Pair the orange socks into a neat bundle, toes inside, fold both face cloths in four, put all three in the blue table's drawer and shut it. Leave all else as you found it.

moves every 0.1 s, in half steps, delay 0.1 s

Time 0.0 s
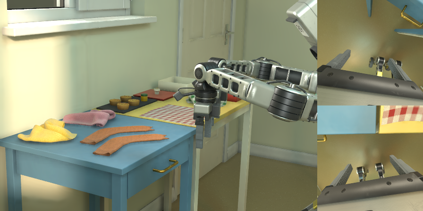C513 R557626716500600500529500596110e610581764 L538615616500600500528500596110e586570563

hold
R500496500 L500496500
R500484500e500484500 L500484500e500484500
R500466500e500466500 L500466500e500466500
R500454500e500456500 L500454500e500456500
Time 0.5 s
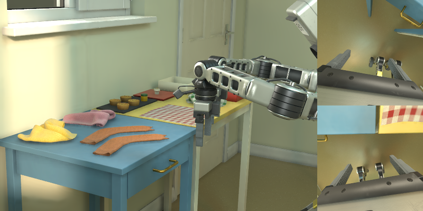C513 R557623716500600500529500596110e610580764 L538612616500600500528500596110e586569563

R500448500e500452498 L500448500e500454502
R500456500e500458498 L500456500e500460502
R500466500e500468500 L500466500e500468500
R500470500e500468500 L500470500e500468500
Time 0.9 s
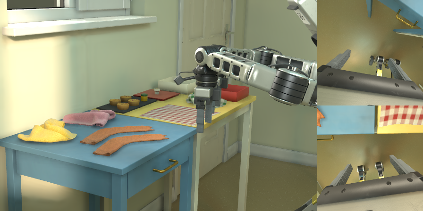C513 R557613716500600500529500596110e610570763 L538602616500600500529500596110e586559563

R500468500e500468500 L500468500e500468500
R500468500e500468500 L500468500e500468500
R500468500e500468500 L500468500e498468500
R500468500e500466500 L500468500e500464498
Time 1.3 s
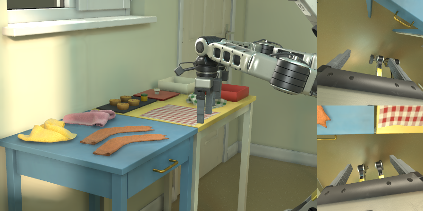C513 R557605716500600500529500596110e610563763 L538595616500600500529500596110e586552563

R500476500e500468502 L500476500e500464498
R500490500 L500490500
hold
L500500500
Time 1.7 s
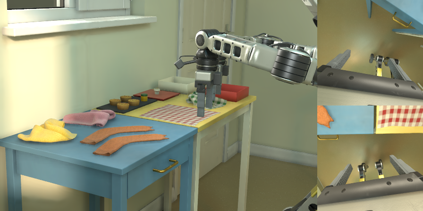C513 R557602716500600500529500596110e610557764 L538591616500600500529500596110e586546563

hold
hold
hold
B503500506
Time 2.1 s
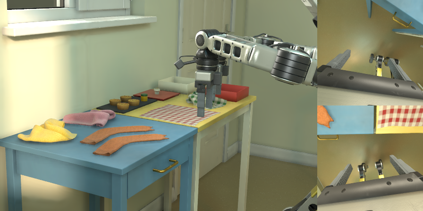C513 R557601716500600500529500596110e610557764 L538591616500600500528500596110e586546563

B508500516
B514500528
L498502498 B519501538
R498500498 L500500498 B524501548
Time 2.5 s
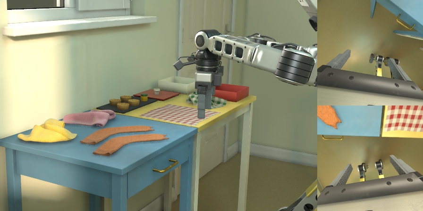C513 R549601711500600500523500597110e602557762 L537591610500600500522500597110e588546560

B528501557
L500500498 B532502564
B535502569
R500500498 B536503573
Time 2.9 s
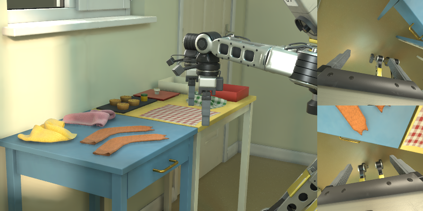C513 R530601691500600500505500600110e574557752 L537591589500600500504500600110e595546551

B537503575
B537503576
B537502575
B536502572
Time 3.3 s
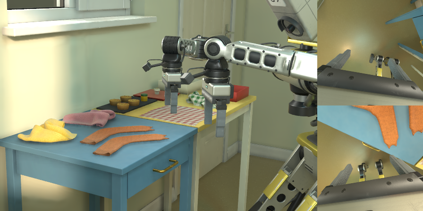C513 R513601665500600500484500599110e540557731 L540591567500600500484500599110e606546540

B533502567
B530502561
B526502553
B522501544
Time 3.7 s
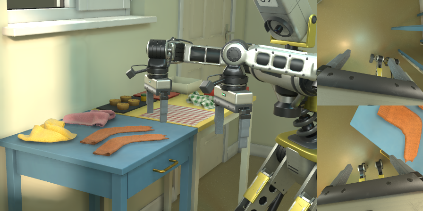C513 R500601633500600500462500592110e514557706 L549591543500600500462500592110e619546533

B517500534
R500500503 L499500501 B512500524
B506500513
R500500503 L499500501 B505500499
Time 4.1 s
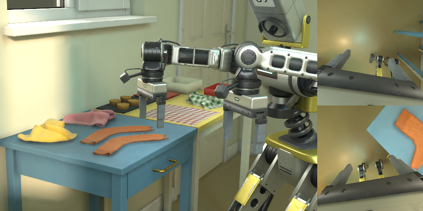C513 R497601619500600500453500588110e502557690 L554591534500600500453500588110e625546530

B514500483
B528499467
L493502499 B542498453
R496502502 B552497442
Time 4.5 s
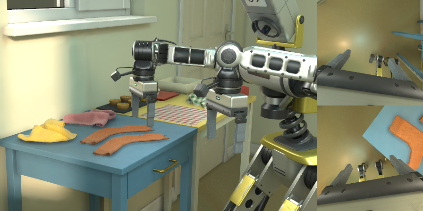C513 R487601623500600500459500591110e498557693 L538591535500600500459500591110e614546527

L497500503 B557497436
B556497436
B551497442
B542498452
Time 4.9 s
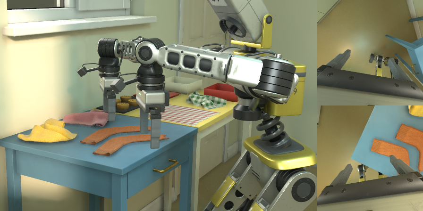C513 R460601639500600500478500598110e484557705 L493591543500600500478500597110e566546520

B530499466
B515500483
R504498497 L504498497 B503500492
L506498496 B500500488
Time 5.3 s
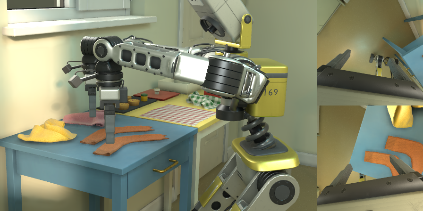C513 R448602648500600500487500599110e477557713 L472591549500600500486500599110e538546520

B502500476
L496500503 B506500462
R499500502 L497500503 B508500451
R499500502 B509499442
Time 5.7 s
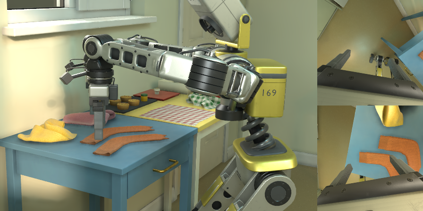C513 R448601658500600500495500600110e482557719 L464591557500600500495500600110e529546522

R499500502 B510499435
L499500502 B511500429
B511500426
B511499426
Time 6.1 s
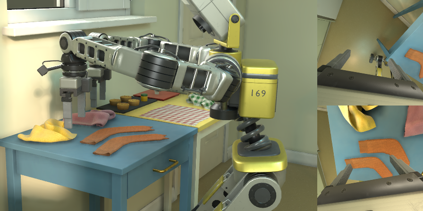C513 R449601683500600500516500599110e494557735 L443591581500600500516500599110e501546533

B511499427
B510499430
L500500500 B509499436
B508500444
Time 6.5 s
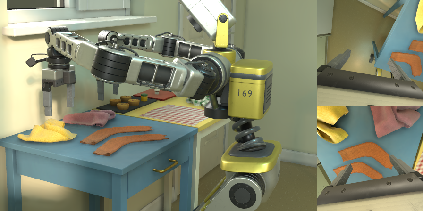C513 R456601709500600500538500593110e511557750 L428591611500600500537500593110e473546551

B507500454
L500500498 B505500465
B503500476
R500498498 L502500498 B502500488
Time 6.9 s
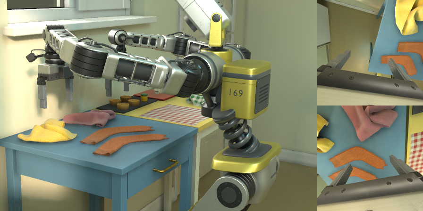C513 R463601723500600500549500587110e525557757 L422591630500600500549500587110e457546567

L501500496
hold
hold
R500500500
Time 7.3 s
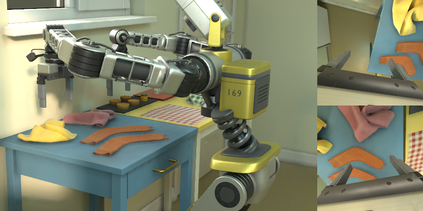C513 R463601724500600500550500586110e526557758 L422591631500600500550500586110e456546568

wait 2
E496504
E477519
E452541
E433557
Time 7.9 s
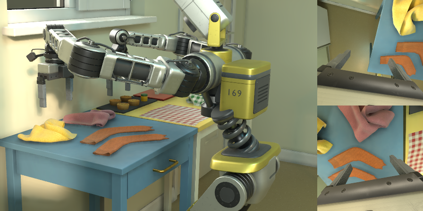C513 R463601724500600500550500586110e526557758 L422591631500600500550500586110e456546568

E435555
E456537
hold
hold
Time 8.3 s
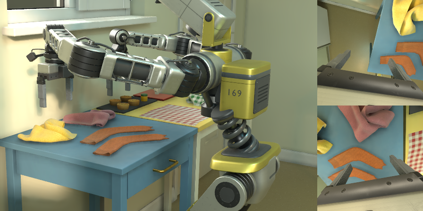C513 R463601724500600500550500586110e526557758 L422591631500600500550500586110e456546568

hold
hold
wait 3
R501500497498502501500
R499502491496504500500
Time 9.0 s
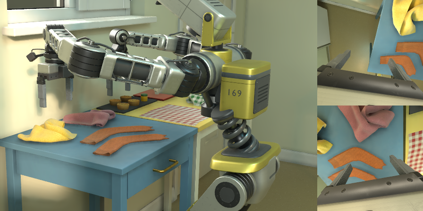C513 R463601724500600500551500586110e526557758 L422591631500600500550500586110e456546568

R499502482491508501500
R498502473485512502500e504498502
R501502465480516502500e505498504
R501500458475520501500e508502507
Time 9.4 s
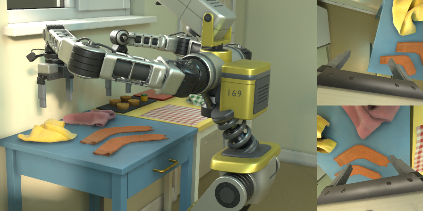C513 R463602720499600491557508582110e526557758 L422591631500600500550500586110e456546568

R500498449469524499500e508502507
R500492440464530498500e506504506
R499486434459536494500e506506506
R501480430455540489500e509508508
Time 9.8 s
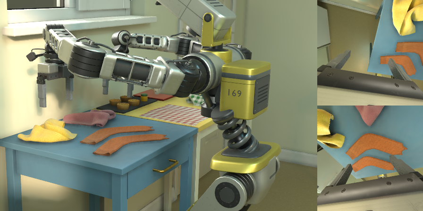C513 R463600707495594468573525564110e528558759 L422591631500600500550500586110e456546568

R502472427449544483500e509506508
R499460427446548478500e516506512
R496450429442552471500e516506512
R491438433437554463500e512506509
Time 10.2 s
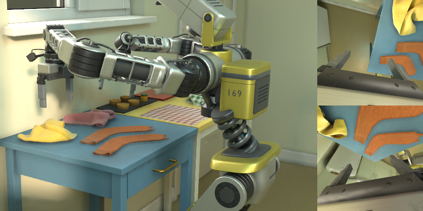C513 R463593691490576436593531522110e530559761 L422591631500600500550500586110e456546568

R487430443432556454500e512508509
R482424453429558446500e516510512 Le500500500
R473420469427558438500e519510512 Le500500500
R466420485422558430500e519512512 Le500500500
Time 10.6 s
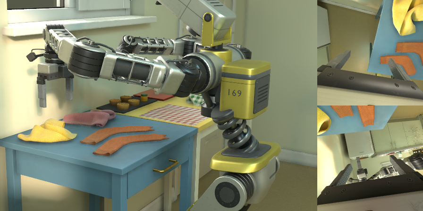C513 R459577679478541412596491472110e533560763 L422591631500600500550500586110e456546568

R460426502420556422500e519512512 Le500500500
R452434521417554416500e519512512
R448448537412552412500e519510512
R445462548411548411500
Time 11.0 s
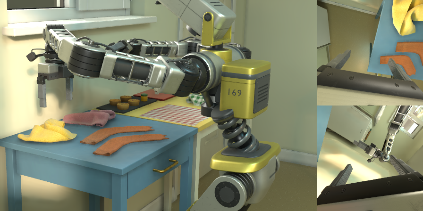C513 R450561681452505413551421467110e537562766 L422591631500600500550500586110e456546568

R444476551414544411500
R448486551415542413500
R454504552415542413500
R460522555414544416500
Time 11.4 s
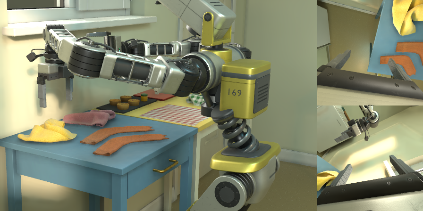C513 R438557692424496435484404525110e540561767 L422591631500600500550500586110e456546568

R470540559415546417500e505492501
R483556558418548418500e505484501
R497566555422550421500e505482501
R515576547426552425500e505484501
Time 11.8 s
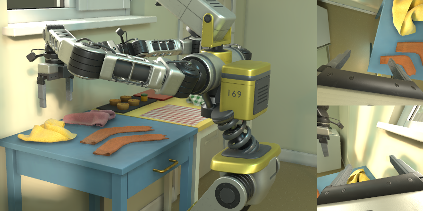C513 R433567705409518463459463583110e541559768 L422591631500600500550500586110e456547568

R530582540432554426500e502486499
R542586533437556428500e503488501
R556582528446556432500e503490501
R569578523453556435500e502488499
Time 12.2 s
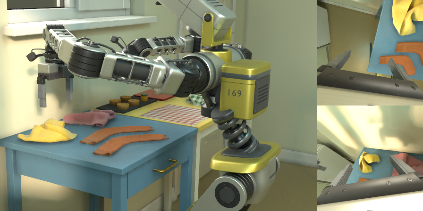C513 R440585714418554482496526597110e542556768 L422591631500600500550500586110e456546568

R577570518459556438500e502488499
R581560513466554441500e502488499
R585552511473552446500
R586542508482550448500
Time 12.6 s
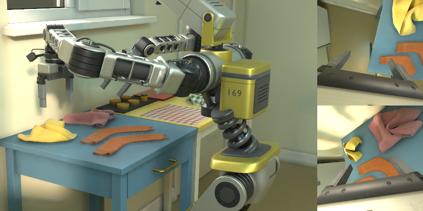C513 R458600717444583492551542575110e543554768 L422591631500600500550500586110e456546568

R583532507486546452500
R577524506489540458500
R572518504494536462500
R567512503499530466500
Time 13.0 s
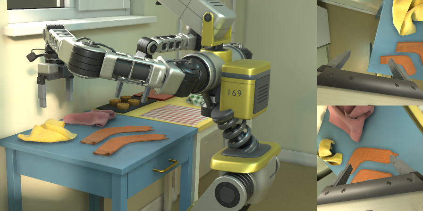C513 R476607719474596497584524548110e544553769 L422591631500600500550500586110e456546568

R557506502499526470500
R548504502500522477500
R539502503501516481500
R529500502501512486500
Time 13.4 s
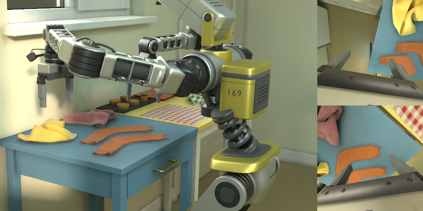C513 R489608719494600499595506531110e544552769 L422591631500600500550500586110e456546568

R517500502501508490500
R507500500
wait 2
R500500500
L503500505502498499500
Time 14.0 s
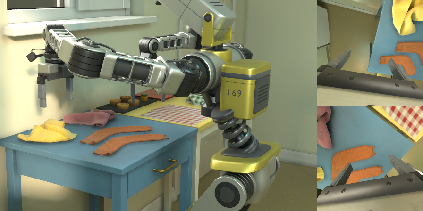C513 R492608719500600500596500526110e544552769 L422591631500600500550500586110e456546568

L507502512505496497500
L512504521509494495500
L518504531513490490500
L525502539516484488500e499494505
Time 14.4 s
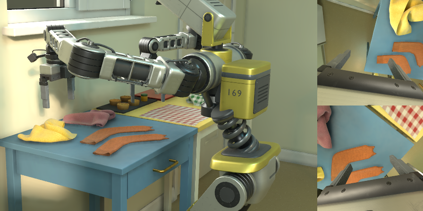C513 R492608719500600500596500526110e545552769 L424591635503600505547494588110e455546569

L530500547519480484500e499494505
L537498555521478481500e497498506
L543496563524474474500e497500506
L547490570526468469500e497498506
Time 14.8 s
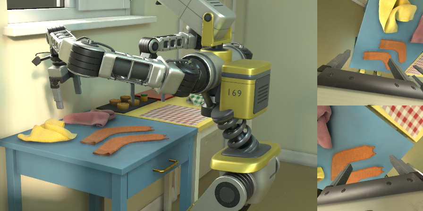C513 R492608719500600500596500526110e545552769 L431591646514597521530475592110e455546570

L551482572525464463500e497498506
L554474577525460455500e497498506
L553466580524454449500e497500506
L552458581521450441500e496498509
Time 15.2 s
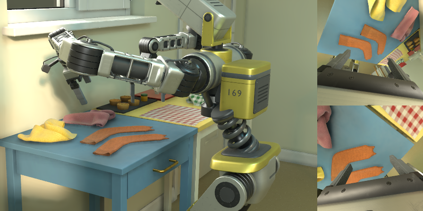C513 R492608719500600500596500526110e545552769 L443587663532583545492455589110e454545572

L549450580517448434500e496498509
L542442580515446426500e494502510
L532438579510444418500e494502510
L515434574505442409500e494502510
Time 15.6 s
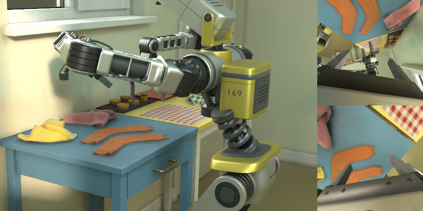C513 R492608719500600500596500527110e545552769 L453575681545555570436465569110e453545574

L502436571501440402500e495498512
L487442565497440395500e495498512
L471452558494442390500e494504510
L456468551490442383500e494504513
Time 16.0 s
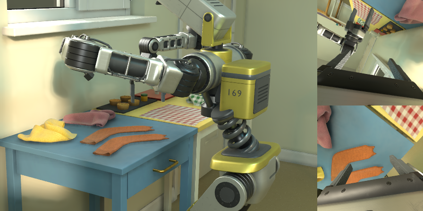C513 R492608719500600500596500527110e545552769 L452562696538523590410530531110e452544577

L442484543489440377500e495500512
L431498536488440375500e494506510
L426514527490440374500e493512511
L424530516492438375500
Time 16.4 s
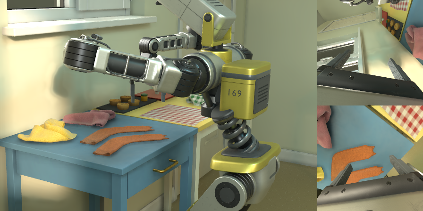C513 R492608719500600500596500527110e545552769 L439559705507509599468595494110e451545580

L429546504492438378500
L439556494493440379500e492520509
L453568483494440381500e493520508
L470580476491438385500
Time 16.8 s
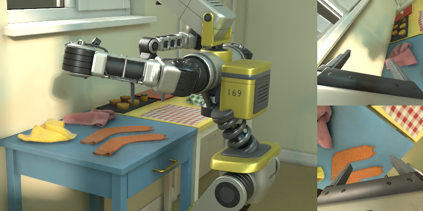C513 R492608719500600500596500527110e545552769 L424570705476525594562578495110e449548583

L486586471490438390500
L501588465486440400500
L514584460480442410500e494516513
L522574457475446425500e493516516
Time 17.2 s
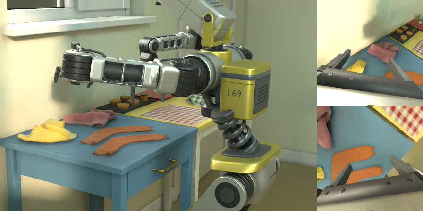C513 R492608719500600500596500527110e545552769 L422589698469558575595510531110e447553585

L523564456471450438500e493512520
L523552456469454451500e493508525
L524540458470460460500e494504526
L524532458469464467500e494504526
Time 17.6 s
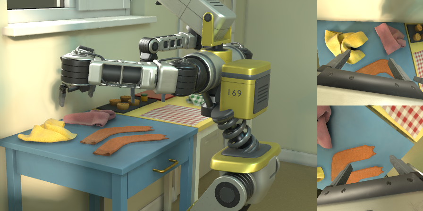C513 R492608719500600500596500527110e545552769 L428602689477584549574482565110e446556589

L524524458470468471500e495506524
L525520460472472475500e496506521
L526514464474474478500e497504518
L525508467476476482500e497502515
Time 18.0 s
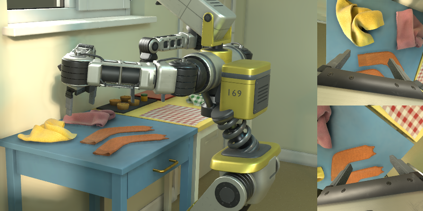C513 R492608719500600500596500527110e545552769 L433608680488596525552485584110e445557593

L521504469478480485500e498504513
L519502473479484487500e498504513
L517502478482486489500e498504513
L513500483486490492500
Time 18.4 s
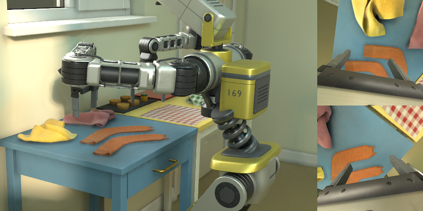C513 R492608719500600500596500527110e545552769 L438608673496600507537495593110e444558597

L511500487490494494500
L506498490494496497500
L504498495496498498500
hold
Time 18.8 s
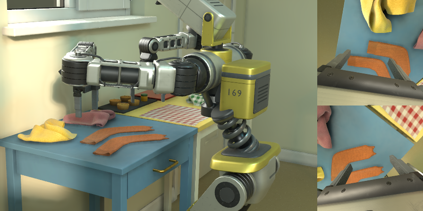C513 R492608719500600500596500527110e545552769 L440608670500600500533500595110e444558598

hold
R500526500500500500461 L497526499501498502461
R500552500500500500460 L497552499501498502460
R500560500500500500460 L499562498500500500460
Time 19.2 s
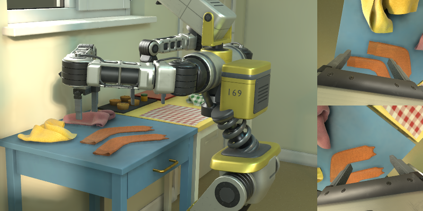C513 R492612719500600500596500526110e544553769 L440612670500600500532500595092e444559598

R502554499 L500556500500500500460
R502534499 L500534500500500500463
Re496498498
R500500500500500500460
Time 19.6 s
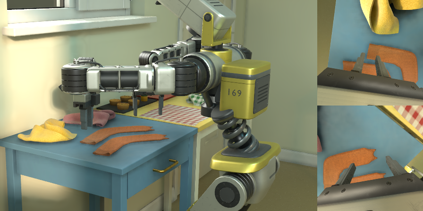C513 R492622719500600500596500527074e544558769 L440622670500600500532500595031e444564598

R500498500500502500462
hold
hold
R503524501 L503522498
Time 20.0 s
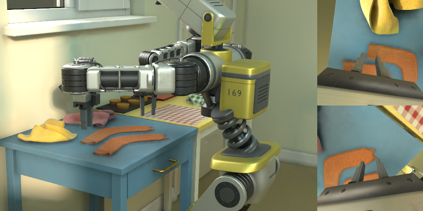C513 R492621719500600500597500526032e544558769 L440622670500600500532500595031e444564598

R505548501500498500500 L505546497
R506556503 L507556496
R506548503e500518500 L506550499
R505530501 L504530500
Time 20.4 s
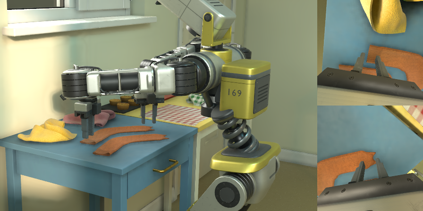C513 R493631720500600500596500527032e544562769 L441631670500600500532500595031e444568598

hold
hold
hold
R500500500 L499502498
R500502500
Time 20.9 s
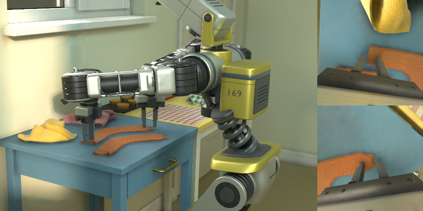C513 R494634720500600500596500527032e544563769 L441634670500600500532500595031e444570598

R500504500 L500504500
hold
R500502500 L500506500
R500504500 L500506500
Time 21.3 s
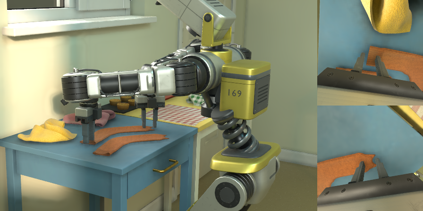C513 R494634720500600500596500527032e544563769 L441634670500600500532500595031e444570598

hold
L501502502
R497502499500500500489 L502502503500500500490
R495502499 L500502504
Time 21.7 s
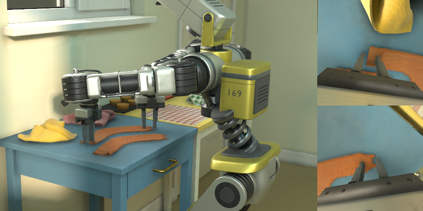C513 R494635720500600500596500527027e544564769 L441635670500600500532500595030e444571598

R493500500500500500490 L501500506500500500489
R492500498 L504500507
R494500497500500500495 L504504507500500500495
R495502499500500500495 L501506506500500500495
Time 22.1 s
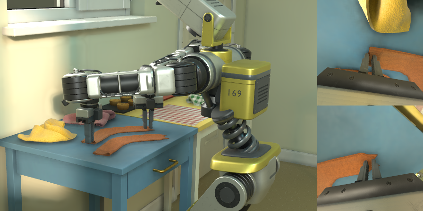C513 R492635719500600500596500527002e542564769 L442635671500600500532500595002e444571599

R495504499 L500508504
R496506498 L502506503
R497506499
hold
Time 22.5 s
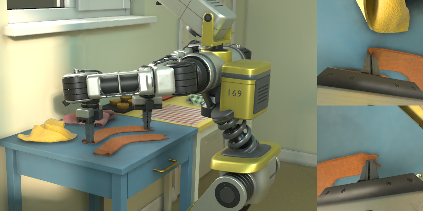C513 R491636719500600500596500527002e541564768 L442636672500600500532500595002e444571600

hold
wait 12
R502468496 L503470494
R506438487 L507440484
R515442470500498500495 L515444466
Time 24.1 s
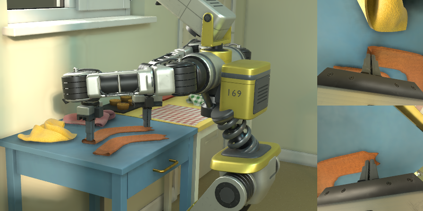C513 R491631718500600500596500527002e541563768 L442631671500600500532500595002e444570600

R520466454500496500500 L523466448500498500500
R522484443500496500500 L526482434
R526494437502496499500e462490478 L531492426499498498500
R528500437502496499500e461492476 L533500430499496498500
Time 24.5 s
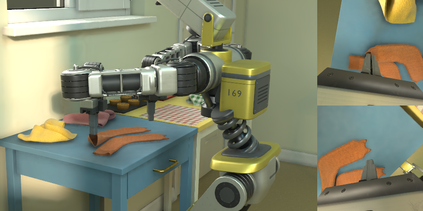C513 R496624708500600500596500529000e538559766 L448624659499600500531500595002e446566588

R527506443500496500500e467500480 L530506436
R527516454 L528518449e520504454
R526528464 L526528462e516504468
R525538472 L524538470e513508471
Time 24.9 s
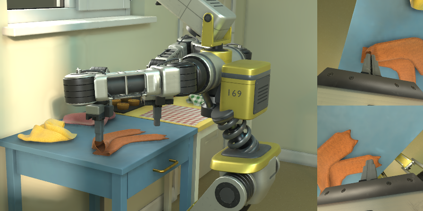C513 R502626696500600501595500531000e530559761 L454626646500600500529500596002e450567575

R524540477499500498513 L523540475499500498511
R516524488 L513524483
R511508498498500501514 L503508489500500500513
R511498503 L496498489
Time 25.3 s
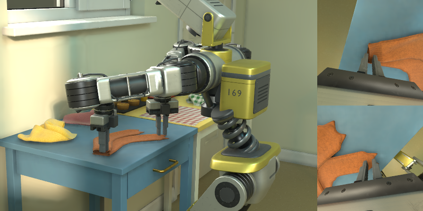C513 R506633692500600500595500531025e527563759 L458633641500600500529500596025e453569570

R515494505 L494492485
R517486506 L490482476
R517480506500500500511 L484472465500500500507
R508478502499500505500 L476456454
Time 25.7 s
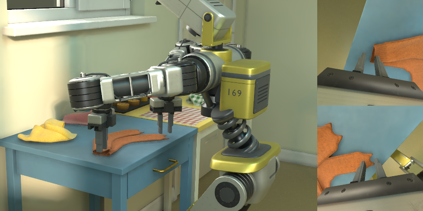C513 R510631693500600500595500531037e530563761 L456630637500600500529500596033e455568566

R496478500496500514511 L466444446498500501508
R487478498494500517500 L462436439
R484476496494500517511 L459432438500500500507
R481478495494500517500 L458430436
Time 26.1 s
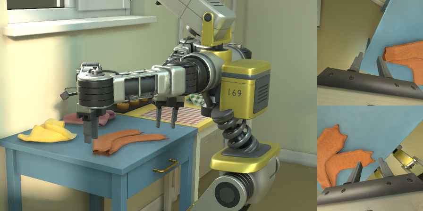C513 R508626693489599496594511531059e533560763 L449617624500600500529500596048e463564555

R482480497495500515500 L460436440
R489488497496500509500 L477462465
R497496499 L491488489
hold
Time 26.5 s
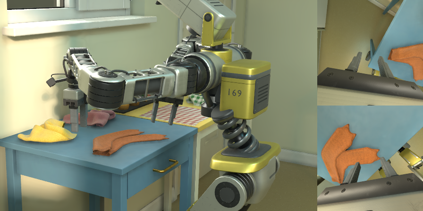C513 R505622692480598493593521530059e536559765 L442606614500600501529500596048e470562548

R500500500
R497500502 L504504507499500498488
R480496517 L517518537
R460492530 L529534566498504501489
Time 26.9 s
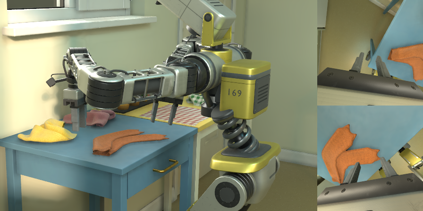C513 R505622693481598493593521531059e536559765 L443607616501600500529500596036e470562549

R454490536 L535540577
R455492533502498499493e509498504 L533540573500502500494e454500552
R459498529503484494500e499490498 L528538560500496500500
R462502527507470489494 L522534550500490500495
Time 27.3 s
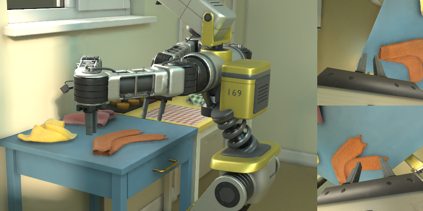C513 R496620700481598494593520531052e539558767 L449615630500600499531501595019e459562559

R465504523510464485500 L518534543502486499500
R466508522510462485493 L516534539502484499495
R466510522510462485500 L515534538501484502500
R470508520510466485500 L515532533501486502500
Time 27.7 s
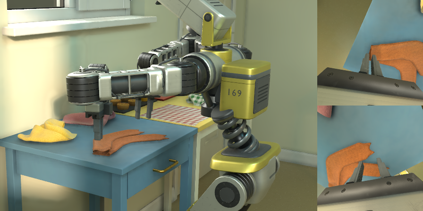C513 R487622706494600497581506558039e535557764 L454623641500600499520501598008e453565569

R481504511507480492500 L509520520
hold
R500500500500498500500
hold
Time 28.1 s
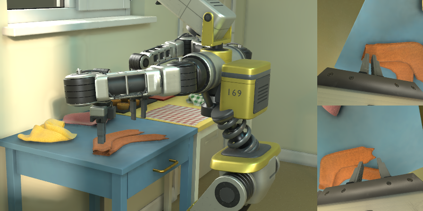C513 R484622708500600500573500568039e530557761 L456627645500600499515501599008e451567574

hold
R499524503 L501510497
R499548505 L501522495
R497556506500502500500 L501526495
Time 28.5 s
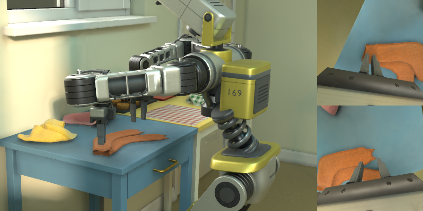C513 R483626708501600500573499568039e530558761 L456628644500600499516501599008e451567573

R499554505 L500524496
R499540503 L501522497
R498524501 L500518500
L500512500
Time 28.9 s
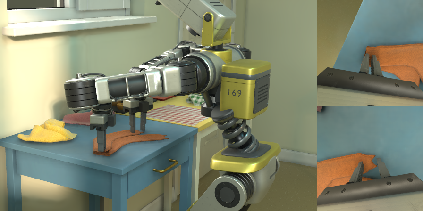C513 R483636709501600500574499568039e530564761 L456633644500600499516501599008e452569573

R500510500500500500488 L500508500
R496510498
R496510498502500499490
R494510494502500499490e488498491
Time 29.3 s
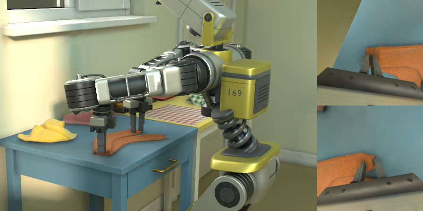C513 R482636709499600500573501568026e530565761 L456635644500600499516501599008e452570573

R494510494501500497492
R493510492499500498492
R494510494
R497510495500500500495
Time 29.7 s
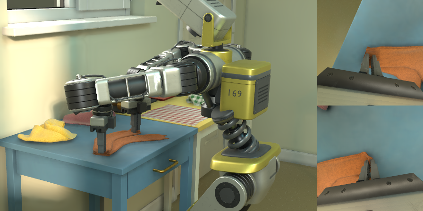C513 R481636707499600500573501568006e528564760 L456635644500600499516501599008e452570573

R500506496502502499500
R507484489501506497500
R515460482499508498500
R517444478500510500500
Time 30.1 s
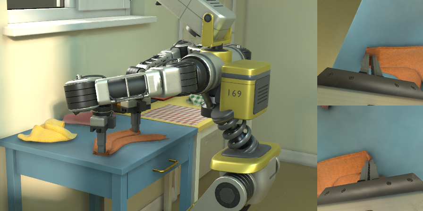C513 R481633705500600500575500566003e527564759 L456635644500600499516501599008e452570573

R517444481500512500500
R509466488
hold
R500500500
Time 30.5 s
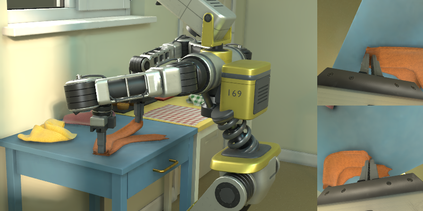C513 R484624702500600500579500561003e527559759 L456635644500600499516501599008e452570573

hold
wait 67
R518494487500514500500 L500502500
R536488474500528500500e498486497 L499504498
R541486471502534499500e499480498 L499506498
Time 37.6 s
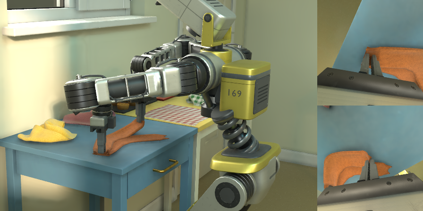C513 R487623700500600500583500555002e527559759 L456635644500600499516501599008e452570573

R543490470500532500500 Le499498503
R547500470500524500500
R548510472500516500500 L500506500
R545518474499512498500
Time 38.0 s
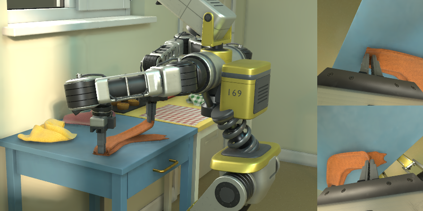C513 R497622694499600501593501537002e527555758 L456635644500600500516500599008e451569573

R539520480499510498500
R526526489
R513534499
R503538505
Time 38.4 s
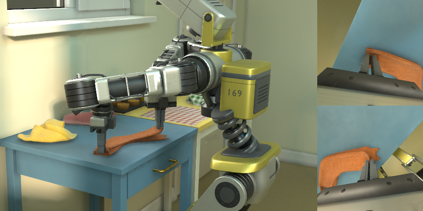C513 R504627690500600500595500531002e525558757 L456635644500600500516501599008e451569573

R499534510500502500510
R501520509 L499500498
R505506504500500500513 L499494498
R511498503 L498486497
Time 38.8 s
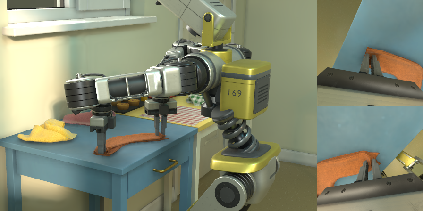C513 R505633692500600500595500531012e526562758 L456635644500600499516501599008e451569573

R515492505 L498478492
R517486506 L492462482
R517482506501500502511 L486450469500500500513
R511480503498500508500 L477444453500506500500
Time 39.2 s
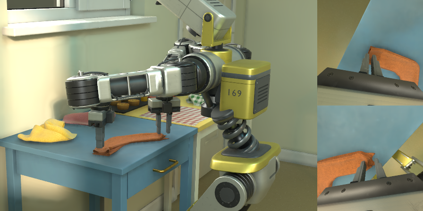C513 R508631693500600500595500531036e528561760 L455628640500600500516500599009e453567570

R500476500494500513511 L471442438500512500514
R492476498493500516500 L467444427499514498500
R487478498496500516511 L465444423499516498513
R485478497496500516500 L464444422500516500500
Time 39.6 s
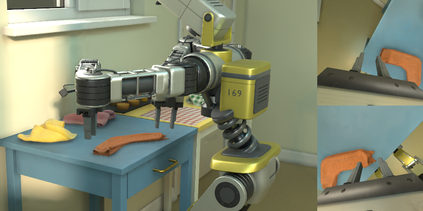C513 R508626693489599496595511531058e532559763 L448615626500600500524500597047e461563557

R486480496493500516500 L465450428500514500500
R492488498496500509500 L479470456
hold
hold
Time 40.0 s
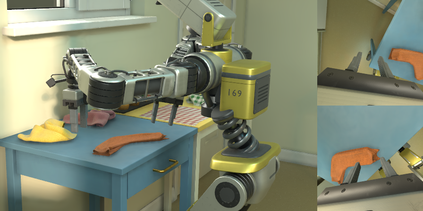C513 R505622692481598493593521530059e535558765 L442607614501600500532499595048e470562548

L500500500
R500506500501500502500
R499540498499500503500
R500570500498500504500e496542500
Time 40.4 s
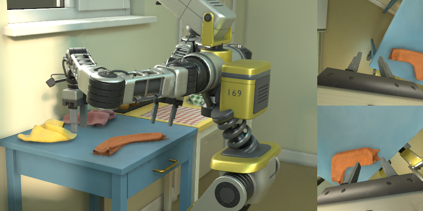C513 R505624692480598494593521530059e535558764 L442607614500600500532500595048e470562548

R500560500
R500530500
R500512500
R498508501500500500481
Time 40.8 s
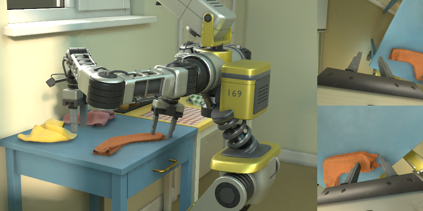C513 R505634692478597493593523530058e535565764 L442606614500600500532500595048e470562548

R492510498
R481510495499500503470
R479508491
R480506493499500503490
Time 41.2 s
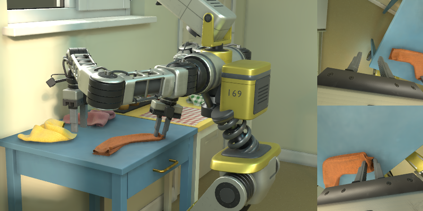C513 R504635692479598493593522530020e533566763 L442607614500600500532500595048e470562548

R481508495499500503490
R484508496500500500495
R481508495499500503495
R488504495
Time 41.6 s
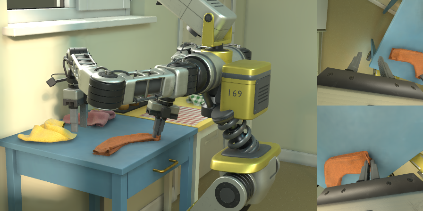C513 R500635691479597494593522531005e531566762 L442607614500600500532500595048e470562548

R483488494
R471470489501500497500
R469464490504496491490
R472470491509490483500
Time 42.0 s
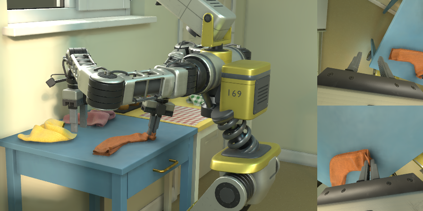C513 R495631689480598494593521531005e529565760 L442607614500600500532500595048e470562548

R474478492509488479500
R477482492509488479500e465476463
R477484492509488479500
R476486491510488478500
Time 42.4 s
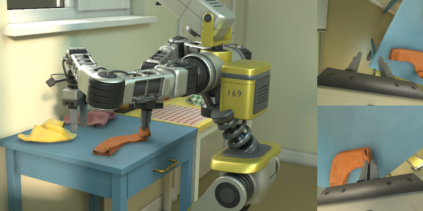C513 R490627687495600499592505540004e521559754 L442607614500600500532500595048e470562548

R473490486510488478500
R469492483511486480500
R466494481512486481500
R465498479511488480500
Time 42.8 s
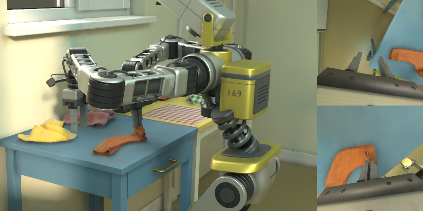C513 R483624684512599508586486548004e513558743 L442607614500600500532500595048e470562548

R464508477514490476500
R464518477517492474500
R470524480515496475500
R479528487514498480511
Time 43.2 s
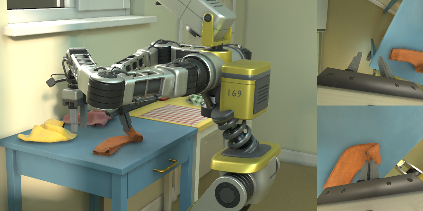C513 R475627679530593520578464551004e504560726 L442607614500600500532500595048e470562548

R486518492508500491500
R489504493502500499523
R487496494500500500500
R482492489499500503500
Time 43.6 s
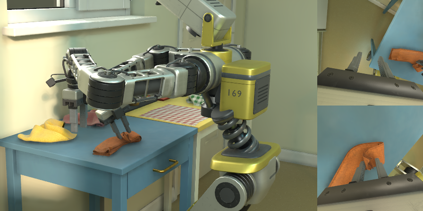C513 R472629677536590524575457550030e501564715 L442607614500600500532500595048e470562548

R477484484492500514500
R474472483484500523500
R479462487485500522500
R488456491489500518500e509462527
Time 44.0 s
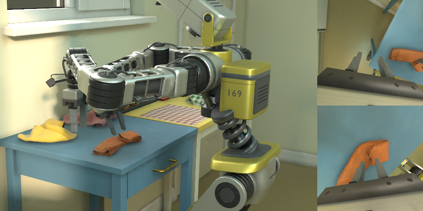C513 R467625674526595517579469552030e501562716 L442607614500600500532500595048e470562548

R495454496490500515500
R498456501489500513500
R500472500493500508500
hold
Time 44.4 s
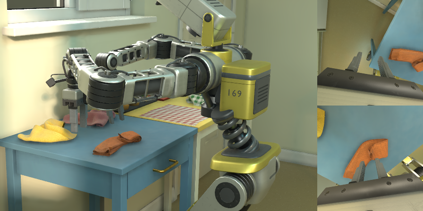C513 R466615673515598510582482554030e503555722 L442607614500600500532500595048e470562548

hold
hold
R510494538497498502500 L512502525496518505500
R519486577494494506500 L524506549492534507500
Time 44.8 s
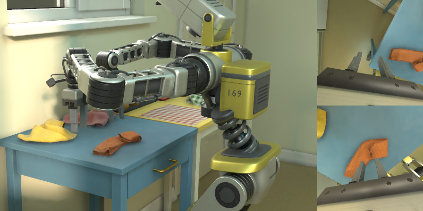C513 R466615673514599510582483555030e504554723 L443607614500600500533500594048e470562548

R524482593495494507500 L528506560489536509500e454490548
R524484590495494507503 L528506556489536509500e452490553
R523484588494492506500 L528506556491538508500e455492554
R524484590494492506504 L529508557491538508500e456492560
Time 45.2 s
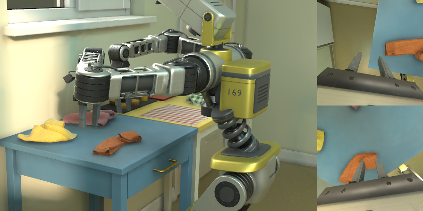C513 R472611693508600506580490559033e513552742 L449608627492599493559511580048e461561558

R523482588495494507500 L528506556491536508500
R523482588497494506500 L528506556491536508500
R522484586496494505500 L531508558491538508500
R519486581496494505500e567498547 L534510563492534507500
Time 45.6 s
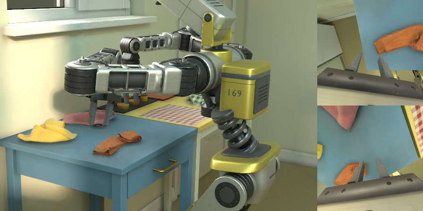C513 R477607713502600502577497564034e528552758 L455610640483598489578520559048e451559573

R516490572498496504500e554496533 L541514571496520505500
R511494563 L545518578
R506496559 L551522584
R505498557 L556522588e496496620
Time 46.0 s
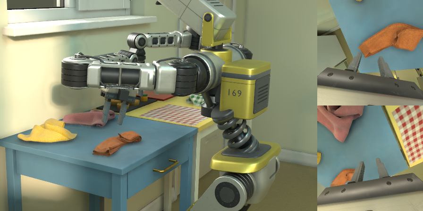C513 R480605729500600500576500565034e540552767 L465613656479597488584524548048e445559595

R504498555 L556522588e507482616
R504498555 L556522588e517490613
R504496555 L556522588
R504496551500500500500 L552520581
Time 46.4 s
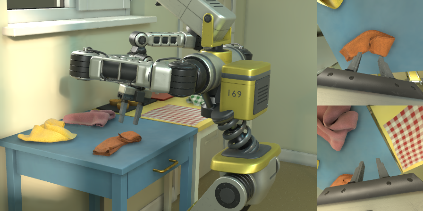C513 R481604741500600500576500565034e547553770 L477618676479597488584525548048e446558621

R504500530 L533514548
L509504516
L498500501
hold
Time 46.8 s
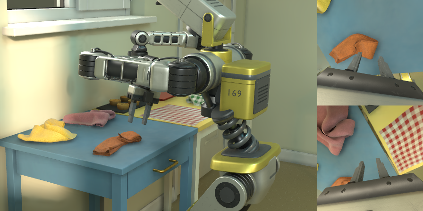C513 R482604747500600500576500565034e550553771 L483620685479597488584524549048e450560635

L500504500
R500500500 L496524500
L489546502
L488554503
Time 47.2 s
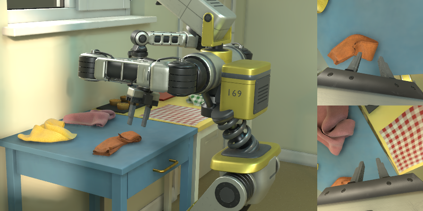C513 R482604747500600500576500565034e549553771 L482623685479597488584524548048e450561635

L489552502
L494540501
L498524501
L501512502
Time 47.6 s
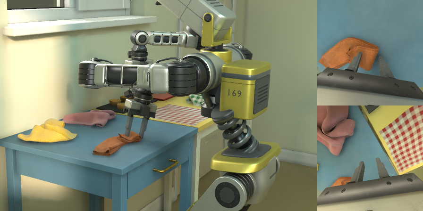C513 R482604747500600500576500565034e549553771 L480634685479597488584524549048e450567634

L500506500500500500485
L495508496
L489510493498500501474
L486508492
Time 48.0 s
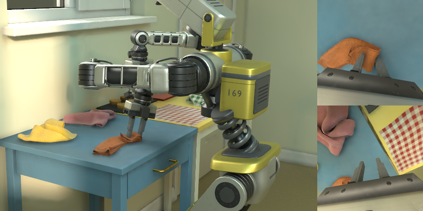C513 R482604747500600500576500565034e549553771 L480635685479597488584524548019e450568634

L486508492500500500492
L486508492500500500492
L489510493
L492512493499500498500
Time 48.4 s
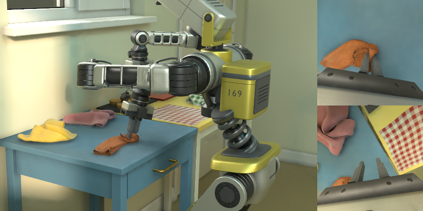C513 R482604747500600500576500565034e550553771 L477635684479597488584524548008e449568632

L492506491
L482482478
L474454467501498497500e484464456
L475448468506490494500e482468446
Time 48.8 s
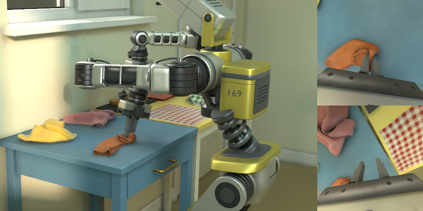C513 R482604747500600500576500565034e549553771 L474632680480597488584524549008e448567629

L479462473510482490500e484486437
L482474478511478487500e487496438
L484480481513476486500e492498442
L486482480513476486500
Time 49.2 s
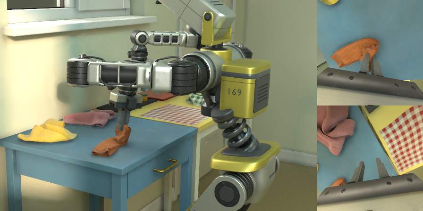C513 R482604747500600500576500565034e549553771 L470624675489599493578513561008e444562615

L485482479513476486500
L485484479514476488500
L484486477512476489500
L484490472512476489500
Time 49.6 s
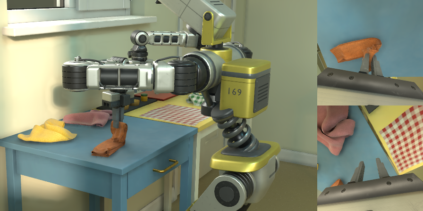C513 R482604747500600500576500565034e550553771 L467620670500600503566498575008e444563602

L485494467513476490500
L485496462514476492500
L484500461514474492500
L484502461514474492500
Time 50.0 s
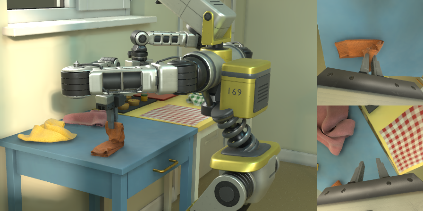C513 R482604747500600500576500565034e550553771 L463619662505599513550486585008e446564586

L483504459514476492500
L484510456514482492500
L485516453514488492500
L485522453516492491500
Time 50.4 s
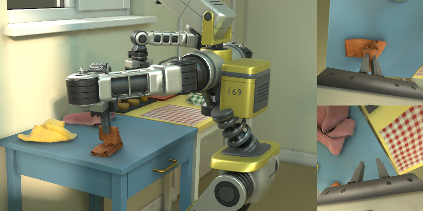C513 R482604747500600500576500565034e550553771 L459620653508596525535473590008e453566569

L487526457516492491500
L489530465518496492500
L490530476519498493507
L494518482512500497500
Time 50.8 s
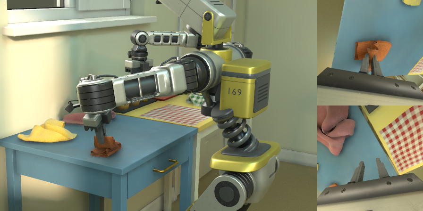C513 R482604747500600500576500565034e550553771 L457626644513591538529459587009e464567554

L496504486504500500515
L495496487
L494492482497500499500
L493482476486500504500
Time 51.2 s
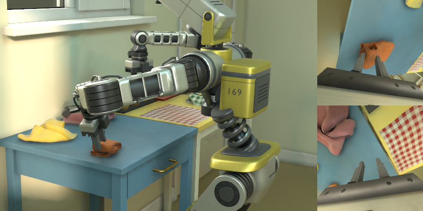C513 R482604747500600500576500565034e550553771 L455627641514590542528456585030e468566550

L491472473473500509500
L492464479473500509500
L495458487479500508500
L497454495482500506500
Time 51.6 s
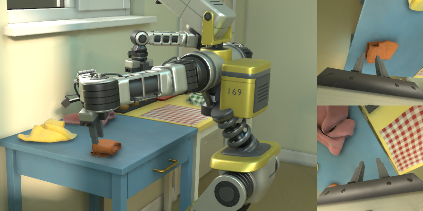C513 R482604747500600500576500565034e549553771 L454621636509596526530473591030e467565551

L499456498484500505500
L500472500490500503500
hold
hold
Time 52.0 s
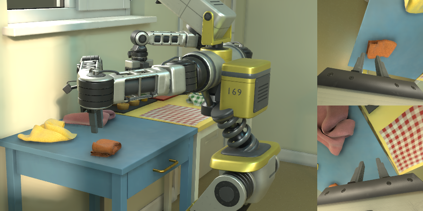C513 R482604747500600500576500565034e549553771 L454613635505598517531482593030e463564555

hold
hold
L478496534494514501500
L457490565487528505504e432494586
L447488577486532508500e434488601
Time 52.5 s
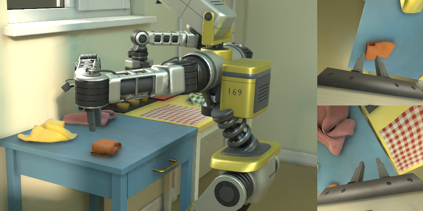C513 R482604746500600500576500565034e549553771 L450612640506599514538485591030e460564559

L448488574487532510500e450488601
L452492572486532508500
L454496575488528507500
L460508574494520506500
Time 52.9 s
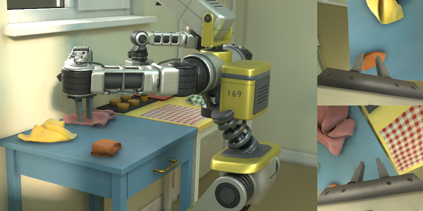C513 R482604747500600500576500565034e549553771 L439610657502600502559497580034e448561582

L466520573498514504500
L468526572500510500500
L470528573502508499500
L471530574501508502500
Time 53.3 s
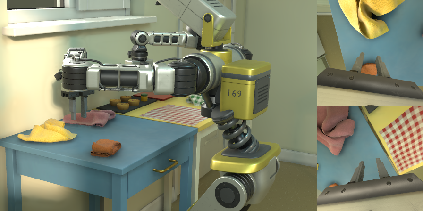C513 R482604747500600500576500565034e549553771 L432614673501600499568500574034e444562601

L471532574501508502500
L472532572501508502500
L474530566503508501500e513504571
L485518541e509502548
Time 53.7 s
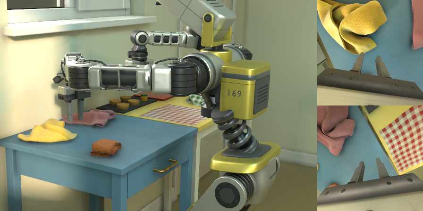C513 R482604747500600500576500565034e549553771 L426621689501600499572500569034e445566619

L492506514
L497502499501500502500
hold
L500504500
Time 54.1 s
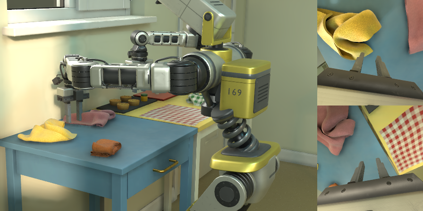C513 R482604747500600500576500565034e549553771 L424622693501600500574500568034e446566625

L500524500
L500544500
L501554502501500502500
L501552502
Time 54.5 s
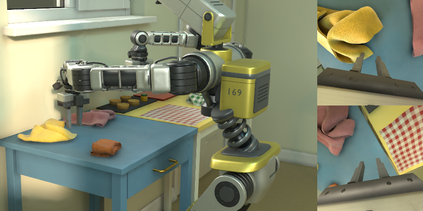C513 R482604747500600500576500565034e549553771 L424629693500600500573500568034e447568625

L501540502
L500524500
L500510500
L500510500500500500490
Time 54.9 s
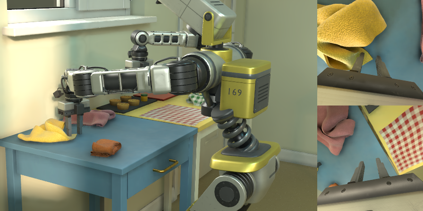C513 R482604747500600500576500565034e549553771 L424635693499600500573500568034e447573625

L498510497
L494510494500500500480
L493510492
L493510492501500497494
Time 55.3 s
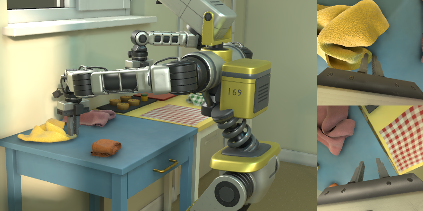C513 R482604747500600500576500565034e549553771 L423635693499600500573501568012e447573625

L492510491499500498494
L493510492
L493510492
L495506491
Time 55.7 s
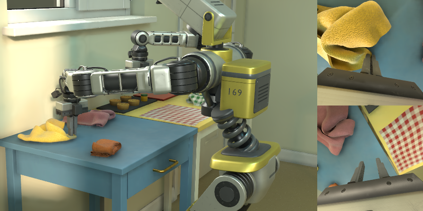C513 R482604747500600500576500565034e550553771 L423635692499600500573500568003e447573624

L495486484
L497462479
R497500495 L499444478e491466468
R493502488 L498440473500502500500
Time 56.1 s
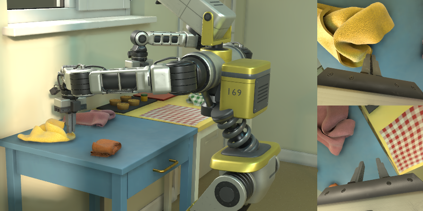C513 R482604746500600500576500565034e549553771 L422630689499600500573500568003e446571621

R482504473 L497444463500510500500
R472506460e463490484 L496446454500520500500
R466510450 L497448446499524498500
R461512444500502500500 L496448445499524498500
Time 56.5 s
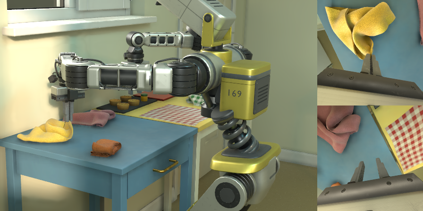C513 R477605740500600500576500565034e544553769 L421617680499600500580501560003e444564612

R459512441500510500500 L496450442500524500500
R455510438500518500500 L496452438500524500500
R454512437500522500500 L492458431499528498500
R457512442498520501500 L489462425499534498500
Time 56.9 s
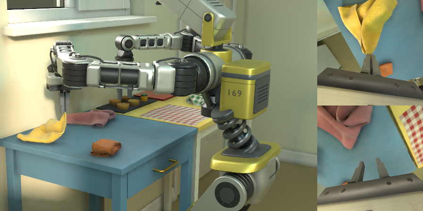C513 R467608726501600500581499558034e532553762 L420606666499600501590501544003e444559600

R473506465499512503500 L489464421500536500495
R491502489 L491468424498534501500
L493482453497520499500
hold
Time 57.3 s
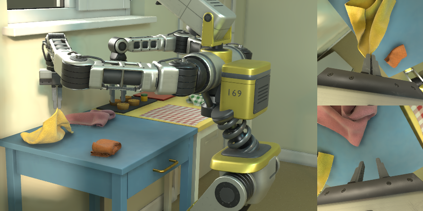C513 R463609720500600500586500551034e525554756 L418599650499600500598501520002e447558585

R500500500 L500500500
L501500502500500500500
L500500500
hold
hold
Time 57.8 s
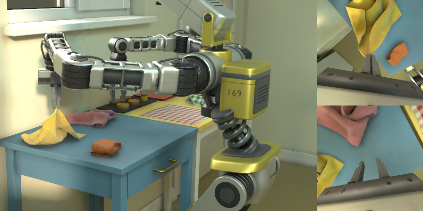C513 R463609720500600500586500552034e525554756 L418599649500600500598500519002e447557584

hold
R472514475500504500500e473498474
R445526449498508501500
R433530437498508501500
R434530439499508503500
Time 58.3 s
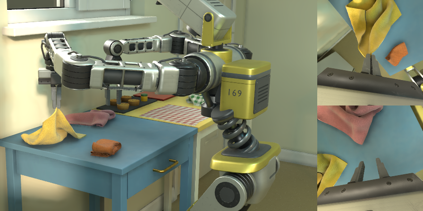C513 R457612714500600499587501549034e519555751 L418599649500600500598500519002e447557584

R435528440499508503500
R434530439499508503500
R434530439499508503500
R439528443499508503500
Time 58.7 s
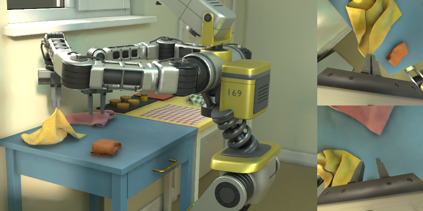C513 R442618701499600499590502544034e507560734 L418599649500600500598500519002e447557584

R464516466
hold
R498500501
hold
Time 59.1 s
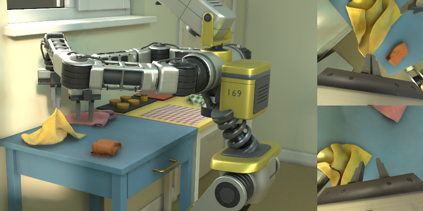C513 R434622693498600498591502541034e502563720 L418599649500600500598500519002e447557584

hold
hold
hold
R498524501501500502500
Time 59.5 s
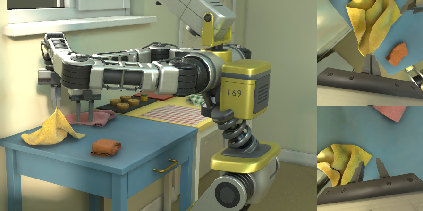C513 R434622693498600498591503541034e502563720 L418599649500600500598500519002e447557584

R497548499
R499556498e501524495
R499552498501500502500e501520495
R498538501
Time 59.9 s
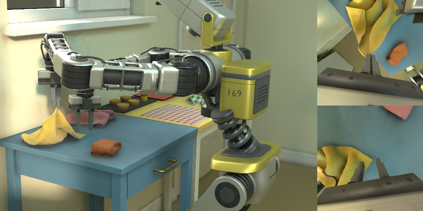C513 R434632693497600499591503541034e502567719 L418599649500600500598500519002e447558584

R500524500
R499512498
R499508498500500500490
R496508498
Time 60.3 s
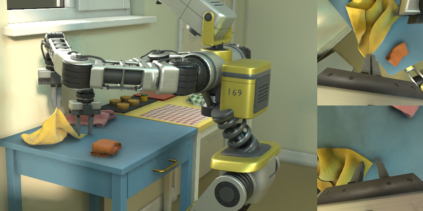C513 R433636693496600499591504540034e502570719 L418599649500600500598500519002e447557584

R496508498499500498487
R494508497
R494508497499500498494
R493508495502500499494
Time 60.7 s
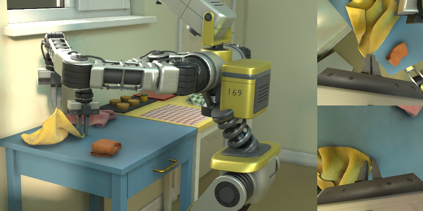C513 R432636692495600498591505540004e502570717 L418599649500600500598500519002e447557584

R494508497
R495510496
R499506498 L501500502
R506484506 L505496509
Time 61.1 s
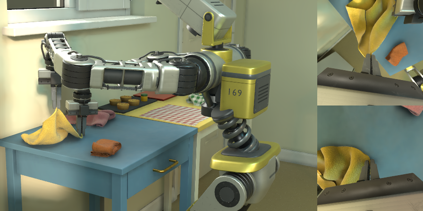C513 R431636692496600500591504540004e501571713 L418599649500600500598500519002e447557584

R513460515 L508490514500502500500
R519442521 L510486517
R522436522499502498500 L513484518
R526432524499512498500e515454549 L512478521500502500500e499496510
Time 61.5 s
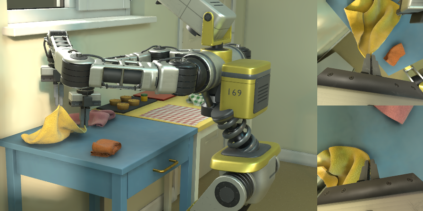C513 R434626695496600499591504540004e502566721 L420597652499600500598501519002e446557586

R529428530499522498500e520450551 L512472521500504500500e498482517
R532422532499526498500 L512468521500504500500
R534420531499526498500 L512466521500506500500
R536420530499526498500 L512466521
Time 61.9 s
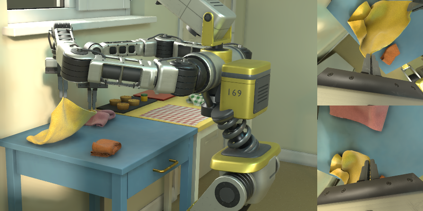C513 R440610702496600499597504525004e507556732 L422590657499600500599501516002e446553590

R536420530499526498500 L512466521500504500500
R534420531501526497500 L512464521500506500500e502472520
R534422531501526497500e528454525 L515466521500506500500e505464520
R535426533499526498500e531456526 L514466524500504500500e504468523
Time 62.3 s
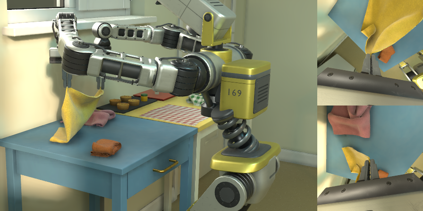C513 R447594707497600500600503508004e513547740 L425583661500600500599500513002e446549595

R535432537499526498500 L516468528500504500500e505468525
R536444542499528498500 L523472535500506500500e506466531
R537458548499532498500 L530474543500506500500e507472535
R537468552502534499500 L535476549500506500500e506478543
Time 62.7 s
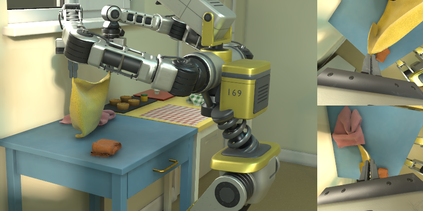C513 R456578717498600500599502484004e520539747 L430576668499600500600501509002e447541600

R537472552501532497500 L535476552500506500500
R537472552499532498500 L536476551500506500500
R538474554499532498500 L537476552500506500500e514474548
R537474552501532497500e545474522 L536478553502508499500e519466545
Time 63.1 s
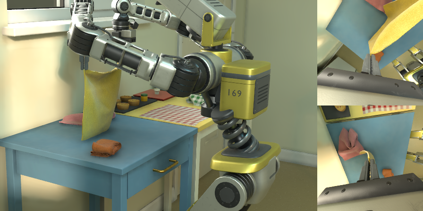C513 R465571729498600500591502459004e529536754 L438570680500600500600500505002e449537610

R536474551501530497500e545470518 L534478550502506499500e519472545
R533476545500518500500e541482518 L532480544500504500500
R531480545500506500500e537486516 L530482543
R529480541e536482509 L530482543
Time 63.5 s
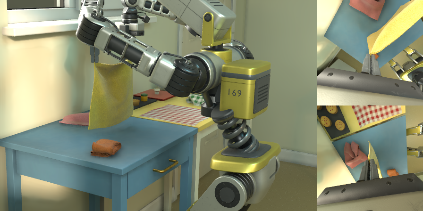C513 R473566740499600500583501444004e539531759 L445566691500600500600500501002e453531621

R526482536e530488508 L527482538
R515490521 L515490521
R504496507 L504498507
hold
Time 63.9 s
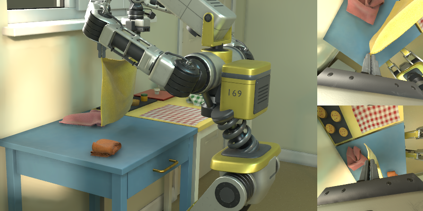C513 R477563746499600500583501444004e545529761 L450563697500600500600500501002e456529628

R500500500
hold
hold
hold
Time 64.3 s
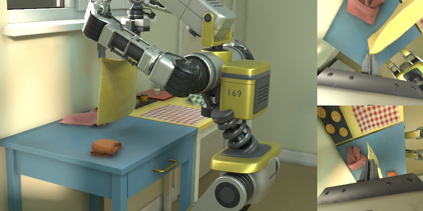C513 R477563746499600500583501444004e545529761 L450563697500600500600500501002e456529628

hold
hold
hold
hold
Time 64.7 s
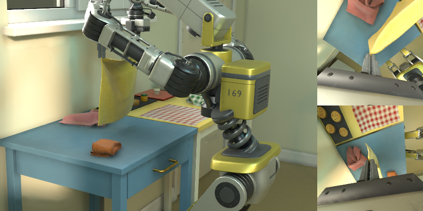C513 R477563746499600500583501444004e545529761 L450563697500600500600500501002e456529628

R517514493 L516514488
R535530484 L532530479
R542536480 L540536477
R544536479499502498500 L543538475499498498500
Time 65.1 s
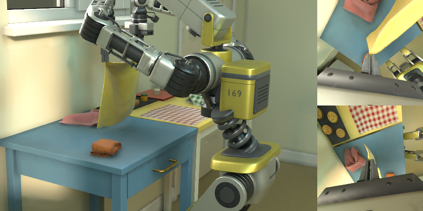C513 R482567744499600500583501444004e548531763 L454567694499600500600501501002e455530625

R550540475 L550540471
R556542470 L555542468e489506469
R562544467 L562544467e492504470
R565548465 L565548465
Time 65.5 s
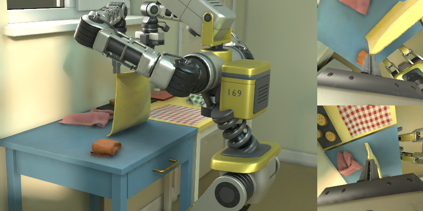C513 R494576738500600500582501443004e556534768 L466576688500600500600500502002e452532619

R567552464e540516514 L566552462
R566556462e539514512 L566554462
R564556463 L567556464
R563554466499500498500 L563556466
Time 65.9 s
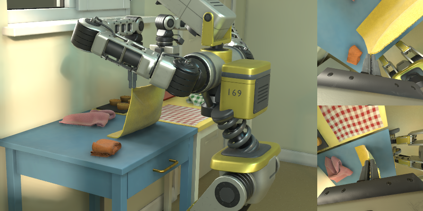C513 R508589729500600500582501443004e566538771 L481588679500600500600500502002e450534614

R562550467498500492500 L560552468
R556548470494500485500 L556546470
R553544472492500482500 L552544470e501504513
R548540475493500483500e500498500 L547540473e504502514
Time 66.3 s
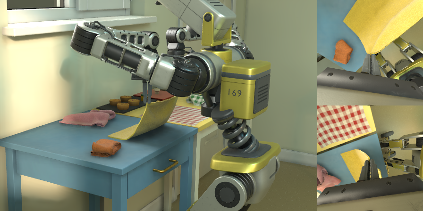C513 R521600722507600497582493443004e570543773 L494600672500600500600500502002e449537616

R528524484497500490500e501488497 L530522485
R509506495
L500500500
hold
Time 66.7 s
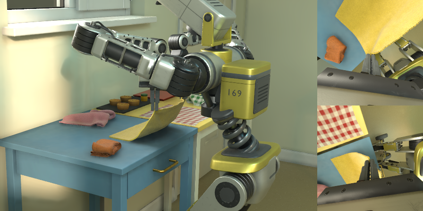C513 R527604719513599495582487444004e570542773 L499604669500600500600500502002e450537618

hold
R500500500
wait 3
R480502514501500506500 L477504516500494500500
R459506526505502513500 L453508530500486500500
R451510531507504517500 L444510535500482500500
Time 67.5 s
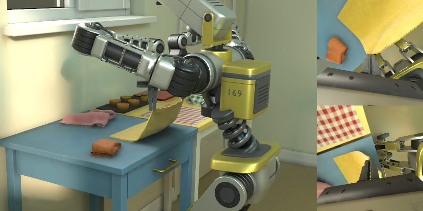C513 R524604721509599496582490443004e570543773 L496604672500600500600500506002e449538618

R451510531505504516500 L446510534503484501500
R453512530498502508500 L447514533504490495500
R451516531491500501500 L449518532503496489500
R450522529487500498500 L450520529504498486500
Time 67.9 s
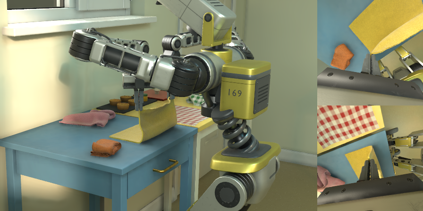C513 R513607728501600497581497442004e570545773 L484607679503600501599496515002e447542616

R452524528486500496500e479510500 L453522530504500486500e492528493
R455530526485500497500e477512500 L454530529505500485500e494530497
R457538525484500496500 L456538528504500484500
R458546524484500496500 L458546524504500484500
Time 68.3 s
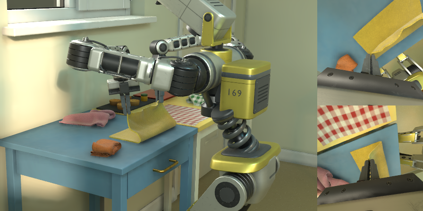C513 R502613734504599485581488443004e565548774 L473613685515599504598485515002e446550614

R460550523482500497500 L460552523506500483500
R464558521482500497500 L464558521506500483500
R467562519486500496500 L467562519504500486500
R476556514493500500500 L479556515502500492500
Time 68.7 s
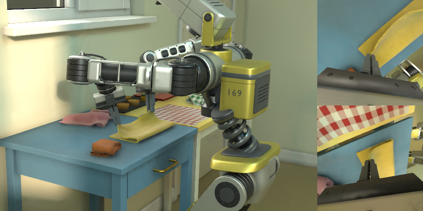C513 R494625739508596472580477445004e558555773 L464625690528596507595471514002e444560615

R486544508498500501510 L486544508501498497512
R494524506 L490524503
R498506508500502500514 L491506501501500502526
R497494511 L490494499
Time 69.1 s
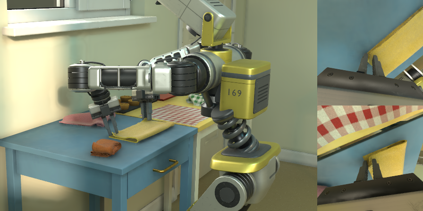C513 R491633741508595470580476446027e554560773 L461633692530595508594469515027e445567617

R496488514 L486486496e499490494
R496478516 L479476491e498482492
R496468516501498502503e502482499 L472468488e500480488
R497468506505486504500 L469466486498494504500
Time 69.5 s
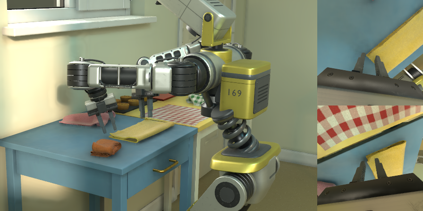C513 R490630744508595470580476445031e554559773 L457629691529595508594470514028e445565616

R497472495507474505503 L469468483495488507500
R500476484508470507500 L470474480494486510500
R500480477509468508503 L470476480495486512503
R501482474509468508500 L471476478494486510500
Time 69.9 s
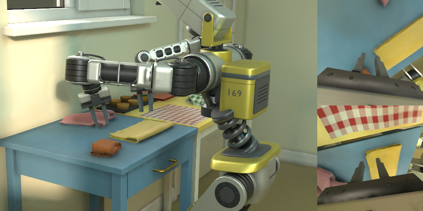C513 R490624743508597477590483460037e554555772 L450623687523597507594476523028e444560612

R502482476510470506503 L471478478494486510500
R500482477510470506500 L469478479494486510500
R500482477509470508503 L472478479494486510500
R502482476509470508500 L471478478495486512500
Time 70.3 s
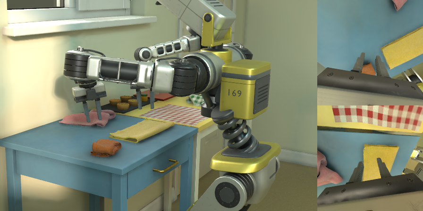C513 R490620737507599486598490482043e552552771 L444618682514599505593485535031e444556608

R502482476508468507503e492480493 L471478478495488512500e503476485
R500482477508468507500 L470476480496488509503e503476489
R500482477508470507503 L470476480496486509500
R499484470508470507500 L469480479494486510500
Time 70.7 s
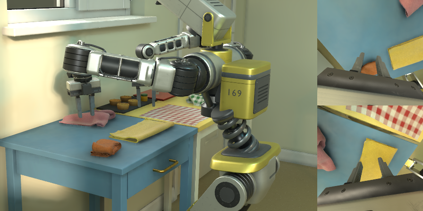C513 R490616732504600495600497506049e550549770 L437612677506600503589493544034e445551605

R496488465508470507500 L470482480494488510500
R489496458505468501500 L470484485497492506500
R482504448504466495500 L470488488
R477510440505466493500 L469490490
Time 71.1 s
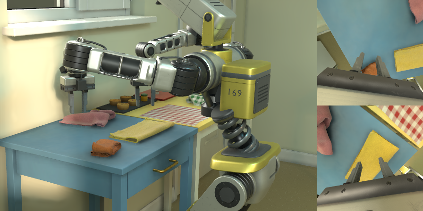C513 R489614723502600501595498530049e545546768 L431609674500600501586500551034e445549603

R476512435505466493500 L470492492
R475512433504466495500e432498451 L470492492
R474510434504466495500e435498448 L469494490
R474510434505464493500e438502446 L469492490
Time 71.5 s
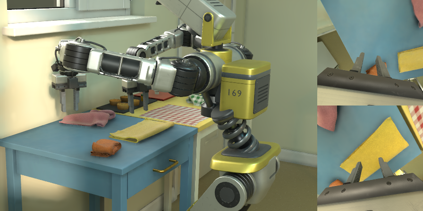C513 R483616709506600506584492554049e530546758 L424607672500600501586500551034e445549602

R475512433505464493500 L470494492
R475514433504466495500 L470494492
R474512434504466495500 L470492492
R474512434505466493500 L470492492
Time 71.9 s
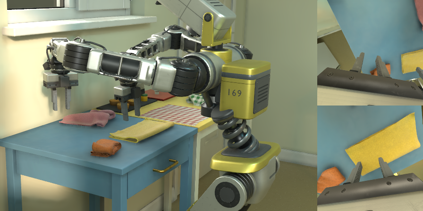C513 R477619694509599512566485574049e516548745 L417605669500600501586500551034e445549603

R476512438503468494500 L473494493
R485506462502480496500 L484496496
L495498499
hold
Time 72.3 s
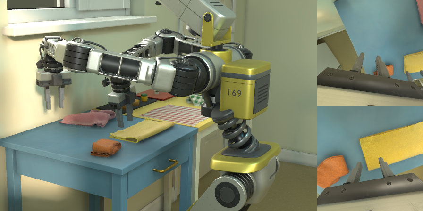C513 R473621684511598516550480585049e508551732 L412604668500600501586500551034e445549604

hold
R500524500499500503500
R498548501e496516498
R498556504e494520494
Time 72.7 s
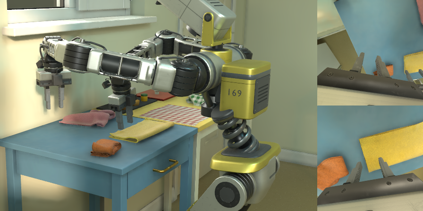C513 R473624684510598516550481585049e508552732 L412604668500600501586500551034e445549604

R498552501501500502500e495526496
R500540500 Le501494502
R500524500
R500510500
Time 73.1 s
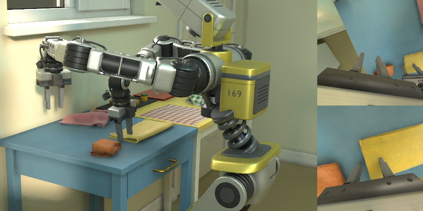C513 R473634684509598517550481584049e506556731 L412604668500600500586500551034e445549604

R498506501500500500484
R503506505
R507506512500500500482
R509506516
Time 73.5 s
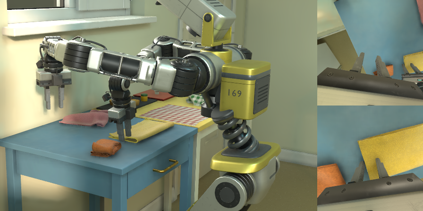C513 R473635685509598516550481584019e506557732 L412604668500600501586500551034e445549604

R508506514500500500492
R508506514502502499492
R508508514502502499495
R506508510500500500495
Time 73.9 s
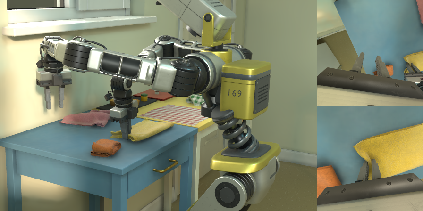C513 R474635687509598517551481584009e508557734 L412604668500600501586500551034e445549604

R506506510499500498495
R511488519501500497495
R519468528
R522456534
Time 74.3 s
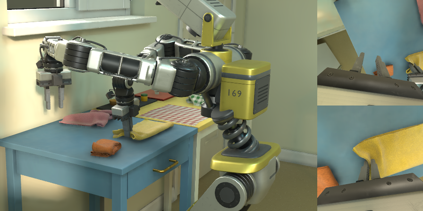C513 R476633690509598517550481584007e509556737 L412604668500600501586500551034e445549604

R521450536498500501500
R526452541488500507500
R530454547479500512500
R533460553476500514500e590484587
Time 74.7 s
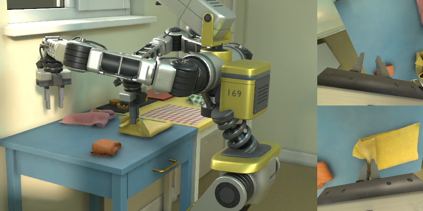C513 R482623699505599510551489585007e517550747 L412604668500600501586500551034e445549604

R534466554474500515500e601494582
R536476558476500514500e608508574
R535486561479500512500e608518562
R535496561479500512500e610522550
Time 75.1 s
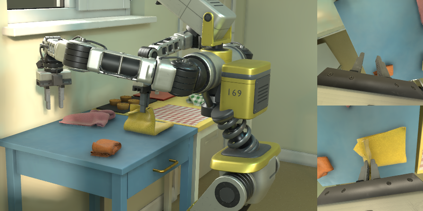C513 R489616712494599492551510585007e539549765 L412604668500600501586500551034e445548604

R535506561481500511500
R534520559482500508500
R531530554483500507500
R528538548484500509500
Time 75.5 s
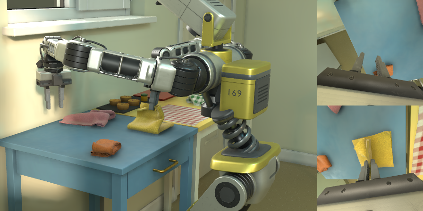C513 R497618725486596477549527583007e563555774 L412604668500600501586500551034e445548604

R526544545484500509500
R521550536483500510500
R515550526483500510508
R510532517491500508500
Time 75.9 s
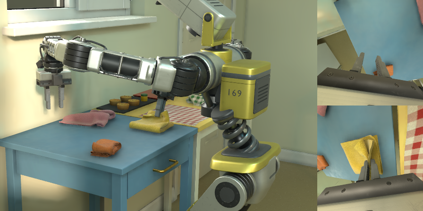C513 R502629733479591465547541578007e579562776 L412604668500600501586500551034e445548604

R507508512497500502515
R507496512
R510492517502500499500
R514482524514500492500
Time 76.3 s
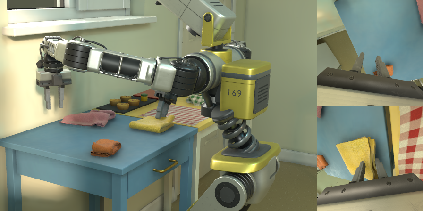C513 R504631737477590462546544577030e584564775 L412604668500600501586500551034e445548604

R516472528524500486500
R512464521524500486500
R507458512519500489500
R504454507516500491500e484472500
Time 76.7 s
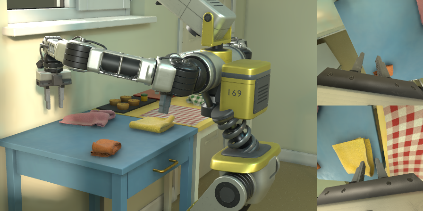C513 R507625741484595475549530582030e584562775 L412604668500600501586500551034e445548604

R501456502514500492500e479474500
R500472500509500495500
R502492499
hold
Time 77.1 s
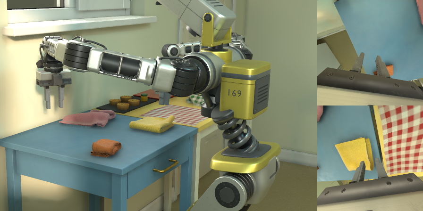C513 R508616742489598485550519584030e581557775 L412604668500600501586500551034e445548604

hold
R463492517507500500500 L495502524506500510500
R430486534514502501503 L490504550512500521500
R418484538515502503500 L487508558512500525500
R420486537515502503500 L487506558512500525500
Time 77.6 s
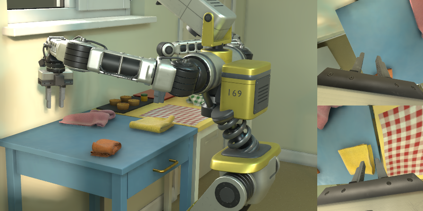C513 R500615746489599490551514585033e574556775 L411604674492600505586504551034e445549605

R420484537516500504500e431480489 L487506558514500524500
R418484538516500504500e434478485 L486506556514498524500
R421486539516502504500 L488508560514500524500
R423494538515502503503 L489512564516500523500
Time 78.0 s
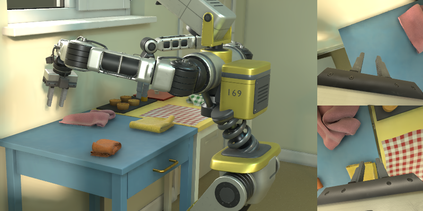C513 R482611754487599502551505586033e558552773 L408606686474595514584515553034e445549610

R425506534 L488520572518500515500e502514536
R429516532504500502500 L488524579522502506500e503520545
R431524533 L489528585525504499500
R433528532 L488530588525504499500
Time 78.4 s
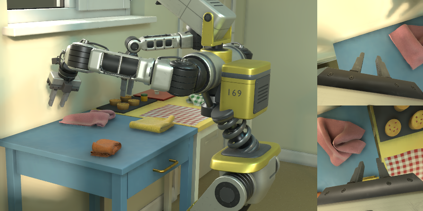C513 R465612762486599508552500586036e544552768 L406610702463589527582517555034e446552619

R435530531 L487534589525504499500
R435530531 L489532589525504499500
R435530531 L490532587525504499500
R438528529 L490530582523504500500
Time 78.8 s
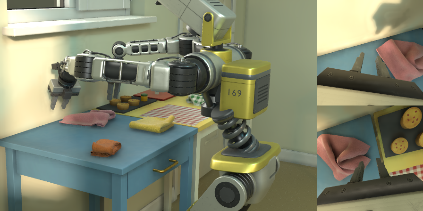C513 R451618769486599509552500586036e530558761 L403617722465583544584506554034e448562631

R462520518 L491518552514502501500
R487508505 L497506518
L498498501503500501500
hold
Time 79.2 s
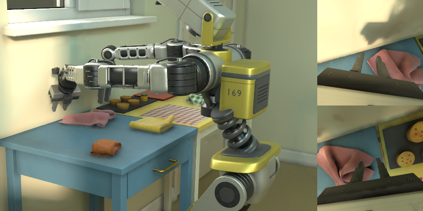C513 R442622773486599509552500586036e520562752 L402621734466577554585500553034e453569640

R499502503 L500502500
R502520503 L503520501
R503542505 L504544502
R505554509 L505556504
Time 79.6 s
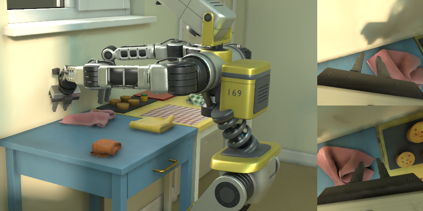C513 R442624773485599509552500586036e520563752 L402623734466577554585500553034e453570640

R504554507e500522500 L505552504501500502500e510522510
R503542505e500514496 L503538501
R500524500 L502526499
R500510500 L500514500
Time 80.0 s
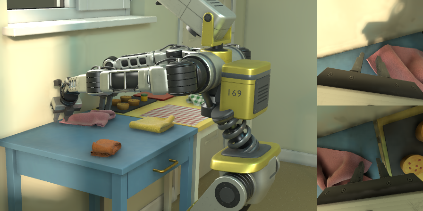C513 R443635775485599509552500586036e520568752 L403634734466576555585500553034e455576642

R500510500500500500488 L500512500499500498490
R498510497 L503512501
R496510493500500500476 L506512503497500499480
R496510493 L509512504
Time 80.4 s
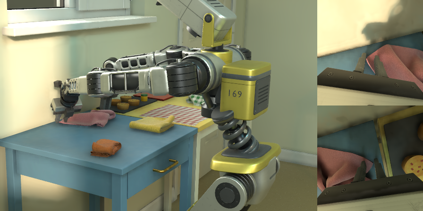C513 R443635774484598509552500586024e520569752 L403634735466576556585499553024e455576642

R496510493501500497494 L509512504497500499494
R494510490499500498494 L510512506499502498494
R495510491 L509512504
R496510493 L509512504497500499500
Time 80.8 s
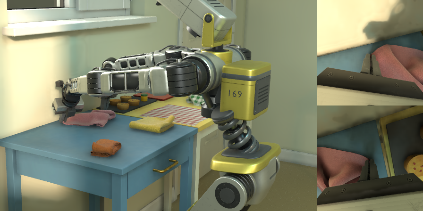C513 R442635773485598509552500585003e519569751 L404634736465576556585500553004e455576642

R498506492 L505510501
R497488490 L504492495
R494464490 L502470487
R492442491 L499448482
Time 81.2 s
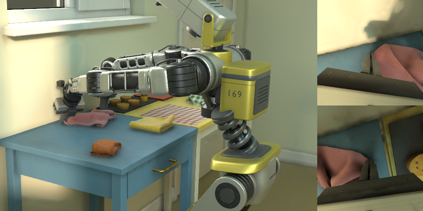C513 R441634771485598509552500586003e519568751 L405633736465576555585500553004e454575642

R493434488502498499500 L497436479e479454473
R490428487504486502500 L498430473492506498500
R488422486506474503500 L500422468484514496500
R489416488509468504500 L500416463480518493500
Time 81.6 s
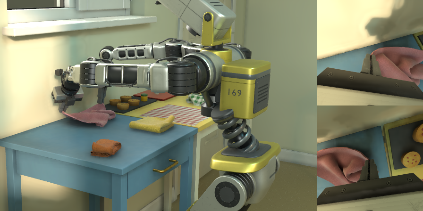C513 R439620769484598510548499588003e519561751 L405620731467578554586501552003e450566635

R485410486507464505500 L500412461478518494500
R484408488507464505500 L502410460479516496500
R483410487509466504500 L500410461479516496500
R485416486509466504500 L499414462478516494500
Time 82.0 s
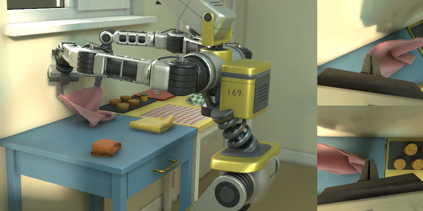C513 R436600766478597510523495597003e519552751 L405601722476586545592505539003e449556633

R485422483509466504500e498460480 L499420462479516496500
R486436480509466504500 L497436463482516501500
R485450474511468503500 L491452464485514506500e510464501
R485464470513468502500 L488464468487514510500
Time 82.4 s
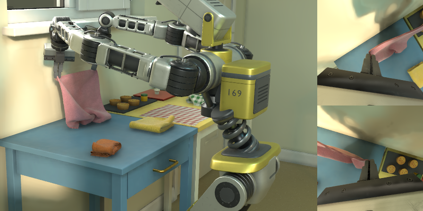C513 R433583762472595511497488599003e518544747 L405583714483593534596508527003e452547635

R486470469513468502500 L488468468487514510500
R486470469510468501500 L487470466487514510500
R486470469510466501500 L485470467486514512500
R486472469513466502500 L484472465486514512500
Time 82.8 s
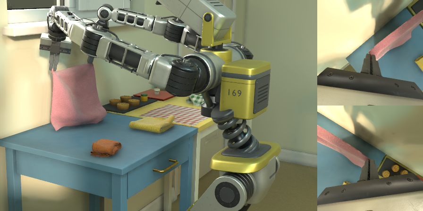C513 R430576755468594512473479594003e517540743 L402576706479594527597517515003e453541634

R486470469513470502500 L485470467487512510500
R484468465506480503500 L487470466491508505500
R484468465501492506500 L486468464497502502500
R486468464500498507500 L485468462498500501500
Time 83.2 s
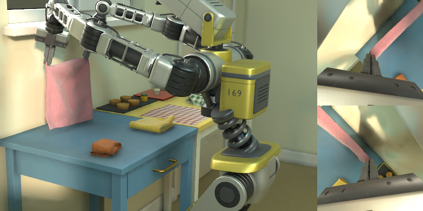C513 R426569748464592512454471584003e516538740 L399569699475595521597525504003e453538631

R487468466500500507500 L486468464498500504500
R490480478 L491480477
R496494493
R500502500498500501500
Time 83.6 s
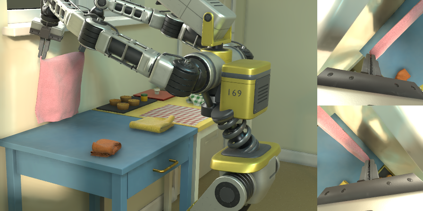C513 R424563741459591511455469584003e514535736 L396563691473594519596527504003e453535627

R501500502
hold
hold
hold
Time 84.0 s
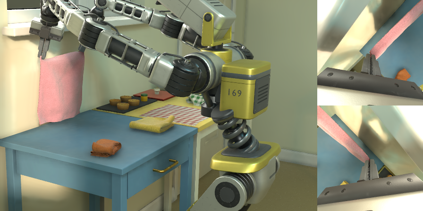C513 R423563741459591511455470584003e515535736 L396563692473594519596527504003e453535628

hold
hold
hold
hold
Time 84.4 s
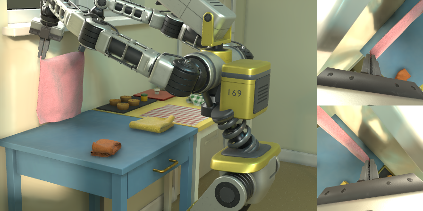C513 R423563741459591511455470584003e515535736 L396563692473594519596527504003e453535628

hold
R518516492498500489500 L517514490494500490500
R536532482494500478500 L535530480486498480500
R543538478492500474500 L540538477484498477500
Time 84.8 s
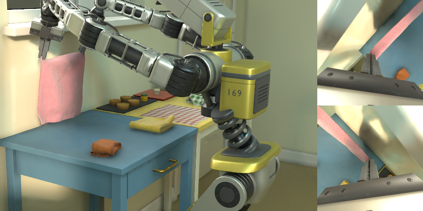C513 R425564741462592510454472584003e515536737 L398564691476596517597524503003e453535627

R545538478492500474500e500504507 L543538475484500477500
R552540474493500472500e505504509 L551540473486500480500e488506468
R558542469492500470500e505508513 L557542467489500485500
R562546464492498470500 L562544464490500487500
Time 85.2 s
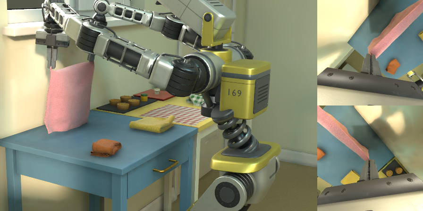C513 R435573735481598505450486586003e515537739 L408573685492599506600508502003e451538624

R563550466494500473500 L565548465492500486500
R565552465497500483500 L567552464495500491500
R568554463 L567556464
R568556463e539514551 L567556464e493518437
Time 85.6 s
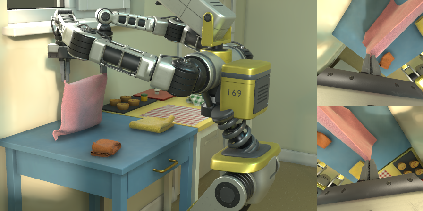C513 R449584727499600500449499586003e518541745 L422584677500600500600500502003e447542611

R565556465e536512542 L565556465e497516444
R559552466e531512533 L562552467
R555548468 L558548469
R553544472 L555544471
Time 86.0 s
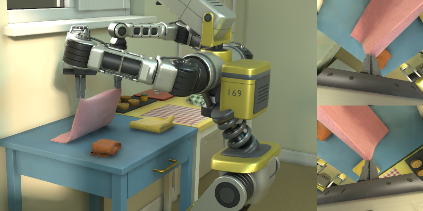C513 R464596719499600500449499586003e526544755 L436596670500600500600500502003e446546598

R548540475 L548540475
R528524484 L528524484
R509508495
L500500500499500498500
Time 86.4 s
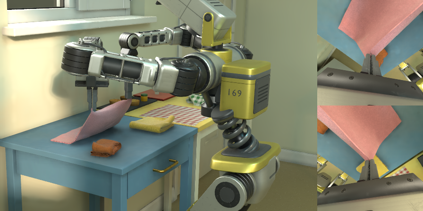C513 R473604714499600500449499586003e530547759 L446604664500600501600500502003e446549592

L500500500
hold
hold
hold
R476502510499504498500 L485504506500486500500
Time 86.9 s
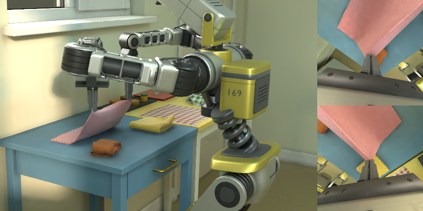C513 R473604714500600500449500586003e530547759 L446604664500600500600500502003e446549592

R453506518499510498500 L469508511500472500500
R444510523499512498500 L461512513497468499500
R446510522498510501500 L461510516500470500500
R446512522496506505500 L455512519502480496500
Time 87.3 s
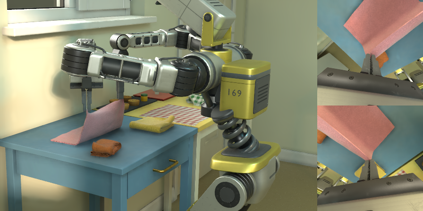C513 R463606718501600499455501589003e526549756 L439606667501600499598499522003e446550594

R446516522492500507500e484514488 L452516521504494491500e497508523
R447522524491498508500e484516488 L450520522507500489500
R449524523491498508500 L449524523507500489500
R452532521489498509500 L452532521507500489500
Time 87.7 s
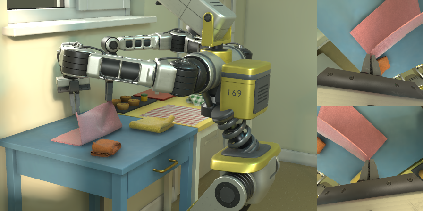C513 R452610723496600493455505589003e522552753 L429610671508600503596492527003e445552599

R452538521487498510500 L455538522509500488500
R455544519487500510500 L456546521509500488500
R457552518487500510500 L457552518508500486500
R462560518489498509500 L461558516508500486500
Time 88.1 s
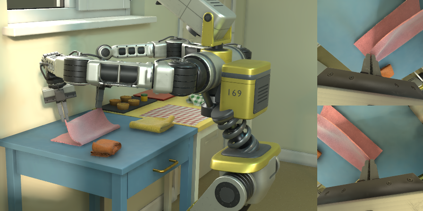C513 R441619728490598483454510588003e518560750 L418619676518598509594480526003e444559607

R467562515489498509500 L465562516507500489500
R477556511 L474558511504500495500
R483544507499500503511 L485544506502500499511
R491524505 L492524502
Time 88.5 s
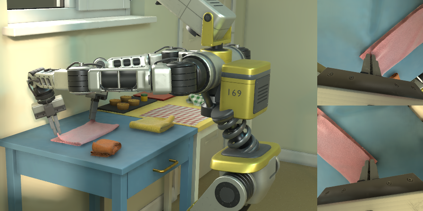C513 R435631731486596477452514587003e515570746 L412632679525596513593472525004e445569617

R495506507501500502515 L492508498501500502514
R496494509 L489494497
R496488514 L485488495
R498476520 L484476496
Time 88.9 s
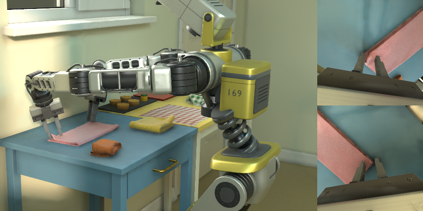C513 R434633732485596477452513587028e514571744 L410633678525596514593472525028e445570619

R504464528 L487464498498498501505
R521460532507500496500e512468521 L500462504494490506500e494468494
R538462533513498490503 L514464513488480511505
R550462534515496489500 L526464517487474514500
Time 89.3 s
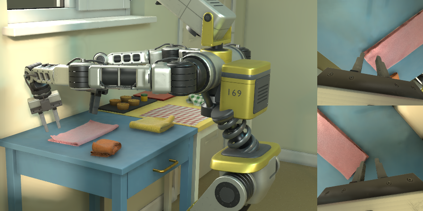C513 R437625739487597481452511587029e515567746 L409625679521597512592476531038e445566619

R557464534513496490500 L534466522487474514505
R560466532516496491500 L535468521489474513500
R559466530516496491504 L536470523489474513506
R558468529515498489500e535468528 L537472527487474514500
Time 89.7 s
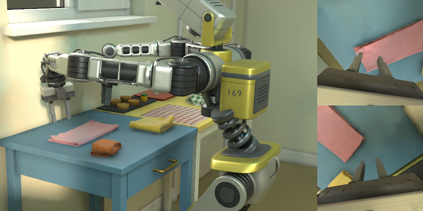C513 R449617746495600492450504586035e523560755 L416618683508599506586490550049e445559616

R556470525513496490500e536470526 L538478533487476514500
R553478516510490497500e542478529 L542490545491476512500
R551484505506484503500e549484532 L545500557495474512500
R550488499506482506500 L545508566497474511500
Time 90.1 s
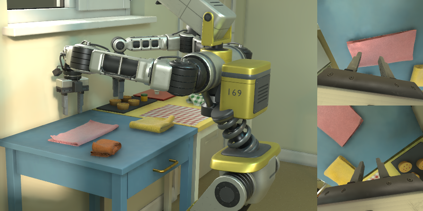C513 R462611750498600501445499583035e532554762 L425614692497600499575503566049e446553623

R548490495506482506500 L545512569497474511500
R547492493506482506500 L546514571497474511500
R547490493504482507500 L547514572498476513500e539500579
R547490493504482507500 L548514571498476513500
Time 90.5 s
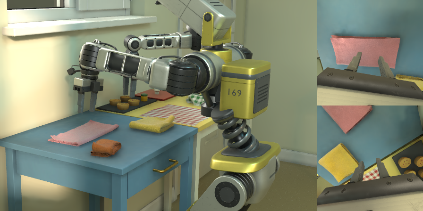C513 R472609749493600505434492575035e544552768 L435617708489599495559511580049e452554638

R547492493506482506500 L546514571497474511500
R545490494506484506500 L546516571495474512500
R544490495506484506500 L543514565495478512500
R529496497502490503500 L526506541500486507500
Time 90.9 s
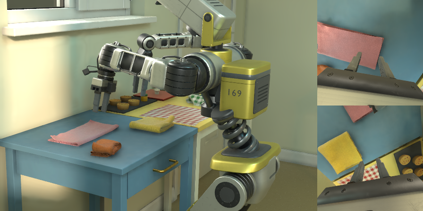C513 R483607748486599508425485565035e555552772 L445620723482598489542518589049e465557657

L507502512
L498500501
hold
hold
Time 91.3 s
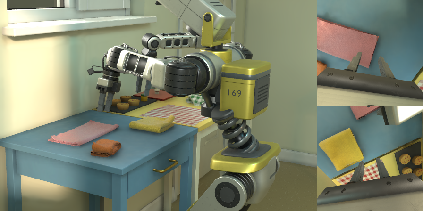C513 R485607747485599508424484563035e559552773 L448621727480597488537519591049e471559663

hold
R516500488505498504497e515494503 L498524497
R531500477507496508495e528492505 L499548494
R535500473508496509500 L499556491499500503500
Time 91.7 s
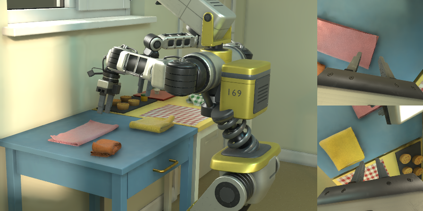C513 R488607746483598510423481561030e560552773 L447624726480597488538519591049e471560663

R532502472508496509500 L500550493
R526504469505496509500 L500538496
R519504466504496507500 L499524498
R517504465505496504500 L500512500
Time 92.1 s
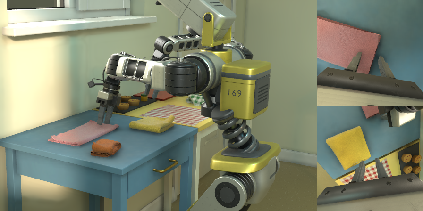C513 R494607739476596514423472558030e565552774 L447634725479597488537519591049e470565662

R514502464505496504500 L500506500500502500484
R511504463503498505500 L500508496
R508504463503498505500 L496510489500500500469
R505502460503498505500 L493508483e485490490
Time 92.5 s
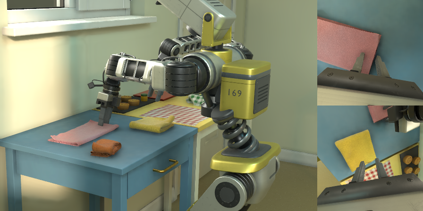C513 R497608731471594516423467555030e563551774 L447635724479597488538519591019e470566661

R500502461502498503500 L493506483498500501492e489490488
R496504461503498501500 L493508483497500499492
R496504461503498501500 L495508487499500498495
R494502462503498501500 L495508491500500500495
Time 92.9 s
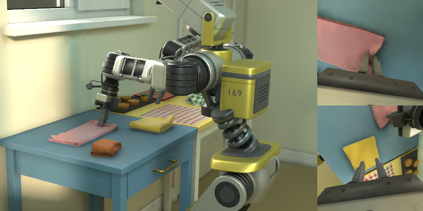C513 R497608722469593518423464553030e555550772 L446635722479597488538519591008e467564659

R492502463502498503500 L495506491
R492502466e461488481 L490488483
R490502471501500502500 L486468471
R489500474501500502500 L484454468
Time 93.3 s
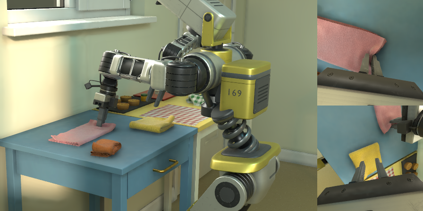C513 R495609714467592519423462552030e545548768 L444633719479597488538519591008e464563656

R489500474500500504500 L482452464501500497500
R489500474 L480454458508500486500
R489500474502500503500 L476456451515502475500
R488502472 L473460446521502472500e453480407
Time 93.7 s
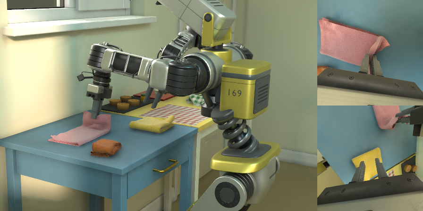C513 R493609709465592520424460552030e538547764 L441624711483598491539515591008e456556646

R490502476499500503500 L472466444521502472500
R494500485 L473476442520502479500
L471486438521500485500
L470496436522500490500
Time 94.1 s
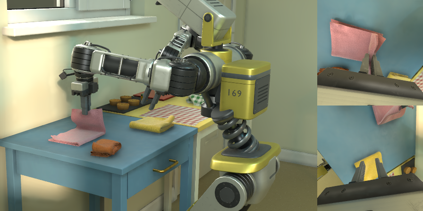C513 R491609704463591520425458552030e533547761 L434616697503600509541490591009e447554625

L473506437520500491500
L475518441517500490500
L475528445516500491500e500524428
L475538450517500493500e504522435
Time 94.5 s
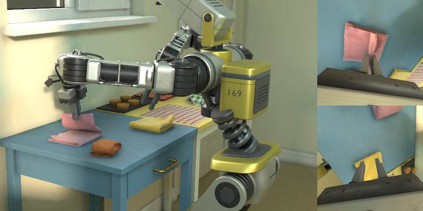C513 R491609704463591520425458552030e533547761 L428618684511597524539474588009e444558604

L478542455517500493500e505528441
L483548463518500492500
L488548472518500492510
L491530480511500496506
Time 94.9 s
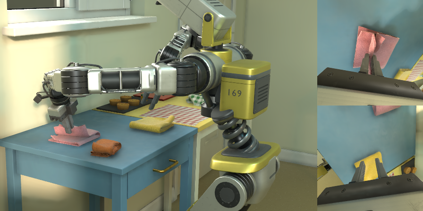C513 R491609704463591520425458552030e533547761 L424628674516592537538460584012e445565591

L493508488503500498511
L495496487
L492492482498500501500
L490482476487500505500
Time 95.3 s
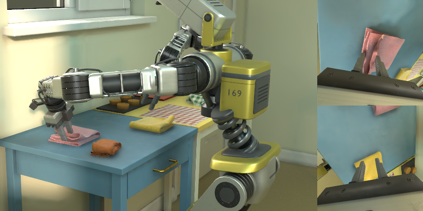C513 R491609704463591520425458552030e533547761 L422630671518590540537457582030e446568587

L488472472475500512500
L490464478475500512500
L494458485480500509500
L498454492483500507500
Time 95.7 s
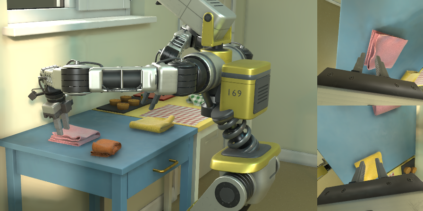C513 R491609704463591520425458552030e532547761 L420623666511596525540473588030e446563587

L499454498485500506500
L500472500490500503500
L500492500e500484507
Le499494503
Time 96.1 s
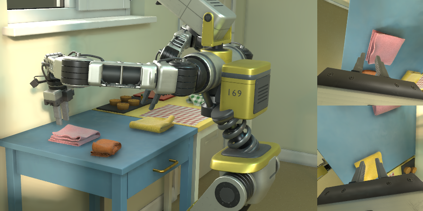C513 R491609704463591520425458552030e532547761 L420616665507598516541482590030e445558590

hold
hold
L489490502495520503506
L478480501492542507512
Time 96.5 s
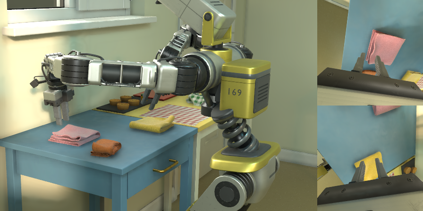C513 R491609704463591520425458552030e532547761 L420616665507598517541482590030e445557590

L474476503493550508500
L473476502492552509506
L473476502492550509500
L476476502491550508506e501482530
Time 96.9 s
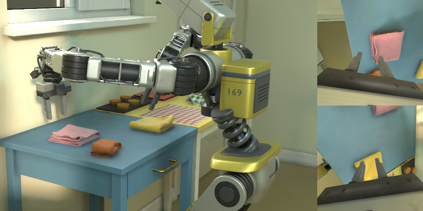C513 R491609704463591520425458552030e532547761 L414610666505600507574492567048e445555597

L475478501491550508500e500480532
L476478502493546508500
L485486502496528505500
L496496500497510502500
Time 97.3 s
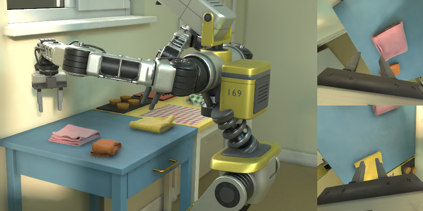C513 R491609704463591520425458552030e532547761 L408605666501600501593499538054e445552603

hold
hold
L500500500 B499500500
B493500500
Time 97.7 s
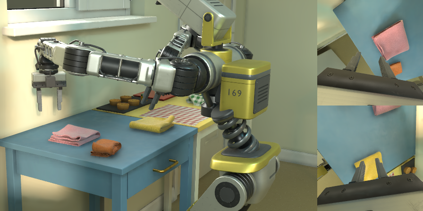C513 R491609704463591520425458552030e532547761 L408605666500600499593500536054e445551604

B480500500
B466500500
B455500500
B447500500
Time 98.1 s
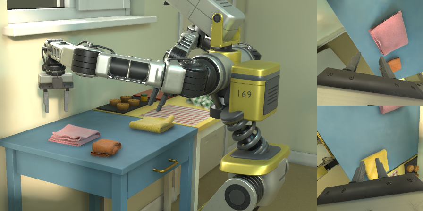C513 R500609699464591520425458552030e539547757 L417605661500600499593500536054e452551600

B442500500
B440500500
B442500500
B449500499
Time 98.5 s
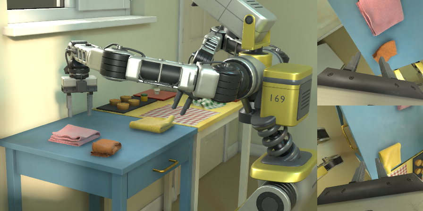C513 R523609686463591520425458552030e561547744 L440605647500600499593500536054e473551587

B458500499
B469500500
B482500500
hold
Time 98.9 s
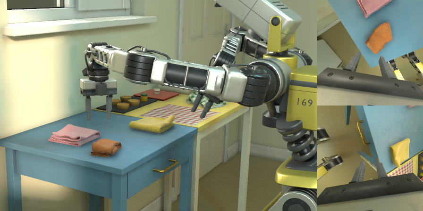C513 R538609677463591520425458552030e578547734 L455605639500600499593500536054e490551578

hold
hold
hold
hold
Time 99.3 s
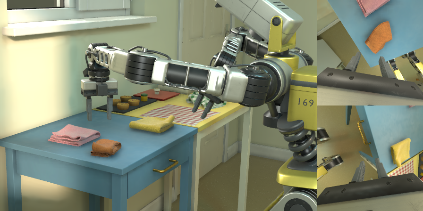C513 R538609677463591520425458552030e579547734 L455605639500600499593500536054e491551577

hold
R485532490504498507500 L487510529502518511500
R467562480510496513500 L474520559500536521500
R463574476511496515500 L470526568500542523500
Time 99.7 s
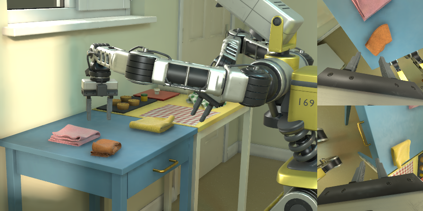C513 R536614675460589522426455550030e577549733 L453607643495600500596505527054e491552579

R464572477511496515500 L469524566502544524500
R465572476511496515500 L469524566503544526500
R464572477512496516500 L470524568503542526500
R464572477512496516500 L470524568502542524500
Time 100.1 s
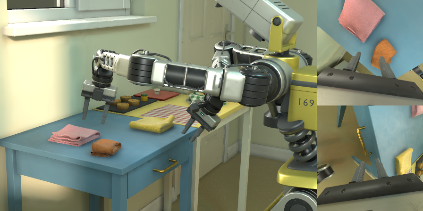C513 R528630670450582528430443543030e565559723 L447612658477597506597523494054e492555590

R465572476511496515500e464548447 L469522566501542525500e511512542
R465572476511496515500 L469524566502544527500
R466566478509496516500 L472522563502540524500
R480542486 L483514538502524515500
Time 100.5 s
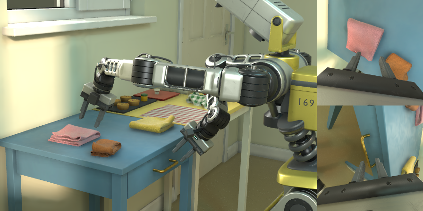C513 R520646665440573534437431536030e557571712 L440618673463592517585540465054e494559600

L494502513
R500500500 L498498501
hold
hold
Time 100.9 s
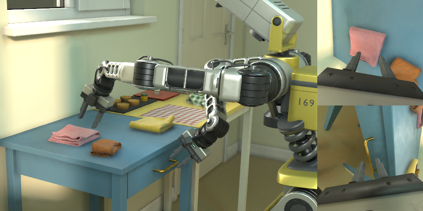C513 R518650664438571534438429535030e556575708 L439619676461590520580544459054e495561603

hold
R491510505500500500497 L500524500
R481522511 L503548501
R478526513 L505558501
R480522509500500500497 L503550501502502499500
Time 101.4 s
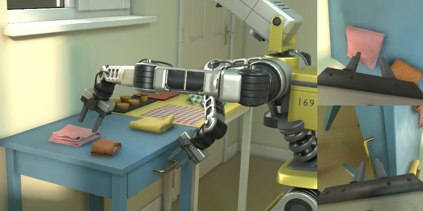C513 R516652665438571534438430535027e556576708 L439624676461590520580544459054e495564603

R483518507 L502538499
R486516508 L500524500500500500500
R488514507 L500512500
R490512506503500501492 L499508503500500500482
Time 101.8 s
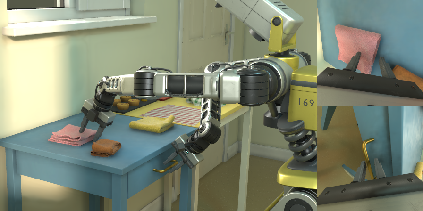C513 R512656667438571534438429535024e557578708 L439632677461590520580544459054e495568604

R493508504 L493512504
R497502502500500500493 L487510505500500500481
L483510507
R495496503498500501495 L485508511500500500491
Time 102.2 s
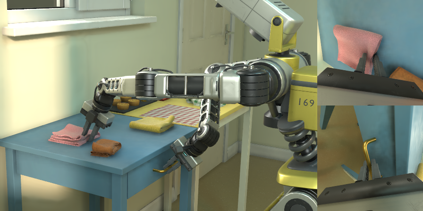C513 R511658668438571535438429534010e557580708 L438634677462590520580543459018e496570606

R495496503498500501495 L486510508500500500491
R495496503499500503495 L490514506500500500495
Re496490498 L492512502500500500495
L496514500
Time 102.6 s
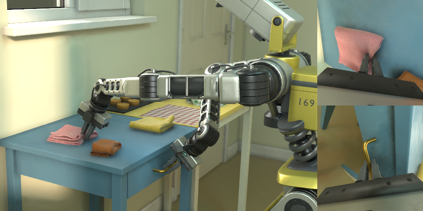C513 R511658668438571534438430534010e557580708 L435634679461590520580544459008e499572611

hold
hold
hold
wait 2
R510494494 L497484502500498500500
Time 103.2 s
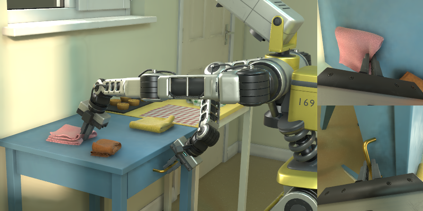C513 R511658668438571534438429534010e556579707 L435634679461590521580544459008e499572612

R529494486498502501500 L492456502501498502500
R553494472494502494500 L492434502502500503500e493458488
R568494462492502486500 L498428501504498502500
R577494457490502483500 L502428496504488495500
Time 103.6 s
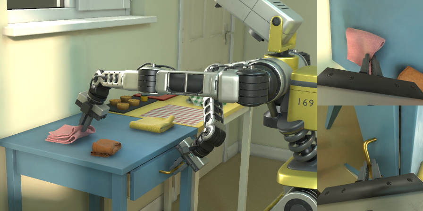C513 R518659664441574533436432535010e556580707 L433624680459589521579546460007e498567611

R579494456487502482500 L509428492506480490500
R571494459486502480500e500504500 L515426489506476487500
R564494463485502479500 L515426486507474484500
R559494466484502477500 L515428486507474484500
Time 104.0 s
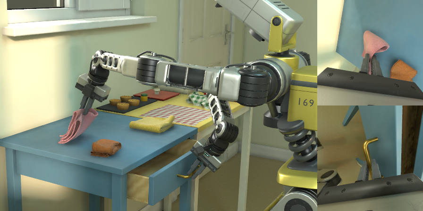C513 R534659655453584527426446540010e557583706 L435608678464591519588541474007e497558608

R557494467481502476500 L517428485506474487500
R557486467481502476500 L520434483506474487500
R555494468482502478490 L525442479505472485500
R551486468485502479500 L534460466502472483500
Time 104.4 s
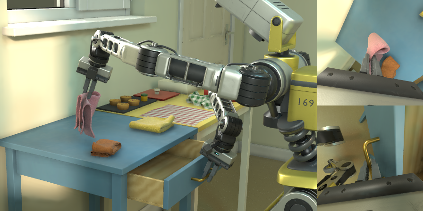C513 R546659648471594517417466545010e558585707 L439593674470594517595531495007e497551607

R553486467484502477500 L543478459497472483500e493472460
R544486472487502486500 L549492448494472482500
R535494477493502495510 L554496445494472482500
R521494485496502498504 L555500443496472481500
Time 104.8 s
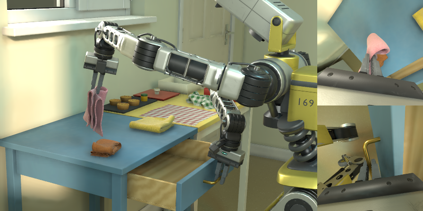C513 R556659643484598510414481547010e559588707 L449589665479597510597520515007e496545598

R509494495499502498507 L556502444495470480500
R503498501 L554502445495470480500
R501494502 L554500445493472481500
R502474499498502497500e496482505 L554502445493472481500e498498453
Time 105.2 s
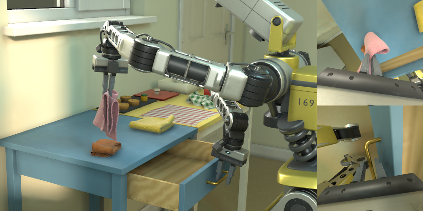C513 R558658641485598509414482548027e559589707 L459589654489599504594509533007e493544586

R504452500496500493500e494470510 L555504447496472481500e499496447
R503444505496500493500 L554510450497472488500
R501444513496500493500 L554516454500472496500
R494444534 L555520459499472498500
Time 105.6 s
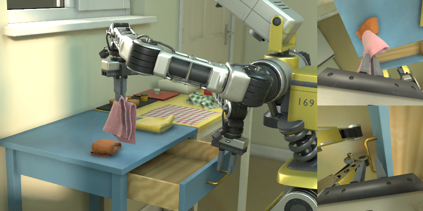C513 R559647642489599506414487549027e559583709 L473590641500600500584500554007e493544574

R490444550 L555520459499470498500
R485446562 L555522459499470498500
R483446570 L550520462500474500500
R482446573 L531512477500484500500
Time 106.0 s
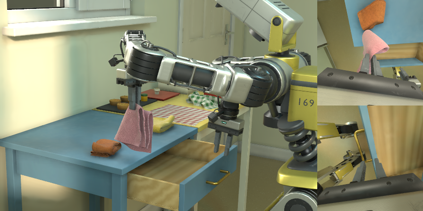C513 R556635654490599505413489549027e564574721 L485595632500600500570500571007e494546562

R481446574 L510504494
R476450574
R472456572502500499505
R460470570504500502500
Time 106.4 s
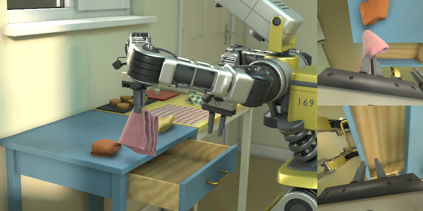C513 R552623670490599505413489549029e578564734 L488596630500600500567500574007e495547559

R448484570504500507504
R439492570504500507500
R435496568505500509505
R433500567505500509500e516492507
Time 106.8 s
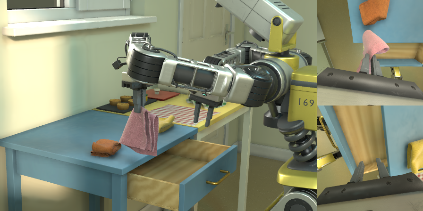C513 R540620686486599507414484548041e588561740 L488596630501600500567500574007e495547559

R433500567505502509504 Le502492499
R434498569505502509500
R435498568505500509505
R435500568505500509500
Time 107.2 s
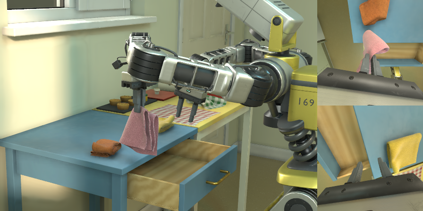C513 R525619701480597511415477548050e590560742 L487596630500600499567500574007e495546559

R433498567505500509504
R433498567505500509500
R438498561505500509500
R463500536
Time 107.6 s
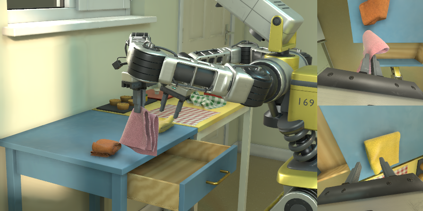C513 R510619716474596514417471547054e589562741 L487596630501600499567500574007e495546559

R487500510
hold
hold
R500500500
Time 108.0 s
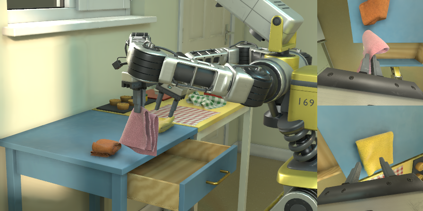C513 R507619719473595515417469547054e587562740 L487596630501600499567500574007e495546559

hold
hold
L498500501
hold
hold
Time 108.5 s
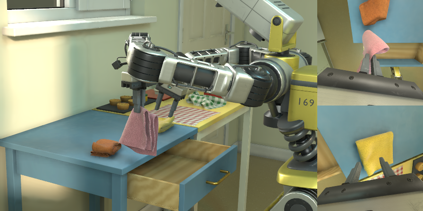C513 R507619719473595515417469547054e588562740 L487596630501600500567500574007e495546559

hold
R502524499 L529510478500486500500
R502550496 L559524459500472500500
R503558494 L563530454500468500500
R502554496500498500500e496516498 L555534459500472500500
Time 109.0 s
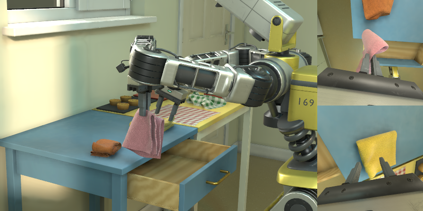C513 R507625719473595515417469547054e587565740 L494598626500600500559500580007e496547554

R501542497e496512498 L538542471498482501500
R499524498 L523550480495494503500
R500512500 L511556487490500503500e494510506
R498506501500500500482 L504558491490500503500e492510514
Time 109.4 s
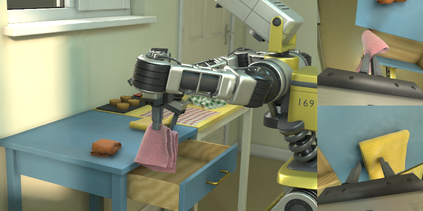C513 R508633718473595515417469546054e587568740 L503608619499600498548502588007e498551548

R493508504 L499560491491498505500
R488510507500500500476 L498560492490500506500
R484508509 L498560497488500507500
R484510509500500500491 L500562504486500508500
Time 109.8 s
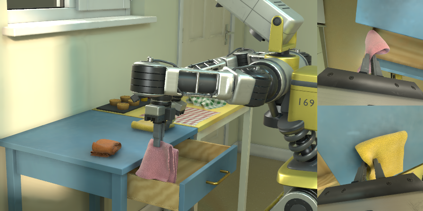C513 R506634719473595515417469546019e586568739 L503621616495599490548511587007e496555551

R487512510500500500491 L508564518483500510500
R489514509500500500494 L515566530479500512500e477524599
R492514507500500500494 L519564537479500512500e483522610
R496510505499500498495 L520560539483500510500
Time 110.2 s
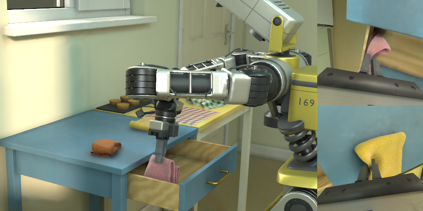C513 R503634720472595515417468546010e584569738 L505635620488597478547525585007e491560567

R496484505499502498495 L521556536483500507500
R494458506501502497495 L518554536483500507500
R496442505 L517548534490500506500
R498436501 L517544529496500505500
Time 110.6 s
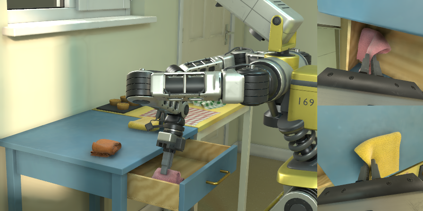C513 R502630721473595515417469546008e584567738 L509649628482592465544539580007e491568588

R505442497495512496500 L517544529497500502500
R513454495489524490500 L516540528497502502509
R517460493488528488500 L511522519
R520462491488528488500 L508504514500500500516
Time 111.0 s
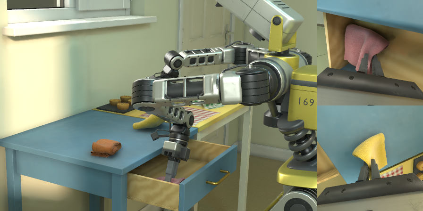C513 R503618721478597514420474555008e583562738 L513658635480590462544543579016e495575599

R521464488488528488500 L508496514
R520466491488530488500 L509490516502500499500
R520464491488530488500e498480497 L511478523514500492500
R522464490487528489500e495478496 L513464527525500488500
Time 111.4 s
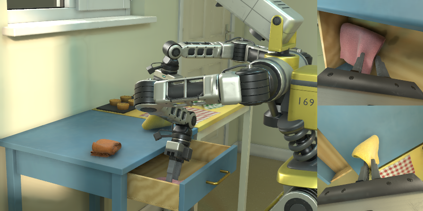C513 R508609719489599509432486572008e582558737 L515658638480590462544543579032e496576602

R523466489487528486500 L510442517527500487500e480462449
R525472488488530488500 L505428509524500486500e482456446
R530480485492530493500 L500452504514500492500e490474462
R535488484496530498500 L501486502e498490492
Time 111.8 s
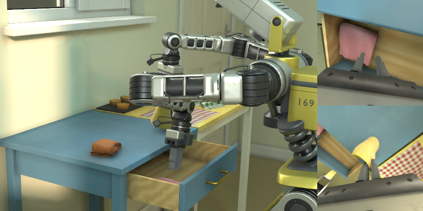C513 R513602716498600501449498586008e582554737 L517646642489597480547523585032e492569592

R538492482500532500500
R540494481500532500500
R540494481499530498500
R540496481499530498500
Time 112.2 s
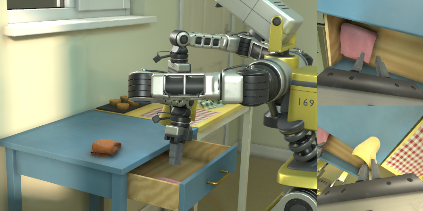C513 R521600712499600501470499596008e588553740 L517644642490598482547521586032e492568591

R542496480500532500500
R538496482500530500500
R522498490497518499500
R507500496
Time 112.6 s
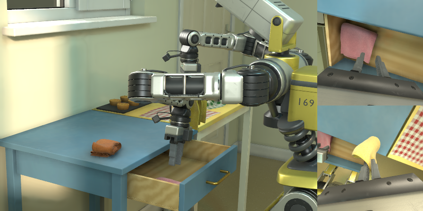C513 R530599708499600501493499600008e593553742 L517644642490598482547521586032e492568591

R502500499500502500500
R500500500
R500500500500502500500
hold
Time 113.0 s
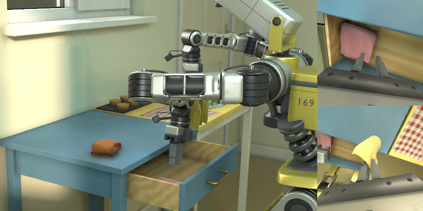C513 R531599707499600500495500600008e594553742 L517644642490598481547521586032e492568591

hold
hold
hold
hold
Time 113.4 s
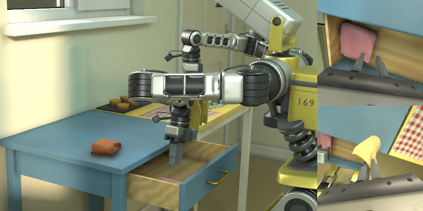C513 R531599707500600500496500600008e594553742 L517644642490598481547521586032e492568591

hold
hold
hold
L491458496509520492509
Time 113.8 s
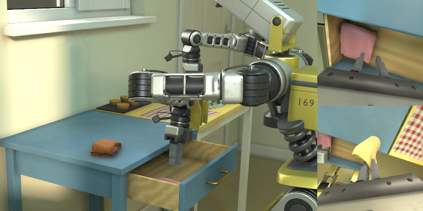C513 R531599707500600500496500600008e594553742 L517644642490598481547521586032e492568591

L482418492519540484518
L474410492522546482500
L466418497520548483513
L445432504512552488500
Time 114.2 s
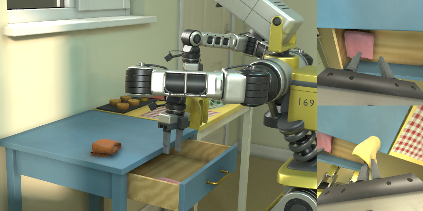C513 R531599707500600500495500600008e594553742 L514630641496600495568507573050e490561578

L423450510502556496513
R498500501 L410460516500558500500
L405466516500558500514e501484509
L405472516500556500500
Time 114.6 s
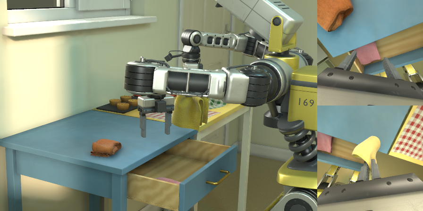C513 R531599707500600500496500600008e594553742 L498618643501600501592499539076e491557571

L406478518499556503506
L414490515499550503500
L420502514501542502507
L425510514501538502500
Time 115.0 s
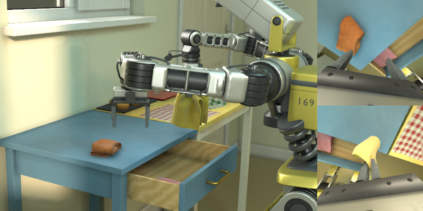C513 R531599707500600500495500600008e593553742 L478613647501600500600499499096e491556576

L426514513499538503507
L428516512499538503500
L434516510501536502500
L460512507500522500500
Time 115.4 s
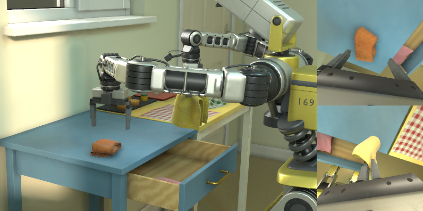C513 R531599707500600500495500600008e593553742 L461615650501600500596499471110e491559584

hold
L498500501499502503500
hold
hold
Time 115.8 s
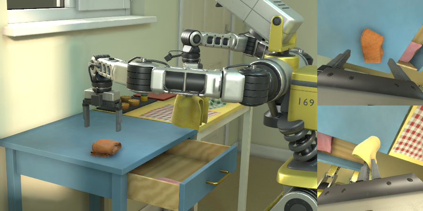C513 R531599707500600500495500600008e593553742 L456616651501600500592499461110e491560588

R517502493500516500500 L507534500500492500500e499508498
R531506486500532500500 L512568500500486500500e499524494
R537506483500538500500 L513582499500484500500e499534498
R537506483497536499500 L513576502501486502500
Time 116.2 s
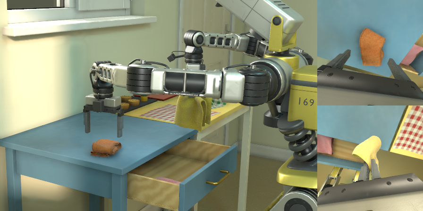C513 R534600706499600501507499600008e596553743 L457624650500600500594500466110e491562587

R537506483497536499500 L508554502501492502500
R538508485499536498500e522494506 L503528501
R534512487500536500500 L500510500
R530516487500534500500 L500504500500500500473
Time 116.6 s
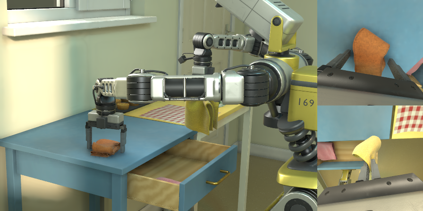C513 R543601702500600500534500594008e601553745 L459636651500600500596500473110e491568587

R523530491503522498500
R517546497507508496500 L500502500500500500460
R512554500506502494500 L500502500500500500490
R508558502509502495500 L500502500500500500490
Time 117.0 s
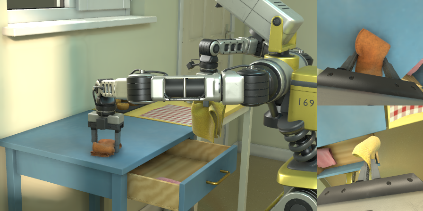C513 R548608700501600503549497587008e602555745 L459636651500600500596500473064e491568588

R506560506511500496500 L500502500500500500490
R507560508510500494500 L500502500500500500490
R503560505512500493500 L499502498500500500490
R498560497515500494500e461520488 L500502500500500500490
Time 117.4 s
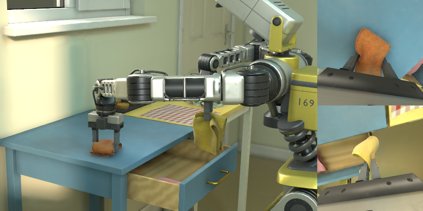C513 R550621701506599509548489587008e599560745 L459636651500600500596500473058e491568588

R490564483518502492500e437520474 L499502498500500500490
R483566471521500488500 L502496499500498500490
R479564464521500488500 L504468495500488500490
R480560461518500492500 L509436495500480500490
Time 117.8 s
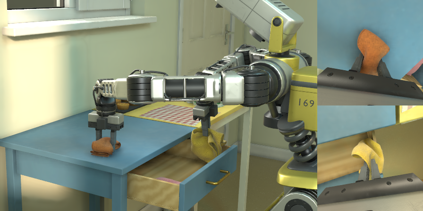C513 R548636698513597522547475584008e586566739 L459636650500600500596500473038e491568587

R481556463517500493500 L513428495500476500490
R482552464516500491500 L515436494500474500490e499466482
R483548466510500494500 L520454495500470500490e500468484
R482546469506500499500 L526472494500468500491
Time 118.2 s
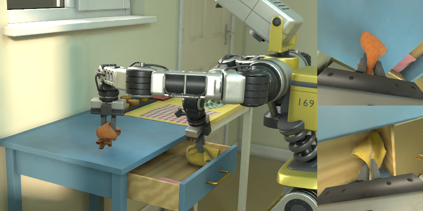C513 R543649690520592534545461580008e570574727 L461622649500600500600500490018e491561583

R483544471503500498500 L531486494499470498491
R486538471503498498510 L529492495501470497491
R491522480503498498508 L530494496500468500500
R493506488502500499524 L532492495500468500493
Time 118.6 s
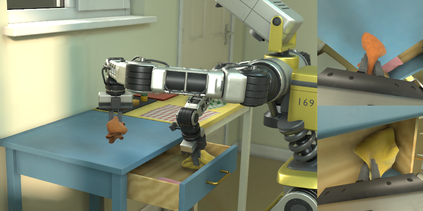C513 R540658683521590537544457579008e564581718 L468618648500600500599500515013e491558579

R493496488 L532492495500470500493
R490490483497500502500 L532494495500468500494
R487478478486500508500 L532494495500468500494
R486464476476500514500 L529494495499470498494
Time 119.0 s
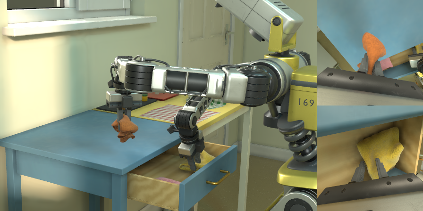C513 R538658680521590537544457579032e562582715 L475616647499600500593500538012e491557576

R492446482472500516500e524468541 L517496497499482498500
R497436490476498514495e529462546
R504440500480488509500e530468540 L500500500500498500500
R512450505484476505491e530472536
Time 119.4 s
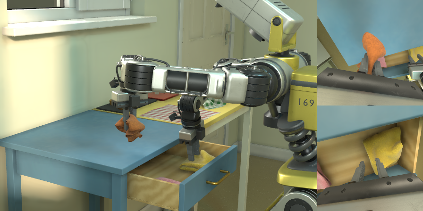C513 R536647676511597520547477585030e567575724 L479615646500600500587500550011e491557575

R515458505488472503500 L500500500500498500500
R515464505488472503495
R516466507488472503500
R517466506486472504494
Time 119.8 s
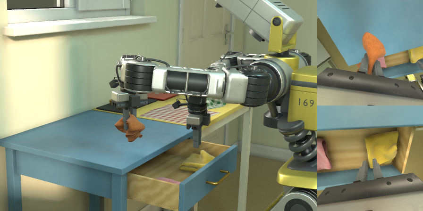C513 R539637677504599510530489595016e574570731 L479615646500600500586500550011e491557575

R517466506486472504500
R516470507488476503500
R509482504494486501500
hold
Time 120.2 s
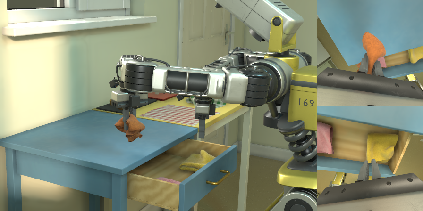C513 R542630678500600501509499600010e582567737 L479615646500600500586500550011e491557575

hold
R500502500500500500500
hold
R500500500
hold
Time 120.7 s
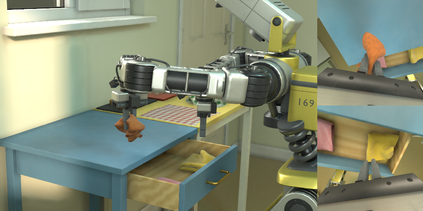C513 R543629678500600500507500600010e583567738 L479615646500600500586500550011e491557575

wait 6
R497512527505508501500
R494526554511516503500
R495530563514520504500
R494530561516520504500
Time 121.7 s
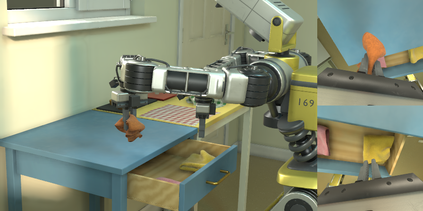C513 R542632684499600504513496599010e585568739 L479615646500600500586500550011e491557575

R495532559516518504500
R494536554515518505500e513504506
R492542546513520506500
R492550537510518506500
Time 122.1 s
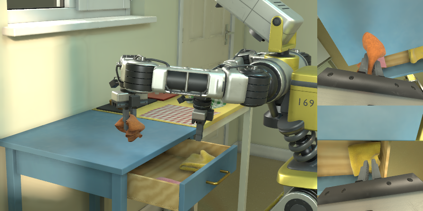C513 R541639697497599516528485595010e589569741 L479615646500600500586500550011e491557575

R494556529510516506500
R499556522510516506500
R508550509506510503500
R518542499
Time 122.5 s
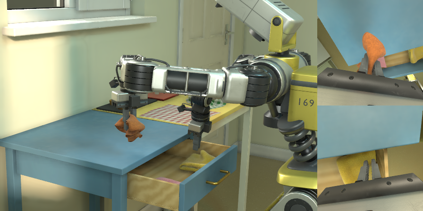C513 R540651704496597524541480589010e589575740 L479615646500600500586500550011e491557575

R523530491
R525520488
R529512486
R529506486500502500497
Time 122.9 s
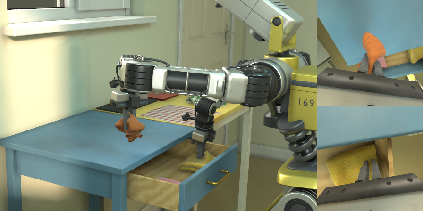C513 R544658703496597525542479588010e590579740 L479615646500600500586500550011e491557575

R531504482497504495500e503502501
R533502481495508491500e501498502
R533496481492510491505
R533488481492510491500
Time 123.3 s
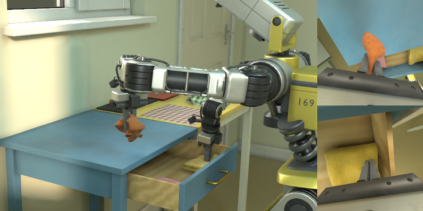C513 R551659699499597524545479587004e591580740 L479615646500600500586500550011e491557575

R525474483496506493500
R516458484498500497500
R504450486495488499500
R496448489488476500500
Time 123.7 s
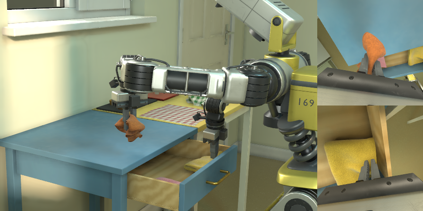C513 R556655695505598520548480586007e593578741 L479615646500600500586500550011e491557575

R493450488487472501500
R491452489487472501500
R489452490486472499500
R489450490486472499500e511468507
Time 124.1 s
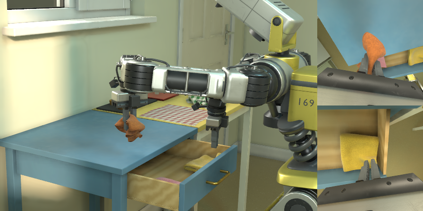C513 R555642692501599511529489595007e596572743 L479615646500600500586500550011e491557575

R489450490487472501500e510468506
R491454492488474500500
R497474495493484500500
R499492498
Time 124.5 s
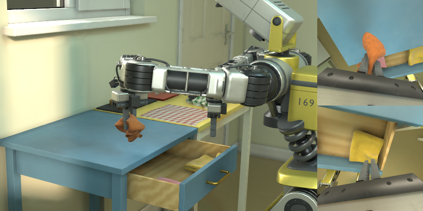C513 R553631690500600501508499600007e598566745 L479615646500600500586500550011e491557575

hold
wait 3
R498502501
hold
hold
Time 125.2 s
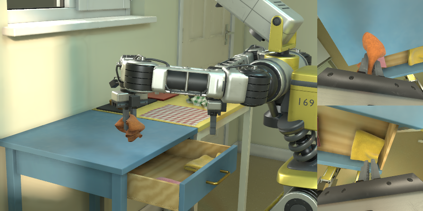C513 R553630690500600500506500600007e599566745 L479615646500600500586500550011e491557575

hold
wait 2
R498518508506512499500
R496536516512522500500
R494542517514524501500
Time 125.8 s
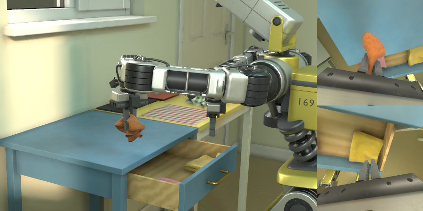C513 R553633691501600503513497599007e598566745 L479615646500600500586500550011e491557575

R494540517514526501500
R494540517514526501500
R494542517514524501500
R494544517515524503500
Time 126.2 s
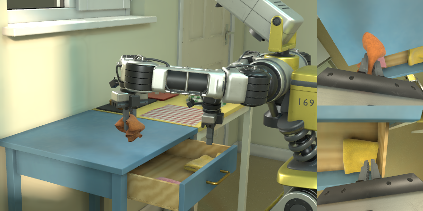C513 R551642695502599514531486594007e594571743 L479615646500600500586500550011e491557575

R495546515514524501500
R495550515509514499500e485520490
R495552512e494518494
R497546506
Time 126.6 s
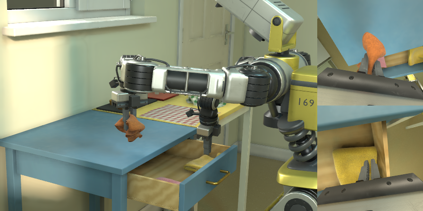C513 R550653699504597522544478587007e590576740 L479615646500600500586500550011e491557575

R494536506501500502500
R484520509503502505500
R476506514503502510500
R472500516504502511500
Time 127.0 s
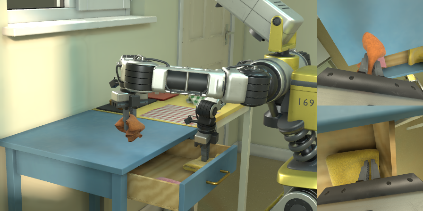C513 R547660700502597523545478587007e589580739 L479615646500600500586500550011e491557575

R471500517504504511500
R470500515504504511500
R473496513506502510500
R487470505504502507500
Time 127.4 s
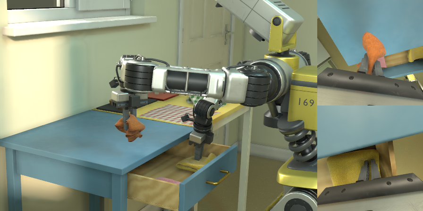C513 R541660704494596527549479585007e589580739 L479615646500600500586500550011e491557575

R499444494499500503500e502470508
R512438484494488497500e506460510
R519442477488478491500
R523448473484474488500
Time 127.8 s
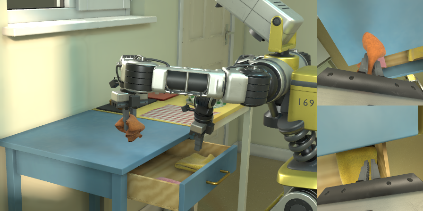C513 R542648702493597524544481588007e590574741 L479615646500600500586500550011e491557575

R525452472484474488500
R529452469483472491500
R530454468483472491500
R530456468482472492500
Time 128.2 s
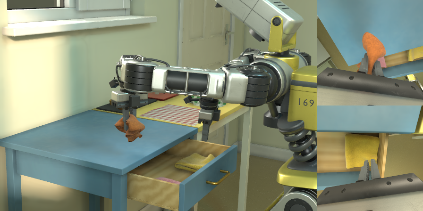C513 R548637695496599510523491597007e595569743 L479615646500600500586500550011e491557575

R527460471482472492500
R518476483490482494500
R506492494
R500500500499500498500
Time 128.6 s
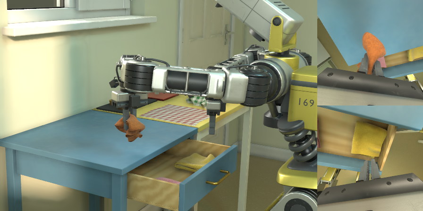C513 R552630690500600500507500600007e599566745 L479615646500600500586500550011e491557575

hold
hold
R497524511507512500500 L528502500e501492497
R495548524515522498500 L556504500
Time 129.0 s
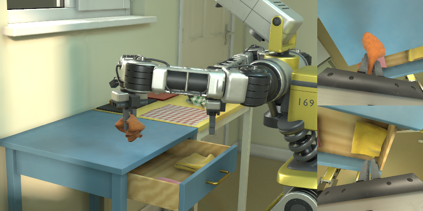C513 R552631691500600501508499600007e598566745 L480615646500600500586500550011e491557575

R493556527518526499500 L563504500
R492556526518526499500 L561504501
R494554525520526498500e472518488 L562506503
R495552524518524499500 L560508504500496500500
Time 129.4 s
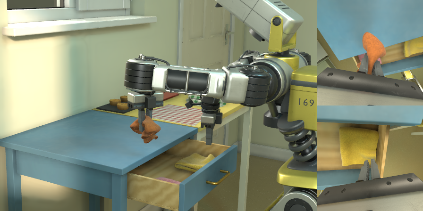C513 R551643697503599514528486595007e594571743 L494616647500600500586500550011e491556574

R497552518511514498500 L555510507500484500500
R503550512 L554512513501470497500
R507548505 L551514516501464497500
R510544497 L548514518500464500500e501498534
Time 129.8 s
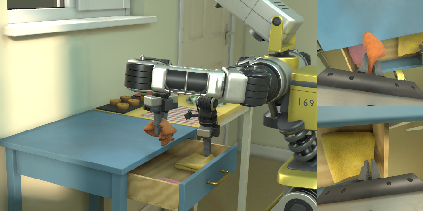C513 R551655700506598520536479591007e591576741 L506619649500600500578500563011e491557577

R507526496 L548516518500464500500
R503502498 L548516518500464500500
R503466498 L545522518499464498500
R505436497498498501497 L541530518499468498500
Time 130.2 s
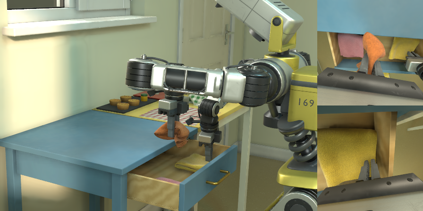C513 R552658699506598520535479591007e591579740 L517623653500600500559500581011e491557585

R509428499492490502500 L532546516500480500500
R511434503485480502506e543458521 L524562514
R513442506482476501500e549458520 L520572514
R515446505482474501495 L517578513
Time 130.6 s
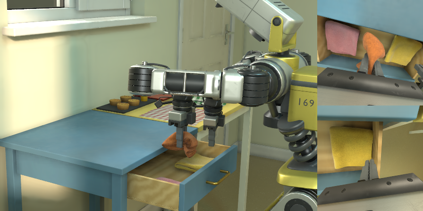C513 R554643700502599513526487596002e598571744 L523634656500600500549500587011e492563592

R517450506482474501500 L513580511
R515456505484474500500 L512576509e509540520
R512466505491472501500 L508564507e508532514
R512476505497470499500 L503556505e507530508
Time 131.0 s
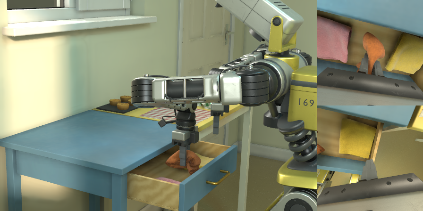C513 R557632701500600501506499600000e610565747 L526651659500600500549500587011e494573598

R514484504499470498500 L501550502e507526508
R511488503500470500500 L500544500500500500519
R511490503500468500500 L500526500
R511490503500468500500 L502508499500498500540
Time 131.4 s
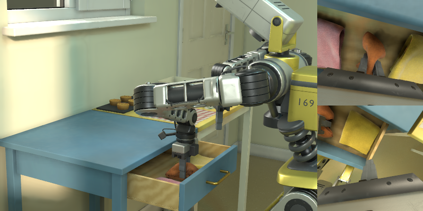C513 R560629702500600500482500598000e614563748 L527662659500600500549500587029e495579600

R511490503500470500500 L500500500501498502530
R512490500500470500500 L500500500500500500535
R511490498500468500500
R509490495500468500500 L500494500
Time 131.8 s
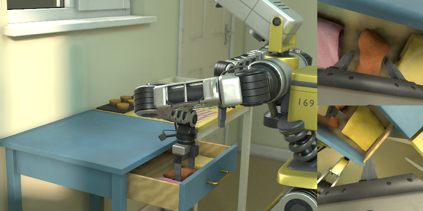C513 R563627702500600500459500591000e617562748 L527662659500600500549500587090e496580600

R507494484500474500500 L500468500
R504498472500480500500 L500442500
R503500466500480500500 L499430498
R501502462500480500500 L497428495500500500485e490458487
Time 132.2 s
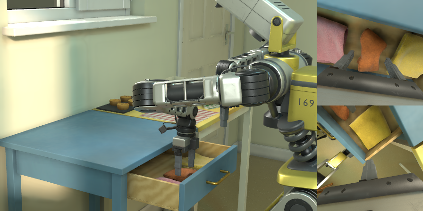C513 R564625697500600500442500581000e616562748 L527654659500600500549500587090e495576599

R500502461500480500500 L495424491e490452483
R502502460500480500500 L492422486500500500481e490454476
R503502461500482500500 L486424476e490456467
R500502461500482500500 L481430467500502500495
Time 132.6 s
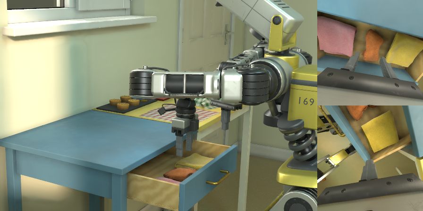C513 R564626689500600500430500571000e607561747 L525636656500600500549500587059e493566595

R501500458500480500500e454496488 L473444449500510500500
R501500453500480500500 L462458432500518500496
R498504445501484502500 L455472420500522500500
R494508439502488503500 L452478414497522499494
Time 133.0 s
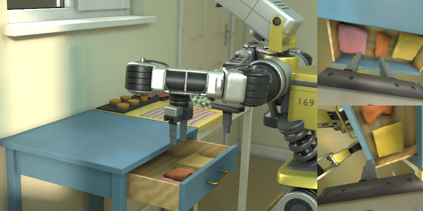C513 R564626679500600500420500560000e596561744 L518625644500600501557499582050e491559580

R495508431502488503500 L451478413497522499500
R495508429502488503500 L451478413500522500496e526488394
R495508429502488503500 L451480413500522500500
R494506434502488503500 L454480418498522501500
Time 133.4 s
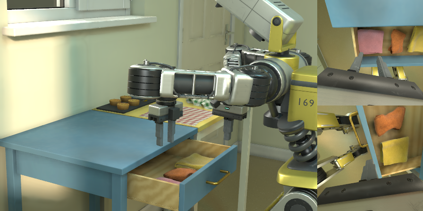C513 R563628663497600502415496553000e578563735 L507620624500600501570499571040e494557556

R496504458 L473488449
hold
hold
hold
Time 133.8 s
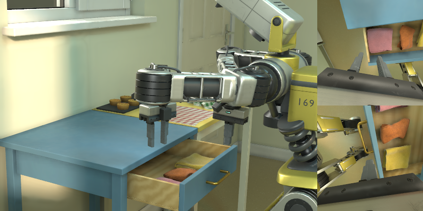C513 R563629656496600503413495549000e568565726 L503618615500600501575499566040e500557543

R496536493501498506500 L500500500500500500500
R493572488505498513500
R492580486508500514500e473544465
R489568490508500514500
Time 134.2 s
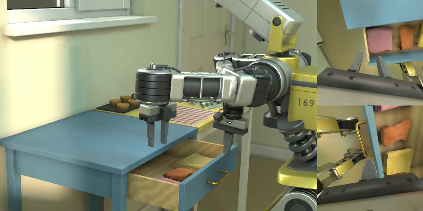C513 R562639655490599505413488548000e566570723 L503618615500600500575500566040e499557543

R486548499506500515500
R479530508507500517500
R470518513509500516500
R463510519509500516500
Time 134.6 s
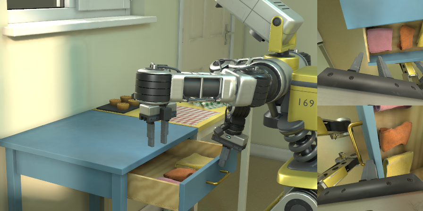C513 R558649655478597511415476547000e563576718 L503618615500600500575500566040e499557543

R444506530510500522500
R431504540515500526500
R419502545516500528500
R416500547515500526500e498480501
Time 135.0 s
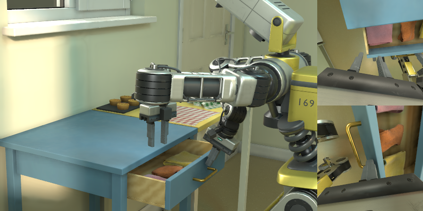C513 R545650661462590520421457544000e562575718 L503618615500600500575500566040e499557543

R414500548513500527500e499480503
R414500548514500529500e500492500
R421498544516502528500e496496498
R430498539514502524500
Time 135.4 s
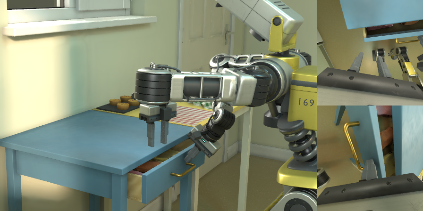C513 R527650672445578529432437538000e562572718 L503618615500600500575500566040e499557543

R445496529509500516500
R463498519
R477498511
R483498510
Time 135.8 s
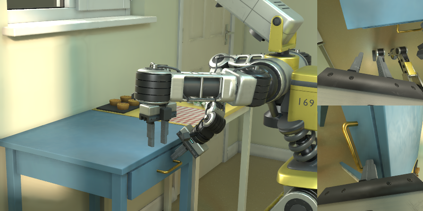C513 R516650678438571534438429534000e562572718 L503618615500600500575500566040e499557543

R484498509
R484498509
hold
hold
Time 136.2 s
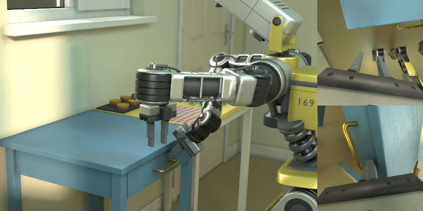C513 R513650679438571533438430534000e562571719 L503618615500600500575500566040e499557543

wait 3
R497500502
R493500504
R491500505
R488500507
R484500509
R500500500
R500500500501500502500
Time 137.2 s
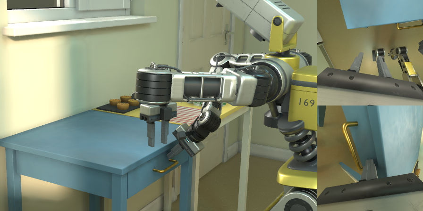C513 R513650679439572533437430535000e562571719 L503618615500600500575500566040e499557543

hold
hold
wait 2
R530476503
R560452507500500500513
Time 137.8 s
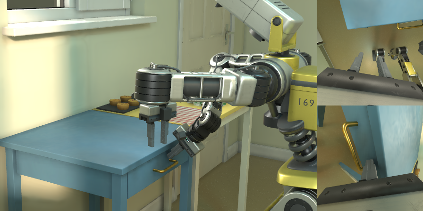C513 R513650679438571533438430534000e562571719 L503618615500600500575500566040e499557543

R568444518493504492500
R564444530488506484520e550442554 Le500498500
R560444539483506480500e567432560
R560444544483506480514
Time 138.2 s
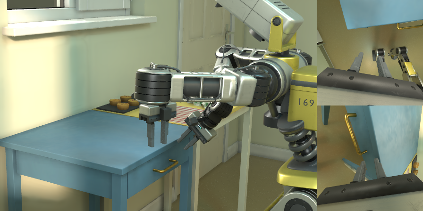C513 R526638683443576532435435539026e570562728 L503618615500600500575500566040e499557543

R559444546485508479500
R555448542485506479500
R535466524490504487500
hold
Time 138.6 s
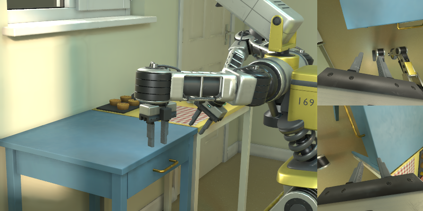C513 R539625693456587524428450549040e590549740 L503618615500600500575500566040e499557543

hold
hold
hold
hold
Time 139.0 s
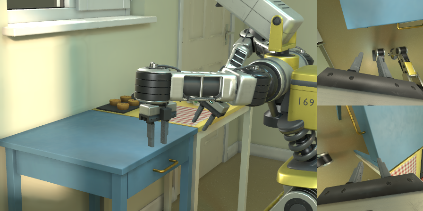C513 R540624694458588523428452550040e592548741 L503618615500600500575500566040e499557543

hold
R502500499
hold
hold
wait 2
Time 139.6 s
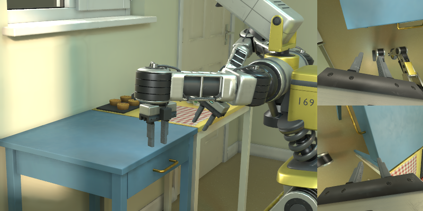C513 R540624694458588523428452550040e592548741 L503618615500600500575500566040e499557543

hold
hold
hold
hold
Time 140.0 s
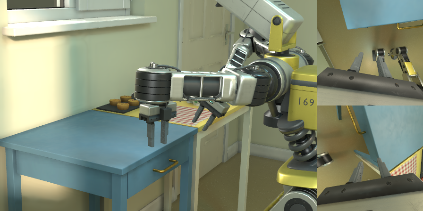C513 R540624694458588523428452550040e592548741 L503618615500600500575500566040e499557543

hold
hold
hold
hold
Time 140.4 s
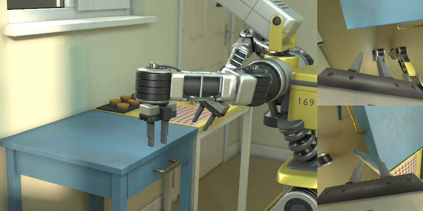C513 R540624694458588523428452550040e592548741 L503618615500600500575500566040e499557543

done
